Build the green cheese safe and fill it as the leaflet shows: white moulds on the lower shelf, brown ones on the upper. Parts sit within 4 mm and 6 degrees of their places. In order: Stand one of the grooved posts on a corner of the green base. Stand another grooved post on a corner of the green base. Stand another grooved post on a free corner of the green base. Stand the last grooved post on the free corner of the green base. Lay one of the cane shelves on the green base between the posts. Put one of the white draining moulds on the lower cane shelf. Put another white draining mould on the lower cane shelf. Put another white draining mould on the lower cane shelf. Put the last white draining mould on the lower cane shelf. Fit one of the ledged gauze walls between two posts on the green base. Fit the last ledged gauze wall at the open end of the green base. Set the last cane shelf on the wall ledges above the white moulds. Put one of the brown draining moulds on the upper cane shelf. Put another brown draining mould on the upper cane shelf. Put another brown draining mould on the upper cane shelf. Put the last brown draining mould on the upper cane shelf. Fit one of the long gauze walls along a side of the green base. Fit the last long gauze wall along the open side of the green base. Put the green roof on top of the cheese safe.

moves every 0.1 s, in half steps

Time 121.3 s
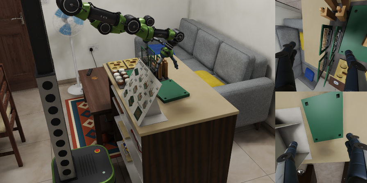C530 R541705690500600500595500531126t500425646i512574647m488574647e484618662 L526705784545588515417548473126t500575645i512426647m488426647e432646753

R492496497 L497498498t500499500i500501500m500501500
R504490498501500496500 L495498506501502498500t500491500i500509500m500509500
R522480501503502487500 L491498516500506497500t500488500i500512500m500512500
R550460503503504472500 L485496536500514493500t500489500i500511500m500511500
R576442505504506458500 L479494554502522491500t500489500i500511500m500511500
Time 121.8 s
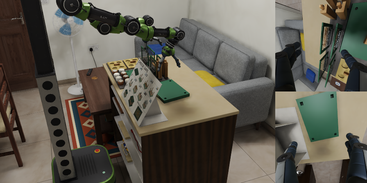C530 R545703690505600501595495531126t500425646i512574647m488574647e483619662 L525704786547587514417549475110t500564646i512437647m488437647e431647754

R596416503506508446500 L470490573504532488500t500489500i500511500m500511500
R602396498509510439500 L462486586507540485500t500489500i500511500m500511500
R596378490510512434500 L454482593508548483500t500489500i500511500m500511500
R583364478511514430500 L450480592511552483500t500489500i500511500m500511500
R561352466511516430500 L446474590515554484500t500489500i500511500m500511500
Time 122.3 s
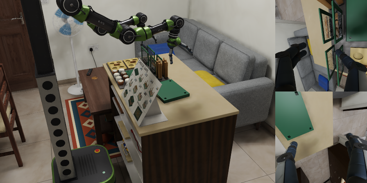C530 R565684690542591504588458523126t500425646i512574647m488574647e477632658 L519702802557582503418557499078t500548646i512453647m488453647e424650760

R538346451512518431500 L446472584517556485500t500489500i500511500m500511500
R510346437513520434500 L443470578520556487500t500489500i500512500m500512500
R481352425513520437500 L441470573523558490500t500488500i500512500m500512500
R453364416513520440500 L438472568525560494500t500488500i500512500m500512500
R428378410514520445500 L437472565528560496500t500488500i500512500m500512500
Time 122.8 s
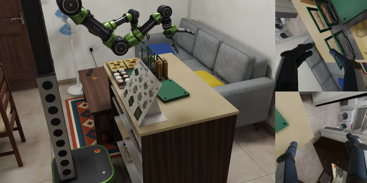C530 R567652677579561503561421507126t500425646i512574647m488574647e465646651 L507696818562577488432561540041t500529646i512471647m488471647e416653765

R407398404512518451500 L435472561528560499500t500493498i500506499m500506499
R388416402513516457500 L432476559532562501500t500496500i500504500m500504500
R372442404510512464500 L430480555532562504500t500494499i500505499m500505499
R358466409509508472500 L429484554534562508500t500488496i500509497m500509497
R352500420 L426488554534562511500t500497499i500503499m500503499
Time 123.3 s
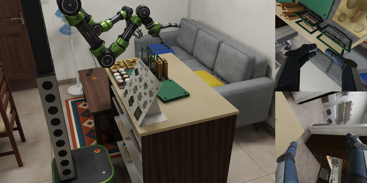C530 R548639661592540499540408497126t500425646i512574647m488574647e445661641 L496693829555581481452550572023t500520644i512480646m488480646e410654769

R350532433503498492500 L423492552536562515500t500503501i500499501m500499501
R358566452501492506500 L420498552537562518500i500496502m500496502
R367592469498488516500 L417504552536562522500
R381612487498484526500 L416510551535562527500
R392626500496480532500 L413514552535560530500
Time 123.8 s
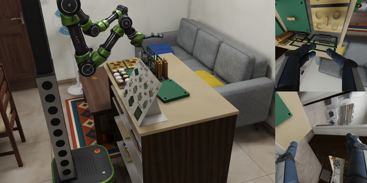C530 R519653653590544505544410499126t500425646i512574647m488574647e418670632 L478693840534592482486524596027t500522645i512479647m488479647e406656770

R402636513498478536500 L410520552535560534500
R409640521498476536500 L407524550533558535500
R413640524499474537500 L410526545530552536500
R418634528502476534500 L418526538527546533500
R429616524503478530500 L434520530521536529500
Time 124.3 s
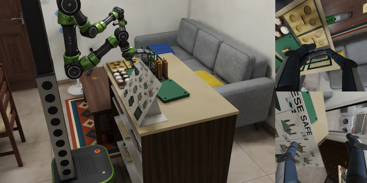C530 R502680657575563517563423508126t500425646i512574647m488574647e399670626 L461698850508600494519505598027t500522645i512479647m488479647e401658769

R443594519502484524500 L449516521516528522500
R460562512501488516500 L466510512509518514500
R478534506 L481506505
hold
hold
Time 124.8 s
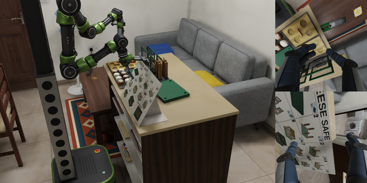C530 R496690660568570522569429512126t500425646i512574647m488574647e393669624 L456700852499600499528501596027t500522645i512479647m488479647e399659769

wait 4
L498496496
R498498496 L496496495
hold
hold
hold
E503499
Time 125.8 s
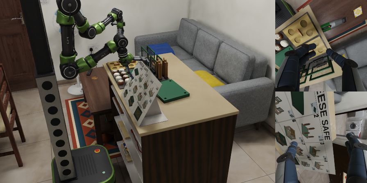C530 R496690660568570522569429512126t500425646i512574647m488574647e393669624 L455700852499600499528501596027t500522645i512479647m488479647e399659768

E521492
E549481
E574471
E580469
R497500497 E562476
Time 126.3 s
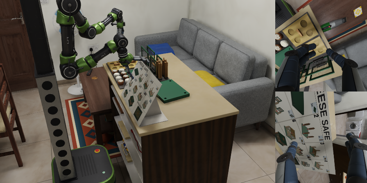C530 R496690660568570522569429512126t500425646i512574647m488574647e393669624 L455700852499600499528501596027t500522645i512479647m488479647e399659768

hold
hold
hold
hold
hold
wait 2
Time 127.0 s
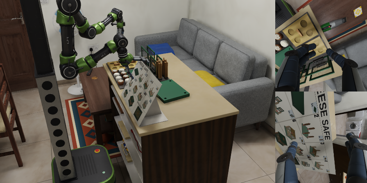C530 R496690660568570522569429512126t500425646i512574647m488574647e393669624 L455700852499600499528501596027t500522645i512479647m488479647e399659768

B500499496
B500496485
B501492471
B501489457
B502486446
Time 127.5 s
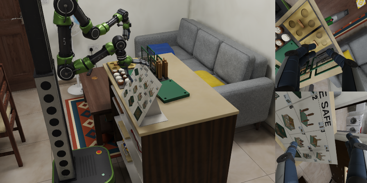C530 R495690648570570517570429508126t500425646i512574647m488574647e390669620 L469700843499600498535502594027t500522645i512479647m488479647e407659763

B501483436
L499496496 B502481429
B501480423
B501480421
B501480422
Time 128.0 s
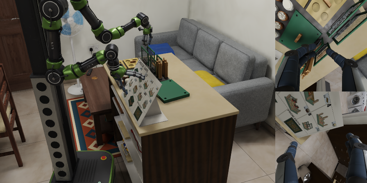C530 R486690603572570497569429487126t500425646i512574647m488574647e379669607 L516700797499600499560502580027t500522645i512479647m488479647e431659742

B501481426
B501482432
B501484440
B502487451
B501491464
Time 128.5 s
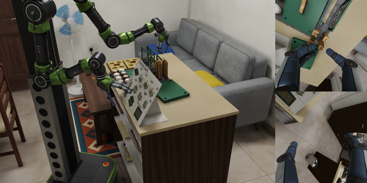C530 R470690571569570481564429472126t500425646i512574647m488574647e366669599 L542700754499600500576501565027t500522645i512479647m488479647e448659717

B501495477
R498498504500500500500
hold
hold
R499498502
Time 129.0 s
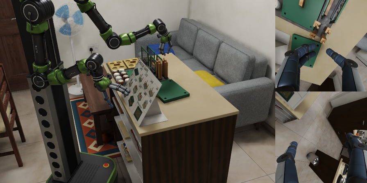C530 R468690569569570479564429471126t500425646i512574647m488574647e363669598 L545700750499600499578502563027t500522645i512479647m488479647e451659713

hold
hold
hold
hold
hold
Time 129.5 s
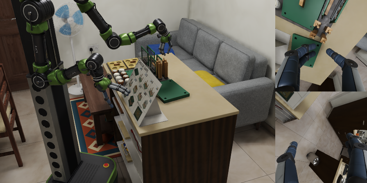C530 R468690568569570479564429471126t500425646i512574647m488574647e364669598 L545700749499600500578501563027t500522645i512479647m488479647e451659713

L496496500
L493480497
L485464494
L465466489
L447484486500502500500
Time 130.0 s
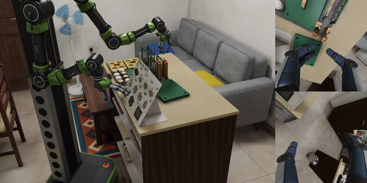C530 R468690569569570479564429471126t500425646i512574647m488574647e364669598 L543696749499600500578501563027t500522645i512479647m488479647e450660713

L441524485
L449558486500504500500
L465576491
L480572496
L490550498
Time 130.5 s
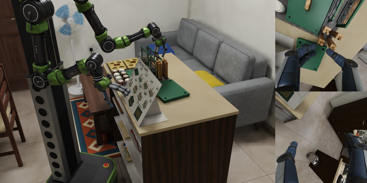C530 R468690569569570479564429471126t500425646i512574647m488574647e364669598 L535707747499600499579501561027t500522645i512479647m488479647e441664710

hold
L496510498
hold
hold
hold
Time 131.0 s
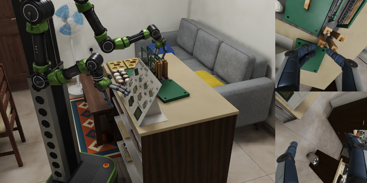C530 R468690569569570479564429471126t500425646i512574647m488574647e364669598 L535709747499600499579501561027t500522645i512479647m488479647e440664710

L498514499
L499532497
L499550497
L498556499
L496550498
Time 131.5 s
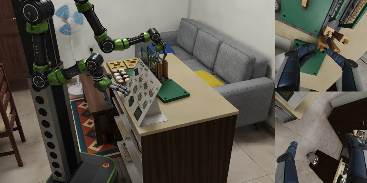C530 R468690569569570479564429471126t500425646i512574647m488574647e364669598 L535717747498600499579502561027t500522645i512479647m488479647e439665710

L496540498
L496524498
L498512499
hold
hold
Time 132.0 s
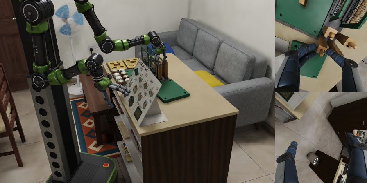C530 R468690569569570479564429471126t500425646i512574647m488574647e364669598 L535721747499600499579501561027t500522645i512479647m488479647e439665710

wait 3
Lt500495500i500505500m500505500
hold
Lt500495500i500505500m500505500
Lt500495500i500505500m500505500
Lt500497499i500503499m500502499
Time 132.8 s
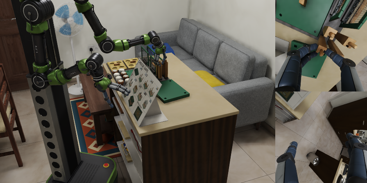C530 R468690569569570479564429471126t500425646i512574647m488574647e364669598 L535721747499600499579501561018t500518646i512483647m488483647e439665710

Lt500492497i500507498m500506498
Lt500487494i500511495m500509496
Li500512495
L498490499t500488495i500514495m500507498
L496476498i500516495m500504499
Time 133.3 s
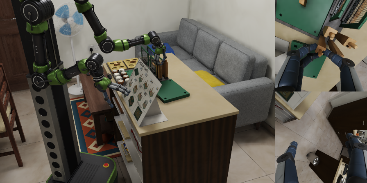C530 R468690569569570479564429471126t500425646i512574647m488574647e364669598 L535721747499600499579502561009t500513644i512482647m488493643e439665710

L494458493i500516494
L490444487i500517494
L478438464500496500500
L461442435499492502500
L445456402500488504500
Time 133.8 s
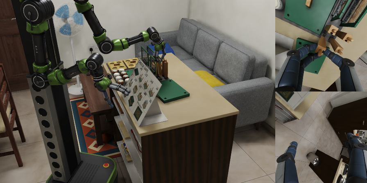C530 R468690569569570479564429471126t500425646i512574647m488574647e364669598 L533712743499600499578501562008t500513644i512482647m488494643e437666708

L429472377499486506500
L426490369499486506500t500491496i500516494
L427506377499486506500
L441524400498488504500
L460536432
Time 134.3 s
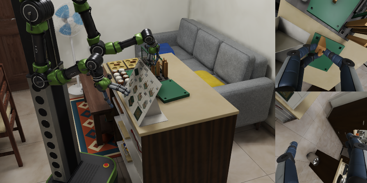C530 R468690568569570479564429471126t500425646i512574647m488574647e364669598 L520710719495600499572504569008t500513644i512482647m488494643e425669701

L477538462
hold
hold
L496504498
hold
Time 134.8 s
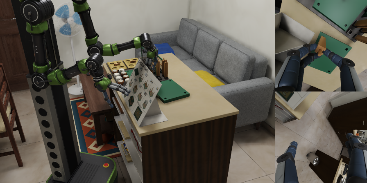C530 R468690569569570479564429471126t500425646i512574647m488574647e364669598 L517715715495600498571505570008t500513644i512482647m488494643e422669700

hold
hold
L499498502499498502500
L501500503498494505500
L503502503
L503504503
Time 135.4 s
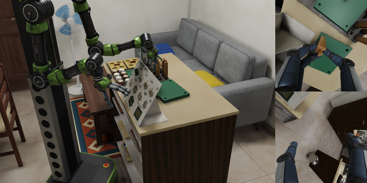C530 R468690569569570479564429471126t500425646i512574647m488574647e364669598 L517715715493600497569507572008t500513644i512482647m488494643e423669700

L501506503497498501500t500491498i500517494m500502499
L497510501
L498512499
L496514498
L498514499t500492497i500513495m500499500
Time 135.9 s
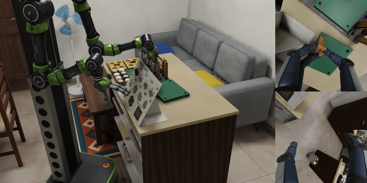C530 R468690569569570479564429471126t500425646i512574647m488574647e364669598 L518717715493600496569508572008t500514645i512483647m488495643e424669700

L498498499t500494498i500512496
Li500511496m500498501
Lt500495498
hold
hold
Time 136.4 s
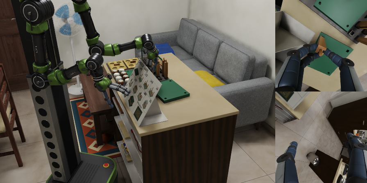C530 R468690569569570479564429471126t500425646i512574647m488574647e364669598 L518717715493600496569508572009t500514645i512483647m488493644e424669700

Li500513496
hold
L498496499
L498492499
L499490497503500497500
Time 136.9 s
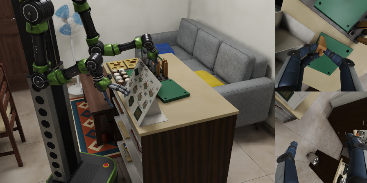C530 R468690569569570479564429471126t500425646i512574647m488574647e364669598 L518717715493600496569508572010t500515645i512483647m488493644e424669700

L497492497510500493500i500511496m500499501
L497496497510500493500
L496502498
L496506498503500497500
L496510498
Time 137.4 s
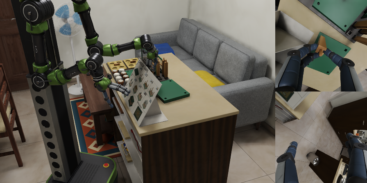C530 R468690569569570479564429471126t500425646i512574647m488574647e364669598 L518716715496600501569502572010t500515645i512483647m488492644e422669700

L498514499
L498514499t500495499m500499500
L497518501
L497496501t500495498
L497492501t500494498
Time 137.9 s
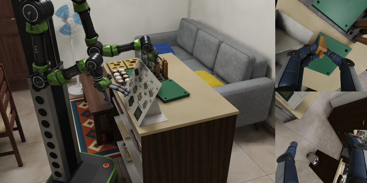C530 R468690568569570480564429471126t500425646i512574647m488574647e364669598 L518718714496600501569502572011t500516646i512484646m488491645e422669700

hold
hold
hold
hold
L498496499
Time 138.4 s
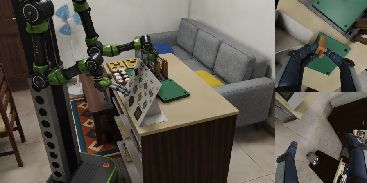C530 R468690569569570479564429471126t500425646i512574647m488574647e364669598 L518717715496600501569502572011t500516645i512484646m488491645e422669700

L498492499
L498492499498500499500
L497496501495502496500
L497502503493502495500
L495506502
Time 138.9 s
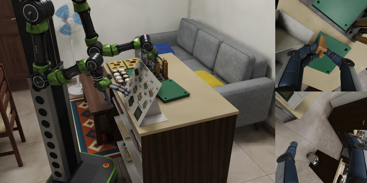C530 R468690569569570479564429471126t500425646i512574647m488574647e364669598 L518717715497600499569503572011t500516645i512484646m488491645e421670700

L496508500
L498512499
L498514499
L498514499
L498514499
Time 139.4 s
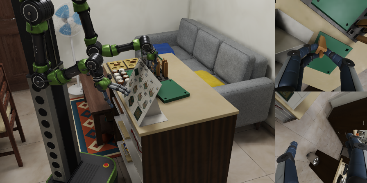C530 R468690569569570479564429471126t500425646i512574647m488574647e364669598 L518719715498600498570503572011t500516645i512484646m488491645e420670700

L497514501
L497514501
L497512501
L498508499t500493497m500501499
hold
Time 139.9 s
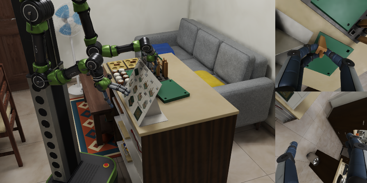C530 R468690569569570479564429471126t500425646i512574647m488574647e364669598 L517722715498600498570503572011t500516645i512484646m488492644e420670700

hold
Lt500492497i500511496m500501500
Lt500491497i500512496m500502500
Lt500490496i500513495
Lt500495499i500507498m500501500
Lt500499500i500501500m500499500
Lt500502500i500499500m500497500
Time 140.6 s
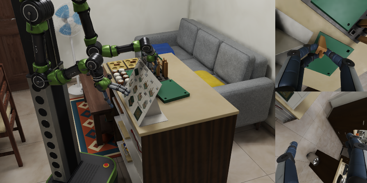C530 R468690569569570479564429471126t500425646i512574647m488574647e364669598 L518722715498600498570503572011t500516645i512483647m488493644e420670700

Lt500503500i500497500m500496500
Lt500504500i500497500m500495501
Lt500506500i500495500m500491501
Li500497500m500490502
Lm500491502
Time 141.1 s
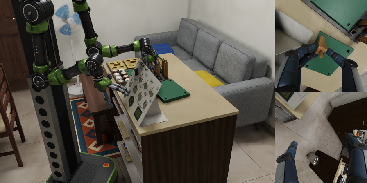C530 R468690569569570479564429471126t500425646i512574647m488574647e364669598 L518722715498600498570503572025t500522645i512478647m488483645e420670700

hold
Lm500496501
L497488501
L498466499
L497440501500498500500
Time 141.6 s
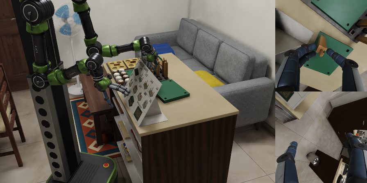C530 R468690569569570479564429471126t500425646i512574647m488574647e364669598 L517720715498600498570503572028t500523645i512478647m488479646e420670700

L499418506500494500500
L504410521500482500500
L513418545500458500500
L522436571500432500500
L528456595502408501500
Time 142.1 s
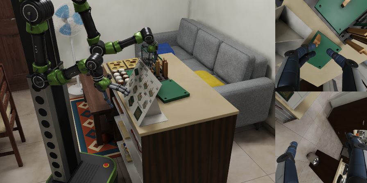C530 R468690568569570480564429471126t500425646i512574647m488574647e364669598 L520705721499600497551503586028t500523645i512478647m488478646e426669701

L533472610502394501500
L535484620504384502500
L538490623504382500500
L538496623504380500500
L535502620504388500500
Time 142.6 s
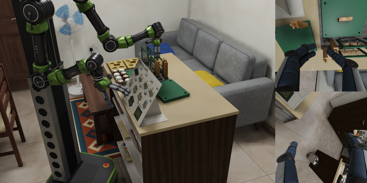C530 R468690569569570480564429471126t500425646i512574647m488574647e364669598 L526703742500600498485502599028t500523645i512478647m488478646e446662708

L532510612502400501500
L524522594502422501500
L515534566502450501500
L507536538502474501500
L502526516
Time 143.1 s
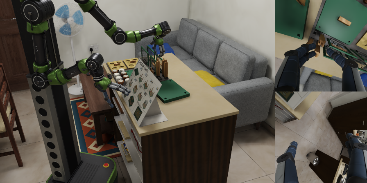C530 R468690569569570479564429471126t500425646i512574647m488574647e364669598 L532708759500600499439501579028t500523645i512478647m488478646e460653717

hold
hold
hold
hold
L498514499
L496530498
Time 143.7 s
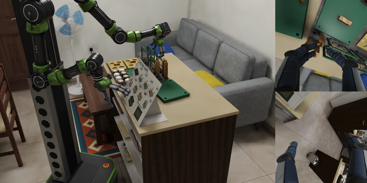C530 R468690569569570479564429471126t500425646i512574647m488574647e364669598 L532710760500600499439501579028t500523645i512478647m488478646e461652718

L497548497
L495554496
L497550497
L496538498
L496524498
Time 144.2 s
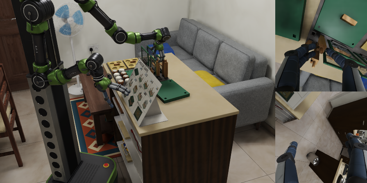C530 R468690569569570479564429471126t500425646i512574647m488574647e364669598 L532719760500600499439501579028t500523645i512478647m488478646e461652718

hold
hold
hold
hold
Lt500496500i500505500m500504500
L498498499t500495500
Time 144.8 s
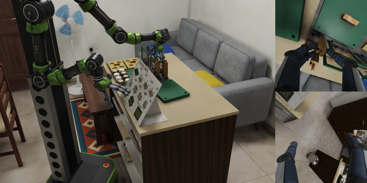C530 R468690569569570479564429471126t500425646i512574647m488574647e364669598 L532721759500600499439501579027t500523645i512479647m488479646e461652718

Li500505500m500505500
Lt500495500i500506500m500505500
Lt500495500m500505500
Lt500498499i500502499m500501499
Lt500493497i500506497m500504498
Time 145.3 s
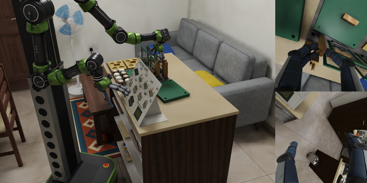C530 R468690569569570479564429471126t500425646i512574647m488574647e364669598 L532721760500600499439501579016t500517646i512483647m488486646e461652718

Lt500489495i500511495m500507497
L496494498t500487494i500512495m500508497
L496480498t500488495i500514495m500507498
L496462498
L496434498i500515494
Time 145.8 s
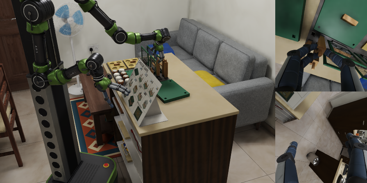C530 R468690569569570479564429471126t500425646i512574647m488574647e364669598 L532719759500600499439501579009t500514644i512483647m488493643e461652718

L496410498
L496386498502504495500
L496368498506508492500
L497350497512516481500
L496336494518522473500
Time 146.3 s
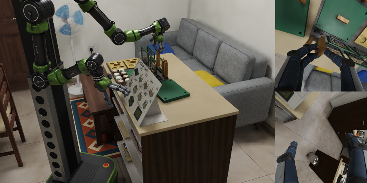C530 R468690569569570479564429471126t500425646i512574647m488574647e364669598 L532701760503600501441501580009t500514644i512483647m488493643e458654717

L496328489525522463500
L497324481531516455500
L502326470535504441500
L508330458533492425500
L515344445519478408500
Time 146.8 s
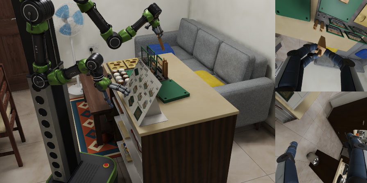C530 R468690569569570479564429471126t500425646i512574647m488574647e364669598 L533665756536591519449502586009t500514644i512483647m488493643e451659711

L522360435499470397500
L526388431474464395500
L528412431453462399500
L528436436433462408500
L526452440421462417500t500490497m500503499
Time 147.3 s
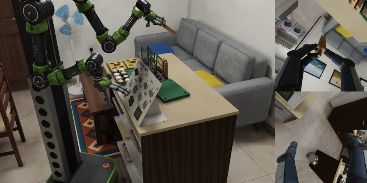C530 R468690569569570479564429471126t500425646i512574647m488574647e364669598 L540643744581554524447550568009t500514644i512483647m488493643e443664707

L525464443409460428500
L524472445401460437500
L523478447394460449500
L523482447389460458500
L525486448387460470500
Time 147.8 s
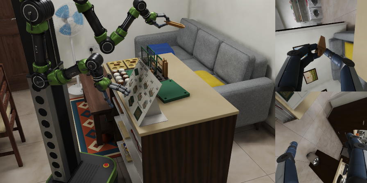C530 R468690569569570479564429471126t500425646i512574647m488574647e364669598 L546637733593531521467594506009t500514644i512483647m488493643e440665707

L526488446385460483500t500491497m500502499
L529490443382462494500
L531490439382462505500
L535494435385462518500
L540498428390462533500
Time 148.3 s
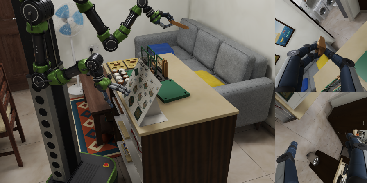C530 R468690569569570479564429471126t500425646i512574647m488574647e364669598 L552635722589542519481571432009t500514645i512483647m488494643e447661709

L546508415398462549500
L553520403406462566500t500492497i500514495m500501499
L562544394425462583500
L566568389444466598500
L561590396468468602500
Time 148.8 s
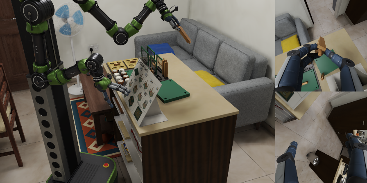C530 R468690569569570479564429471126t500425646i512574647m488574647e364669598 L563642704558582502487512402009t500514645i512483647m488493643e467649709

L552606407487470599500
L541618422496464583500
L531628435502452566500
L522642449501432542500
L517658457503412523500
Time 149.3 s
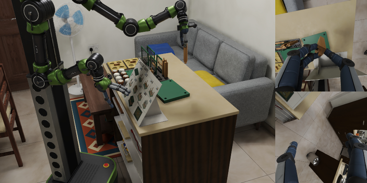C530 R469690569569570479564429471126t500425646i512574647m488574647e363669598 L571666689505600504511503401009t500514645i512483647m488493643e483634702

L514670469502404510500
L510676476504404502500
L507676484503420497500
L504672491503438497500
L502650496502460496500
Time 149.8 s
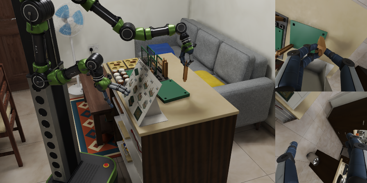C530 R468690569569570479564429471126t500425646i512574647m488574647e364669598 L573698683496600506563507423009t500514645i512483647m488493643e478640697

L498620499502476496500i500515494m500502499
L497580503
hold
hold
hold
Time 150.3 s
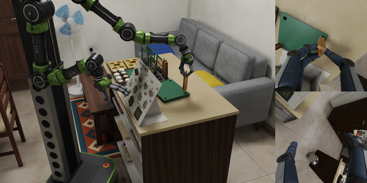C530 R468690569569570479564429471126t500425646i512574647m488574647e363669598 L574714683497600506571506430009t500514645i512483647m488493643e478640696

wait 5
L497498501
hold
hold
hold
L498498499499500497500
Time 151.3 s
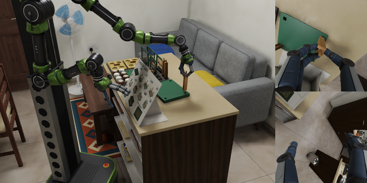C530 R468690569569570479564429471126t500425646i512574647m488574647e364669598 L574715683497600506571506430009t500514645i512483647m488493643e478640697

L498500499496498494500
L498502499495498491500
L498504499496498494500
L498506499
L498510499
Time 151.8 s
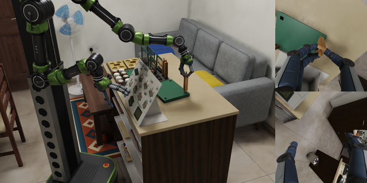C530 R468690569569570479564429471126t500425646i512574647m488574647e364669598 L574716683501600504572502430009t500514645i512483647m488493643e476642697

L498512499
L498514499
L498512499
L496514500
L496512500
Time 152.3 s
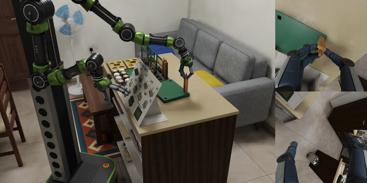C530 R468690569569570479564429471126t500425646i512574647m488574647e364669598 L574719683500600504572502430009t500514645i512483647m488493643e477641697

L496514500
L497510501
L498506499
hold
hold
L496500500
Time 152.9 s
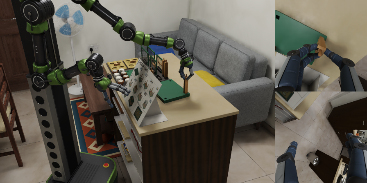C530 R468690569569570479564429471126t500425646i512574647m488574647e364669598 L574721683501600504572502430009t500514645i512483646m488493643e478640697

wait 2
Lt500495498i500509497m500501499
Lt500499500i500501500m500501500
Lt500501500i500499500m500498500
Lt500503500i500497500m500497500
Lt500504500i500497500m500496500
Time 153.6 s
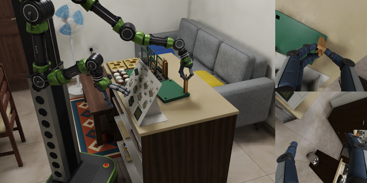C530 R468690569569570479564429471126t500425646i512574647m488574647e364669598 L574721683501600504572502430012t500516645i512481647m488492643e478640697

Lt500506500i500495500m500492502
Li500497500m500490503
Li500499500m500490503
Lt500502501m500493502
hold
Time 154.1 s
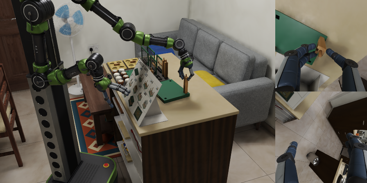C530 R468690569569570479564429471126t500425646i512574647m488574647e364669598 L574721683501600504572502430026t500522645i512478647m488481646e478640697

L498486499m500497501
L498462499
L498434504
L492410514500498500500
L482406540500492500500
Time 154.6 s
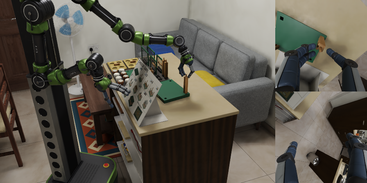C530 R468690569569570479564429471126t500425646i512574647m488574647e364669598 L574714684501600504572502430028t500523646i512478647m488478647e475642697

L465420581499482502500
L450442620499472502500
L439466650498462504500
L432482665498456504500
L430492670497450503500
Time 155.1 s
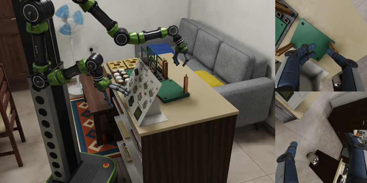C530 R468690569569570480564429471126t500425646i512574647m488574647e364669598 L566703705499600503583502445028t500523646i512478647m488478647e465651705

L429498672499450502500
L429498672499448502500
L429498672499450502500
L431498673499448502500
L431502668497452501500
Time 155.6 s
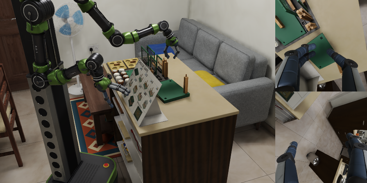C530 R468690569569570480564429471126t500425646i512574647m488574647e364669598 L553702739497600500597503475028t500523646i512478647m488478647e455656716

L435510659499460502500
L443522635499470502500
L459538593500482500500
L474540554
L485530524
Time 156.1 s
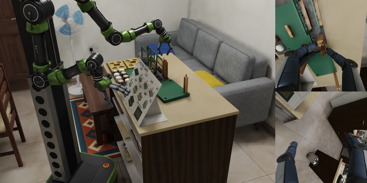C530 R468690569569570479564429471126t500425646i512574647m488574647e364669598 L543707763497600498600503495028t500523646i512478647m488478647e451657723

hold
L497504501
hold
hold
hold
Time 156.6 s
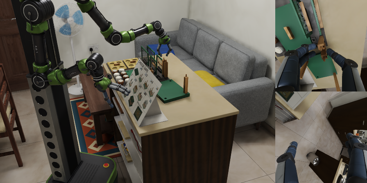C530 R468690569569570479564429471126t500425646i512574647m488574647e364669598 L543710764497600499600503496028t500523646i512478647m488478647e451657724

L497514497
L497530497
L495548496
L497554497
L496550498
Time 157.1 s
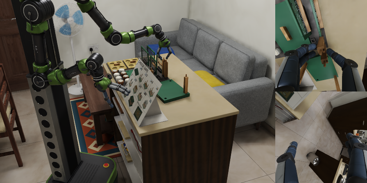C530 R468690569569570479564429471126t500425646i512574647m488574647e364669598 L543717764497600499600503495028t500523646i512478647m488478647e451657723

L498538499
L496522498
L496510498
hold
hold
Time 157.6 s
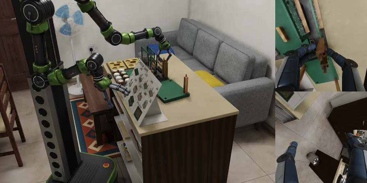C530 R468690569569570479564429471126t500425646i512574647m488574647e364669598 L543721764497600499600503495028t500523646i512478647m488478647e451657724

L498498499
hold
Lt500495500i500505500m500505500
Lt500494500
Lt500494500i500505500m500505500
Lt500494500i500506500m500506500
Lt500496499i500503499m500503499
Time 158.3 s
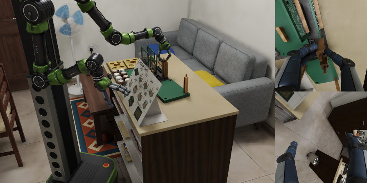C530 R468690569569570479564429471126t500425646i512574647m488574647e364669598 L543721764497600499600503495017t500517646i512484647m488483647e451657724

Lt500492496i500506497m500507497
L496496498t500487494i500508496m500511495
L496482498t500489495m500511496
L498462499t500490495m500513495
L498432499t500490496i500503499m500514495
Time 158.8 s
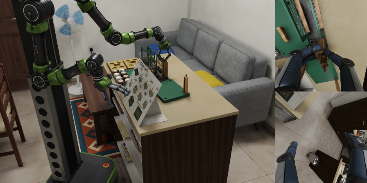C530 R468690569569570479564429471126t500425646i512574647m488574647e364669598 L543720764497600499600503496010t500513644i512492643m488482647e451657723

L498404499m500515495
L496372498t500490496i500503499m500516494
L496348498
L498336495500504500500
L500340489499512502500
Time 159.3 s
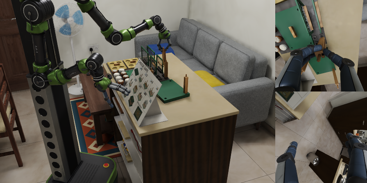C530 R468690569569570479564429471126t500425646i512574647m488574647e364669598 L543699764498600499600502495008t500513644i512494643m488482647e452656724

L509358469499532502500
L517384446498554504500
L530424411498578504500
L540464384500596504500
L543518372500608504500
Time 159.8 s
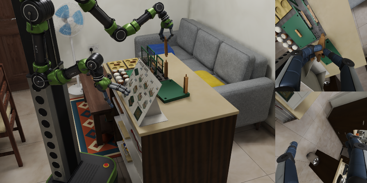C530 R468690569569570479564429471126t500425646i512574647m488574647e364669598 L547676753495600500592504460008t500513644i512494643m488482647e461651725

L542566379500616504500
L533610399498620504500
L525638424499620502500
L514652449499612502500
L507650468500596500500
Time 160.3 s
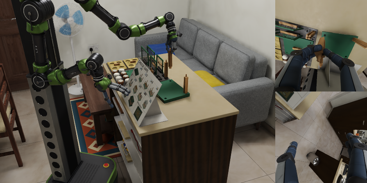C530 R468690569569570479564429471126t500425646i512574647m488574647e364669598 L554695735494600505537507407008t500513644i512494643m488482647e469646720

L502630481498568499500
L499600488498540499500
L496562494500520500500
Lt500491497m500517494
hold
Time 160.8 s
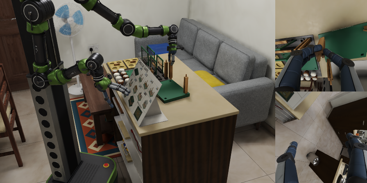C530 R468690569569570479564429471126t500425646i512574647m488574647e364669598 L554715733495600507507507400008t500513644i512494643m488482647e475640721

hold
L496498498
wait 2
L498498495500502500500
L499500493500506500500
L499502493
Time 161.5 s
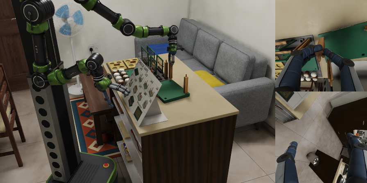C530 R468690569569570479564429471126t500425646i512574647m488574647e364669598 L554715732495600507506507400008t500513644i512494643m488482647e475639721

L498504495t500492497i500501500m500516494
L497508497
L496510498
L496512498
L496512498
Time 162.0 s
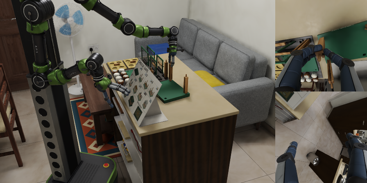C530 R468690569569570479564429471126t500425646i512574647m488574647e364669598 L555717732495600507504507400008t500514644i512495643m488482647e476638721

L496514498i500500499
L496514498t500492498m500515494
L496514498
L498512499
L498510499
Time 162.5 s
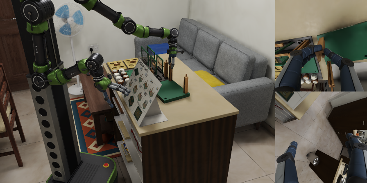C530 R468690569569570479564429471126t500425646i512574647m488574647e364669598 L555720732495600507504507400008t500514645i512494642m488483647e477637721

hold
Lt500493497i500499501
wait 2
Lt500495498m500511496
Lt500498500m500504499
Lt500501500m500499500
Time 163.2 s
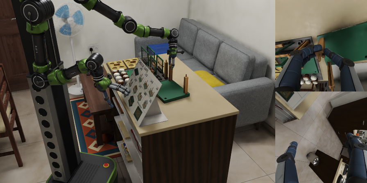C530 R468690569569570479564429471126t500425646i512574647m488574647e364669598 L555721732496600507504507400010t500514645i512493643m488482647e478636721

Lt500502500i500498500m500498500
Lt500503500i500496500m500497500
Lt500504500i500495500m500496500
Lt500507500i500491502m500495500
Li500490503m500498500
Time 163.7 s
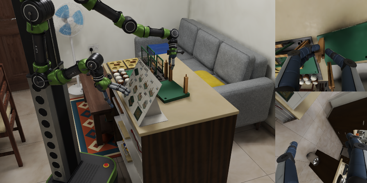C530 R468690569569570479564429471126t500425646i512574647m488574647e364669598 L555721732496600507504507400022t500520645i512487644m488477647e478636721

Li500491503m500501500
Li500494502
L496492498i500496501m500501500
L498472499
L497444501500498500500
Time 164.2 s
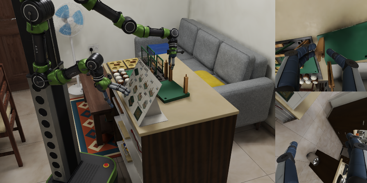C530 R468690569569570479564429471126t500425646i512574647m488574647e364669598 L555720732495600507504507400028t500523645i512479646m488478647e478636721

L496418505499492497500
L490404513499480497500
L473412541497456497500
L458430571496430494500
L447464592494414493500
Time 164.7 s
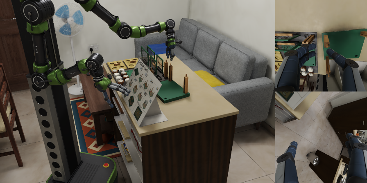C530 R468690569569570479564429471126t500425646i512574647m488574647e364669598 L552704739497600505528505404028t500523645i512478646m488478647e469645722

L444494598493412490500
L454522576495432491500
L469538550498456495500
L483534523499478497500
hold
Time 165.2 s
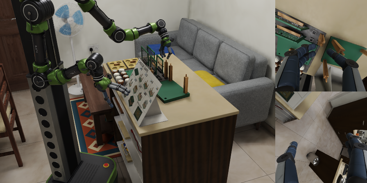C530 R468690569569570479564429471126t500425646i512574647m488574647e364669598 L545709751499600501561501421028t500523645i512478646m488478647e457653725

hold
hold
L496500498
hold
L496500498
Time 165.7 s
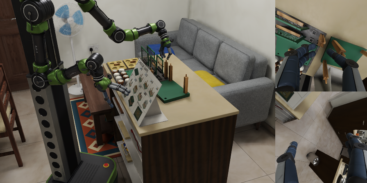C530 R468690569569570479564429471126t500425646i512574647m488574647e364669598 L545710751500600501562501421028t500523645i512478646m488478647e457653725

L496514498
L497530497
L497546497
L499554497
L498550499
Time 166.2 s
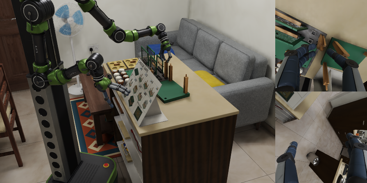C530 R468690569569570479564429471126t500425646i512574647m488574647e364669598 L545717751499600501562501421028t500523645i512478646m488478647e457653725

L498538499
L496522498
L496510498
hold
hold
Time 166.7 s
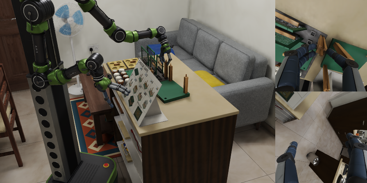C530 R468690569569570479564429471126t500425646i512574647m488574647e364669598 L545721751500600501562501421028t500523645i512478646m488478647e458652725

hold
Lt500497500i500504500m500504500
Lt500491500m500505500
Li500504500m500505500
Lt500496500i500504500m500505500
Lt500501500i500501500m500502500
Lt500496498i500505498m500504498
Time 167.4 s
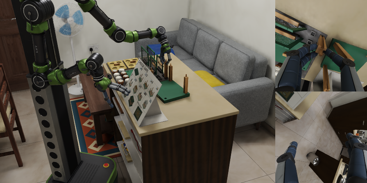C530 R468690569569570479564429471126t500425646i512574647m488574647e364669598 L545721751500600501562501421017t500517645i512482647m488484647e458652725

Lt500489496i500508497m500507497
Lt500485494i500511496m500510496
L498496499t500488495
L498482499i500514495
L498462499t500490496i500515495
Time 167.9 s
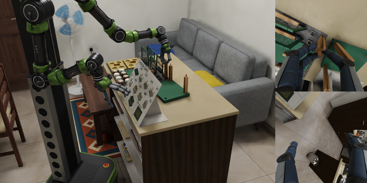C530 R468690569569570479564429471126t500425646i512574647m488574647e364669598 L545721751500600501562501421009t500513644i512481646m488493643e458652725

L497434497500506500500
L496408494500516500500
L497380488501542498500
L496362479504566495500
L494364469512582483500
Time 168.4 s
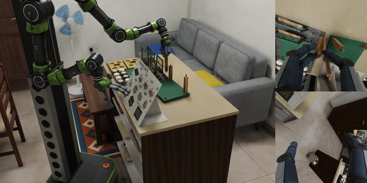C530 R468690569569570479564429471126t500425646i512574647m488574647e364669598 L545703750501600502548501412008t500512644i512481646m488493643e459652725

L490376458520584469500
L486390446531582448500
L483400434542578433500
L481412424553578429500i500516494
L481424418561578431500
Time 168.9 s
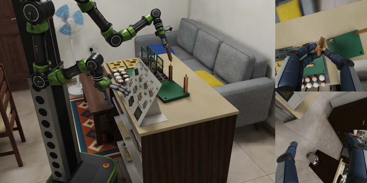C530 R468690569569570479564429471126t500425646i512574647m488574647e364669598 L544682740537592514498516401008t500512644i512481646m488493643e450659718

L482440416568582440500
L486454417572584451500
L486466422578588462500
L489474425581588470500
L489480430583590480500
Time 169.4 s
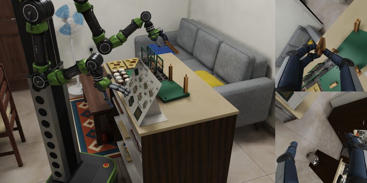C530 R468690569569570479564429471126t500425646i512574647m488574647e364669598 L543673725574564520462564433008t500512644i512481646m488493643e434666707

L489484430586588488500
L490488432587588495500
L492492433587588501500
L493494436588590508500
L494496434588588514500
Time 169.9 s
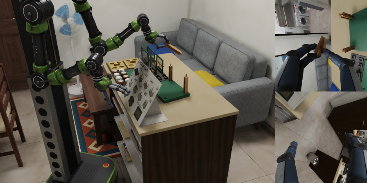C530 R468690569569570479564429471126t500425646i512574647m488574647e364669598 L542670712585553505447584507008t500512644i512481646m488493643e429668702

L492498433586588522500
L494500430584588528500
L493504425581588535500
L495508421576588540500
L496516415573588547500
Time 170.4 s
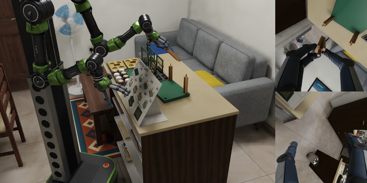C530 R468690569569570479564429471126t500425646i512574647m488574647e364669598 L541671698571569491460551576008t500512644i512481646m488493643e434667697

L496524409567588556500t500491497i500517494
L496536404559588565500
L497550403549586572500
L497568407540586579500
L498584414531588579500
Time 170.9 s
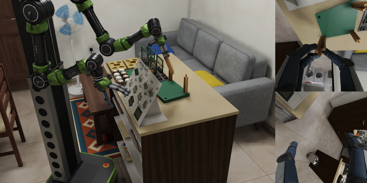C530 R468690568569570479564429471126t500425646i512574647m488574647e364669598 L540680680530595492503507600008t500513644i512482646m488493643e448661688

L499598428524594565500
L497610442516598548500
L495626456508594527500
L494634469503582512500
L494624480498558504500
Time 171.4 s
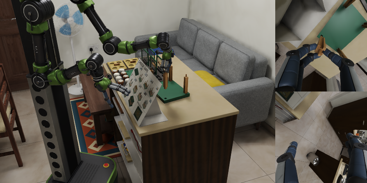C530 R468690568569570480564429471126t500425646i512574647m488574647e364669598 L540702668494600499558505581008t500513644i512482646m488493643e452658684

L494600489498536499500
L495564496
hold
hold
hold
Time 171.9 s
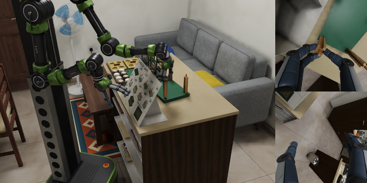C530 R468690568569570479564429471126t500425646i512574647m488574647e364669598 L539715667494600499570505571008t500513644i512482646m488494643e449660685

hold
hold
L501498503
L505500504500496500500
L507502505
L503504503500496500500
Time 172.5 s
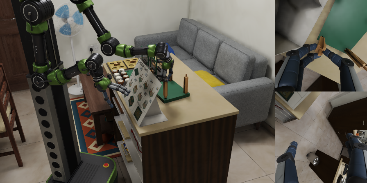C530 R468690568569570480564429471126t500425646i512574647m488574647e364669598 L540715667494600499570505572008t500513644i512482646m488494643e449660685

L499508502
L497510501
L497512501
L497514501t500492497i500517493
L497514501
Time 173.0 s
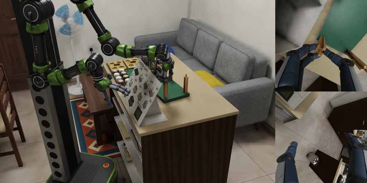C530 R468690568569570479564429471126t500425646i512574647m488574647e364669598 L540717667494600499569505572008t500513644i512482646m488494643e450660685

L497514501
L497514501
L497516501
L497514501
hold
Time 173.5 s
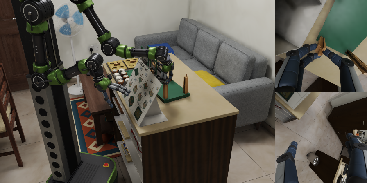C530 R468690568569570480564429471126t500425646i512574647m488574647e364669598 L540721667494600499569505572008t500513644i512482646m488494643e450660685

hold
hold
Lt500492497i500514494m500500501
Lt500497499i500506498m500500501
Lt500501500i500499500m500499500
Lt500502500i500498500m500498499
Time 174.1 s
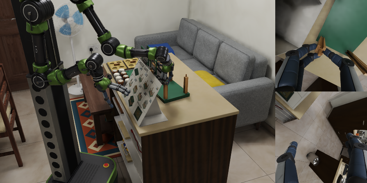C530 R468690568569570480564429471126t500425646i512574647m488574647e364669598 L540721667494600499569505572010t500514644i512480646m488493643e450660685

Lt500503500i500498500m500497499
Lt500504500i500497500m500495500
Lt500507500i500496500m500491502
Lt500506501i500498500m500490503
Li500501500m500491503
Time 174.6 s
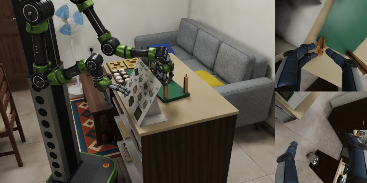C530 R468690568569570479564429471126t500425646i512574647m488574647e364669598 L540721667494600499569505572024t500521645i512477646m488484645e450660685

Lt500502501m500494502
L499496502i500501500m500496501
L498478499t500501500
L498454499
L497418501
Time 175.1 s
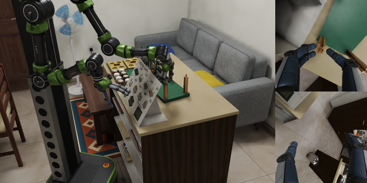C530 R468690568569570479564429471126t500425646i512574647m488574647e364669598 L540718667494600499569505572027t500523645i512478646m488479646e450660685

L496390505
L482384525500498500500
L465396550500496500500
L441424585498492499500
L423450617496488498500
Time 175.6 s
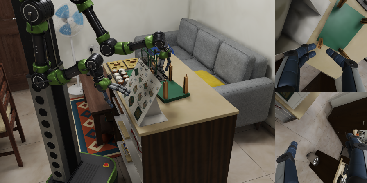C530 R468690568569570480564429471126t500425646i512574647m488574647e364669598 L536700673494600498568505573028t500523645i512478646m488479646e447661687

L409472637495484496500
L402486649496478494500
L401494651496474494500
L399498650496470494500
L400498648495468491500
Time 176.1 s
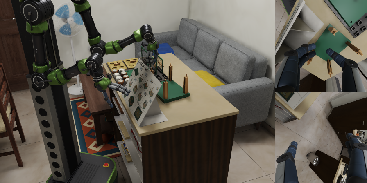C530 R468690569569570480564429471126t500425646i512574647m488574647e364669598 L517696704499600494555506583028t500523645i512478646m488479646e428668698

L399498650495468491500
L399498650495468491500
L399500650497468492500
L399500650498468490500
L399500650500468491500
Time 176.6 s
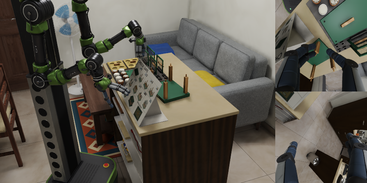C530 R468690569569570480564429471126t500425646i512574647m488574647e364669598 L498696733507599491536506593028t500523645i512478646m488479646e411670700

L399498650500468491500
L400498648500468491500
L400498648500468489500
L399500650500468489500
L399500650500468489500
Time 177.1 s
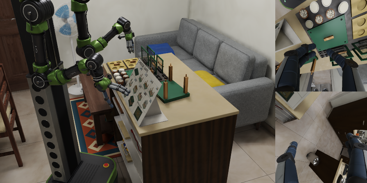C530 R468690569569570480564429471126t500425646i512574647m488574647e364669598 L480696762516598492516506598028t500523645i512478646m488479646e405670697

L399500650500468489500
L401504651500468489500
L401510651502466490500
L402524649502466490500
L403538647502468490500
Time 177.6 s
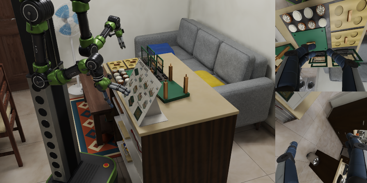C530 R468690569569570480564429471126t500425646i512574647m488574647e364669598 L461698790525597496495506600028t500523645i512478646m488479646e410670702

L407562638502468490500
L413584630504468491500
L425610611504470491500
L438630593503474493500
L452646569502480495500
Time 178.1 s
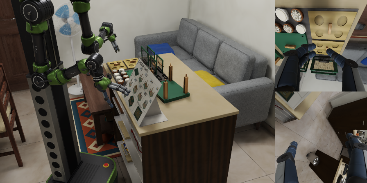C530 R468690569569570480564429471126t500425646i512574647m488574647e364669598 L446717813531595502476506597028t500523645i512478646m488479646e412670711

L468652547503486497500
L482638527
L493612512503496499500
L498572504
L498538499
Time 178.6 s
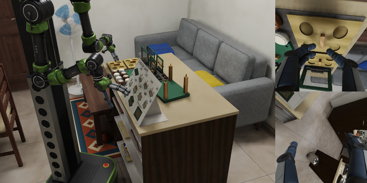C530 R468690569569570479564429471126t500425646i512574647m488574647e364669598 L443739818532595504472505596028t500523645i512478646m488479646e412669716

hold
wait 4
L501500498
hold
hold
hold
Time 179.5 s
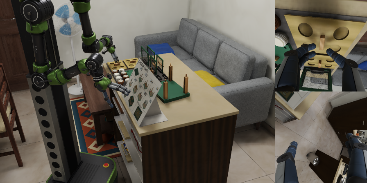C530 R468690569569570479564429471126t500425646i512574647m488574647e364669598 L443741818532595505472505596028t500523645i512478646m488479646e412669716

L498518499
L500536500
L499546497
L499542497
L499528497
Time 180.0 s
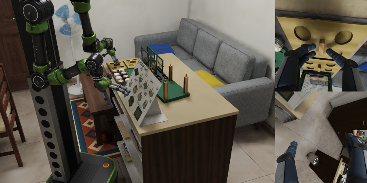C530 R468690569569570479564429471126t500425646i512574647m488574647e364669598 L443747818532595505472505596028t500523645i512478646m488479646e412669718

hold
hold
hold
hold
L498500499t500495500i500504500m500504500
hold
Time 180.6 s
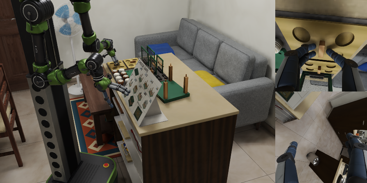C530 R468690569569570479564429471126t500425646i512574647m488574647e364669598 L443748818532595505472505596024t500521645i512479646m488480646e413668719

Li500504500
Lt500495500i500505500m500504500
Lt500496500m500504500
Lt500495500i500505500m500504500
Lt500501500i500505500m500504500
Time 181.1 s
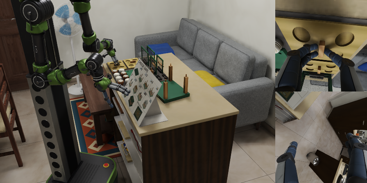C530 R468690569569570479564429471126t500425646i512574647m488574647e364669598 L443748818532595505471505596014t500515646i512484647m488486646e413668719

Lt500501500i500505500m500504500
Li500505500m500504500
Li500505500m500499500
Li500505500
Li500505500
Lt500498500i500501500m500501500
Lt500492497i500506497m500507498
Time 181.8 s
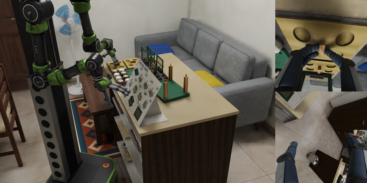C530 R468690569569570479564429471126t500425646i512574647m488574647e364669598 L443748818532595505471505596013t500517646i512488647m488486647e413668719

Lt500485494i500512495m500512496
Lt500481491i500516493m500515494
L498488499
L501464498
L504426495t500485493i500513494m500512495
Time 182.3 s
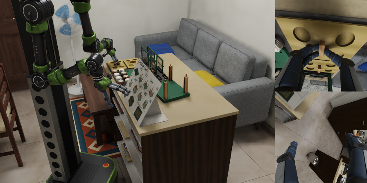C530 R468690569569570479564429471126t500425646i512574647m488574647e364669598 L444746818532595505471505596009t500514645i512489646m488489646e413669718

L507384488t500489496i500511496m500509497
L517352477500498500500t500488495m500510496
L527336464t500486494i500513495m500512495
L545338443t500484493i500515494m500513494
L561348426498496499500t500483492i500515493m500514494
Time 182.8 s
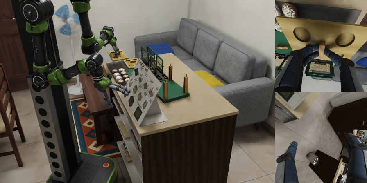C530 R468690569569570479564429471126t500425646i512574647m488574647e364669598 L449719813532595505471505595009t500514645i512489647m488489646e412670711

L577370405
L592392390498496499500
L602418377498496499500
L611442367
L613462362499496497500
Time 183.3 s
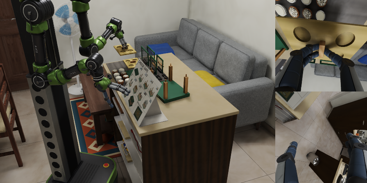C530 R468690569569570479564429471126t500425646i512574647m488574647e364669598 L467701791531595506468505595008t500514645i512489646m488489646e410670702

L616480359499496497500
L616490359
L618496360498496499500
L618498360498496499500
L618498360498496499500
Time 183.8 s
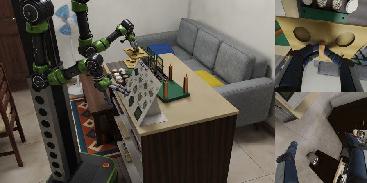C530 R468690569569570479564429471126t500425646i512574647m488574647e364669598 L490699764532595507465505594008t500514645i512489646m488489646e408670700

L618498360
L619498358498496499500
L619498358
L619498358498496499500
L616498359499496497500
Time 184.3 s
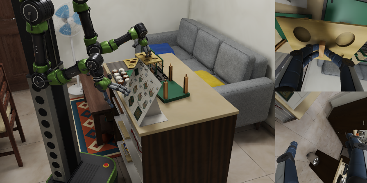C530 R468690569569570479564429471126t500425646i512574647m488574647e364669598 L513699737532595507463506593008t500514645i512489646m488489646e419670702

L616498359
L616500359498496499500
L616502359
L611512365
L602530377
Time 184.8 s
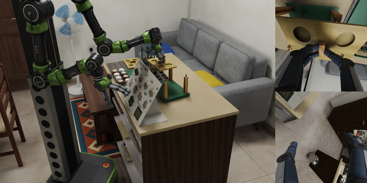C530 R468690569569570479564429471126t500425646i512574647m488574647e364669598 L536700711532595508461506592008t500514645i512489646m488489646e439665698

L578546401
L551558433
L525552463
L509534484499500497500
hold
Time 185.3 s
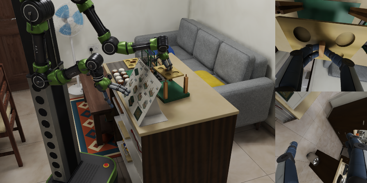C530 R468690569569570479564429471126t500425646i512574647m488574647e364669598 L545710700532594507460506592008t500514645i512489646m488489646e449661693

L498504499
L497500501500500500500
hold
hold
L498506499498500499500
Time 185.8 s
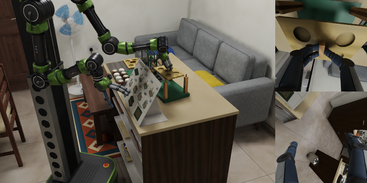C530 R468690569569570479564429471126t500425646i512574647m488574647e364669598 L545710700532594507460506592008t500514645i512489646m488489646e449661693

L498516499496498498500
L496528500t500484493i500515493m500515493
L497536501
L497550501
L498564499
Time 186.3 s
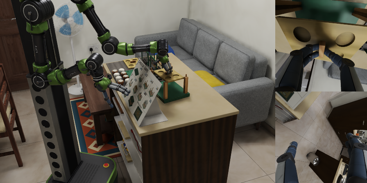C530 R468690569569570479564429471126t500425646i512574647m488574647e364669598 L545717700532594506460508591008t500514645i512489646m488489646e449661693

L498574499
L496580498
L496582500
L496582500
L497580501
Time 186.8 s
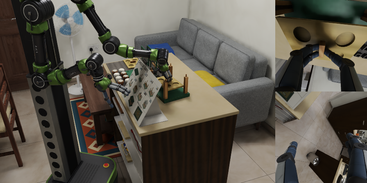C530 R468690569569570479564429471126t500425646i512574647m488574647e364669598 L545733700532594506460508591008t500514645i512489646m488489646e450660693

L498576499
L498562499
L496546500
L496526500
L496512500
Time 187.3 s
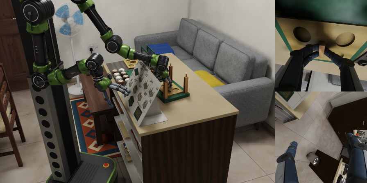C530 R468690569569570479564429471126t500425646i512574647m488574647e364669598 L545744700533594506460508591008t500514645i512489646m488489646e454658693

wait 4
Lt500492497i500508497m500508497
Lt500499500i500501500m500501500
Lt500501500i500498500m500498500
Lt500502500i500497500m500497500
Lt500503500i500496500m500496500
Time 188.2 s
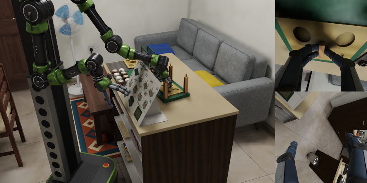C530 R468690569569570479564429471126t500425646i512574647m488574647e364669598 L545744700533594506460508591013t500517645i512487646m488486646e454658693

Lt500506500i500492500m500494500
Li500491500m500494500
Lt500503500i500491500
Li500493500
Li500498501
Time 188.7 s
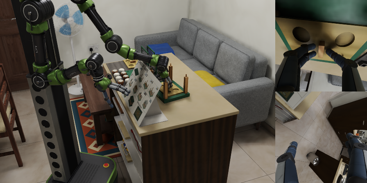C530 R468690569569570479564429471126t500425646i512574647m488574647e364669598 L545744700532594506460508591026t500521645i512477646m488480646e454658693

L498484499t500500501i500501501
L498460499i500503500
L494422504500502500500t500498500i500501500m500502500
L486382511499504502500t500500499i500502500m500500501
L470356528498508504500t500501500i500501500
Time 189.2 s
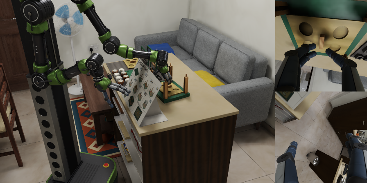C530 R468690569569570479564429471126t500425646i512574647m488574647e364669598 L544732700532594506461508592024t500521645i512479647m488480647e450660693

L446348548499512506500t500501500m500499500
L421360570499516508500
L399380591500520511500
L383408608499524513500
L372432619498526514500
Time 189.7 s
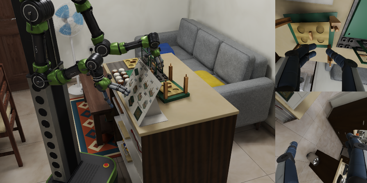C530 R468690569569570480564429471126t500425646i512574647m488574647e364669598 L529708715527596501472507596025t500522645i512479647m488480647e435667699

L365454624498526514500
L362472625500526515500
L361484627501526513500
L360492626503526514500
L360496626503526514500
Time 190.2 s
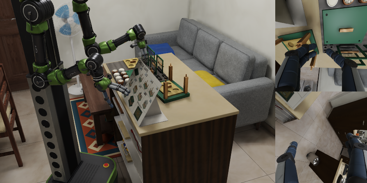C530 R468690569569570480564429471126t500425646i512574647m488574647e364669598 L502704740518598496489506599025t500522645i512479647m488480647e416670702

L360498626503526514500
L362504625503526512500
L362512625505526513500
L363526623505526513500
L366542621505526513500
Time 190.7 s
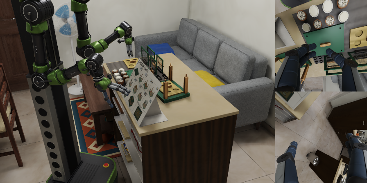C530 R468690569569570480564429471126t500425646i512574647m488574647e364669598 L476706764508600495506505600025t500522645i512479647m488480647e405670697

L373566615505524513500
L384592604505524513500
L402620588506520511500
L425642567505516509500
L448642543504510506500
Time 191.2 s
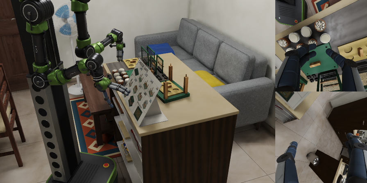C530 R468690569569570480564429471126t500425646i512574647m488574647e364669598 L456726782500600496519503598025t500522645i512479647m488480647e405670695

L471624522503506503500
L485588509
L495552502
hold
hold
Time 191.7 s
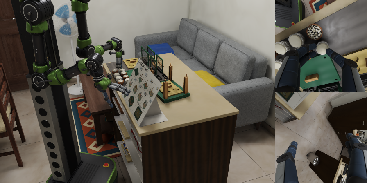C530 R468690569569570479564429471126t500425646i512574647m488574647e364669598 L454740784499600497521503598025t500522645i512479647m488480647e406670696

hold
hold
L502482490t500504500i500496500m500495500
L508466477t500513500i500488500m500487500
L520458443t500513500i500487500m500487500
L533460410
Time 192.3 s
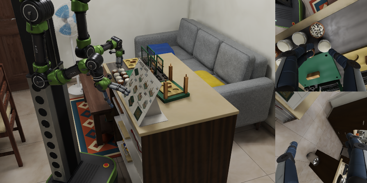C530 R468690569569570479564429471126t500425646i512574647m488574647e364669598 L455737781499600498521502598044t500531646i512471647m488470647e405670694

L543472377
L548482360
L553492349
L553500349
L551510359
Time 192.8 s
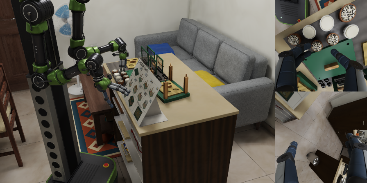C530 R468690568569570479564429471126t500425646i512574647m488574647e364669598 L465733755499600498521502598052t500535645i512466647m488466647e393668688

L543522377
L530534411
L519542443
L508534471
hold
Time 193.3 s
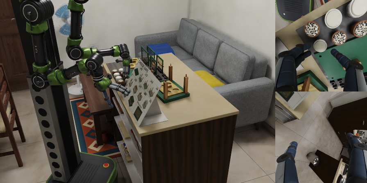C530 R468690569569570479564429471126t500425646i512574647m488574647e364669598 L471739738499600498521502598052t500535645i512466647m488466647e388668692

hold
L500502500
hold
hold
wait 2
L498516499
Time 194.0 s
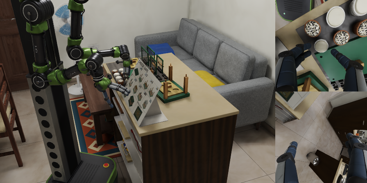C530 R468690569569570479564429471126t500425646i512574647m488574647e364669598 L471740738499600498521503598052t500535645i512466647m488466647e388668692

L498534499
L497546501
L497544501
L497532501
hold
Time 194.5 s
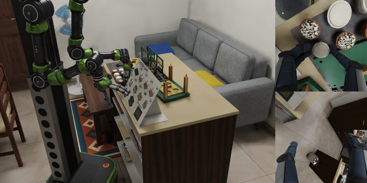C530 R468690569569570479564429471126t500425646i512574647m488574647e364669598 L471747738499600498521503598052t500535645i512466647m488466647e390668693

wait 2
L498500499
hold
Lt500496500i500504500m500504500
Lt500495500i500505500m500505500
Lt500495500i500505500m500505500
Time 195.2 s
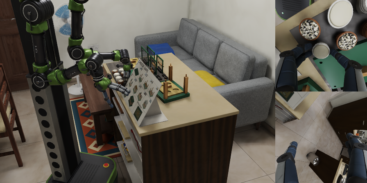C530 R468690569569570479564429471126t500425646i512574647m488574647e364669598 L471748738499600498521503598046t500532645i512469647m488469647e390668693

Lt500495500i500505500m500505500
Lt500495500i500505500m500505500
Lt500495500i500505500m500505500
Lt500499500i500501500m500501500
Lt500496499i500503499m500503499
Lt500493497i500506498m500505498
Lt500491497i500507498m500507498
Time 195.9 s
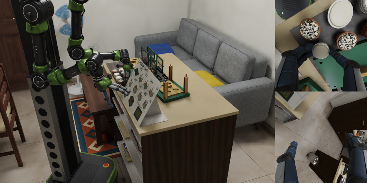C530 R468690569569570479564429471126t500425646i512574647m488574647e364669598 L471748738499600498521503598038t500528645i512473647m488473646e390668693

L498496499
L498480499t500491498i500507498
L501456498
L506418496500504500500
L514384493500510500500
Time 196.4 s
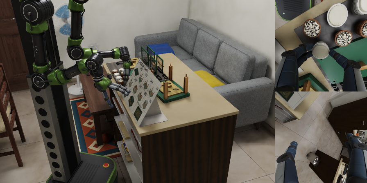C530 R468690569569570479564429471126t500425646i512574647m488574647e364669598 L471743738499600498521503598037t500527645i512473646m488473646e389668693

L534358487500522500500
L556348481500532500500
L587356475500542500500
L616372474498550499500
L641398477498554499500
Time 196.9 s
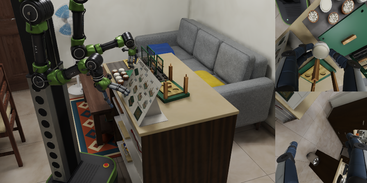C530 R468690568569570479564429471126t500425646i512574647m488574647e364669598 L486714733499600498544502590037t500527645i512473646m488473646e394669696

L659422480498556499500
L670444476500554500500
L672462466500554500500
L668478445500554500500
L660490424499556497500
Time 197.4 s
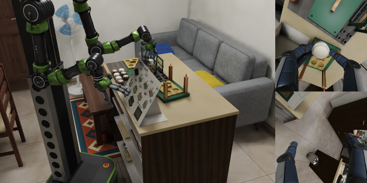C530 R469690569569570479564429471126t500425646i512574647m488574647e364669598 L519705727497600498574503568037t500527645i512473646m488473646e422669702

L645500398499556497500
L634512379499556497500
L623526368499554497500
L615542367499554497500
L608566377499550497500
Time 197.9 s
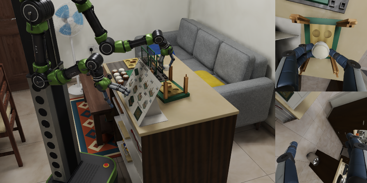C530 R468690569569570479564429471126t500425646i512574647m488574647e364669598 L545709705497600499593503536037t500527645i512473646m488473646e442664700

L601592394498546499500
L580620422498536499500
L557638449499524497500
L530630472499514497500
L509606489
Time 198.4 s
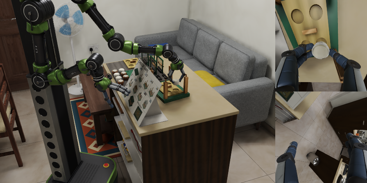C530 R468690569569570479564429471126t500425646i512574647m488574647e364669598 L558730692497600500598503517037t500527645i512473646m488473646e458656696

L499568497
hold
hold
hold
hold
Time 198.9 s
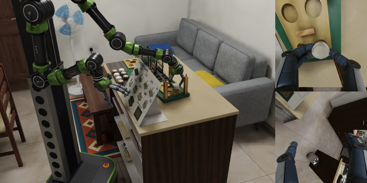C530 R468690569569570479564429471126t500425646i512574647m488574647e364669598 L559738691497600500599503516037t500527645i512473646m488473646e461654695

hold
hold
hold
L496498500
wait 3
L498508499
L498518499
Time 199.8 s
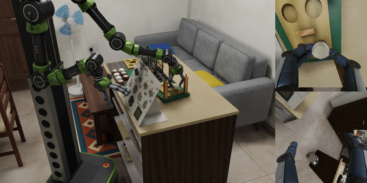C530 R468690569569570479564429471126t500425646i512574647m488574647e364669598 L558739691497600500599503516037t500527645i512473646m488473646e461655696

L498524499
L498524499
hold
hold
hold
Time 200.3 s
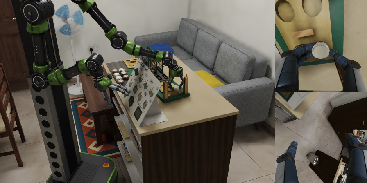C530 R468690569569570479564429471126t500425646i512574647m488574647e364669598 L559743691497600500599503516037t500527645i512473646m488473646e463653695

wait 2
L498500499t500496499i500504499m500504499
Lt500499500i500501500m500501500
Lt500502500i500498500m500498500
Lt500503500i500497500m500497500
Lt500504500i500496500m500496500
L497498501t500505500i500495500m500495500
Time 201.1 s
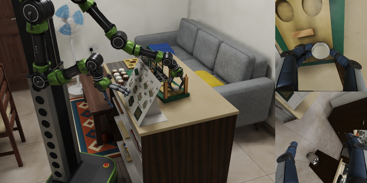C530 R468690569569570479564429471126t500425646i512574647m488574647e364669598 L559743691497600500599503516043t500531645i512470646m488470646e463653695

hold
Lm500497500
hold
hold
L498484499
L498460499
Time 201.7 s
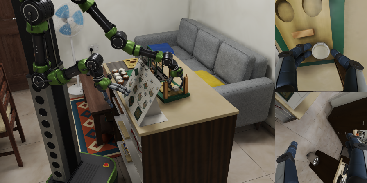C530 R468690569569570479564429471126t500425646i512574647m488574647e364669598 L558743691497600500599503516051t500534645i512466646m488466646e463653695

L497424501500496500500
L492386503500492500500
L480358511500474500500
L463346521500448500500
L444354534500420500500
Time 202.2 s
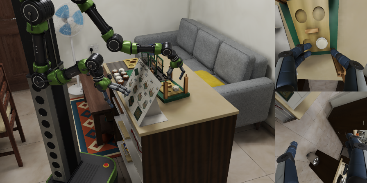C530 R468690569569570479564429471126t500425646i512574647m488574647e364669598 L558726692498600499597502523051t500534645i512466646m488466646e455658696

L431374544500396500500
L421400551500382500500
L415424554500374500500
L412442557500372500500
L407456562501370498500
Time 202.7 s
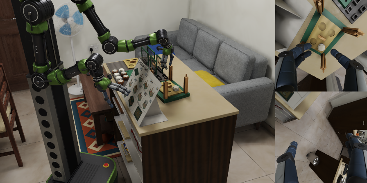C530 R468690569569570479564429471126t500425646i512574647m488574647e364669598 L542703702500600497554503584051t500534645i512466646m488466646e448662696

L401466566498372490500
L393474571497374477500
L383482573493380460500
L378488573491386446500
L378494573484392436500
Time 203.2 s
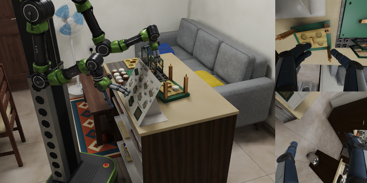C530 R468690569569570480564429471126t500425646i512574647m488574647e364669598 L525699713516599498483505598051t500534645i512466646m488466646e433667699

L384498569479394434500
L393500565472396435500
L403500558466394439500
L411500555459392445500
L415500550452392451500
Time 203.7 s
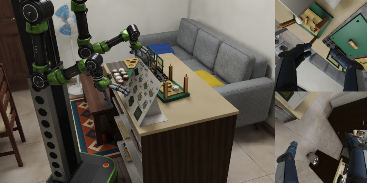C530 R468690569569570479564429471126t500425646i512574647m488574647e364669598 L504698727557582510429543556051t500534645i512466646m488466646e403670699

L420500548449390456500
L423500545445390461500
L426500544444390464500
L429500543441390470500
L431500542440390474500
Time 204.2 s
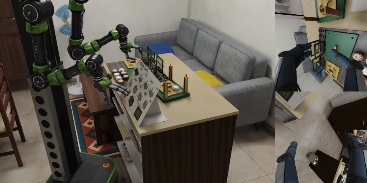C530 R468690569569570479564429471126t500425646i512574647m488574647e364669598 L490698737564572528431569480051t500534645i512466646m488466646e390668692

L431502542438390477500
L431504544438390482500
L427508547438390486500
L426512549439390491500
L425516552438388492500
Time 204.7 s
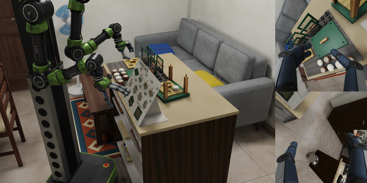C530 R468690568569570479564429471126t500425646i512574647m488574647e364669598 L476699746548579539479553418051t500534645i512466646m488466646e390667684

L421524555437388499500
L418534558437388505500
L417548560437390514500
L417562560437392520500
L422580560438398523500
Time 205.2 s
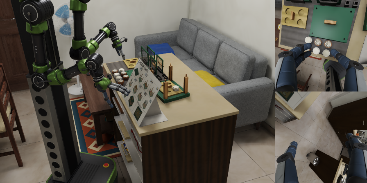C530 R468690568569570480564429471126t500425646i512574647m488574647e364669598 L460707756518595527546516412051t500534645i512466646m488466646e399669684

L428596554443408525500
L440616543454418521500
L451634531470428513500
L465634520486444507500
L478616510497464503500
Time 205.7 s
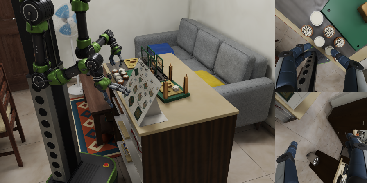C530 R468690569569570479564429471126t500425646i512574647m488574647e364669598 L449729764499600501585502447051t500534645i512466646m488466646e406670692

L488582503499480502500
L494548499
hold
hold
hold
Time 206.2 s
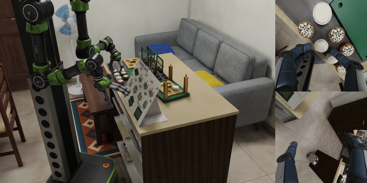C530 R468690569569570479564429471126t500425646i512574647m488574647e364669598 L447740765498600500589502454051t500534645i512466646m488466646e406670692

hold
hold
L498516499
L498534499
L500546500
L500544500
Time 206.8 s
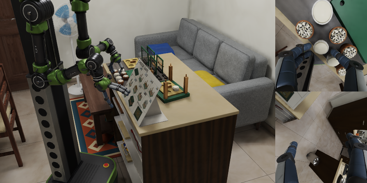C530 R468690569569570479564429471126t500425646i512574647m488574647e364669598 L447744765498600501589502454051t500534645i512466646m488466646e406670693

L500532500
hold
L498506499
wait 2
Lt500497500i500504500m500504500
Lt500496500i500505500m500505500
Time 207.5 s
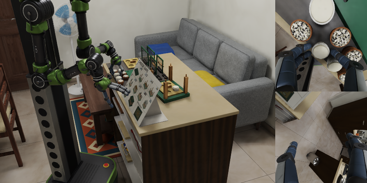C530 R468690569569570479564429471126t500425646i512574647m488574647e364669598 L448748765498600501589502454050t500534645i512467646m488467646e406670693

hold
Lt500496500i500505500m500505500
Lt500496500i500505500m500505500
Lt500496500i500505500m500505500
Lt500501500i500500501m500500501
Lt500497499i500502499m500502499
Lt500494499i500504499m500504499
Lt500491498i500506498m500506498
L498496499
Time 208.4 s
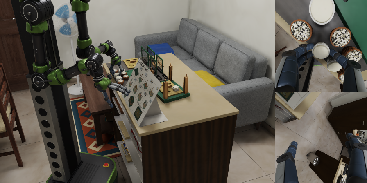C530 R468690569569570479564429471126t500425646i512574647m488574647e364669598 L448748765498600501589502454038t500528645i512473647m488473647e406670693

L498480499t500492498i500507498m500507498
L500458500500502500500
L503424499500506500500
L507392494500512500500
L516362488500524500500
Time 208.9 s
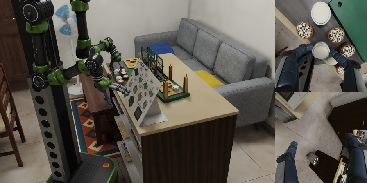C530 R468690569569570479564429471126t500425646i512574647m488574647e364669598 L448741765498600501588502453037t500528645i512474646m488474646e406670692

L529346478503534499500
L548344464507544494500
L567352451513546490500
L587370436517548486500
L605388424519548482500
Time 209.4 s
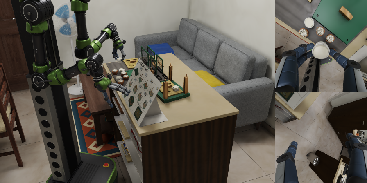C530 R468690569569570479564429471126t500425646i512574647m488574647e364669598 L458711758502600507572503431037t500528645i512474646m488474646e404670692

L619414412514552482500
L630436408510554482500
L638458405506558485500
L643474403505560489500
L645486402504562491500
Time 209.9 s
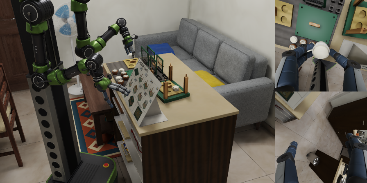C530 R468690569569570479564429471126t500425646i512574647m488574647e364669598 L483698741516598512544504410037t500528645i512474646m488474646e405670697

L646496400506562492500
L646504400508564492500
L647512398510564493500
L644524399511568496500
L640540404511570500500
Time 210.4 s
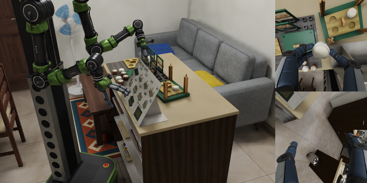C530 R468690569569570479564429471126t500425646i512574647m488574647e364669598 L512699722523597509503509400037t500528645i512474646m488474646e421669705

L627564414509568510500
L611588426506562520500
L580614448502556531500
L551630468498546539500
L524634484496534535500
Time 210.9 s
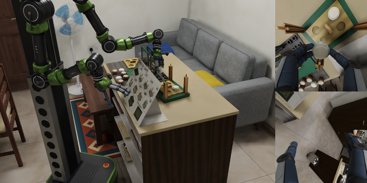C530 R468690569569570479564429471126t500425646i512574647m488574647e364669598 L532717709512599505462509408037t500528645i512474646m488474646e447662707

L508626492496522524500
L497608497
L494586499
L494554499
L496528500500500500500
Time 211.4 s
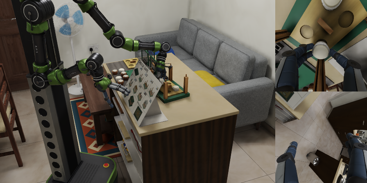C530 R468690569569570479564429471126t500425646i512574647m488574647e364669598 L533737708501600502453503412037t500528645i512474646m488474646e458656708

hold
hold
hold
hold
L498508499
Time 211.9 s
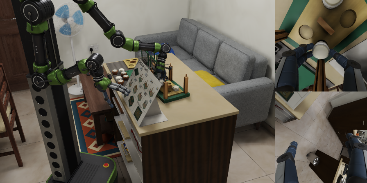C530 R468690569569570479564429471126t500425646i512574647m488574647e364669598 L533739708501600502453503412037t500528645i512474646m488474646e459655709

L496518498498500499500
L498524499
L498522499
L498514499
hold
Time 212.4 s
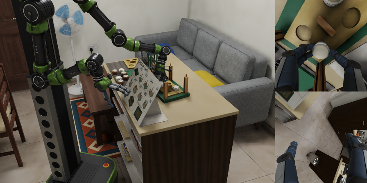C530 R468690569569570479564429471126t500425646i512574647m488574647e364669598 L533743708501600501453502412037t500528645i512474646m488474646e461654709

hold
hold
hold
hold
L497500501t500496499i500503499m500503499
Lt500499500i500501500m500501500
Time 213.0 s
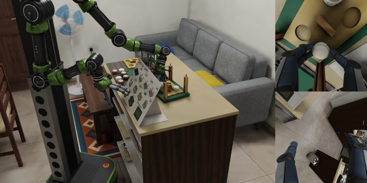C530 R468690569569570479564429471126t500425646i512574647m488574647e364669598 L533743708502600501453502412038t500528645i512474646m488473646e461654709

Lt500502500i500498500m500499500
Lt500503500i500497500m500497500
Lt500504500i500496500m500496500
L498498499t500505500i500494500m500494500
Lt500503500
hold
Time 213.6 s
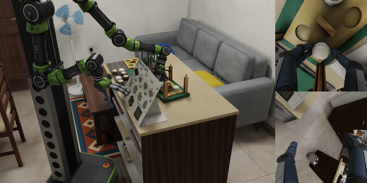C530 R468690569569570479564429471126t500425646i512574647m488574647e364669598 L533743708502600501453502412049t500534645i512468646m488468646e461654709

hold
hold
L498484499t500501500
L498460499
L498430499
L498398499
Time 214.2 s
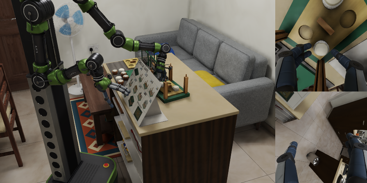C530 R468690569569570479564429471126t500425646i512574647m488574647e364669598 L533737708502600501453502412051t500535645i512467646m488467646e459655709

L489382504501494494500
L474380510504482482500
L444392523504464476500
L408408541502448475500
L375428557499438482500
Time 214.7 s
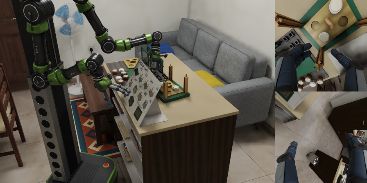C530 R468690569569570479564429471126t500425646i512574647m488574647e364669598 L525717712513599505470508405051t500535645i512467646m488467646e442664707

L351450570494432493500
L342470577492430503500
L336486581492430509500
L336496581493432512500
L336504581494434515500
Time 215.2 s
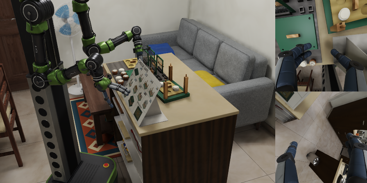C530 R468690569569570479564429471126t500425646i512574647m488574647e364669598 L495712728509599505515504401051t500535645i512467646m488467646e415670703

L336514581494434515500
L336524581494434515500
L341542579494432513500
L347562575496430509500
L366588566498434505500
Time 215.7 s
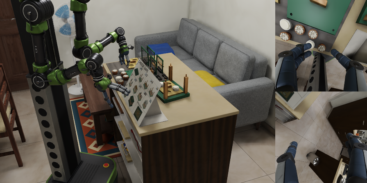C530 R468690569569570480564429471126t500425646i512574647m488574647e364669598 L465718743500600502556502417051t500535645i512467646m488467646e401670691

L390614552500444504500
L423620536501460503500
L451610522501476503500
L475582511502488501500
L489548504
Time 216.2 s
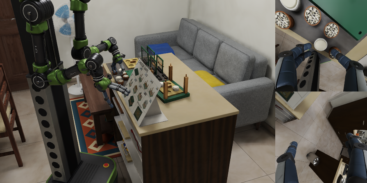C530 R468690569569570480564429471126t500425646i512574647m488574647e364669598 L453738749498600501573502432051t500535645i512467646m488467646e401669685

L495522502
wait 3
L498500499
hold
hold
L500500500
hold
hold
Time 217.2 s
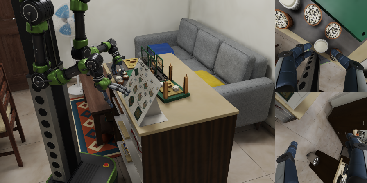C530 R468690569569570479564429471126t500425646i512574647m488574647e364669598 L452740749498600502573503432051t500535645i512467646m488467646e401669685

L498518499
L498536499
L498546499
L500544500
L500530500
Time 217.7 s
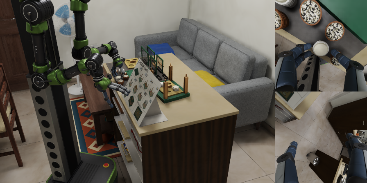C530 R468690569569570479564429471126t500425646i512574647m488574647e364669598 L452746749498600501573502432051t500535645i512467646m488467646e401669686

L500518500
hold
hold
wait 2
Lt500496500i500504500m500504500
hold
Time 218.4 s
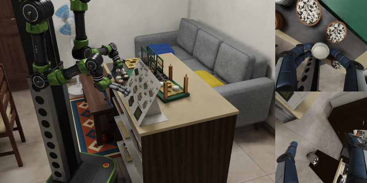C530 R468690569569570479564429471126t500425646i512574647m488574647e364669598 L453748749498600502573502432051t500534645i512467646m488467646e401669687

Lt500496500i500504500m500504500
Lt500496500i500504500m500504500
Lt500496500i500504500m500504500
Lt500496500i500504500m500504500
Lt500501500i500504500m500504500
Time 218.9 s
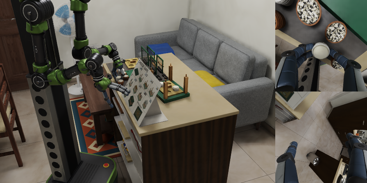C530 R468690569569570479564429471126t500425646i512574647m488574647e364669598 L453748749498600502573502432040t500529645i512473646m488472646e401669687

Lt500499500i500501500m500501500
Lt500496499i500502499m500503499
Lt500491498i500504499m500504499
L498490499t500491498i500505499m500505499
L498472499i500506499m500506499
L502442496
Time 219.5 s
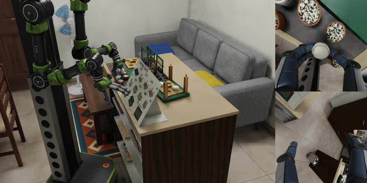C530 R468690569569570479564429471126t500425646i512574647m488574647e364669598 L453746749498600502573503432038t500528645i512473646m488473646e401669686

L505408493i500507499m500507499
L517378486500498500500
L533358475
L555354459500496500500
L579362443500496500500
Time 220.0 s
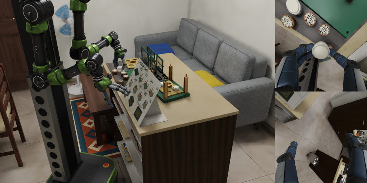C530 R468690569569570479564429471126t500425646i512574647m488574647e364669598 L459723745498600502574503433037t500528645i512474647m488473647e398669684

L599382428498496499500
L618406416498494499500
L628430407
L637450401498494499500
L642468396
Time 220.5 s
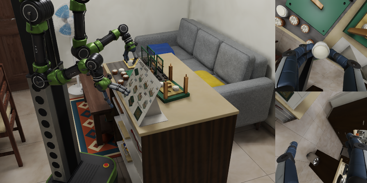C530 R468690569569570479564429471126t500425646i512574647m488574647e364669598 L482707728497600502577504436037t500528645i512474647m488473647e398670692

L644482395499494497500
L646494396499494497500
L646500396499494497500
L647506394499494497500
L646512396
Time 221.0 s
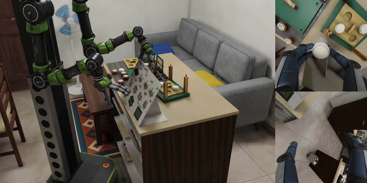C530 R468690569569570479564429471126t500425646i512574647m488574647e364669598 L507705711497600502579504438037t500528645i512474647m488473647e413670701

L643524397499494497500
L641536398
L634558404499494497500
L624582412
L601610429501496498500
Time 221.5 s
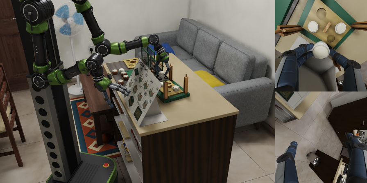C530 R468690569569570479564429471126t500425646i512574647m488574647e364669598 L536715690497600501581503441037t500528645i512474647m488473647e435667700

L573632449
L543632471501498498500
L519616486
L505584498
hold
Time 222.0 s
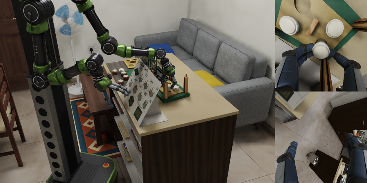C530 R468690569569570479564429471126t500425646i512574647m488574647e364669598 L544736684497600502581503442037t500528645i512474647m488473647e446663698

hold
hold
hold
hold
L497510501
L497520501
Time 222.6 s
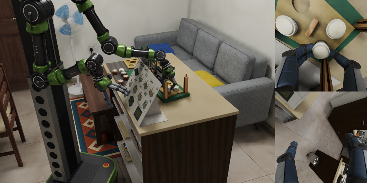C530 R468690569569570479564429471126t500425646i512574647m488574647e364669598 L544739684498600502582503442037t500528645i512474647m488473647e447662698

L497526501
L497524501
L498516499
hold
hold
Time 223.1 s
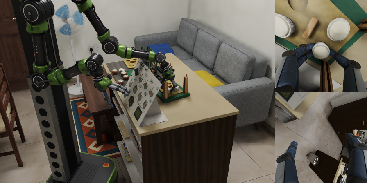C530 R468690569569570479564429471126t500425646i512574647m488574647e364669598 L544743684498600502582503442037t500528645i512474647m488473647e448662698

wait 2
Lt500496499i500503499m500504499
Lt500501500i500501500m500501500
Lt500502500i500498500m500498500
Lt500503500i500497500m500497500
L499500502t500503500i500496500m500496500
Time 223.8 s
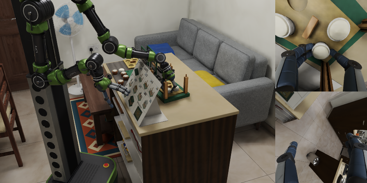C530 R468690569569570479564429471126t500425646i512574647m488574647e364669598 L544744684498600502582503442042t500530645i512471647m488471647e448662698

Lt500505500i500494500m500494500
hold
Lt500503501
hold
hold
L498484499
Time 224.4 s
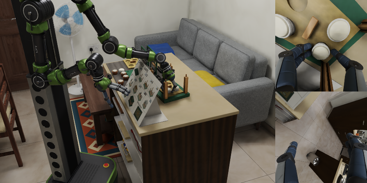C530 R468690569569570479564429471126t500425646i512574647m488574647e364669598 L544744685498600502582503442052t500535646i512466647m488466647e448662698

L498462499
L496426500
L491388505
L478364521
L458356547
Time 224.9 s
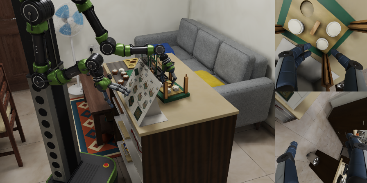C530 R468690569569570479564429471126t500425646i512574647m488574647e364669598 L543727686499600502581502442052t500535646i512466647m488466647e444664698

L433368573499502502500
L412390597
L396416614501504503500
L386442625502506501500
L381462631
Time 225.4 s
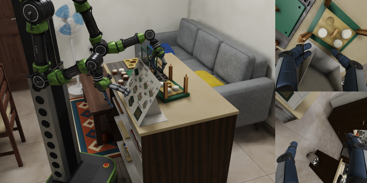C530 R468690569569570480564429471126t500425646i512574647m488574647e364669598 L526708705499600502580502440052t500535646i512466647m488466647e430668702

L380476635499506502500
L378486634
L378494634499506502500
L378498634
L377500636502506501500
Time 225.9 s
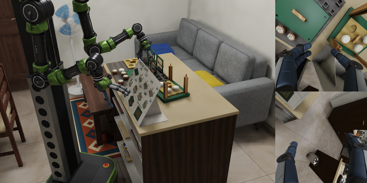C530 R468690569569570480564429471126t500425646i512574647m488574647e364669598 L505706729498600501578502438052t500535646i512466647m488466647e416670703

L377500636
L377502636502506501500
L377508636
L379516637499506502500
L380528635
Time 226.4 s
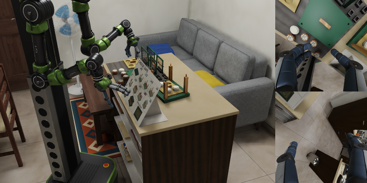C530 R468690569569570480564429471126t500425646i512574647m488574647e364669598 L480707757499600501576502435052t500535646i512466647m488466647e412670704

L383542632499506502500
L387564623
L396588614502504501500
L413612595502504501500
L433634573
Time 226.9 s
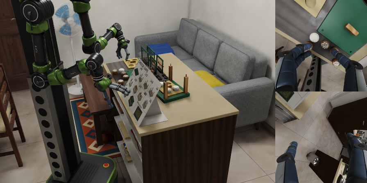C530 R468690569569570480564429471126t500425646i512574647m488574647e364669598 L461721780498600501574502433052t500535646i512466647m488466647e414670711

L453634547
L471616527
L484582511
L492546503
hold
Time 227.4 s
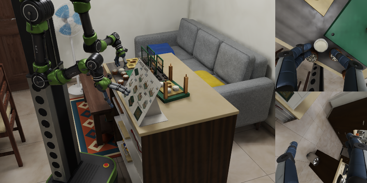C530 R468690569569570479564429471126t500425646i512574647m488574647e364669598 L456740784498600501574502433052t500535646i512466647m488466647e414669716

L498506499
hold
hold
hold
L498518499
L498536499
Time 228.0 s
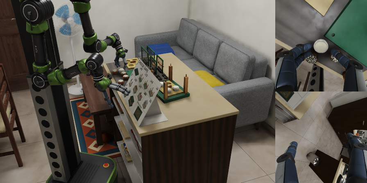C530 R468690569569570479564429471126t500425646i512574647m488574647e364669598 L456742785498600502574503433052t500535646i512466647m488466647e415669716

L498546499
L498542499
L498528499
hold
hold
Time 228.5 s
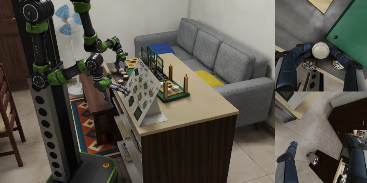C530 R468690569569570479564429471126t500425646i512574647m488574647e364669598 L456748785498600502574503433052t500535646i512466647m488466647e415668718

hold
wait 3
Lt500495500i500505500m500505500
hold
Lt500495500i500505500m500505500
Lt500495500i500505500m500505500
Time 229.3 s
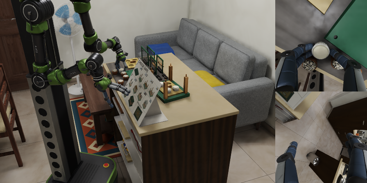C530 R468690569569570479564429471126t500425646i512574647m488574647e364669598 L456748785498600502574503433043t500530646i512471647m488471647e415668718

Lt500494500i500505500m500505500
Lt500494500i500505500m500505500
Lt500498499i500501499m500501499
Lt500495498i500503499m500504499
Lt500492497i500506498m500507498
Lt500491497i500507498
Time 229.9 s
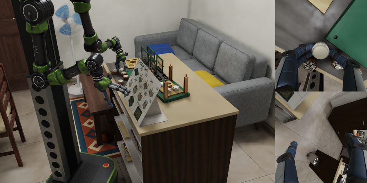C530 R468690569569570479564429471126t500425646i512574647m488574647e364669598 L456748785498600502574503433038t500527645i512473646m488472647e415668718

L498488499m500508498
L498470499t500492498
L508444492
L522418479500502500500i500507499
L549404458500504500500
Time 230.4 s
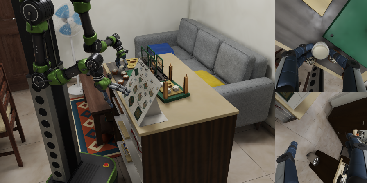C530 R468690569569570479564429471126t500425646i512574647m488574647e364669598 L458742784498600502574503433037t500527645i512473646m488473646e415669716

L582408433500508500500
L610426413500510500500
L628448397498512499500
L638468390498512499500
L641484387498514499500
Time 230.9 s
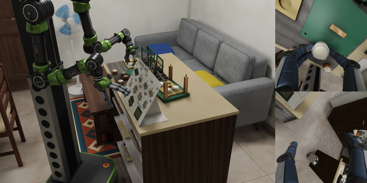C530 R468690569569570479564429471126t500425646i512574647m488574647e364669598 L480728766497600502569503428037t500527645i512473647m488473646e416670710

L644492386499514497500
L644496386499514497500
L644498386499514497500
L644498386499514497500
L646498387499514497500
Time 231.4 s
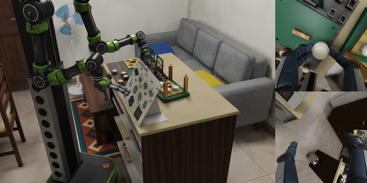C530 R468690569569570479564429471126t500425646i512574647m488574647e364669598 L508728745498600502562503421037t500527645i512473647m488473646e425668711

L646498387499514497500
L646500387499512497500
L644504386499512497500
L638514390499512497500
L627532400
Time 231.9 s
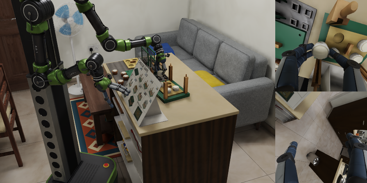C530 R468690569569570479564429471126t500425646i512574647m488574647e364669598 L534728726498600502555503417037t500527645i512473647m488473646e443663711

L601548420500506500500
L565560446
L534554471501502498500
hold
hold
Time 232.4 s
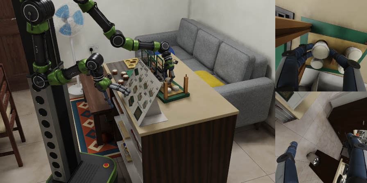C530 R468690569569570479564429471126t500425646i512574647m488574647e364669598 L548739715498600503553503415037t500527645i512473647m488473646e458656711

hold
hold
hold
hold
L498508499502500501500
L498518499504500502500
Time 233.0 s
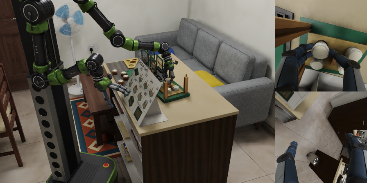C530 R468690569569570479564429471126t500425646i512574647m488574647e364669598 L548739715499600503553503415037t500527645i512473647m488473646e458655711

L498524499
L498524499
hold
hold
L496502498500500500500
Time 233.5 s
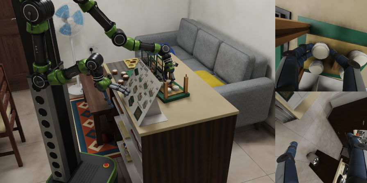C530 R468690569569570479564429471126t500425646i512574647m488574647e364669598 L548743715498600504553505415037t500527645i512473647m488473646e461654711

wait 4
Lt500495499i500506499m500506499
Lt500498500i500502500m500502500
Lt500501500i500499500m500499500
Lt500502500i500498500m500498500
Lt500503500i500496500m500497500
L498498499t500504500i500496500m500496500
Li500496500
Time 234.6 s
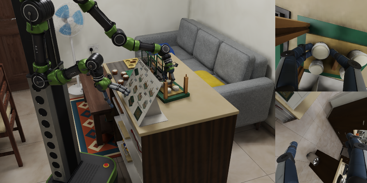C530 R468690569569570479564429471126t500425646i512574647m488574647e364669598 L547744715498600504553505415044t500530645i512470647m488470647e461654711

Lt500503500
Lt500502500
hold
L498494499
L498476499
L499448502
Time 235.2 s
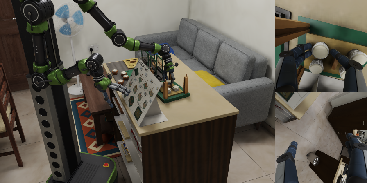C530 R468690569569570479564429471126t500425646i512574647m488574647e364669598 L548743715498600504553505415049t500533645i512467647m488468647e461654711

L497408507501492498500
L496374520501482498500
L488354543503466497500
L483348569505450498500
L478364600506438496500
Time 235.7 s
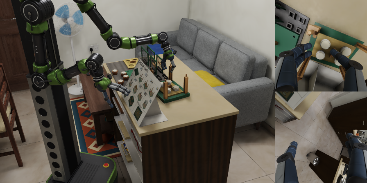C530 R468690569569570479564429471126t500425646i512574647m488574647e364669598 L547718722499600505567505426049t500533645i512467647m488468647e452659710

L476384625508430497500
L473410646508426497500
L470432659507426499500
L470454668509426500500
L468470672509426500500
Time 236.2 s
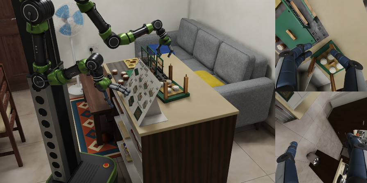C530 R468690569569570479564429471126t500425646i512574647m488574647e364669598 L542703751496600509594506467049t500533645i512467647m488468647e449660717

L468484674511426500500
L467494675511426500500
L468510674510428502500
L469526670510430502500
L472550649508442501500
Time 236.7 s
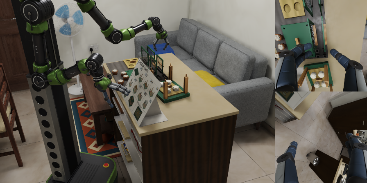C530 R468690569569570479564429471126t500425646i512574647m488574647e364669598 L537704781491599511599508510049t500533645i512467647m488468647e451655727

L477568623506456501500
L483578580504474500500
L490574544504486500500
L493552516
hold
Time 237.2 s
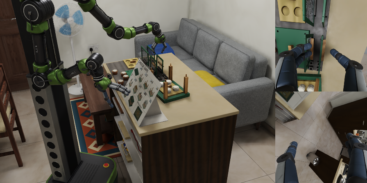C530 R468690569569570479564429471126t500425646i512574647m488574647e364669598 L534717798488599512595508531049t500533645i512467647m488468647e455651734

hold
L496502498500500500500
hold
L498498499
hold
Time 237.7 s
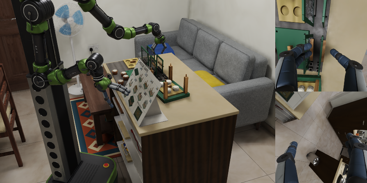C530 R468690569569570479564429471126t500425646i512574647m488574647e364669598 L534718798488599512595508531049t500533645i512467647m488468647e455651735

L498498499t500496500i500504500m500504500
L497508497t500489500i500512500m500512500
L497518497t500489500i500512500m500512500
L497526497t500495500i500504500m500504500
L496528498t500496499i500503499m500503499
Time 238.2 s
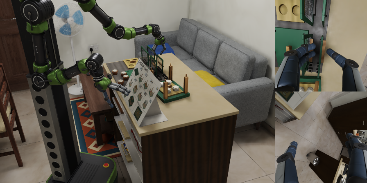C530 R468690569569570479564429471126t500425646i512574647m488574647e364669598 L534721798488599512595508531030t500524645i512477647m488477647e455650735

L496530498t500498500i500504500m500504500
L496528498t500499500i500502500m500502500
Lt500496499i500504499m500504499
L496510498t500498501i500502500m500502500
Lt500499500
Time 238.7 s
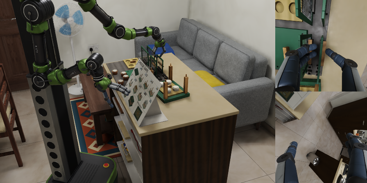C530 R468690569569570479564429471126t500425646i512574647m488574647e364669598 L534726798488599512595508531022t500520645i512481646m488481646e456649735

Lt500497499i500504499m500504499
Lt500499500i500501500m500501500
Lt500496499i500502499m500502499
Lt500501501i500499501m500499501
L498496499m500498501
L498494499
Lm500499500
hold
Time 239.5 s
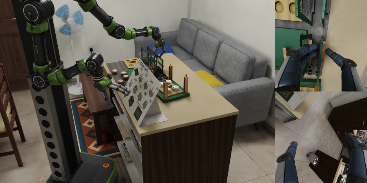C530 R468690569569570479564429471126t500425646i512574647m488574647e364669598 L534726798488599512595508531021t500519645i512482647m488482647e456649735

hold
L496496498
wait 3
Lt500496500i500505500m500505500
hold
Lt500496500i500505500
Lt500496500i500506500m500505500
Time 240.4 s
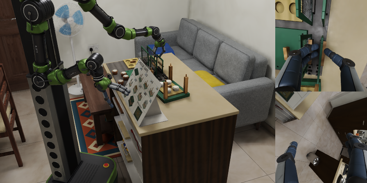C530 R468690569569570479564429471126t500425646i512574647m488574647e364669598 L533725798488599512595508531013t500516645i512486647m488486646e456649735

Lt500496500i500505500m500505500
Lt500496500i500506500m500505500
Lt500496500i500506500m500505500
Lt500496500i500506500m500505500
Lt500501500i500501499m500505500
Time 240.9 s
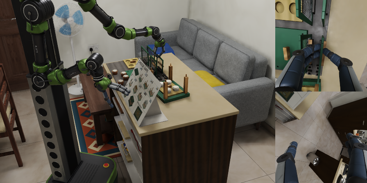C530 R468690569569570479564429471126t500425646i512574647m488574647e364669598 L533725798488599512595508531003t500512646i512492648m488491647e456649735

Lt500496498i500504498m500503499
Lt500489494i500509495m500507496
Lt500482491i500513494m500510494
L498488499i500514494m500511494
L498474499
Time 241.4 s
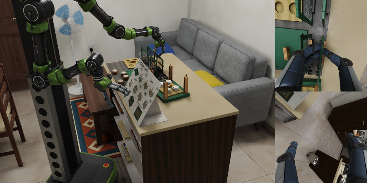C530 R468690569569570479564429471126t500425646i512574647m488574647e364669598 L533726798488599512595508531001t500511644i512493647m488493646e456650735

L498454499
L499434497500502500500
L499408493500510500500
L499378482500526500500
L502358466500546500500
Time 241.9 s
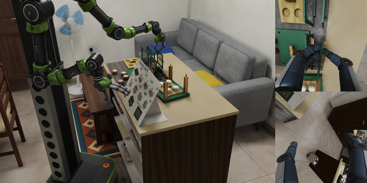C530 R468690569569570479564429471126t500425646i512574647m488574647e364669598 L534713797488599512596508527000t500510644i512493647m488492646e454651734

L504346447500564500500
L504354421499578502500
L509366395501586503500
L512386372501590503500
L516408354501590503500
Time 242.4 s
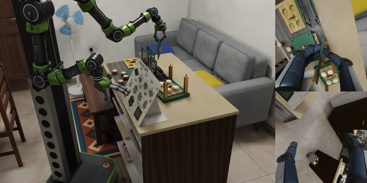C530 R468690569569570479564429471126t500425646i512574647m488574647e364669598 L536686783495598517597509479000t500510644i512493647m488492646e453654730

L517432342499590502500
L518452333499590502500
L518470329500590500500
L517484326500590500500
L517498333500580500500
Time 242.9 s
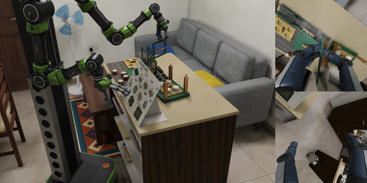C530 R468690569569570479564429471126t500425646i512574647m488574647e364669598 L540676752505598519569510428000t500510644i512493647m488492646e453656721

L516510343497566501500
L513524370497546501500
L507538409
L503538449
L500526476
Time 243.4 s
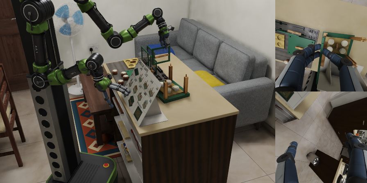C530 R468690569569570479564429471126t500425646i512574647m488574647e364669598 L543680729510598516544510411000t500510644i512493647m488492646e453658713

L498512490500502500500
L497504497
Lt500485493m500512494
hold
hold
hold
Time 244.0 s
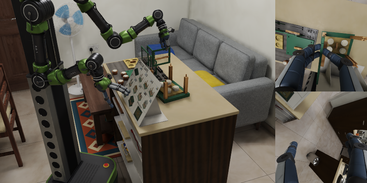C530 R468690569569570479564429471126t500425646i512574647m488574647e364669598 L543683728510598516543510410000t500510644i512493647m488493646e452659713

hold
L496498498
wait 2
L497502501499498502500
L499506502498496504500
L501516503498496505500
L501524503498496505500
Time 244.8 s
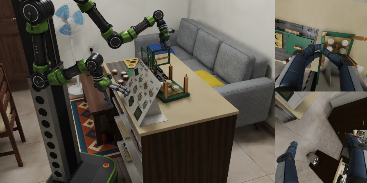C530 R468690569569570479564429471126t500425646i512574647m488574647e364669598 L543685728508599515544510411000t500510644i512493647m488493646e453658713

L499528502
L499526502
L498520499
L498514499
L498510499
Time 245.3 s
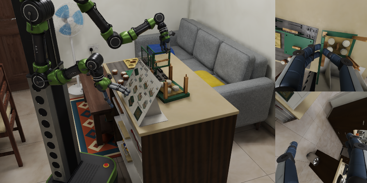C530 R468690569569570479564429471126t500425646i512574647m488574647e364669598 L543689728507599515545510411000t500510644i512493647m488493646e453658713

L500508500
hold
L498504499
L495502498502500496500
L491502496502500495500
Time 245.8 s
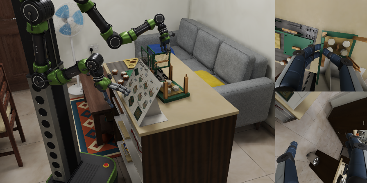C530 R468690569569570479564429471126t500425646i512574647m488574647e364669598 L543691728507599515545510411000t500510644i512493647m488493646e452659713

hold
hold
hold
hold
hold
L496520498
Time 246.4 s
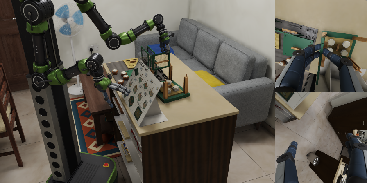C530 R468690569569570479564429471126t500425646i512574647m488574647e364669598 L543691728509598516545510411000t500510644i512493647m488493646e450660712

L496544498t500486494i500514493
L496568498
L496582498
L498590499
L498594499
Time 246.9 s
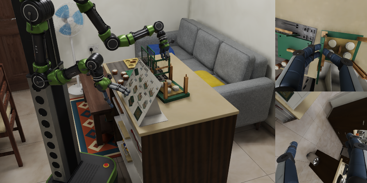C530 R468690569569570479564429471126t500425646i512574647m488574647e364669598 L543705728509598515545510411000t500511644i512493647m488493646e448661711

L496594498
L496588498
L496572498
L496552498
hold
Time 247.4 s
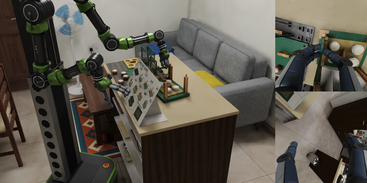C530 R468690569569570479564429471126t500425646i512574647m488574647e364669598 L543719728509598516545510411000t500511644i512493647m488493646e447662711

hold
L498502499
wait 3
Lt500493497i500507497m500506497
Lt500499500i500501500m500501500
Lt500502500i500499500m500499500
Lt500503500i500497500m500497500
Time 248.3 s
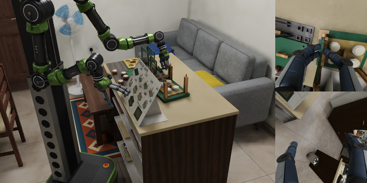C530 R468690569569570479564429471126t500425646i512574647m488574647e364669598 L543721728509598516545510411003t500512645i512492647m488491647e447662711

Lt500504500i500496500m500496500
Lt500508500i500489500m500491500
Lt500506500i500491499
Lt500503500
Li500497500
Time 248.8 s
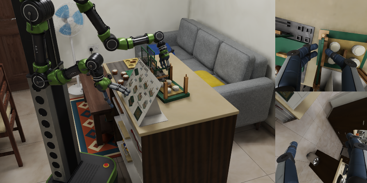C530 R468690569569570479564429471126t500425646i512574647m488574647e364669598 L543721728509598516545510411020t500519645i512483646m488483646e447662711

hold
L496488500
L496468498t500500501
L493452512500496500500
L486444531499488502500
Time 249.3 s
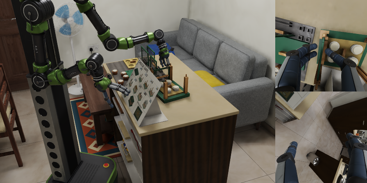C530 R468690569569570479564429471126t500425646i512574647m488574647e364669598 L543717729509598516546510412021t500519646i512481647m488482646e446662711

L476450564495468507500
L466464597492442509500
L459476624488416512500
L452488640484398512500
L450494649481390514500
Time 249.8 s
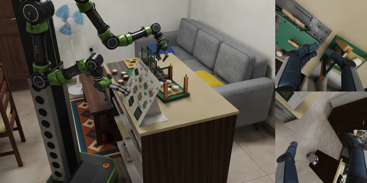C530 R468690569569570480564429471126t500425646i512574647m488574647e364669598 L536711749496599509579509440021t500519646i512481647m488482646e446661716

L447498651478386510500
L447498651477386507500
L445498651477386503500
L447504641480396500500
L452512630484414497500
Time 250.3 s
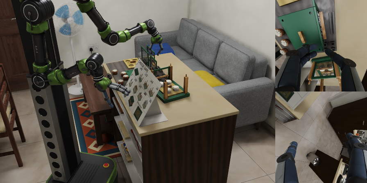C530 R468690569569570479564429471126t500425646i512574647m488574647e364669598 L526712777493599488599508508021t500519646i512481647m488482646e445659728

L460524601490438498500
L472538569495464498500
L484538537498482499500
hold
hold
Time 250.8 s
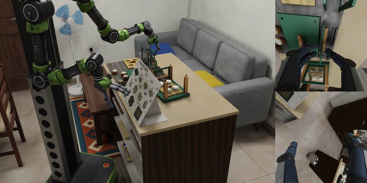C530 R468690569569570479564429471126t500425646i512574647m488574647e364669598 L522718788497599483595508529021t500519646i512481647m488482646e444657733

hold
hold
hold
L496516498
L497534497
L497544497
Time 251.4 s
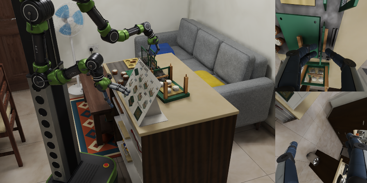C530 R468690569569570479564429471126t500425646i512574647m488574647e364669598 L522720788497599483595508529021t500519646i512481647m488482646e444657733

L497540497
L498526499
hold
hold
hold
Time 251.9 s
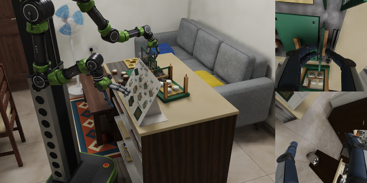C530 R468690569569570479564429471126t500425646i512574647m488574647e364669598 L522726788496599483595508529021t500519646i512481647m488482646e445656734

hold
Lt500495500i500504500m500504500
Lt500494500i500505500m500505500
Lt500494500i500505500
Lt500494500i500505500m500505500
Lt500494500i500505500m500505500
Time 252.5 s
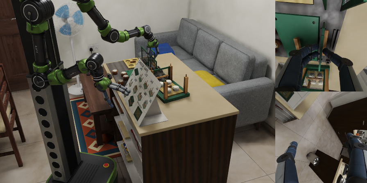C530 R468690569569570479564429471126t500425646i512574647m488574647e364669598 L522726788497599484595508529008t500512646i512487647m488487647e445656734

Lt500494500i500505500m500505500
Lt500494500i500505500m500505500
Lt500496498i500503499m500502499
Lt500490495i500507497m500507497
Lt500485491i500512494m500512494
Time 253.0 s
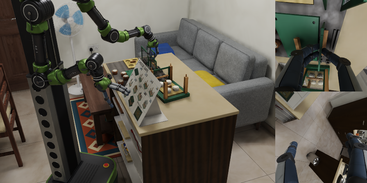C530 R468690569569570479564429471126t500425646i512574647m488574647e364669598 L522726788497599484595508529002t500508646i512490647m488490647e445656734

L498494499t500483491i500513494m500514494
L498482499i500514494m500514494
L496464498
L496444498
L496426498500504500500
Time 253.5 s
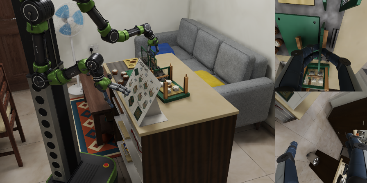C530 R468690569569570479564429471126t500425646i512574647m488574647e364669598 L522722788497599484595508529000t500507645i512490647m488490646e444657733

L496416498500520500500
L496416498500540500500
L496422498500570500500
L494430499500594500500
L493438501500610500500
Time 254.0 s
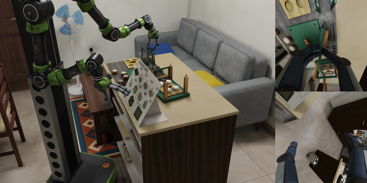C530 R468690569569570479564429471126t500425646i512574647m488574647e364669598 L521706788491599487599508492000t500507645i512490647m488490646e446654736

L491444500498618499500
L491448500501622498500
L487448499504622495500
L484448497521614487500
L480450496537604475500
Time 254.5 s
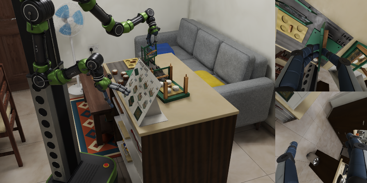C530 R469690569569570479564429471126t500425646i512574647m488574647e364669598 L520696789488599502565509424000t500507645i512490647m488490646e453648742

L476454496555592465500
L474456495567586462500
L472460494575584467500
L472462494580586476500
L473468497581590490500
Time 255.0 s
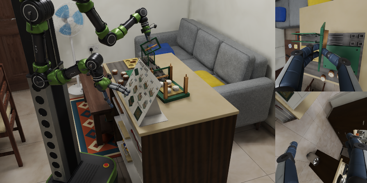C530 R468690569569570479564429471126t500425646i512574647m488574647e364669598 L516689790523587543518540410000t500507645i512490647m488490646e440660729

L474472500580592502500
L475474502576594516500
L475476502573594528500
L474476504568594539500
L475478502565594546500
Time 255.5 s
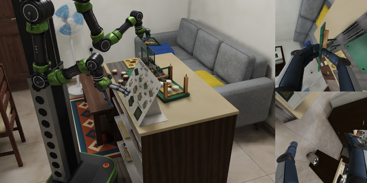C530 R468690569569570479564429471126t500425646i512574647m488574647e364669598 L512684791547566559462575446000t500507645i512490647m488490646e430666718

L474478504558594556500
L472480503552592562500
L472480505546590570500
L471480507539588576500
L470478509529586583500
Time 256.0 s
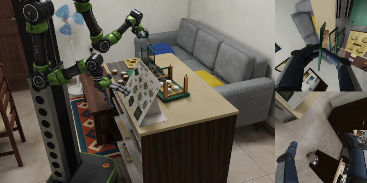C530 R468690569569570479564429471126t500425646i512574647m488574647e364669598 L507680792552570549418556508000t500507645i512490647m488490646e429667716

L467478512520584585500
L461478514505584587500
L456480516492586584500
L448480519475586576500
L441482520465582565500
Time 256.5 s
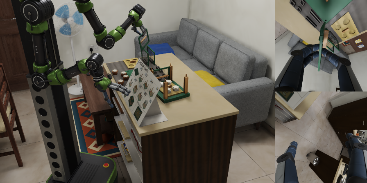C530 R468690569569570479564429471126t500425646i512574647m488574647e364669598 L501677794532591527417513554000t500507645i512490647m488490646e437663722

L434484521467568546500
L435490519476550529500
L451492513487530514500
hold
L487496499
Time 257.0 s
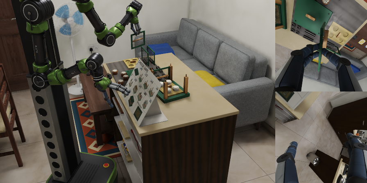C530 R468690569569570479564429471126t500425646i512574647m488574647e364669598 L490676797517599504436507577000t500507645i512490647m488490646e438661729

hold
hold
Lt500485492i500514493m500515493
hold
B504496498
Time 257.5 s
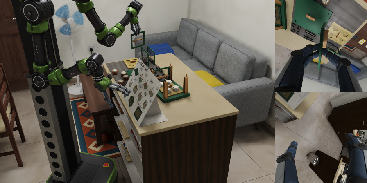C530 R468690569569570479564429471126t500425646i512574647m488574647e364669598 L490676797516599504437507577000t500508645i512490646m488490646e438661729

B510489493
L498496495500500500500 B518480488
B525472484
B531465480
B536458476
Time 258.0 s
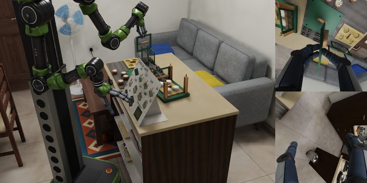C530 R471690548567570476562429467126t500425646i512574647m488574647e368669585 L505676775517599503441508580000t500508645i512490646m488490646e447661712

B540453473
B543450472
B545448470
B546447469
B546447469
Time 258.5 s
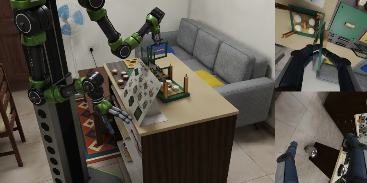C530 R473690505564570469558429461126t500425646i512574647m488574647e374669554 L531676728517599501450507586000t500508645i512490646m488490646e467661672

B544449471
B541452472
B537457475
B533463478
B527470482
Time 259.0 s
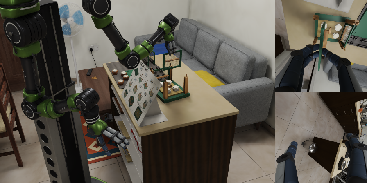C530 R471690468561570463554429456126t500425646i512574647m488574647e377669526 L549675684517599500458507590000t500508645i512490646m488490646e480661635

B521477486
B513485491
B506493496
hold
hold
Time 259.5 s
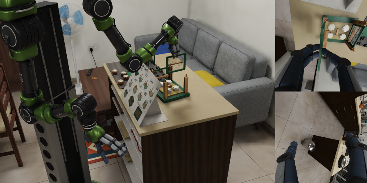C530 R470690460561570462553429454126t500425646i512574647m488574647e377669517 L552675675517599500460507591000t500508645i512490646m488490646e484661623

hold
hold
Lt500485493i500514494
hold
hold
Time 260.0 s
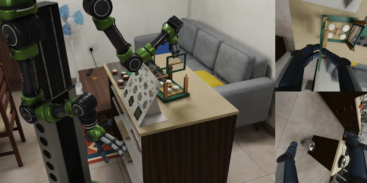C530 R470690460560570462553429454126t500425646i512574647m488574647e377669517 L553676674517599500460507591000t500508645i512490646m488490646e484661623

hold
hold
hold
hold
hold
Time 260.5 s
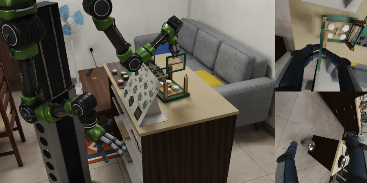C530 R470690461560570462553429455126t500425646i512574647m488574647e377669517 L553676675517599499460507591000t500508645i512490646m488490646e484661623

hold
L496478499500502498500
L496466501
L498486502
L500524500496500501500
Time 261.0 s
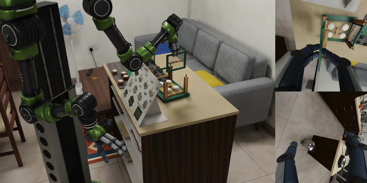C530 R470690461560570462553429455126t500425646i512574647m488574647e377669517 L553673675517598499461508592000t500508645i512490646m488490646e485660624

L500558498494498501500
L498568498
L496552497
L496530497
hold
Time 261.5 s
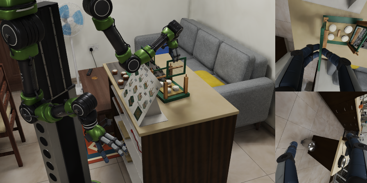C530 R470690461560570462553429455126t500425646i512574647m488574647e377669517 L553683675517599497460510591000t500508645i512490646m488490646e482662622

hold
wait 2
L496500501503500496500
L494504501505500493500
L492512501505500493500
L490522499505500493500
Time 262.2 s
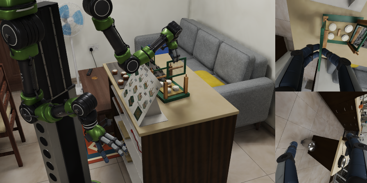C530 R470690461560570462553429455126t500425646i512574647m488574647e377669517 L553684675519598498460509591000t500508645i512490646m488490646e480663621

L492526499
L494526499
L496520497
L496514497
L496510497
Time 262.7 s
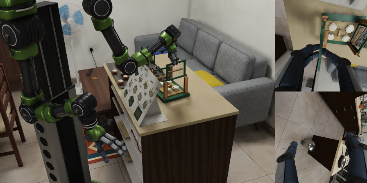C530 R470690461560570462553429455126t500425646i512574647m488574647e377669517 L552689675521598500460509591000t500508645i512490646m488490646e477664620

L494508499
L494506499
L496504499
L500504500497500504500
L502504500
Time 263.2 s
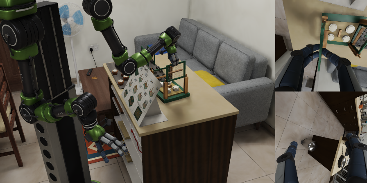C530 R470690461560570462553429455126t500425646i512574647m488574647e377669517 L552691675521598500460509591000t500508645i512490646m488490646e477664619

L504502503497500504500
hold
hold
L496496499
hold
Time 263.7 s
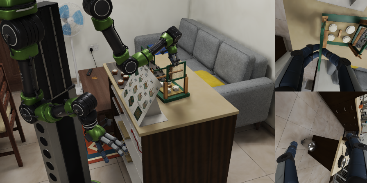C530 R470690461560570462553429455126t500425646i512574647m488574647e377669517 L553691675519598498460509591000t500508645i512490646m488490646e478664620

hold
hold
L496520499t500486494m500516493
L498544500
L496570499
L496582499
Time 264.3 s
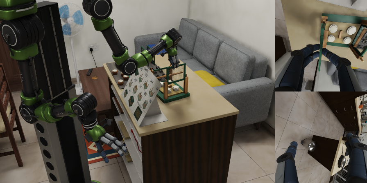C530 R470690461560570462553429455126t500425646i512574647m488574647e377669517 L553696675519598498460509591000t500508645i512491646m488491646e477664620

L496590499500500500500
L496594499
L498594500
L498588498500500500500
L496572497
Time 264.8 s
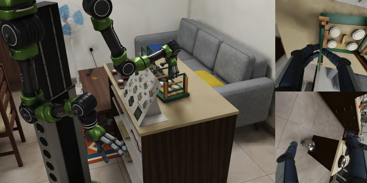C530 R470690461560570462553429455126t500425646i512574647m488574647e377669517 L553714675518598498460509591000t500508646i512491646m488491646e474665618

L496552497
L496530499
hold
hold
hold
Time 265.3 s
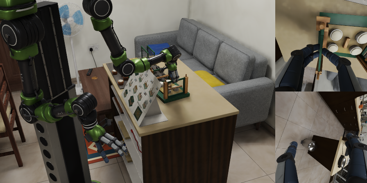C530 R470690461560570462553429455126t500425646i512574647m488574647e377669517 L553721675518598498460509591000t500508646i512491646m488491646e474665618

hold
Lt500492497i500507498m500508497
Lt500501500i500501500m500501500
Lt500502500i500499500m500499500
Lt500503500i500497500m500497500
Lt500503500i500496500m500496500
Lt500509500i500492500m500492500
Lt500511500i500491500m500490500
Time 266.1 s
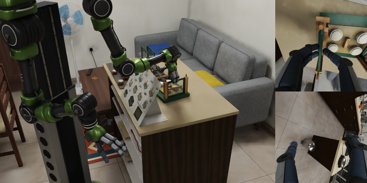C530 R470690461560570462553429455126t500425646i512574647m488574647e377669517 L553722675518598498460509591011t500514646i512486647m488486647e474665618

Lm500492500
hold
Li500498500
hold
hold
L498484500
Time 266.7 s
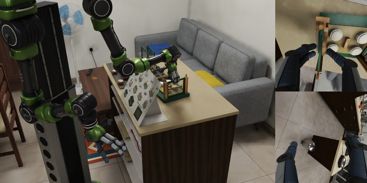C530 R470690461560570462553429455126t500425646i512574647m488574647e377669517 L553722675518598498460509591027t500523646i512479647m488478647e474665618

L496462499
L496440499
L496428499
L496436499
L498458500
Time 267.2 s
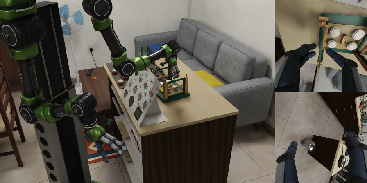C530 R470690461560570462553429455126t500425646i512574647m488574647e377669517 L553711675519598498460509591027t500523646i512479647m488478647e474665618

hold
hold
hold
hold
hold
B497502500
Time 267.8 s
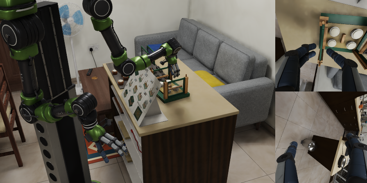C530 R470690461560570462553429455126t500425646i512574647m488574647e377669517 L553710675518598498460509591027t500523646i512479647m488478647e475665618

B492507500
B485513500
B479518500
B473522500
B468526500
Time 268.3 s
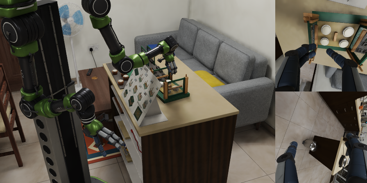C530 R466690473560570462553429454126t500425646i512574647m488574647e373669528 L549710687519598499460509591027t500523646i512479647m488478647e471665629

B463531501
L498498500 B459535501
B455538500
B451541500
B448543500
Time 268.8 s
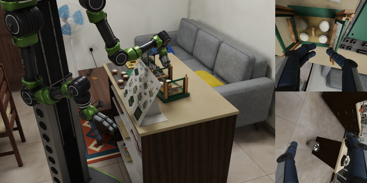C530 R457690501560570462554429455126t500425646i512574647m488574647e365669555 L539709716518598499460509591027t500523646i512479647m488478647e463665656

B446546501
B444547500
B443548500
B443548500
B443548501
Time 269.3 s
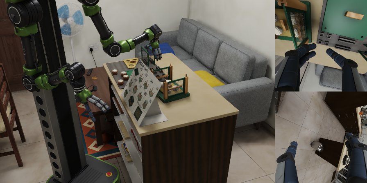C530 R445690539561570462554429455126t500425646i512574647m488574647e354669591 L527710753519598498460509591027t500523646i512479647m488478647e451665692

B444547501
B445545500
B448544500
B451541500
B454538501
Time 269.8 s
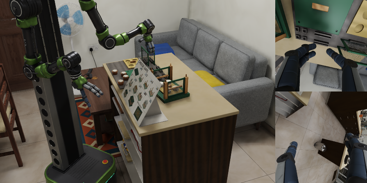C530 R434690573561570462554429455126t500425646i512574647m488574647e343669625 L516710787519598498460509591027t500523646i512479647m488478647e440665727

B458535501
B462532501
B465530499
B472523500
B479518501
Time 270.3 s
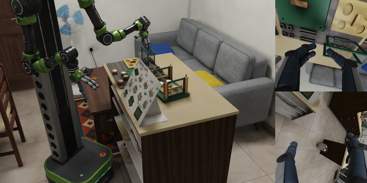C530 R427690593561570462553429455126t500425646i512574647m488574647e332669650 L508709808519598499459509591027t500523646i512479647m488478647e432665751

B485512501
B492507499
hold
hold
hold
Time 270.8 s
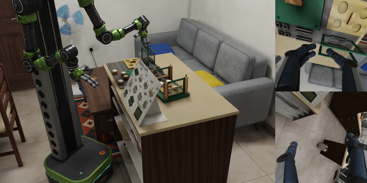C530 R426691596561570462554429454126t500425646i512574647m488574647e331669655 L508709811518598499460509591027t500523646i512479647m488478647e430665756

hold
hold
hold
hold
hold
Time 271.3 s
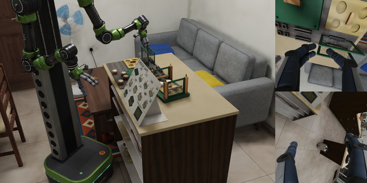C530 R425690598561570462554429455126t500425646i512574647m488574647e330669655 L507709813519598498459509591027t500523646i512479647m488478647e430665757

hold
hold
hold
hold
R497498508 L489484508
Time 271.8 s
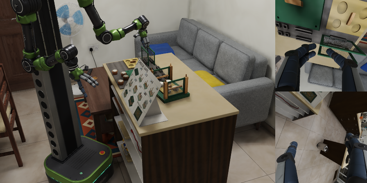C530 R426690597561570462554429455126t500425646i512574647m488574647e330669655 L508709812519598499459509591027t500523646i512479647m488478647e430665757

L476466513500502498500
L443464528503504496500
L412480548505506493500
L385514568507508491500
L376550577508510489500
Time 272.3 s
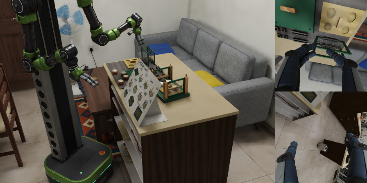C530 R426690597561570462554429455126t500425646i512574647m488574647e330669655 L494705819522597501463508592027t500523646i512479647m488478647e423667755

L385592572508510487500
L404626561510512487500
L433650543510510487500
L458658526510510487500
L478640513
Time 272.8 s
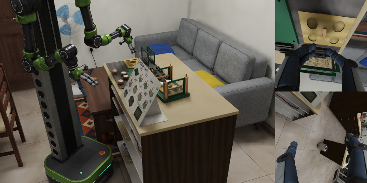C530 R426690597561570462554429455126t500425646i512574647m488574647e331669655 L479729829531595504470506595027t500523646i512479647m488478647e411670749

L489610507
L495570503
hold
hold
hold
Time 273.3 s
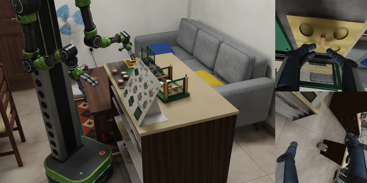C530 R426690597561570462554429455126t500425646i512574647m488574647e331669655 L478740829532595505471505596027t500523646i512479647m488478647e410670748

hold
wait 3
L501508506
L503510508
hold
hold
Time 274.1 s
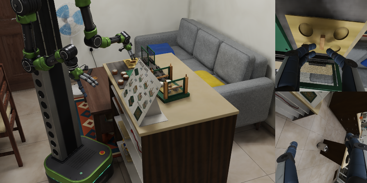C530 R426690597561570462554429455126t500425646i512574647m488574647e331669655 L478740829532595505471505596027t500523646i512479647m488478647e411670749

hold
hold
L499522504
L499540504500502500500
L499552504
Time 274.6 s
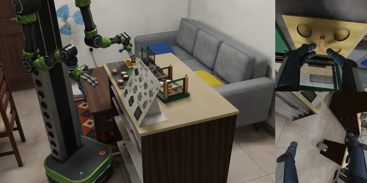C530 R426690597561570462554429455126t500425646i512574647m488574647e331669655 L479743830532595505471505596027t500523646i512479647m488478647e411670749

L499550504
L500536502
L500522502
hold
hold
hold
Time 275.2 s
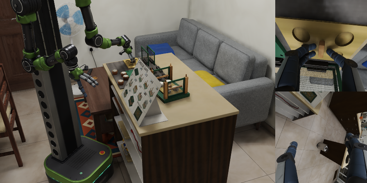C530 R426690597561570462554429455126t500425646i512574647m488574647e331669655 L479748829532595505472505596027t500523646i512479646m488478647e412669751

Li500499500
hold
Lt500494500i500504500m500505500
hold
Lt500494500m500505500
Lt500494500i500505500m500506500
Lt500494500i500505500m500505500
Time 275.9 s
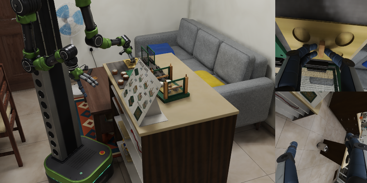C530 R426690597561570462554429455126t500425646i512574647m488574647e331669655 L479748829532595505472505596017t500517646i512482646m488483647e412669751

Lt500499500m500506500
Lt500500499i500505500m500506500
Li500505500m500501499
Li500505500m500500499
Li500505500
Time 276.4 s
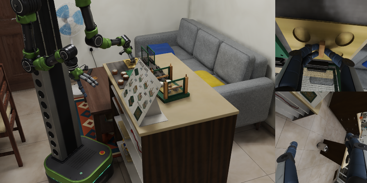C530 R426690597561570462554429455126t500425646i512574647m488574647e331669655 L479748829532595505472505596013t500516646i512487647m488487647e412669751

Li500506500
Lt500495499i500503499m500504499
Lt500488495i500509496m500509497
Lt500482491i500514493m500514494
L499492504t500481491i500515493m500514494
L499468504m500515494
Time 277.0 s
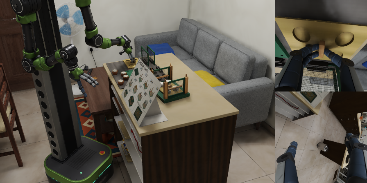C530 R426690597561570462554429455126t500425646i512574647m488574647e330669655 L478748829532595505472505596009t500514645i512488646m488488646e412669751

L502428498t500485494i500513495m500512495
L505386491t500488495i500511496m500510496
L514354476
L522338459498498500500t500486494i500512495m500512495
L533340436t500484493i500514494m500513495
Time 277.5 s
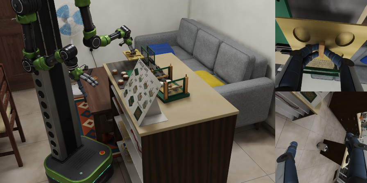C530 R426690597561570462554429455126t500425646i512574647m488574647e331669655 L481724825532595505471504596009t500514645i512488647m488488646e409670746

L545354411498496500500t500483492i500515493m500515494
L558376389498496500500
L567400370
L575426355496496497500
L581448346496496497500
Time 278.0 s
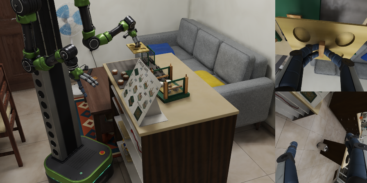C530 R426690597561570462554429455126t500425646i512574647m488574647e331669655 L493702802532594506469505595008t500514645i512488646m488488646e408670743

L584470340
L584484336498496500500
L584494334498496500500
L584500334498496500500
L586502335498496500500
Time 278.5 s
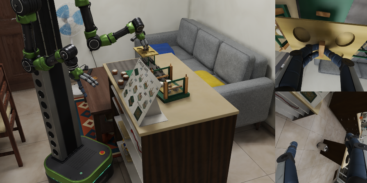C530 R426690597561570462554429455126t500425646i512574647m488574647e330669655 L509699771532594506466505594008t500514645i512488646m488488646e413670742

L586502335498496500500
L587502333496496497500
L585502332
L584502334497500495500
L582500334497502492500
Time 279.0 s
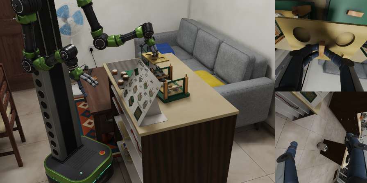C530 R426690597561570462554429455126t500425646i512574647m488574647e330669655 L526699738534594506464507593008t500514645i512488646m488488646e428667737

L582502334495504491500
L582504336495504491500
L579516344496500497500
L573534357497494504500
L557550387499492508500
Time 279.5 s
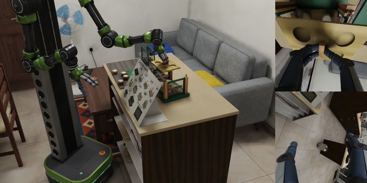C530 R426690597561570462554429455126t500425646i512574647m488574647e330669655 L541702707536593505464509593008t500514645i512488646m488488646e444660725

L537560426501492508500
L517554464
L506536489
L500518500
hold
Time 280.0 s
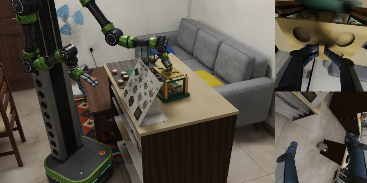C530 R426690597561570462554429455126t500425646i512574647m488574647e330669655 L545710700533594507461507592008t500514645i512488646m488488646e453654719

hold
hold
hold
R501502504 L499510504
L498518502498500498500
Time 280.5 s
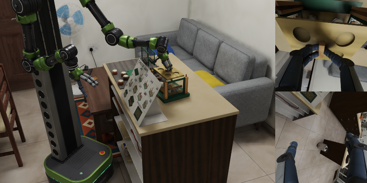C530 R426690597561570462554429455126t500425646i512574647m488574647e330669655 L545711700533594507461507592008t500514645i512488646m488488646e453653719

L497526504
L497532504
L497546504
L497558504
L497566504
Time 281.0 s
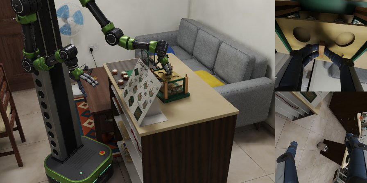C530 R426690597561570462554429455126t500425646i512574647m488574647e330669655 L545718700534594506461508592008t500514645i512488646m488488646e453653719

L497566506
L495556505t500484493i500515493m500516493
L495542505
hold
hold
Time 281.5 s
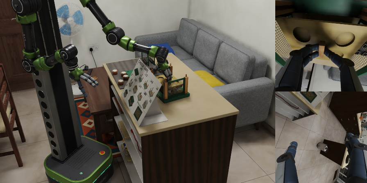C530 R426690597561570462554429455126t500425646i512574647m488574647e330669655 L545728700534594506461508592008t500514645i512488646m488488646e455652718

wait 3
L497502504t500492497i500508497m500508497
Lt500501500i500501500m500501500
Lt500501500i500498500m500499500
Lt500502500i500497500m500497500
Lt500503500i500496500m500496500
L497502506t500506500i500492500m500493500
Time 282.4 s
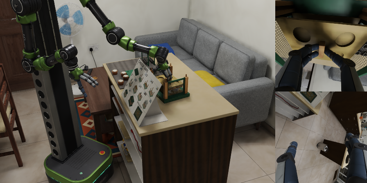C530 R426690597561570462554429455126t500425646i512574647m488574647e330669655 L545728700534594506461508592014t500517645i512487646m488486646e455651718

Li500491501
Lt500503500i500491501
Li500493501
Li500494501
L497488504i500496501
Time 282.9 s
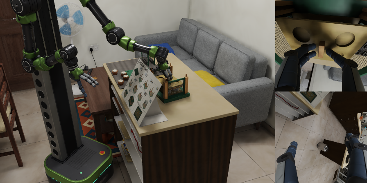C530 R426690597561570462554429455126t500425646i512574647m488574647e330669655 L545729700534594506461508592026t500521645i512478646m488480647e455652718

L497466504
L493432509t500499500i500501500m500502500
L481396520t500495499i500506499m500504499
L461380535497500495500t500500501i500504500m500499500
L438382554493504489500m500498500
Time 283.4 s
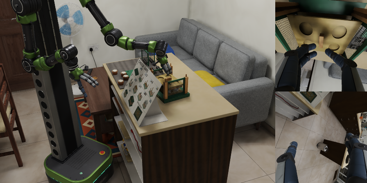C530 R426690597561570462554429455126t500425646i512574647m488574647e330669655 L543715701534594506461508592021t500519645i512479646m488482646e450656720

L413398572492508483500t500503501
L388418589493510479500
L372438603493508479500
L361456611496504483500
L356470615498498488500
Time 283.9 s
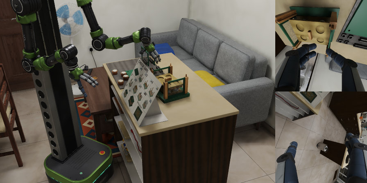C530 R426690597561570462554429455126t500425646i512574647m488574647e330669655 L523699717546589499468517593025t500522646i512480647m488480647e424668733

L356484617499494494500
L356492617500490500500
L356498617501486504500
L356500617503482508500
L356502617502480512500
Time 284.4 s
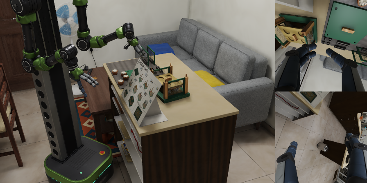C530 R426690597561570462554429455126t500425646i512574647m488574647e331669655 L496696739547588502462518591025t500522646i512480647m488480647e394670742

L358504615502478516500
L358510615499474520500
L360520615498470526500
L364534614493464531500
L369554613489460537500
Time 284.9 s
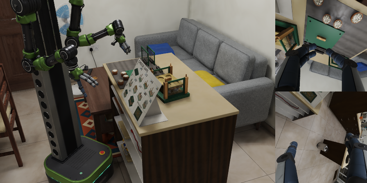C530 R426690597561570462554429455126t500425646i512574647m488574647e331669655 L468698760534594508445513583025t500522646i512480647m488479647e375666737

L378576606484456540500
L389600595480456542500
L407624582478458537500
L428642566481464532500
L449656549487474522500
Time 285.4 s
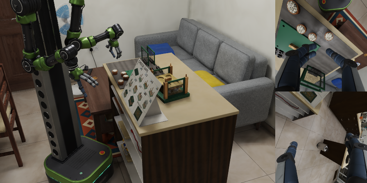C530 R426690597561570462554429455126t500425646i512574647m488574647e331669655 L448714776510599503424506565025t500522646i512480647m488479647e380667727

L465650533492484513500
L479626519
L488592510
L495554505
hold
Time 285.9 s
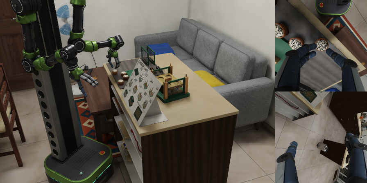C530 R426690597561570462554429455126t500425646i512574647m488574647e331669655 L442739781502600499418503557025t500522646i512480647m488479647e385668727

L499512504
hold
hold
hold
Lt500507500i500493500m500493500
Lt500513500i500486500m500487500
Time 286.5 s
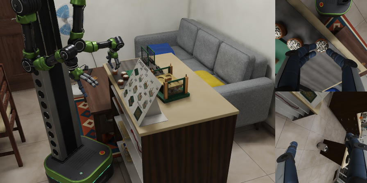C530 R426690597561570462554429455126t500425646i512574647m488574647e331669655 L442740781502600499418503557026t500522646i512479647m488479647e385668727

hold
Lm500492500
hold
hold
L499512504m500499500
L497528504
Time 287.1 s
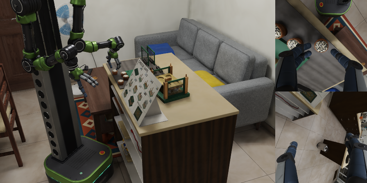C530 R426690597561570462554429455126t500425646i512574647m488574647e331669655 L442741781502600499418503557052t500535646i512466647m488467647e385668727

L497544504
L497550504
L499544504
hold
hold
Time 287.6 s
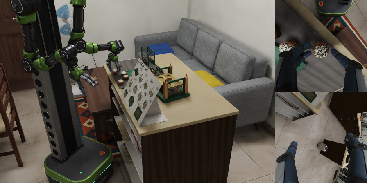C530 R426690597561570462554429455126t500425646i512574647m488574647e331669655 L442748781502600499418503557052t500535646i512466647m488466647e386668728

hold
hold
hold
Lt500495500i500506500m500505500
hold
Lt500495500m500505500
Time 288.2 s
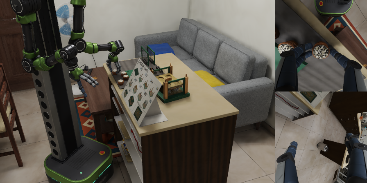C530 R426690597561570462554429455126t500425646i512574647m488574647e331669655 L442748780502600499418503557044t500531646i512470647m488470647e386668728

Lt500494500i500506500m500505500
Lt500494500i500506500m500505500
Lt500499500i500506500m500505500
Lt500497499i500503499m500502500
Lt500493498i500505498m500504499
Lt500489497i500506498m500505498
Lm500506498
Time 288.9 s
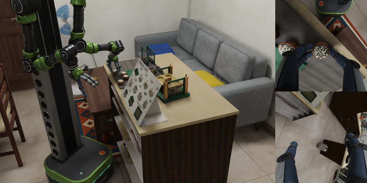C530 R426690597561570462554429455126t500425646i512574647m488574647e331669655 L442748781502600499418503557038t500528646i512473647m488473647e386668728

L499496504t500490497i500508498m500507498
L499478504
L502450502500502500500
L506412499500506500500t500491498
L515380492500516500500
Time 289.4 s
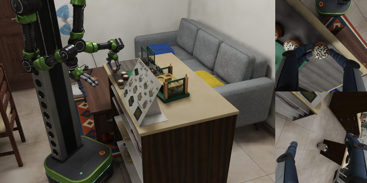C530 R426690597561570462554429455126t500425646i512574647m488574647e331669655 L442742780502600499419503558037t500527645i512473647m488473646e385668727

L527356482498530500500
L545350468498546500500
L567354453498562500500
L588370436498574500500
L606392422498582500500
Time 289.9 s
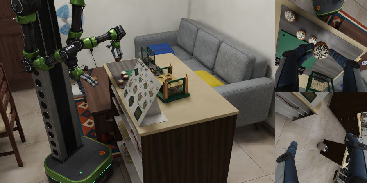C530 R426690597561570462554429455126t500425646i512574647m488574647e331669655 L452714773502600498440503580037t500527645i512473647m488473646e382667731

L620416410498584500500
L629440401498586500500
L638460397498586500500
L643478393498588500500
L645490391498588500500
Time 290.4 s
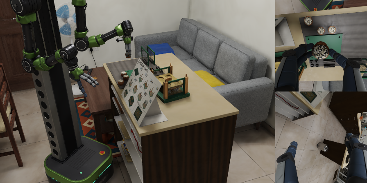C530 R426690597561570462554429455126t500425646i512574647m488574647e331669655 L474702757500600498486502599037t500527645i512473647m488473646e394670740

L645498391498588500500
L645500391498588500500
L645502391498586500500
L645502391498586498500
L647502392498586498500
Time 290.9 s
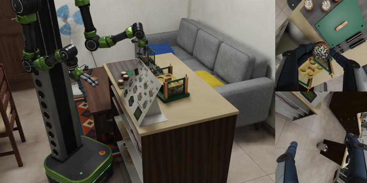C530 R426690597561570462554429455126t500425646i512574647m488574647e330669655 L504701733498600498548503588037t500527645i512473647m488473646e414670738

L647502392498588498500
L647502392498588498500
L645506391498588498500
L645512391498588498500
L642524395498584498500
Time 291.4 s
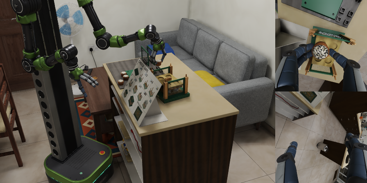C530 R426690597561570462554429455126t500425646i512574647m488574647e330669655 L529701714496600499585503552037t500527645i512473647m488473646e436664731

L640540397498576498500
L628562407498564498500
L608588423496548497500
L579602445496532497500
L545598468496518497500
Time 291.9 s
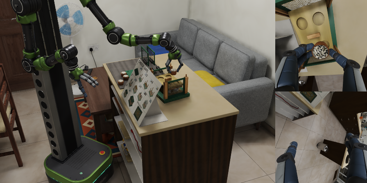C530 R426690597561570462554429455126t500425646i512574647m488574647e330669655 L556714694496600501600504507037t500527645i512473647m488473646e457652723

L518578488
L502548500
L497524506
hold
hold
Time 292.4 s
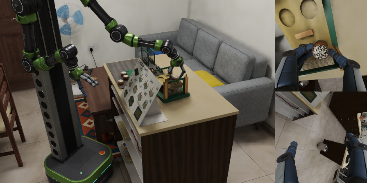C530 R426690597561570462554429455126t500425646i512574647m488574647e330669655 L558723692497600500600503503037t500527645i512473647m488473646e461649721

hold
L499510506500500502500
L497518506497500504500
L497524506
L495524505
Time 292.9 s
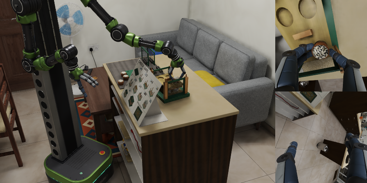C530 R426690597561570462554429455126t500425646i512574647m488574647e330669655 L559726692496600499600504503037t500527645i512473647m488473646e462647721

L495516505500500502500
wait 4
Lt500494499i500506499m500506499
Lt500498500i500502500m500502500
Lt500501500i500499500m500499500
Lt500502500i500498500m500498500
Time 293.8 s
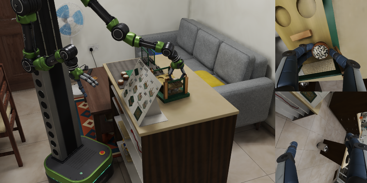C530 R426690597561570462554429455126t500425646i512574647m488574647e330669655 L559728692495600499600505503039t500528646i512473647m488472647e464646721

Lt500503500i500497500m500497500
Lt500504500i500496500m500495500
Lt500506500i500494500m500495500
hold
Lt500503500
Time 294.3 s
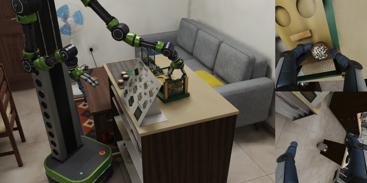C530 R426690597561570462554429455126t500425646i512574647m488574647e330669655 L559728692495600499600505503050t500534645i512467647m488467647e464646721

hold
L495496505
L497476506
L497450506
L484416512500494500500
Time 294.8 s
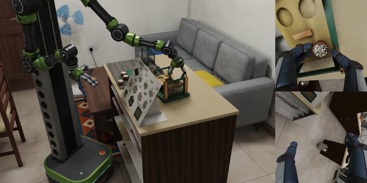C530 R426690597561570462554429455126t500425646i512574647m488574647e330669655 L559724692495600499600505503052t500535645i512466647m488466647e463647721

L462392523500486500500
L429388546500472500500
L399400570500458500500
L377424598500442500500
L366448614500432500500
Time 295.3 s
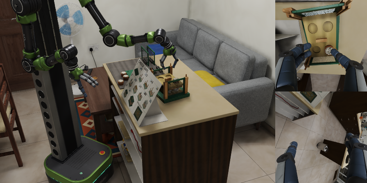C530 R426690597561570462554429455126t500425646i512574647m488574647e330669655 L544705702497600498596504526052t500535645i512466647m488466647e447658727

L361470624500426502500
L359486625500424502500
L350496616502422502500
L342500603502422502500
L333504581502422502500
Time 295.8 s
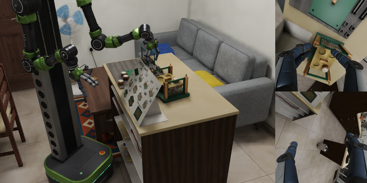C530 R426690597561570462554429455126t500425646i512574647m488574647e330669655 L516702723498600496572504569052t500535645i512466647m488466647e424668735

L323508562502422500500
L318518543502422500500
L316530528502422502500
L321548521502422502500
L330566518502422502500
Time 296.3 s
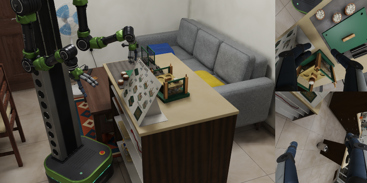C530 R426690597561570462554429455126t500425646i512574647m488574647e330669655 L481706729500600496529504596052t500535645i512466647m488466647e397670742

L345594522502424502500
L365618527502428502500
L397640528502440502500
L426650526502454502500
L455636518500472502500
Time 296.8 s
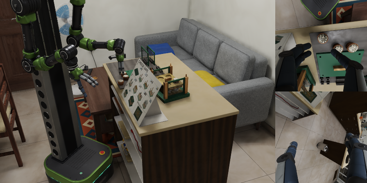C530 R426690597561570462554429455126t500425646i512574647m488574647e331669655 L459729733501600498487503599052t500535645i512466647m488466647e379667748

L476610513500484500500
L491570509
hold
hold
hold
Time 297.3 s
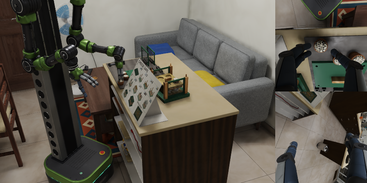C530 R426690597561570462554429455126t500425646i512574647m488574647e331669655 L457740734501600498482502598052t500535645i512466647m488466647e379667748

hold
L499502504
hold
hold
hold
L501500504
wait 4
L499520504
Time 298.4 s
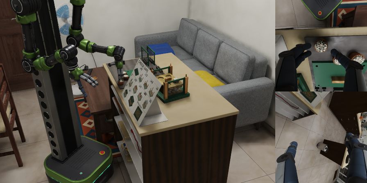C530 R426690597561570462554429455126t500425646i512574647m488574647e331669655 L457740734501600498482502598052t500535645i512466647m488466647e379667748

L500538502
L500550502
L499548504
L499534504
hold
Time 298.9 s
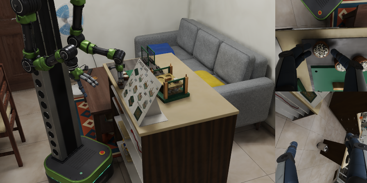C530 R426690597561570462554429455126t500425646i512574647m488574647e331669655 L457747733501600498482502598052t500535645i512466647m488466647e380667748

hold
hold
hold
Lt500496500i500505500m500504500
Lt500495500i500506500m500505500
Lt500495500m500505500
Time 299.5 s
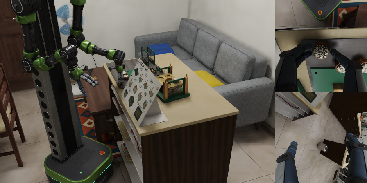C530 R426690597561570462554429455126t500425646i512574647m488574647e331669655 L457748733501600498482502598047t500532645i512469647m488469647e381667748

Lt500495500i500506500m500505500
Lt500495500i500506500m500505500
Lt500495500i500506500m500505500
Lt500498499i500502499m500501499
Lt500495498i500504498m500503499
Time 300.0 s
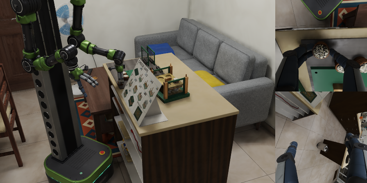C530 R426690597561570462554429455126t500425646i512574647m488574647e331669655 L457748733501600498482502598039t500529646i512473647m488473647e381667748

Lt500491497i500506497m500506498
Li500507498
L501500504m500507498
L501484504
L502462502
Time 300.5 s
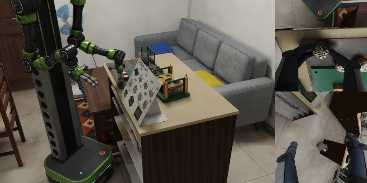C530 R426690597561570462554429455126t500425646i512574647m488574647e331669655 L457747733501600498482502598037t500528645i512474646m488473646e381667748

L504426501500506500500m500506499
L510394499500512500500
L525366495500526500500
L544352492500538502500
L572354492500554502500
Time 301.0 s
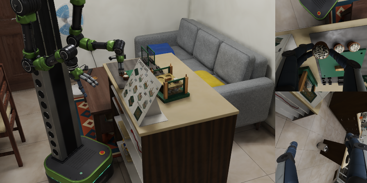C530 R426690597561570462553429455126t500425646i512574647m488574647e331669655 L461725732501600498496502600037t500528645i512474646m488473646e379667749

L600366496498564502500
L626388508500572500500
L645410521500574500500
L660432529500576500500
L665448532500576500500
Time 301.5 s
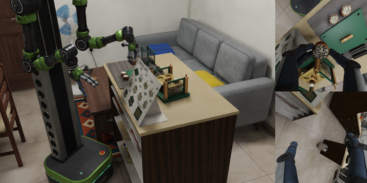C530 R426690597561570462554429455126t500425646i512574647m488574647e331669655 L483706732498600497538503593037t500528645i512474646m488473646e395670742

L671464522500578498500
L671476502500576498500
L660486466500576498500
L646494428500576498500
L619500390500576498500
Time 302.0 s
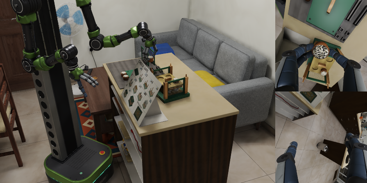C530 R426690597561570462554429455126t500425646i512574647m488574647e330669655 L518701729497600498581504558037t500528645i512474646m488473646e420669737

L597506362500576498500
L577514345498576498500
L568522338498576498500
L565538342498572500500
L570556352498566500500
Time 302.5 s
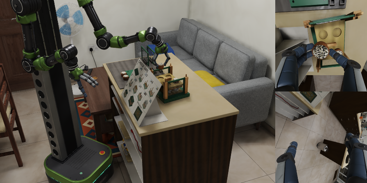C530 R426690597561570462554429455126t500425646i512574647m488574647e330669655 L534704700497600501599503513037t500528645i512474646m488473646e435664730

L567580382498554500500
L559600413498540500500
L540602449
L520590473498512500500
L505562491
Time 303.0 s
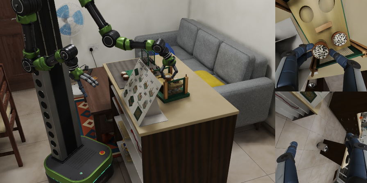C530 R426690597561570462554429455126t500425646i512574647m488574647e330669655 L544720685497600501600503491037t500528645i512474646m488473646e447658723

hold
hold
hold
hold
L497502504
hold
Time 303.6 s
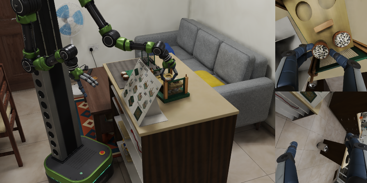C530 R426690597561570462554429455126t500425646i512574647m488574647e330669655 L544723685497600501599503490037t500528645i512474646m488473646e447658722

hold
hold
L495498503
hold
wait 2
L497512504498500498500
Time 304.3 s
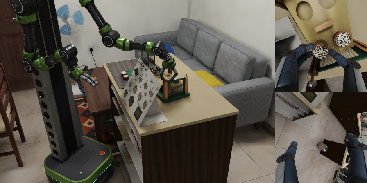C530 R426690597561570462554429455126t500425646i512574647m488574647e330669655 L544723685497600501599503490037t500528645i512474646m488473646e447658723

L497522504
L497528504
L497526506
L499518504
hold
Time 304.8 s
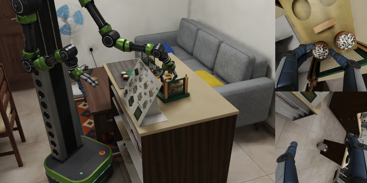C530 R426690597561570462554429455126t500425646i512574647m488574647e330669655 L544727685498600500600502490037t500528645i512474646m488473646e447658723

hold
hold
hold
L497502506t500496499i500503499m500504499
Lt500499500i500501500m500501500
Lt500502500i500498500m500498500
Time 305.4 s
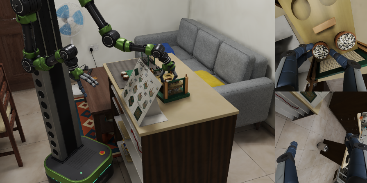C530 R426690597561570462554429455126t500425646i512574647m488574647e330669655 L544728685498600500600502490039t500529645i512473646m488473646e447658723

Lt500503500i500497500m500497500
Lt500504500i500496500m500496500
Lt500505500i500495500m500495500
hold
Li500497500
Li500498500
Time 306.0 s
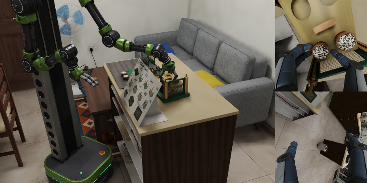C530 R426690597561570462554429455126t500425646i512574647m488574647e330669655 L544728685498600500600502490051t500534645i512467646m488467646e447658723

hold
L499488504
L497464504
L490442513500498500500
L476426529500496500500
L461428563500488500500
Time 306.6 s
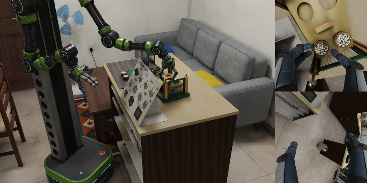C530 R426690597561570462554429455126t500425646i512574647m488574647e330669655 L543721686498600500600502491051t500535645i512466646m488467646e445659724

L449442604500476502500
L448462640500460502500
L452480665500448502500
L459492674500440502500
L462498678500436502500
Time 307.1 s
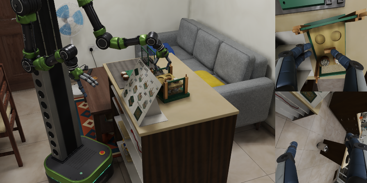C530 R426690597561570462554429455126t500425646i512574647m488574647e330669655 L535713707498600499599502512051t500535645i512466646m488467646e433665733

L453502675500434500500
L434502666502432500500
L404504646502432500500
L374504617502432502500
L348508585502434502500
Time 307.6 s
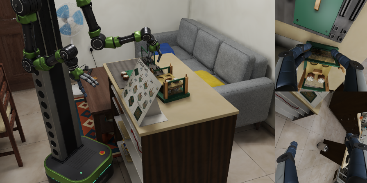C530 R426690597561570462554429455126t500425646i512574647m488574647e330669655 L520712740498600498582502557051t500535645i512466646m488467646e420669739

L333512555502434502500
L325520534502434500500
L323528521500434500500
L327544522500434500500
L336562529500436502500
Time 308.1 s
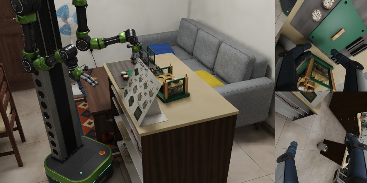C530 R426690597561570462554429455126t500425646i512574647m488574647e330669655 L488716747500600498550502587051t500535645i512466646m488467646e392670740

L359586536500444502500
L389608541500456502500
L426616538500470502500
L458606526
L480580515
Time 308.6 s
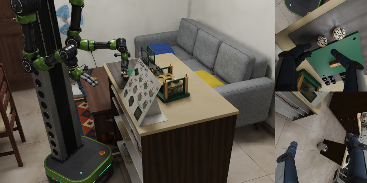C530 R426690597561570462554429455126t500425646i512574647m488574647e331669655 L467734753500600497523503597051t500535645i512466646m488467646e377667739

L493548509
L497524506500498500500
hold
hold
hold
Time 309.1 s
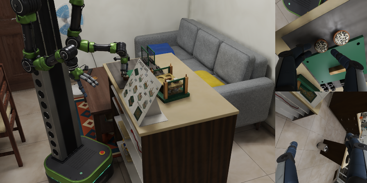C530 R426690597561570462554429455126t500425646i512574647m488574647e331669655 L466740753500600498521502598051t500535645i512466646m488467646e377667739

L499502504
hold
hold
L501502504
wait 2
L501522506
L501538506
L499550506
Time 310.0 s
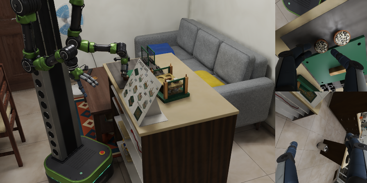C530 R426690597561570462554429455126t500425646i512574647m488574647e331669655 L466742753499600498521503598051t500535645i512466646m488467646e378667739

L499548506
L499536504
hold
hold
hold
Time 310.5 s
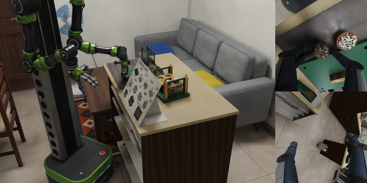C530 R426690597561570462554429455126t500425646i512574647m488574647e331669655 L466748753499600498521503598051t500535645i512466646m488467646e379667739

hold
Lt500496500i500504500m500504500
Li500505500m500505500
hold
Lt500496500i500505500m500505500
Lt500496500i500505500m500505500
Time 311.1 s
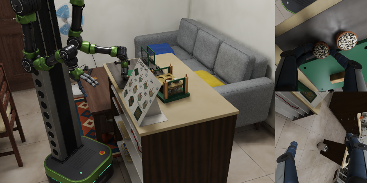C530 R426690597561570462554429455126t500425646i512574647m488574647e331669655 L466748753499600498521503598042t500531645i512471646m488471646e379667739

Lt500496500i500505500m500505500
Lt500501500i500501500m500500501
Lt500497499i500502499m500502499
Lt500493499i500504499m500504499
Lt500491498i500506498m500506498
L499500506
L499484504t500492498i500507498m500507498
L501462504500502500500i500507499
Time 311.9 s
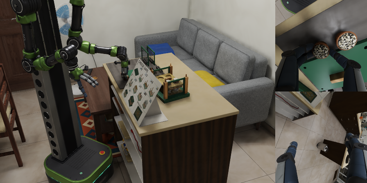C530 R426690597561570462554429455126t500425646i512574647m488574647e331669655 L466748754499600498521503598038t500528645i512473646m488474646e379667739

L504426501500506500500
L510392497500512500500
L525364492500524500500
L543350484498536502500
L566350473498546502500
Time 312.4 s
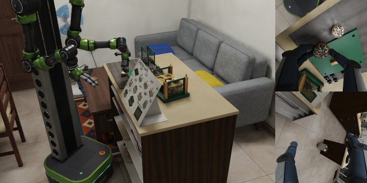C530 R426690597561570462553429455126t500425646i512574647m488574647e331669655 L469727752500600498531502595037t500528645i512474647m488474646e377667740

L590360462498554502500
L612382451500558500500
L631406444500560500500
L644430438500558500500
L653452431500558500500
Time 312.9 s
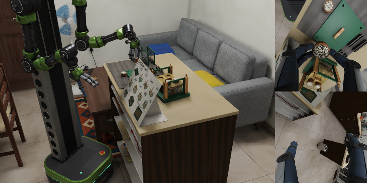C530 R426690597561570462554429455126t500425646i512574647m488574647e331669655 L488706743498600498561502579037t500528645i512474647m488474646e396670741

L658470428498560500500
L662486428498560500500
L662500428498560500500
L662514428498558498500
L658532430498558498500
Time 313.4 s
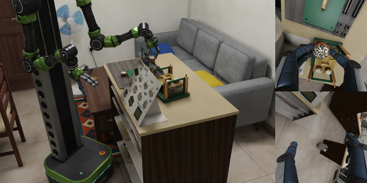C530 R426690597561570462554429455126t500425646i512574647m488574647e330669655 L522702728496600499589504546037t500528645i512474647m488474646e424668737

L651552433498554498500
L629578444498546498500
L602600454498534498500
L565602471498522498500
L534592487498512498500
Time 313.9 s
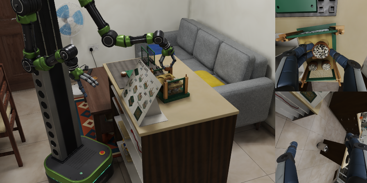C530 R426690597561570462554429455126t500425646i512574647m488574647e330669655 L546715716496600500598504519037t500528645i512474647m488474646e444661733

L512564498
hold
hold
L497506506
hold
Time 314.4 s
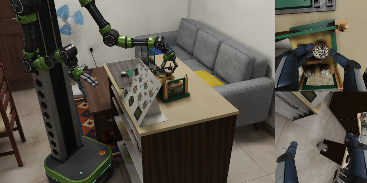C530 R426690597561570462554429455126t500425646i512574647m488574647e330669655 L548723715497600500599503516037t500528645i512474647m488474646e446660732

Li500507498m500506499
L497504504
L497512504
L495520503498500498500
L495526503
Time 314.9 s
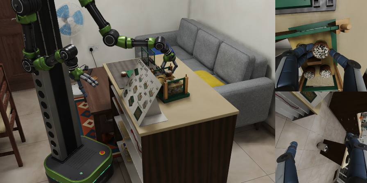C530 R426690597561570462554429455126t500425646i512574647m488574647e330669655 L548724715497600500599503516037t500528645i512474646m488474646e446660732

L495528503
L497520504
hold
hold
hold
L499504504t500494499i500505499m500504500
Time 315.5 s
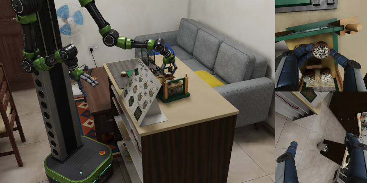C530 R426690597561570462554429455126t500425646i512574647m488574647e330669655 L547728715498600499599502516038t500528645i512473646m488474647e446660732

Lt500498500i500502500m500501500
Lt500501500i500499500m500499500
Lt500502500i500498500m500498500
Lt500503500i500497500m500497500
Lt500504500i500496500m500496500
Lt500504500i500495500m500494500
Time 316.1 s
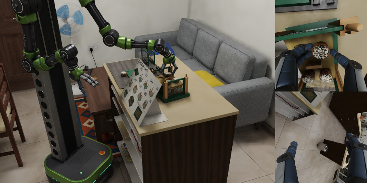C530 R426690597561570462554429455126t500425646i512574647m488574647e330669655 L548728715498600499599502516045t500532645i512470646m488470647e446660732

hold
Lt500502500i500497500
hold
L497496504
L499476504
L497452508
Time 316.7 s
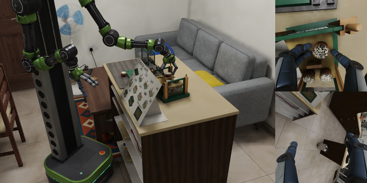C530 R426690597561570462554429455126t500425646i512574647m488574647e330669655 L547728715498600499599502516051t500534645i512466646m488466647e445660732

L484424516500494500500
L462408529500486500500
L426412550500470500500
L393426570500452502500
L368450586500436502500
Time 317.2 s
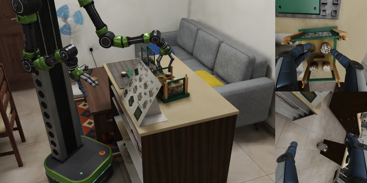C530 R426690597561570462554429455126t500425646i512574647m488574647e330669655 L539712721499600499596501528051t500534645i512466646m488466647e437664735

L355470594500424502500
L348488599500416502500
L346498601500414502500
L344502601500412502500
L344506601502412502500
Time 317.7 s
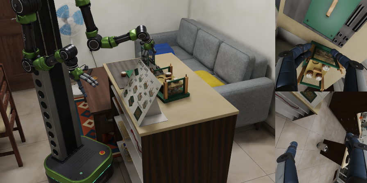C530 R426690597561570462554429455126t500425646i512574647m488574647e330669655 L511708738500600497569502573051t500534645i512466646m488466647e414670739

L344512601502412502500
L346520601502412502500
L348534601500412502500
L353550598500412502500
L361574593500414502500
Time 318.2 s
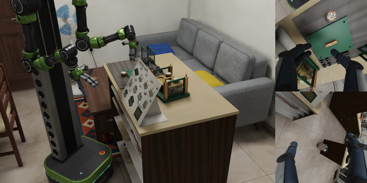C530 R426690597561570462554429455126t500425646i512574647m488574647e331669655 L481711757501600497517503598051t500534645i512466646m488466647e392670739

L373596583502418502500
L397620568502430502500
L422634551502446502500
L453626534500466502500
L473604518
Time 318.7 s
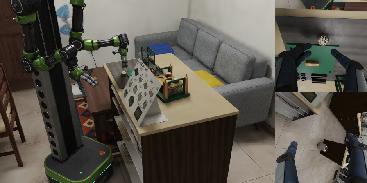C530 R426690597561570462554429455126t500425646i512574647m488574647e331669655 L462732769501600497473503596051t500534645i512466646m488466647e383668734

L488566510500492500500
L495536505
hold
hold
hold
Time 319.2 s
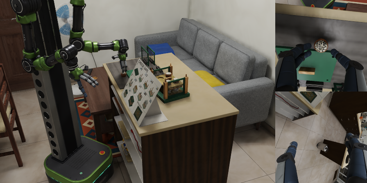C530 R426690597561570462554429455126t500425646i512574647m488574647e331669655 L461740769501600498470503595051t500534645i512466646m488466647e383668734

hold
L499520504
L499538504
L499550504
L499548504
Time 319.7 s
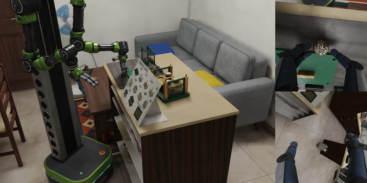C530 R426690597561570462554429455126t500425646i512574647m488574647e331669655 L461745769501600498470503595051t500534645i512466646m488466647e384668735

L499534504
L499520504
hold
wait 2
Lt500496500i500504500m500504500
Li500505500m500505500
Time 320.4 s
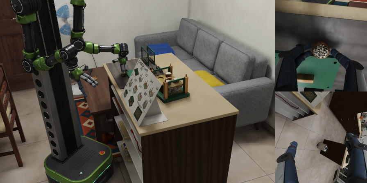C530 R426690597561570462554429455126t500425646i512574647m488574647e331669655 L461748769501600498470503595050t500534645i512467646m488467647e385668735

Lt500496500m500505500
Lt500496500i500505500m500505500
Lt500496500i500505500m500505500
Lt500496500i500505500m500505500
Lt500499500i500501500m500501500
Lt500496499i500502499m500503499
Lt500493498i500505498m500505498
Lt500491498i500506498m500507498
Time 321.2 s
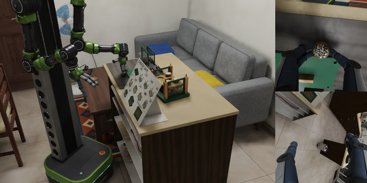C530 R426690597561570462554429455126t500425646i512574647m488574647e331669655 L461748769501600498470503595039t500529645i512473646m488473647e385668735

L499500504i500506499
L499484504i500506499
L502462502
L504426501500504500500
L509392495500508500500
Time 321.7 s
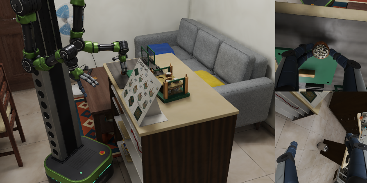C530 R426690597561570462554429455126t500425646i512574647m488574647e331669655 L461741769501600498471502596038t500528645i512473646m488474646e384668735

L520364487500516500500
L536350475500524502500
L557352458498532502500
L575362440498536502500
L594382423498538500500
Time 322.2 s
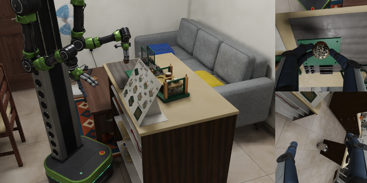C530 R426690597561570462554429455126t500425646i512574647m488574647e331669655 L469716763501600498486502599038t500528645i512473646m488474646e386669737

L610406411498540500500
L621430400498540500500
L628452393498540502500
L633470390498540502500
L635484388498540500500
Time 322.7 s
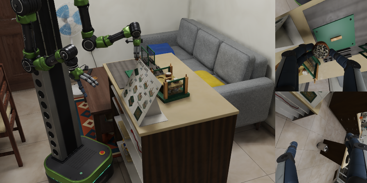C530 R426690597561570462554429455126t500425646i512574647m488574647e331669655 L494701742499600498515502599038t500528645i512473646m488474646e407670740

L638492386498540500500
L638498386498540500500
L638504386498540500500
L633512390498538498500
L621528400498530498500
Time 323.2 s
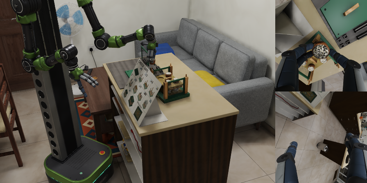C530 R426690597561570462554429455126t500425646i512574647m488574647e330669655 L518701721498600498538503593038t500528645i512473646m488474646e431666733

L605550416498522498500
L573580442
L543604468
L518608488
L504594501
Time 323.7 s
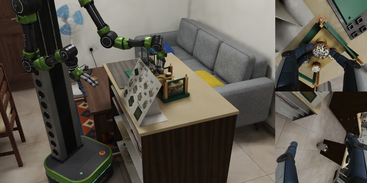C530 R426690597561570462554429455126t500425646i512574647m488574647e330669655 L533717709498600498547503588038t500528645i512473646m488474646e443661727

L499564506
hold
hold
hold
L497502504500502500500
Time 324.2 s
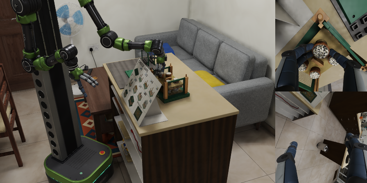C530 R426690597561570462554429455126t500425646i512574647m488574647e330669655 L533723709499600498546503589038t500528645i512473646m488474646e443661727

L497502504
hold
hold
L497512504
L498520502500500498500
L498528502
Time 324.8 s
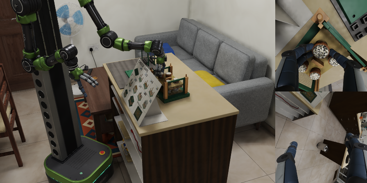C530 R426690597561570462554429455126t500425646i512574647m488574647e330669655 L533724709499600498547503588038t500528645i512473646m488474646e443661727

L497528504
hold
hold
hold
L499502504
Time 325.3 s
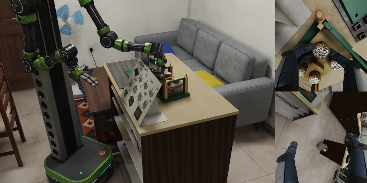C530 R426690597561570462554429455126t500425646i512574647m488574647e330669655 L533728709499600498547502588038t500528645i512473646m488474646e443661727

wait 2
Lt500494499i500505499m500505499
Lt500498500i500502500m500502500
Lt500501500i500499500m500499500
Lt500502500i500498500m500498500
Lt500503500i500496500m500496500
Lt500504500i500496500m500496500
Lt500503500m500496500
Li500498500m500497500
L497498504t500501500i500498500
L499476504
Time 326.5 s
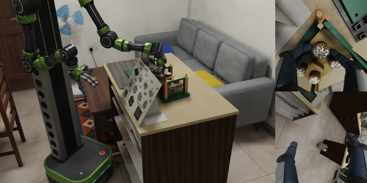C530 R426690597561570462554429455126t500425646i512574647m488574647e330669655 L533727709499600498547502588049t500533645i512468646m488468647e443661726

L499452508500498500500
L497424522500488500500t500501500
L490410543500472500500
L483412574498444498500
L475426602497418495500
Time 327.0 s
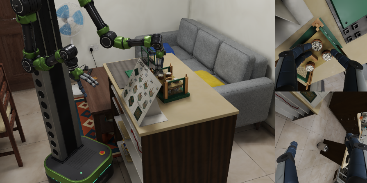C530 R426690597561570462554429455126t500425646i512574647m488574647e330669655 L532713715501600498532502595050t500534645i512467646m488468647e442661728

L473448617492398487500
L471466621490388474500
L469482619483386461500
L467492615479388450500
L468498611473390446500
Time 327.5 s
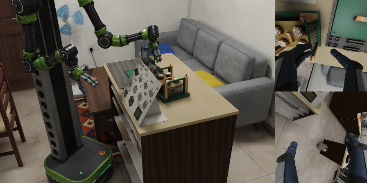C530 R426690597561570462554429455126t500425646i512574647m488574647e330669655 L527707737525597495462514591050t500534645i512467646m488468647e435665736

L471502605470390443500
L474502599467388447500
L475504593462388452500
L477504588459386460500
L478504584456386465500
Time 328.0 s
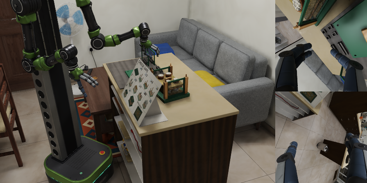C530 R426690597561570462554429455126t500425646i512574647m488574647e330669655 L523707755556583506422550537050t500534645i512467646m488467647e421669741

L480504580454384471500
L481502578453384477500
L483502578450382483500
L483502578449382487500
L484502581448382495500
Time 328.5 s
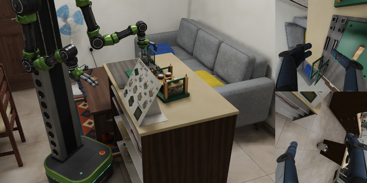C530 R426690597561570462554429455126t500425646i512574647m488574647e331669655 L520706770555579525433561458050t500534645i512467646m488468647e418669744

L484502581447384501500
L486502585446384508500
L486500587445386514500
L485500593446386523500
L484500597447388529500
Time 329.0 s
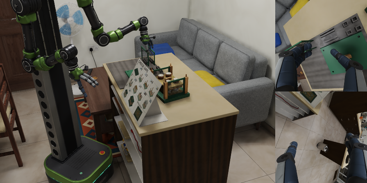C530 R426690597561570462554429455126t500425646i512574647m488574647e331669655 L516707786527592527485532407050t500534645i512467646m488467647e426667751

L483500603448390537500
L482502609450390541500
L482502613456388538500
L480502614465384533500
L478500610477378523500
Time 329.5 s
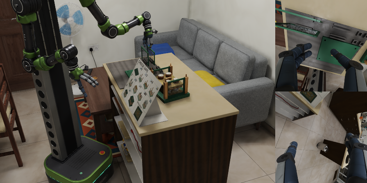C530 R426690597561570462554429455126t500425646i512574647m488574647e330669655 L512707806491599504552508415050t500534645i512467646m488467647e439659768

L476500608486376514500
L477502604493374509500
L477504606495372505500
L476508614497372504500
L474514624498376502500
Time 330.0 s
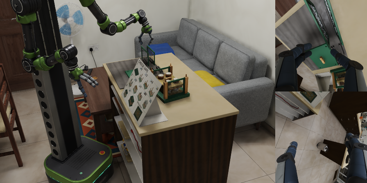C530 R426690597561570462554429455126t500425646i512574647m488574647e331669655 L507707826488599488598509482050t500534645i512467646m488467647e438656776

L474530626498394500500
L475546618500418500500
L481562588500446500500
L488566559502470500500
L494554529
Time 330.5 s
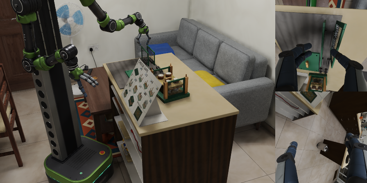C530 R426690597561570462554429455126t500425646i512574647m488574647e331669655 L504715844495598482596510528050t500534645i512467646m488467647e436653784

hold
hold
hold
hold
hold
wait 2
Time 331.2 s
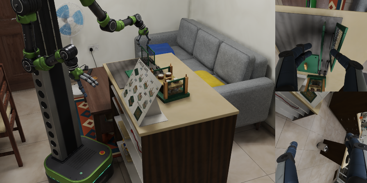C530 R426690597561570462554429455126t500425646i512574647m488574647e331669655 L503718844495598483595509529050t500534645i512467646m488467647e436653784

L501506504
L501508506
hold
L501506506
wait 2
L501514504t500492500i500508500m500508500
L502524502t500489500i500512500m500512500
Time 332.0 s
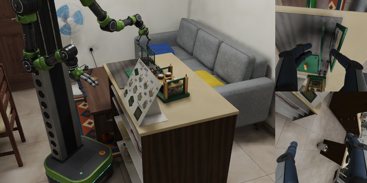C530 R426690597561570462554429455126t500425646i512574647m488574647e331669655 L504718844495599483595509529050t500534645i512467646m488468647e437652784

L502534502t500488500i500512500m500512500
L501536504t500499500i500501500m500501500
L501538504t500495499i500503499m500504499
L501536506t500500501i500501500m500501500
L499528504t500496499i500504499m500504499
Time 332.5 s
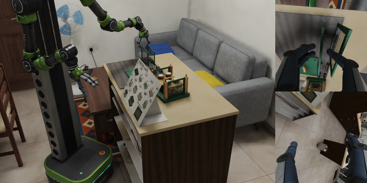C530 R426690597561570462554429455126t500425646i512574647m488574647e331669655 L504724844495598483595510529027t500522645i512478646m488479646e437652785

Lt500494498i500505499m500505499
Lt500499500i500499500m500499500
Lt500498500i500501500m500501500
Lt500501502i500501501m500500501
Lt500499500i500501500m500501500
Lt500499501i500501501m500502501
Lt500495500i500504500m500504500
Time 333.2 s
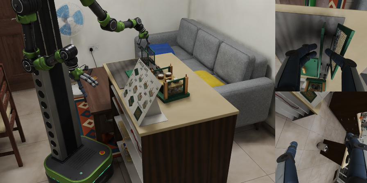C530 R426690597561570462554429455126t500425646i512574647m488574647e331669655 L504725844495599483595509529021t500519645i512481646m488481646e437652785

Lm500504500
Lt500495500i500505500m500505500
Lt500495500i500504500m500505500
Lt500495500i500504500m500505500
Lt500495500i500504500m500505500
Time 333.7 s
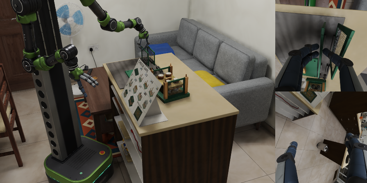C530 R426690597561570462554429455126t500425646i512574647m488574647e331669655 L504725844495599483595509529008t500512645i512487646m488488647e437652785

Lt500495500i500504500m500505500
Lt500497500i500504500m500502500
Lt500500499i500502500m500500499
Lt500492496i500505498m500507497
Lt500485492i500510495m500513494
L501502506t500480489i500514493m500517493
L501490504t500481490
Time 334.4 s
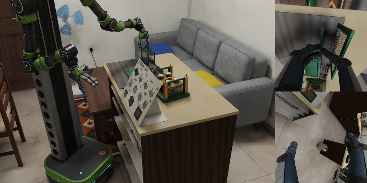C530 R426690597561570462554429455126t500425646i512574647m488574647e331669655 L504725844495598483595509529001t500508644i512490646m488491646e437652785

L501472504
L501446504
L501424504
L502394502500504500500
L505372497500512500500
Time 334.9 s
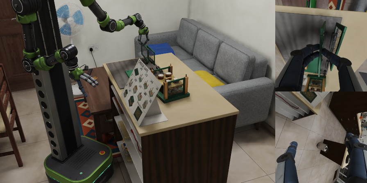C530 R426690597561570462554429455126t500425646i512574647m488574647e331669655 L504714844495599484596509528000t500508644i512490646m488491647e436653784

L510362483498536500500
L517364466498562502500
L525382449500590502500
L531402438500608500500
L535426428505618497500
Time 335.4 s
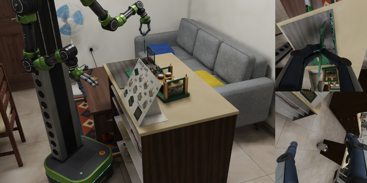C530 R426690597561570462554429455126t500425646i512574647m488574647e331669655 L507689837489599488599510489000t500508644i512490646m488491647e440650785

L535440422512622490500
L537456414525618479500
L535464410539612469500
L534474406552604461500
L533480408561598458500
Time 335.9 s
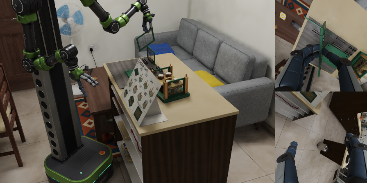C530 R426690597561570462554429455126t500425646i512574647m488574647e331669655 L514680821501599513565509424000t500508644i512490646m488491647e442654776

L531488411566596463500
L530492417571594470500
L529498423574596480500
L528500429576596489500
L526502433577598497500
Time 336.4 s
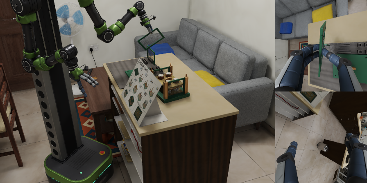C530 R426690597561570462554429455126t500425646i512574647m488574647e331669655 L521677805539581544513542410000t500508644i512490646m488491646e431664759

L525504437576598505500
L523504441575598513500t500483491i500514493m500516492
L522506445576598519500
L522506447575598527500
L522504447572596531500
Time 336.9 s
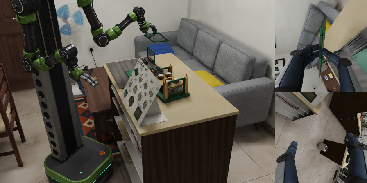C530 R426690597561570462554429455126t500425646i512574647m488574647e331669655 L526677793564561546460578452000t500508644i512490646m488491646e425667750

L524504447570596536500
L524502447567596542500
L526502445566596548500
L528502443561596551500
L531500440557596557500
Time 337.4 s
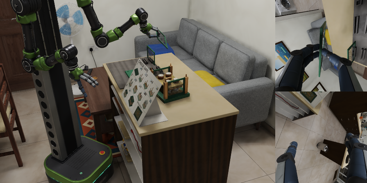C530 R426690597561570462554429455126t500425646i512574647m488574647e330669655 L531677783572562531432571517000t500508644i512491646m488491646e427667746

L531500436552596562500
L534500430545596565500
L537500426537596568500
L542500421526598570500
L544498415518600571500
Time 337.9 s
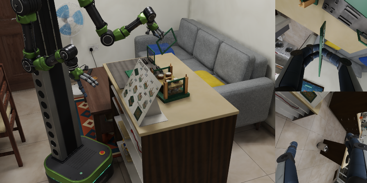C530 R426690597561570462554429455126t500425646i512574647m488574647e330669655 L538677767552585509446525581000t500508644i512491646m488491646e440663744

L547498412511606566500
L547498410506610557500
L545500411502616543500
L540500415500620528500
L538500417500622516500
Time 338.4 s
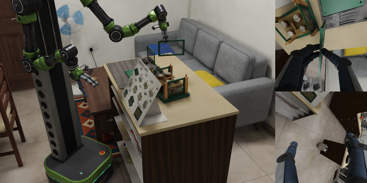C530 R426690597561570462554429455126t500425646i512574647m488574647e330669655 L546677749516598489510510599000t500508644i512491646m488491646e455655741

L538500417499624508500
L543500409500624502500
L549504400500622500500
L552512390498606498500
L552520390498584498500
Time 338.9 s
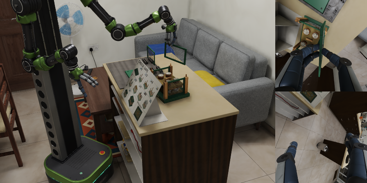C530 R426690597561570462554429455126t500425646i512574647m488574647e330669655 L555677730499599483578511561000t500508644i512491646m488491646e460652737

L541534413498556498500
L527542441
L510538471498514500500
hold
hold
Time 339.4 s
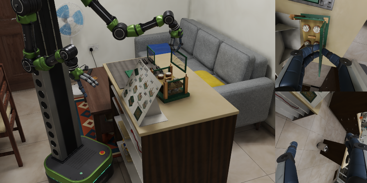C530 R426690597561570462554429455126t500425646i512574647m488574647e330669655 L560683717495598483591511540000t500508644i512491646m488491646e463649734

hold
hold
L500502502
hold
L499504504494502497500
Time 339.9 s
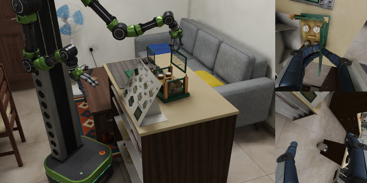C530 R426690597561570462554429455126t500425646i512574647m488574647e330669655 L560684717495598483591511540000t500508644i512491646m488491646e462649734

L499506508491504495500t500483492m500516492
L497516510489504494500
L497524508
L497530506
L499528504
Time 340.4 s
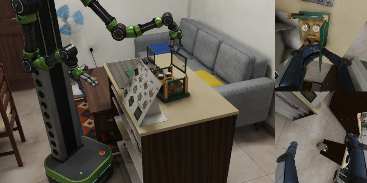C530 R426690597561570462554429455126t500425646i512574647m488574647e330669655 L560686718497597478592511537000t500508645i512491646m488491646e460651735

L499520504
hold
hold
L497502504
hold
hold
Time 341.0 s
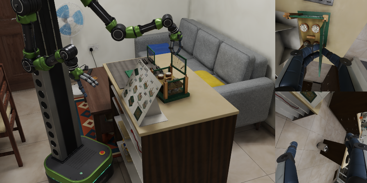C530 R426690597561570462554429455126t500425646i512574647m488574647e330669655 L560689718497597478592511537000t500508645i512491646m488491646e460651735

hold
hold
L497500504
L495498503
hold
L497500504
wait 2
L499504504
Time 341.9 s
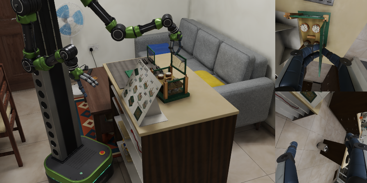C530 R426690597561570462554429455126t500425646i512574647m488574647e330669655 L560688717497597478592511537000t500508645i512491646m488491646e460652735

L499506506498500500500
L499508506
L497510508
L497510506
L497510508
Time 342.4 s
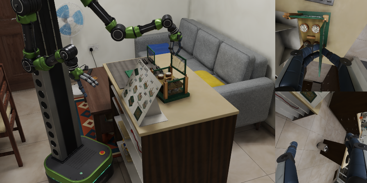C530 R426690597561570462554429455126t500425646i512574647m488574647e330669655 L560690718497597477592511537000t500508645i512491646m488491646e459652736

L497508506
L499508506
L500506502502500500500
L500506500504500501500
hold
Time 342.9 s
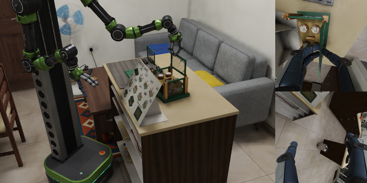C530 R426690597561570462554429455126t500425646i512574647m488574647e330669655 L560691718497598478592511537000t500508645i512491646m488491646e459652735

L500504500
hold
hold
hold
L497524504
L497548504
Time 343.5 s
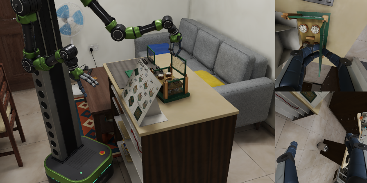C530 R426690597561570462554429455126t500425646i512574647m488574647e330669655 L560691717497598479592510537000t500508645i512491646m488491646e459652735

L497574504
L499586504
L499594504
L497596504
L497596504
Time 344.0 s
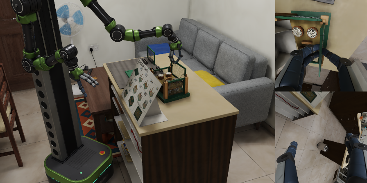C530 R426690597561570462554429455126t500425646i512574647m488574647e330669655 L560707717497598479592511537000t500508645i512491646m488491646e458653735

L497592504
L497574504
L497554504
L497532504
hold
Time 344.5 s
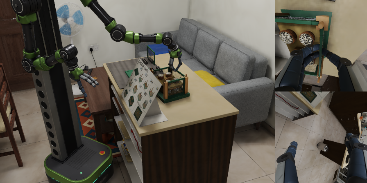C530 R426690597561570462554429455126t500425646i512574647m488574647e330669655 L560721717497598479592511537000t500508645i512491646m488491646e459652735

hold
hold
hold
Lt500492497i500507497m500509496
Lt500501500i500501500m500501500
Lt500501500i500499500m500499500
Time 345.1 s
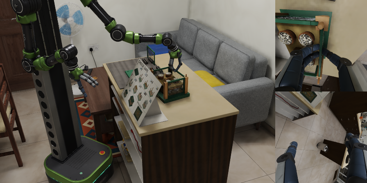C530 R426690597561570462554429455126t500425646i512574647m488574647e330669655 L560721717497598479592510537002t500509645i512490646m488491646e459652735

Lt500503500i500497500m500497500
Lt500503500i500496500m500496500
Lt500508500i500492500m500492500
Li500494500
Lt500506500i500496501
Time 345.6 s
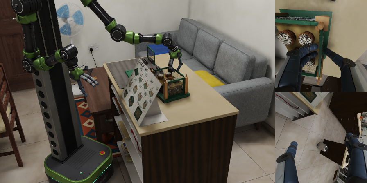C530 R426690597561570462554429455126t500425646i512574647m488574647e330669655 L560722717497598479592511537018t500517645i512483646m488483647e459652735

hold
hold
L499488504
L499464504
L496436514500492500500
L490416531500480500500
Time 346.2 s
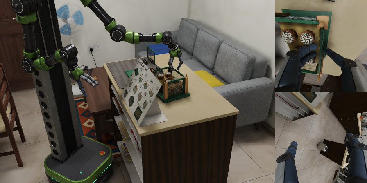C530 R426690597561570462554429455126t500425646i512574647m488574647e330669655 L560717717497598479592511538021t500519645i512482647m488482647e458653735

L480412558500456502500
L469422587502428502500
L463442602502404502500
L463462606504388503500
L465478600502378502500
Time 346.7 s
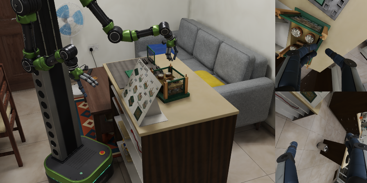C530 R426690597561570462554429455126t500425646i512574647m488574647e330669655 L555703732506598480566511575021t500519645i512482647m488482647e453656738

L468488594501374504500
L469494592501372504500
L471498591501372504500
L469500590500374500500
L469502592499374494500
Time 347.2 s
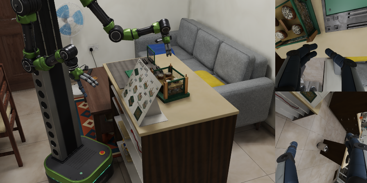C530 R426690597561570462554429455126t500425646i512574647m488574647e330669655 L549701749517598490488512599021t500519645i512482647m488482647e455655741

L464504596497378481500
L464504596492380469500
L462504596486384456500
L463504592481388449500
L465504588475390448500
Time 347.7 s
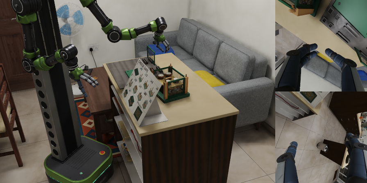C530 R426690597561570462554429455126t500425646i512574647m488574647e330669655 L544701765536593504429525566021t500519645i512482647m488482647e449659746

L468504582471390449500
L471504579466388455500
L473504575461386462500
L475502573458384470500
L475502573455384477500
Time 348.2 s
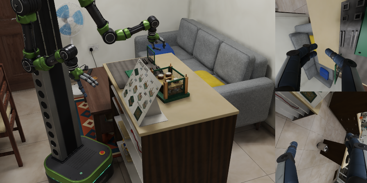C530 R426690597561570462554429455126t500425646i512574647m488574647e330669655 L538701781554581523419558488021t500519645i512482647m488482647e440662751

L477502574452384485500
L477502574449386491500
L479502576447386501500
L478502580446386510500
L478500584445388520500
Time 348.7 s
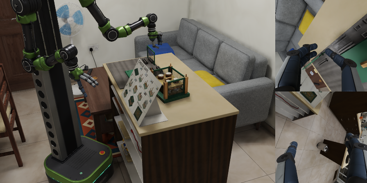C530 R426690597561570462554429455126t500425646i512574647m488574647e330669655 L534701795536588532459546421021t500519645i512482647m488482647e443660759

L477500588445390529500
L477500592449390533500
L474500595455388532500
L472500595464384525500
L472500595475380517500
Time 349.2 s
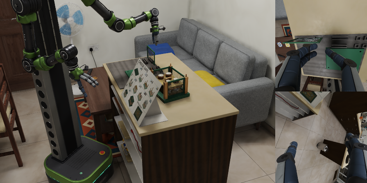C530 R426690597561570462554429455126t500425646i512574647m488574647e330669655 L529701812500599514523514404021t500519645i512482647m488482647e453648775

L471502593485378508500
L471504591494376501500
L471506591498374498500
L471510591502374498500
L470516597502374498500
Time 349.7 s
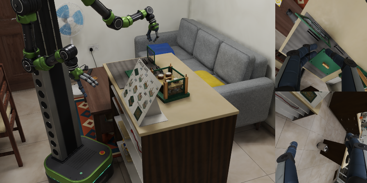C530 R426690597561570462554429455126t500425646i512574647m488574647e330669655 L523701829490599502587510452021t500519645i512482647m488482647e448648782

L469526607504376499500
L466542610504386499500
L469562605504404499500
L476576585504432499500
L484582558504458499500
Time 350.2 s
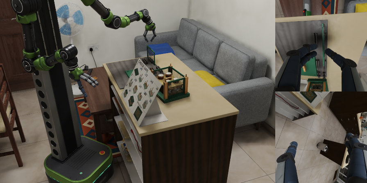C530 R426690597561570462554429455126t500425646i512574647m488574647e331669655 L517709848491599497597510521021t500519645i512482647m488482647e445647786

L491570533
L496548516502492500500
hold
hold
hold
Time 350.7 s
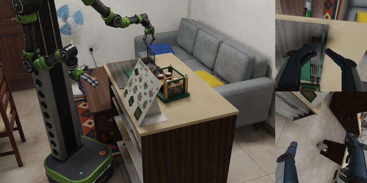C530 R426690597561570462554429455126t500425646i512574647m488574647e331669655 L515717851491600497595509530021t500519645i512482647m488482647e446645788

hold
hold
L501506504
L503508505
L505510505
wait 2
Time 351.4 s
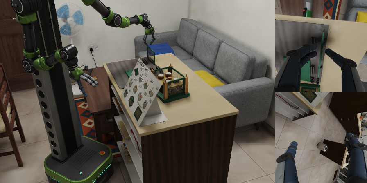C530 R426690597561570462554429455126t500425646i512574647m488574647e331669655 L516718851491600497595509530021t500519645i512482647m488482647e446645789

hold
hold
L501522504
L501540504
L501550504
L501548506
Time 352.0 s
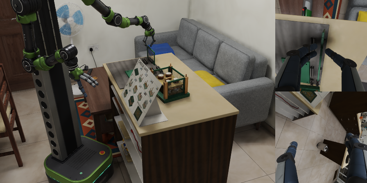C530 R426690597561570462554429455126t500425646i512574647m488574647e331669655 L516723851491600497595510530021t500519645i512482647m488482647e447643789

L503536507
hold
hold
hold
hold
Lt500497501i500505500m500504500
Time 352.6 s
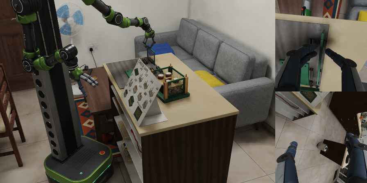C530 R426690597561570462554429455126t500425646i512574647m488574647e331669655 L516725851491600497595509530021t500519645i512482647m488482647e448642791

L501506506t500496501m500505500
Lt500496500i500505500m500505500
L501506506t500494500i500506500m500505500
Lt500494500i500506500m500505500
Lt500495500i500506500m500505500
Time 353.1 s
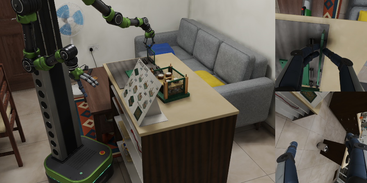C530 R426690597561570462554429455126t500425646i512574647m488574647e331669655 L516725851491600497595509530006t500512646i512490647m488489647e448642790

Lt500494500i500506500m500505500
Lt500499500i500501500m500506500
Lt500496498i500504498m500503499
Lt500488494i500510495m500508496
Lt500481490i500515493m500513493
Lt500479489i500516492m500515492
L503504507i500516492
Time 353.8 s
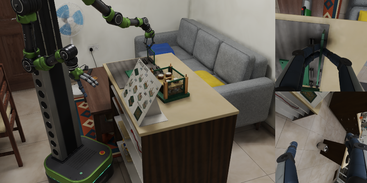C530 R426690597561570462554429455126t500425646i512574647m488574647e331669655 L516726851491600497595509530000t500510645i512492647m488492646e448642790

L503490505t500481490
L503472505
L502446502500502500500
L502422500500508500500
L501392492500530500500
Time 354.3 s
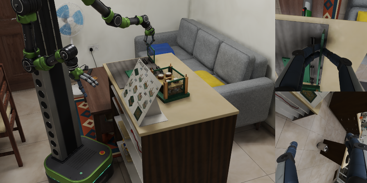C530 R426690597561570462554429455126t500425646i512574647m488574647e331669655 L516718851491600498595509529000t500509645i512492646m488492646e446645788

L501370480500554502500
L501364464500582502500
L501374450498604502500
L503394440500618500500
L504410432502626498500
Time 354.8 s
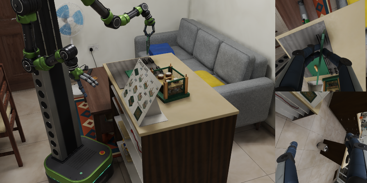C530 R426690597561570462554429455126t500425646i512574647m488574647e331669655 L516694843490599503597510479000t500509645i512492646m488492646e445647786

L503426422509626493500
L503438411516624486500
L500450401532616474500
L499460395546608464500
L498470391558602460500
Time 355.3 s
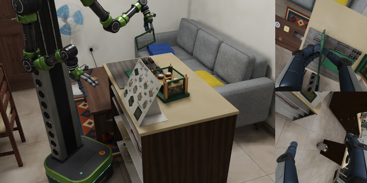C530 R426690597561570462554429455126t500425646i512574647m488574647e331669655 L517681827510597521555512417000t500509645i512492646m488492646e442654777

L497478393566598461500
L497486396573596468500
L497492405576596477500
L498498413579596487500
L499502419579596497500
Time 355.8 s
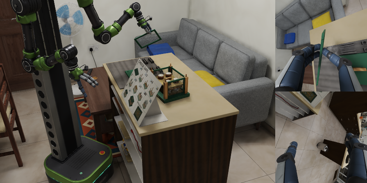C530 R426690597561570462554429455126t500425646i512574647m488574647e331669655 L517677807551575543502549413000t500509645i512492646m488492646e426666757

L501504425580596505500
L500504429579596513500
L500504431578596521500
L499504433577596527500
L501504436576596533500
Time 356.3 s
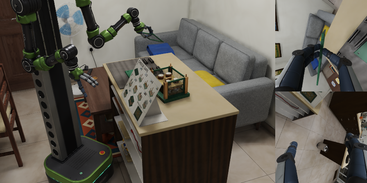C530 R426690597561570462554429455126t500425646i512574647m488574647e331669655 L518677792572558538454581464000t500509645i512492646m488492646e416669747

L503504438574596537500
L503502436571596542500
L503502434568594546500
L504500432565594552500
L504500428563594555500
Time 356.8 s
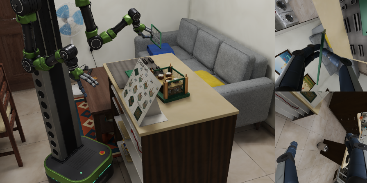C530 R426690597561570462554429455126t500425646i512574647m488574647e331669655 L519677780575563520434568532000t500509645i512492646m488492646e415670744

L505500422558596559500
L506500416552598562500
L507500410546600563500
L508500404537600566500
L509500396529602565500
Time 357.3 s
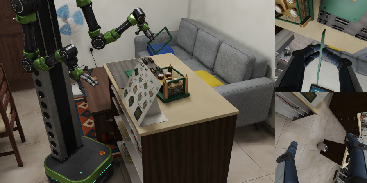C530 R426690597561570462554429455126t500425646i512574647m488574647e331669655 L520677761550587503462518590000t500509645i512492646m488492646e423668742

L510500390521604566500
L510500386513608563500
L511500384508612560500
L508500386505616551500
L507500384502620541500
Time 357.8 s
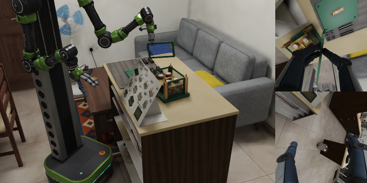C530 R426690597561570462554429455126t500425646i512574647m488574647e330669655 L521677738508599493528505596000t500509645i512492646m488492646e436664737

L506500376500622526500
L507502366500620516500
L506510361499602508500
L505520365498580502500
L503534395498552500500
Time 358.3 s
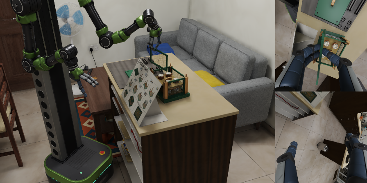C530 R426690597561570462554429455126t500425646i512574647m488574647e330669655 L522678713489599496584511553000t500509645i512492646m488492646e439663730

L502544432
L501538468498512500500t500482491m500516492
L499524490
hold
hold
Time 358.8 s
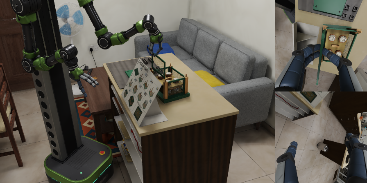C530 R426690597561570462554429455126t500425646i512574647m488574647e330669655 L522684703489599497590511541000t500509645i512492646m488492646e438663728

hold
hold
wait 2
L497498506
hold
hold
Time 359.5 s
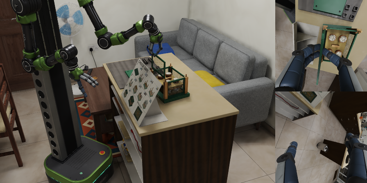C530 R426690597561570462554429455126t500425646i512574647m488574647e330669655 L522683703489599496590511542000t500509645i512492646m488492646e438663728

hold
hold
L497504504496500497500
L497508506492498497500
L497518508492498497500
L497526508492498497500
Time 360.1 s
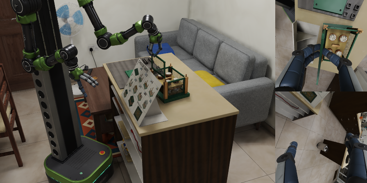C530 R426690597561570462554429455126t500425646i512574647m488574647e330669655 L522685703490599494590511542000t500509645i512492646m488492646e436664729

L499530506
L499530506
L499524506
L499518506
L499514506
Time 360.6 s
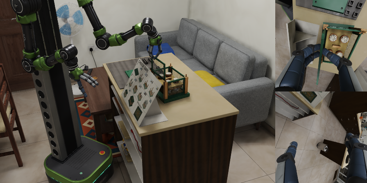C530 R426690597561570462554429455126t500425646i512574647m488574647e330669655 L522689704491599492590511542000t500509645i512492646m488492646e434665730

L499512506
L497510506
hold
L500506502502500500500
L502506500504500501500
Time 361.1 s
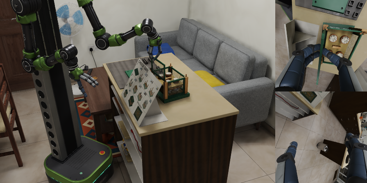C530 R426690597561570462554429455126t500425646i512574647m488574647e330669655 L522691704491599493590511542000t500509645i512492646m488492646e433665730

hold
hold
hold
hold
L499524504
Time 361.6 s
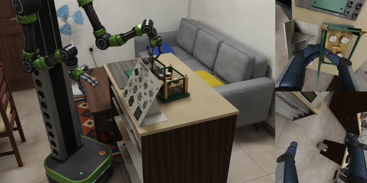C530 R426690597561570462554429455126t500425646i512574647m488574647e330669655 L522691703491599494590511542000t500509645i512492646m488492646e434665730

L499548504
L499574504
L499588504
L499596504
L497598504
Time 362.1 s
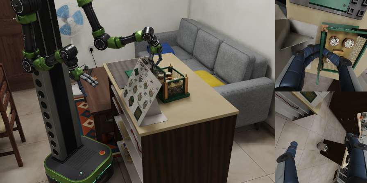C530 R426690597561570462554429455126t500425646i512574647m488574647e330669655 L522705703491599494590511542000t500509645i512492646m488492646e431666731

L497596504
L497592504
L497576506
L499556504
L499532504
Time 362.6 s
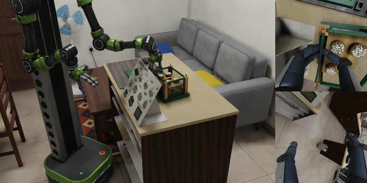C530 R426690597561570462554429455126t500425646i512574647m488574647e330669655 L522720703491599494590511542000t500509645i512492646m488492646e428667731

L499516504
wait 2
Lt500487494i500512495m500513494
Lt500495498i500504498m500504498
Lt500501500i500499500m500499500
Lt500502500i500498500m500498500
Lt500503500i500497500m500497500
Lt500504500i500496500m500496500
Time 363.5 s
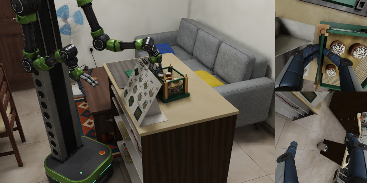C530 R426690597561570462554429455126t500425646i512574647m488574647e330669655 L522721703491599494590511542005t500512645i512490647m488490647e428667732

Lt500513500i500487500m500488500
Lt500511500m500488500
Li500490500
hold
L499502504
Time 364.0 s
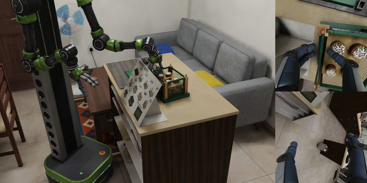C530 R426690597561570462554429455126t500425646i512574647m488574647e330669655 L522721703491599494590511542030t500524645i512477647m488477647e428667732

Lt500501500
L499498504
L499480504
L499458508
L492438525502500500500
L481428548504502503500
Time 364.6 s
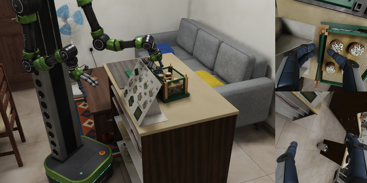C530 R426690597561570462554429455126t500425646i512574647m488574647e330669655 L522716704491599494590511542031t500525645i512476647m488477647e428667732

L466436584508504503500
L453452617513506506500
L443474641517508507500
L438492653519508507500
L437510657521508507500
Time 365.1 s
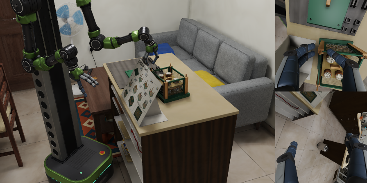C530 R426690597561570462554429455126t500425646i512574647m488574647e330669655 L515707722489599501591510540031t500525645i512476647m488477647e420669737

L437522655523508507500
L438540653523510507500
L439556647523510507500
L444582635523510507500
L451602618521508507500
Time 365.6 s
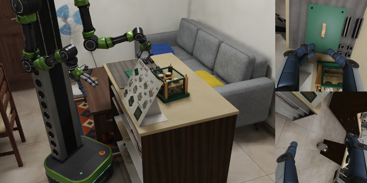C530 R426690597561570462554429455126t500425646i512574647m488574647e330669655 L502715753484597518593509536031t500525645i512476647m488477647e407670740

L463622592520508505500
L472632567516506504500
L482620540
L489596523
L494560511502502500500
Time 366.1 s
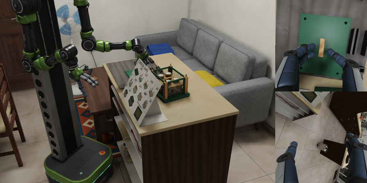C530 R426690597561570462554429455126t500425646i512574647m488574647e331669655 L497737766482594528594508533031t500525645i512476647m488477647e404670740

L497532506
hold
hold
hold
hold
L499520504500500500500
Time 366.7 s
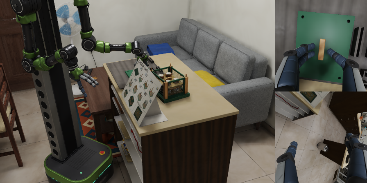C530 R426690597561570462554429455126t500425646i512574647m488574647e330669655 L496741767482594528594508533031t500525645i512476647m488477647e404670740

L499538504
L499550504
L499548504
L499534504
hold
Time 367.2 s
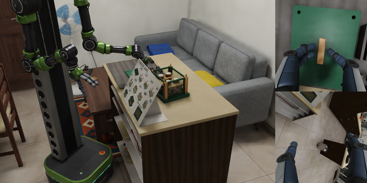C530 R426690597561570462554429455126t500425646i512574647m488574647e331669655 L496748767482594528594508533031t500525645i512476647m488477647e406670740

hold
hold
hold
Lt500496500i500505500m500504500
Lm500505500
Lt500496500i500505500m500505500
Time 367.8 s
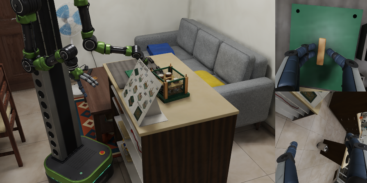C530 R426690597561570462554429455126t500425646i512574647m488574647e331669655 L496748767482594528594508533026t500522645i512479647m488479647e406670740

Lt500496500i500506500m500505500
Lt500496500i500505500m500505500
Lt500496500i500506500m500505500
Lt500496500i500506500m500505500
Lt500501500i500501500m500501500
Lt500492497i500507497m500506498
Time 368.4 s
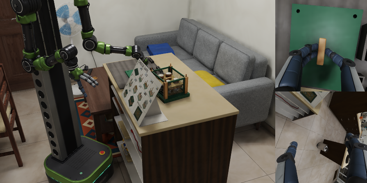C530 R426690597561570462554429455126t500425646i512574647m488574647e331669655 L496748767482594528594508533016t500518646i512485648m488485647e406670740

L501504504t500484493i500513494m500512495
L501500504t500478490i500517492m500517493
L501478504
L502446502500500500500i500518493m500517493
L504402499
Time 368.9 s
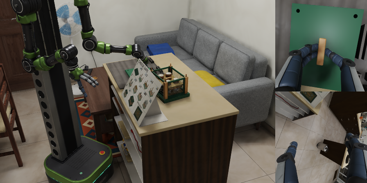C530 R426690597561570462554429455126t500425646i512574647m488574647e331669655 L497744767482594528594508533012t500516644i512487647m488486646e405670740

L507364491500498500500
L517340478500496500500
L525332465500494502500
L542338445500494502500
L557348427500494502500
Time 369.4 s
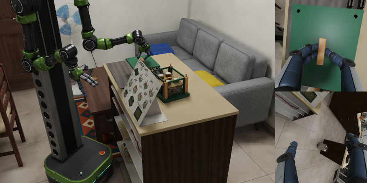C530 R426690597561570462553429455126t500425646i512574647m488574647e330669655 L501714760482594528593507535012t500516644i512487647m488486646e407670740

L574368406500492502500
L585390387498492502500
L595416372498492502500
L600440363498494502500
L605462358500494502500
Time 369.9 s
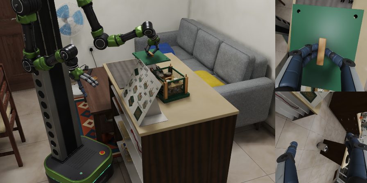C530 R426690597561570462554429455126t500425646i512574647m488574647e330669655 L518696737479594527591509539012t500516644i512487647m488486646e428667736

L608478356498494502500
L608492354498492500500
L608502356498492500500
L600522365
L588540381
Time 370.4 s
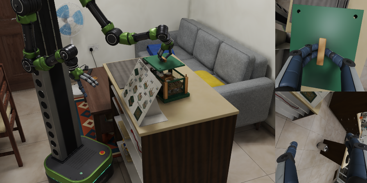C530 R426690597561570462554429455126t500425646i512574647m488574647e330669655 L539696709477594526589510544012t500516644i512487647m488486646e453655723

L561556416
L533560450
L513548482
hold
hold
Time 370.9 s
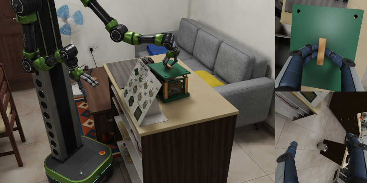C530 R426690597561570462554429455126t500425646i512574647m488574647e330669655 L546705700477594526589510544012t500516644i512487647m488486646e461646716

hold
hold
hold
L497500504500498500500
L497500504
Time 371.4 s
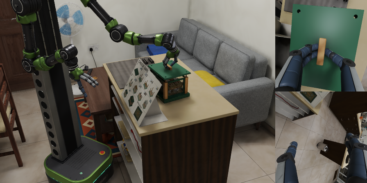C530 R426690597561570462554429455126t500425646i512574647m488574647e330669655 L546705700478594525589509544012t500516644i512487647m488486646e461646716

L495502503
L495504503
L495506503
L497510504
L497512504i500518491
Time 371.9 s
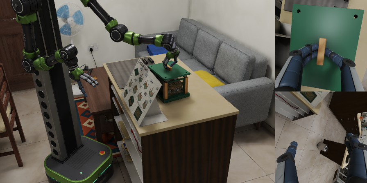C530 R426690597561570462554429455126t500425646i512574647m488574647e330669655 L546707700477594525589509545012t500516644i512487647m488486646e462646716

L497514504
L497514504
L497514506
L495514505
L495514505
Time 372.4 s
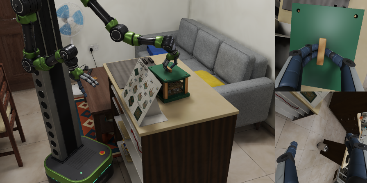C530 R426690597561570462554429455126t500425646i512574647m488574647e330669655 L546710700477594525589509545012t500516644i512487646m488486646e462646715

L495514505
L497514506
L497514504
L497512504
hold
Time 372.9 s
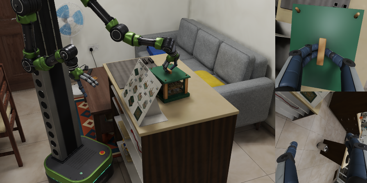C530 R426690597561570462554429455126t500425646i512574647m488574647e330669655 L546713700477594526589509544012t500516644i512487646m488486646e462646715

hold
L495502505
hold
hold
R499500504 L497498506
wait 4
L495498503
L495500503t500485494i500514494m500513494
Lt500495498i500505498m500505498
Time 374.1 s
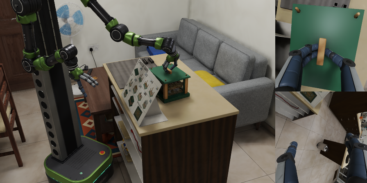C530 R426690597561570462554429455126t500425646i512574647m488574647e330669655 L546713700478594525589509544013t500516645i512486647m488486646e462646715

Lt500501500i500499500m500499500
Lt500502500i500498500m500498500
Lt500503500i500497500m500497500
Lt500504500i500496500m500496500
Lt500507500i500493500m500493500
Lt500504501
Lm500496500
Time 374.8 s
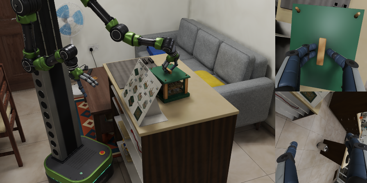C530 R426690597561570462554429455126t500425646i512574647m488574647e330669655 L546713700477594525589509544028t500524645i512479647m488479647e462645715

hold
L497496506
L497478506
L497454508
L491416509
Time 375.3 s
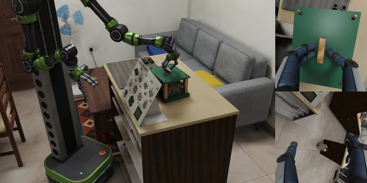C530 R426690597561570462554429455126t500425646i512574647m488574647e330669655 L546709700478594525589509544029t500524646i512477647m488477647e462646716

L478386511
L451370515
L422370521
L391396529
L374424534
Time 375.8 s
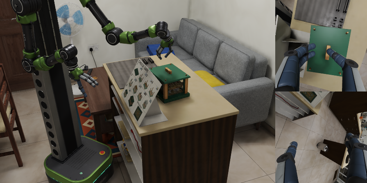C530 R426690597561570462554429455126t500425646i512574647m488574647e330669655 L534686702479594525589509544029t500524646i512477647m488477647e454653718

L382456534
L405478529
L439492519
hold
hold
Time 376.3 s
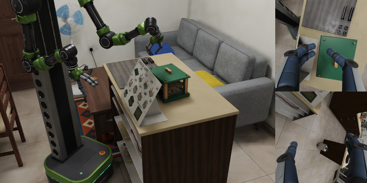C530 R425690597561570462554429455126t500425646i512574647m488574647e330669655 L519681706478594525589509544029t500524646i512477647m488477647e442660722

L495502505
hold
hold
hold
hold
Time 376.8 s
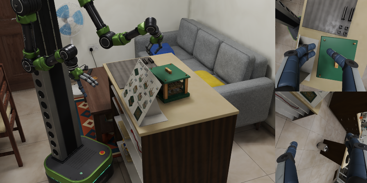C530 R426690597561570462554429455126t500425646i512574647m488574647e330669655 L519681706478594525589509544029t500524646i512477647m488477647e442660722

hold
hold
hold
hold
hold
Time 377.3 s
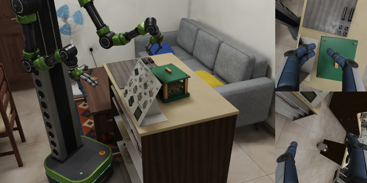C530 R426690597561570462554429455126t500425646i512574647m488574647e330669655 L519681706477594525589509544029t500524646i512477647m488477647e442660722

done
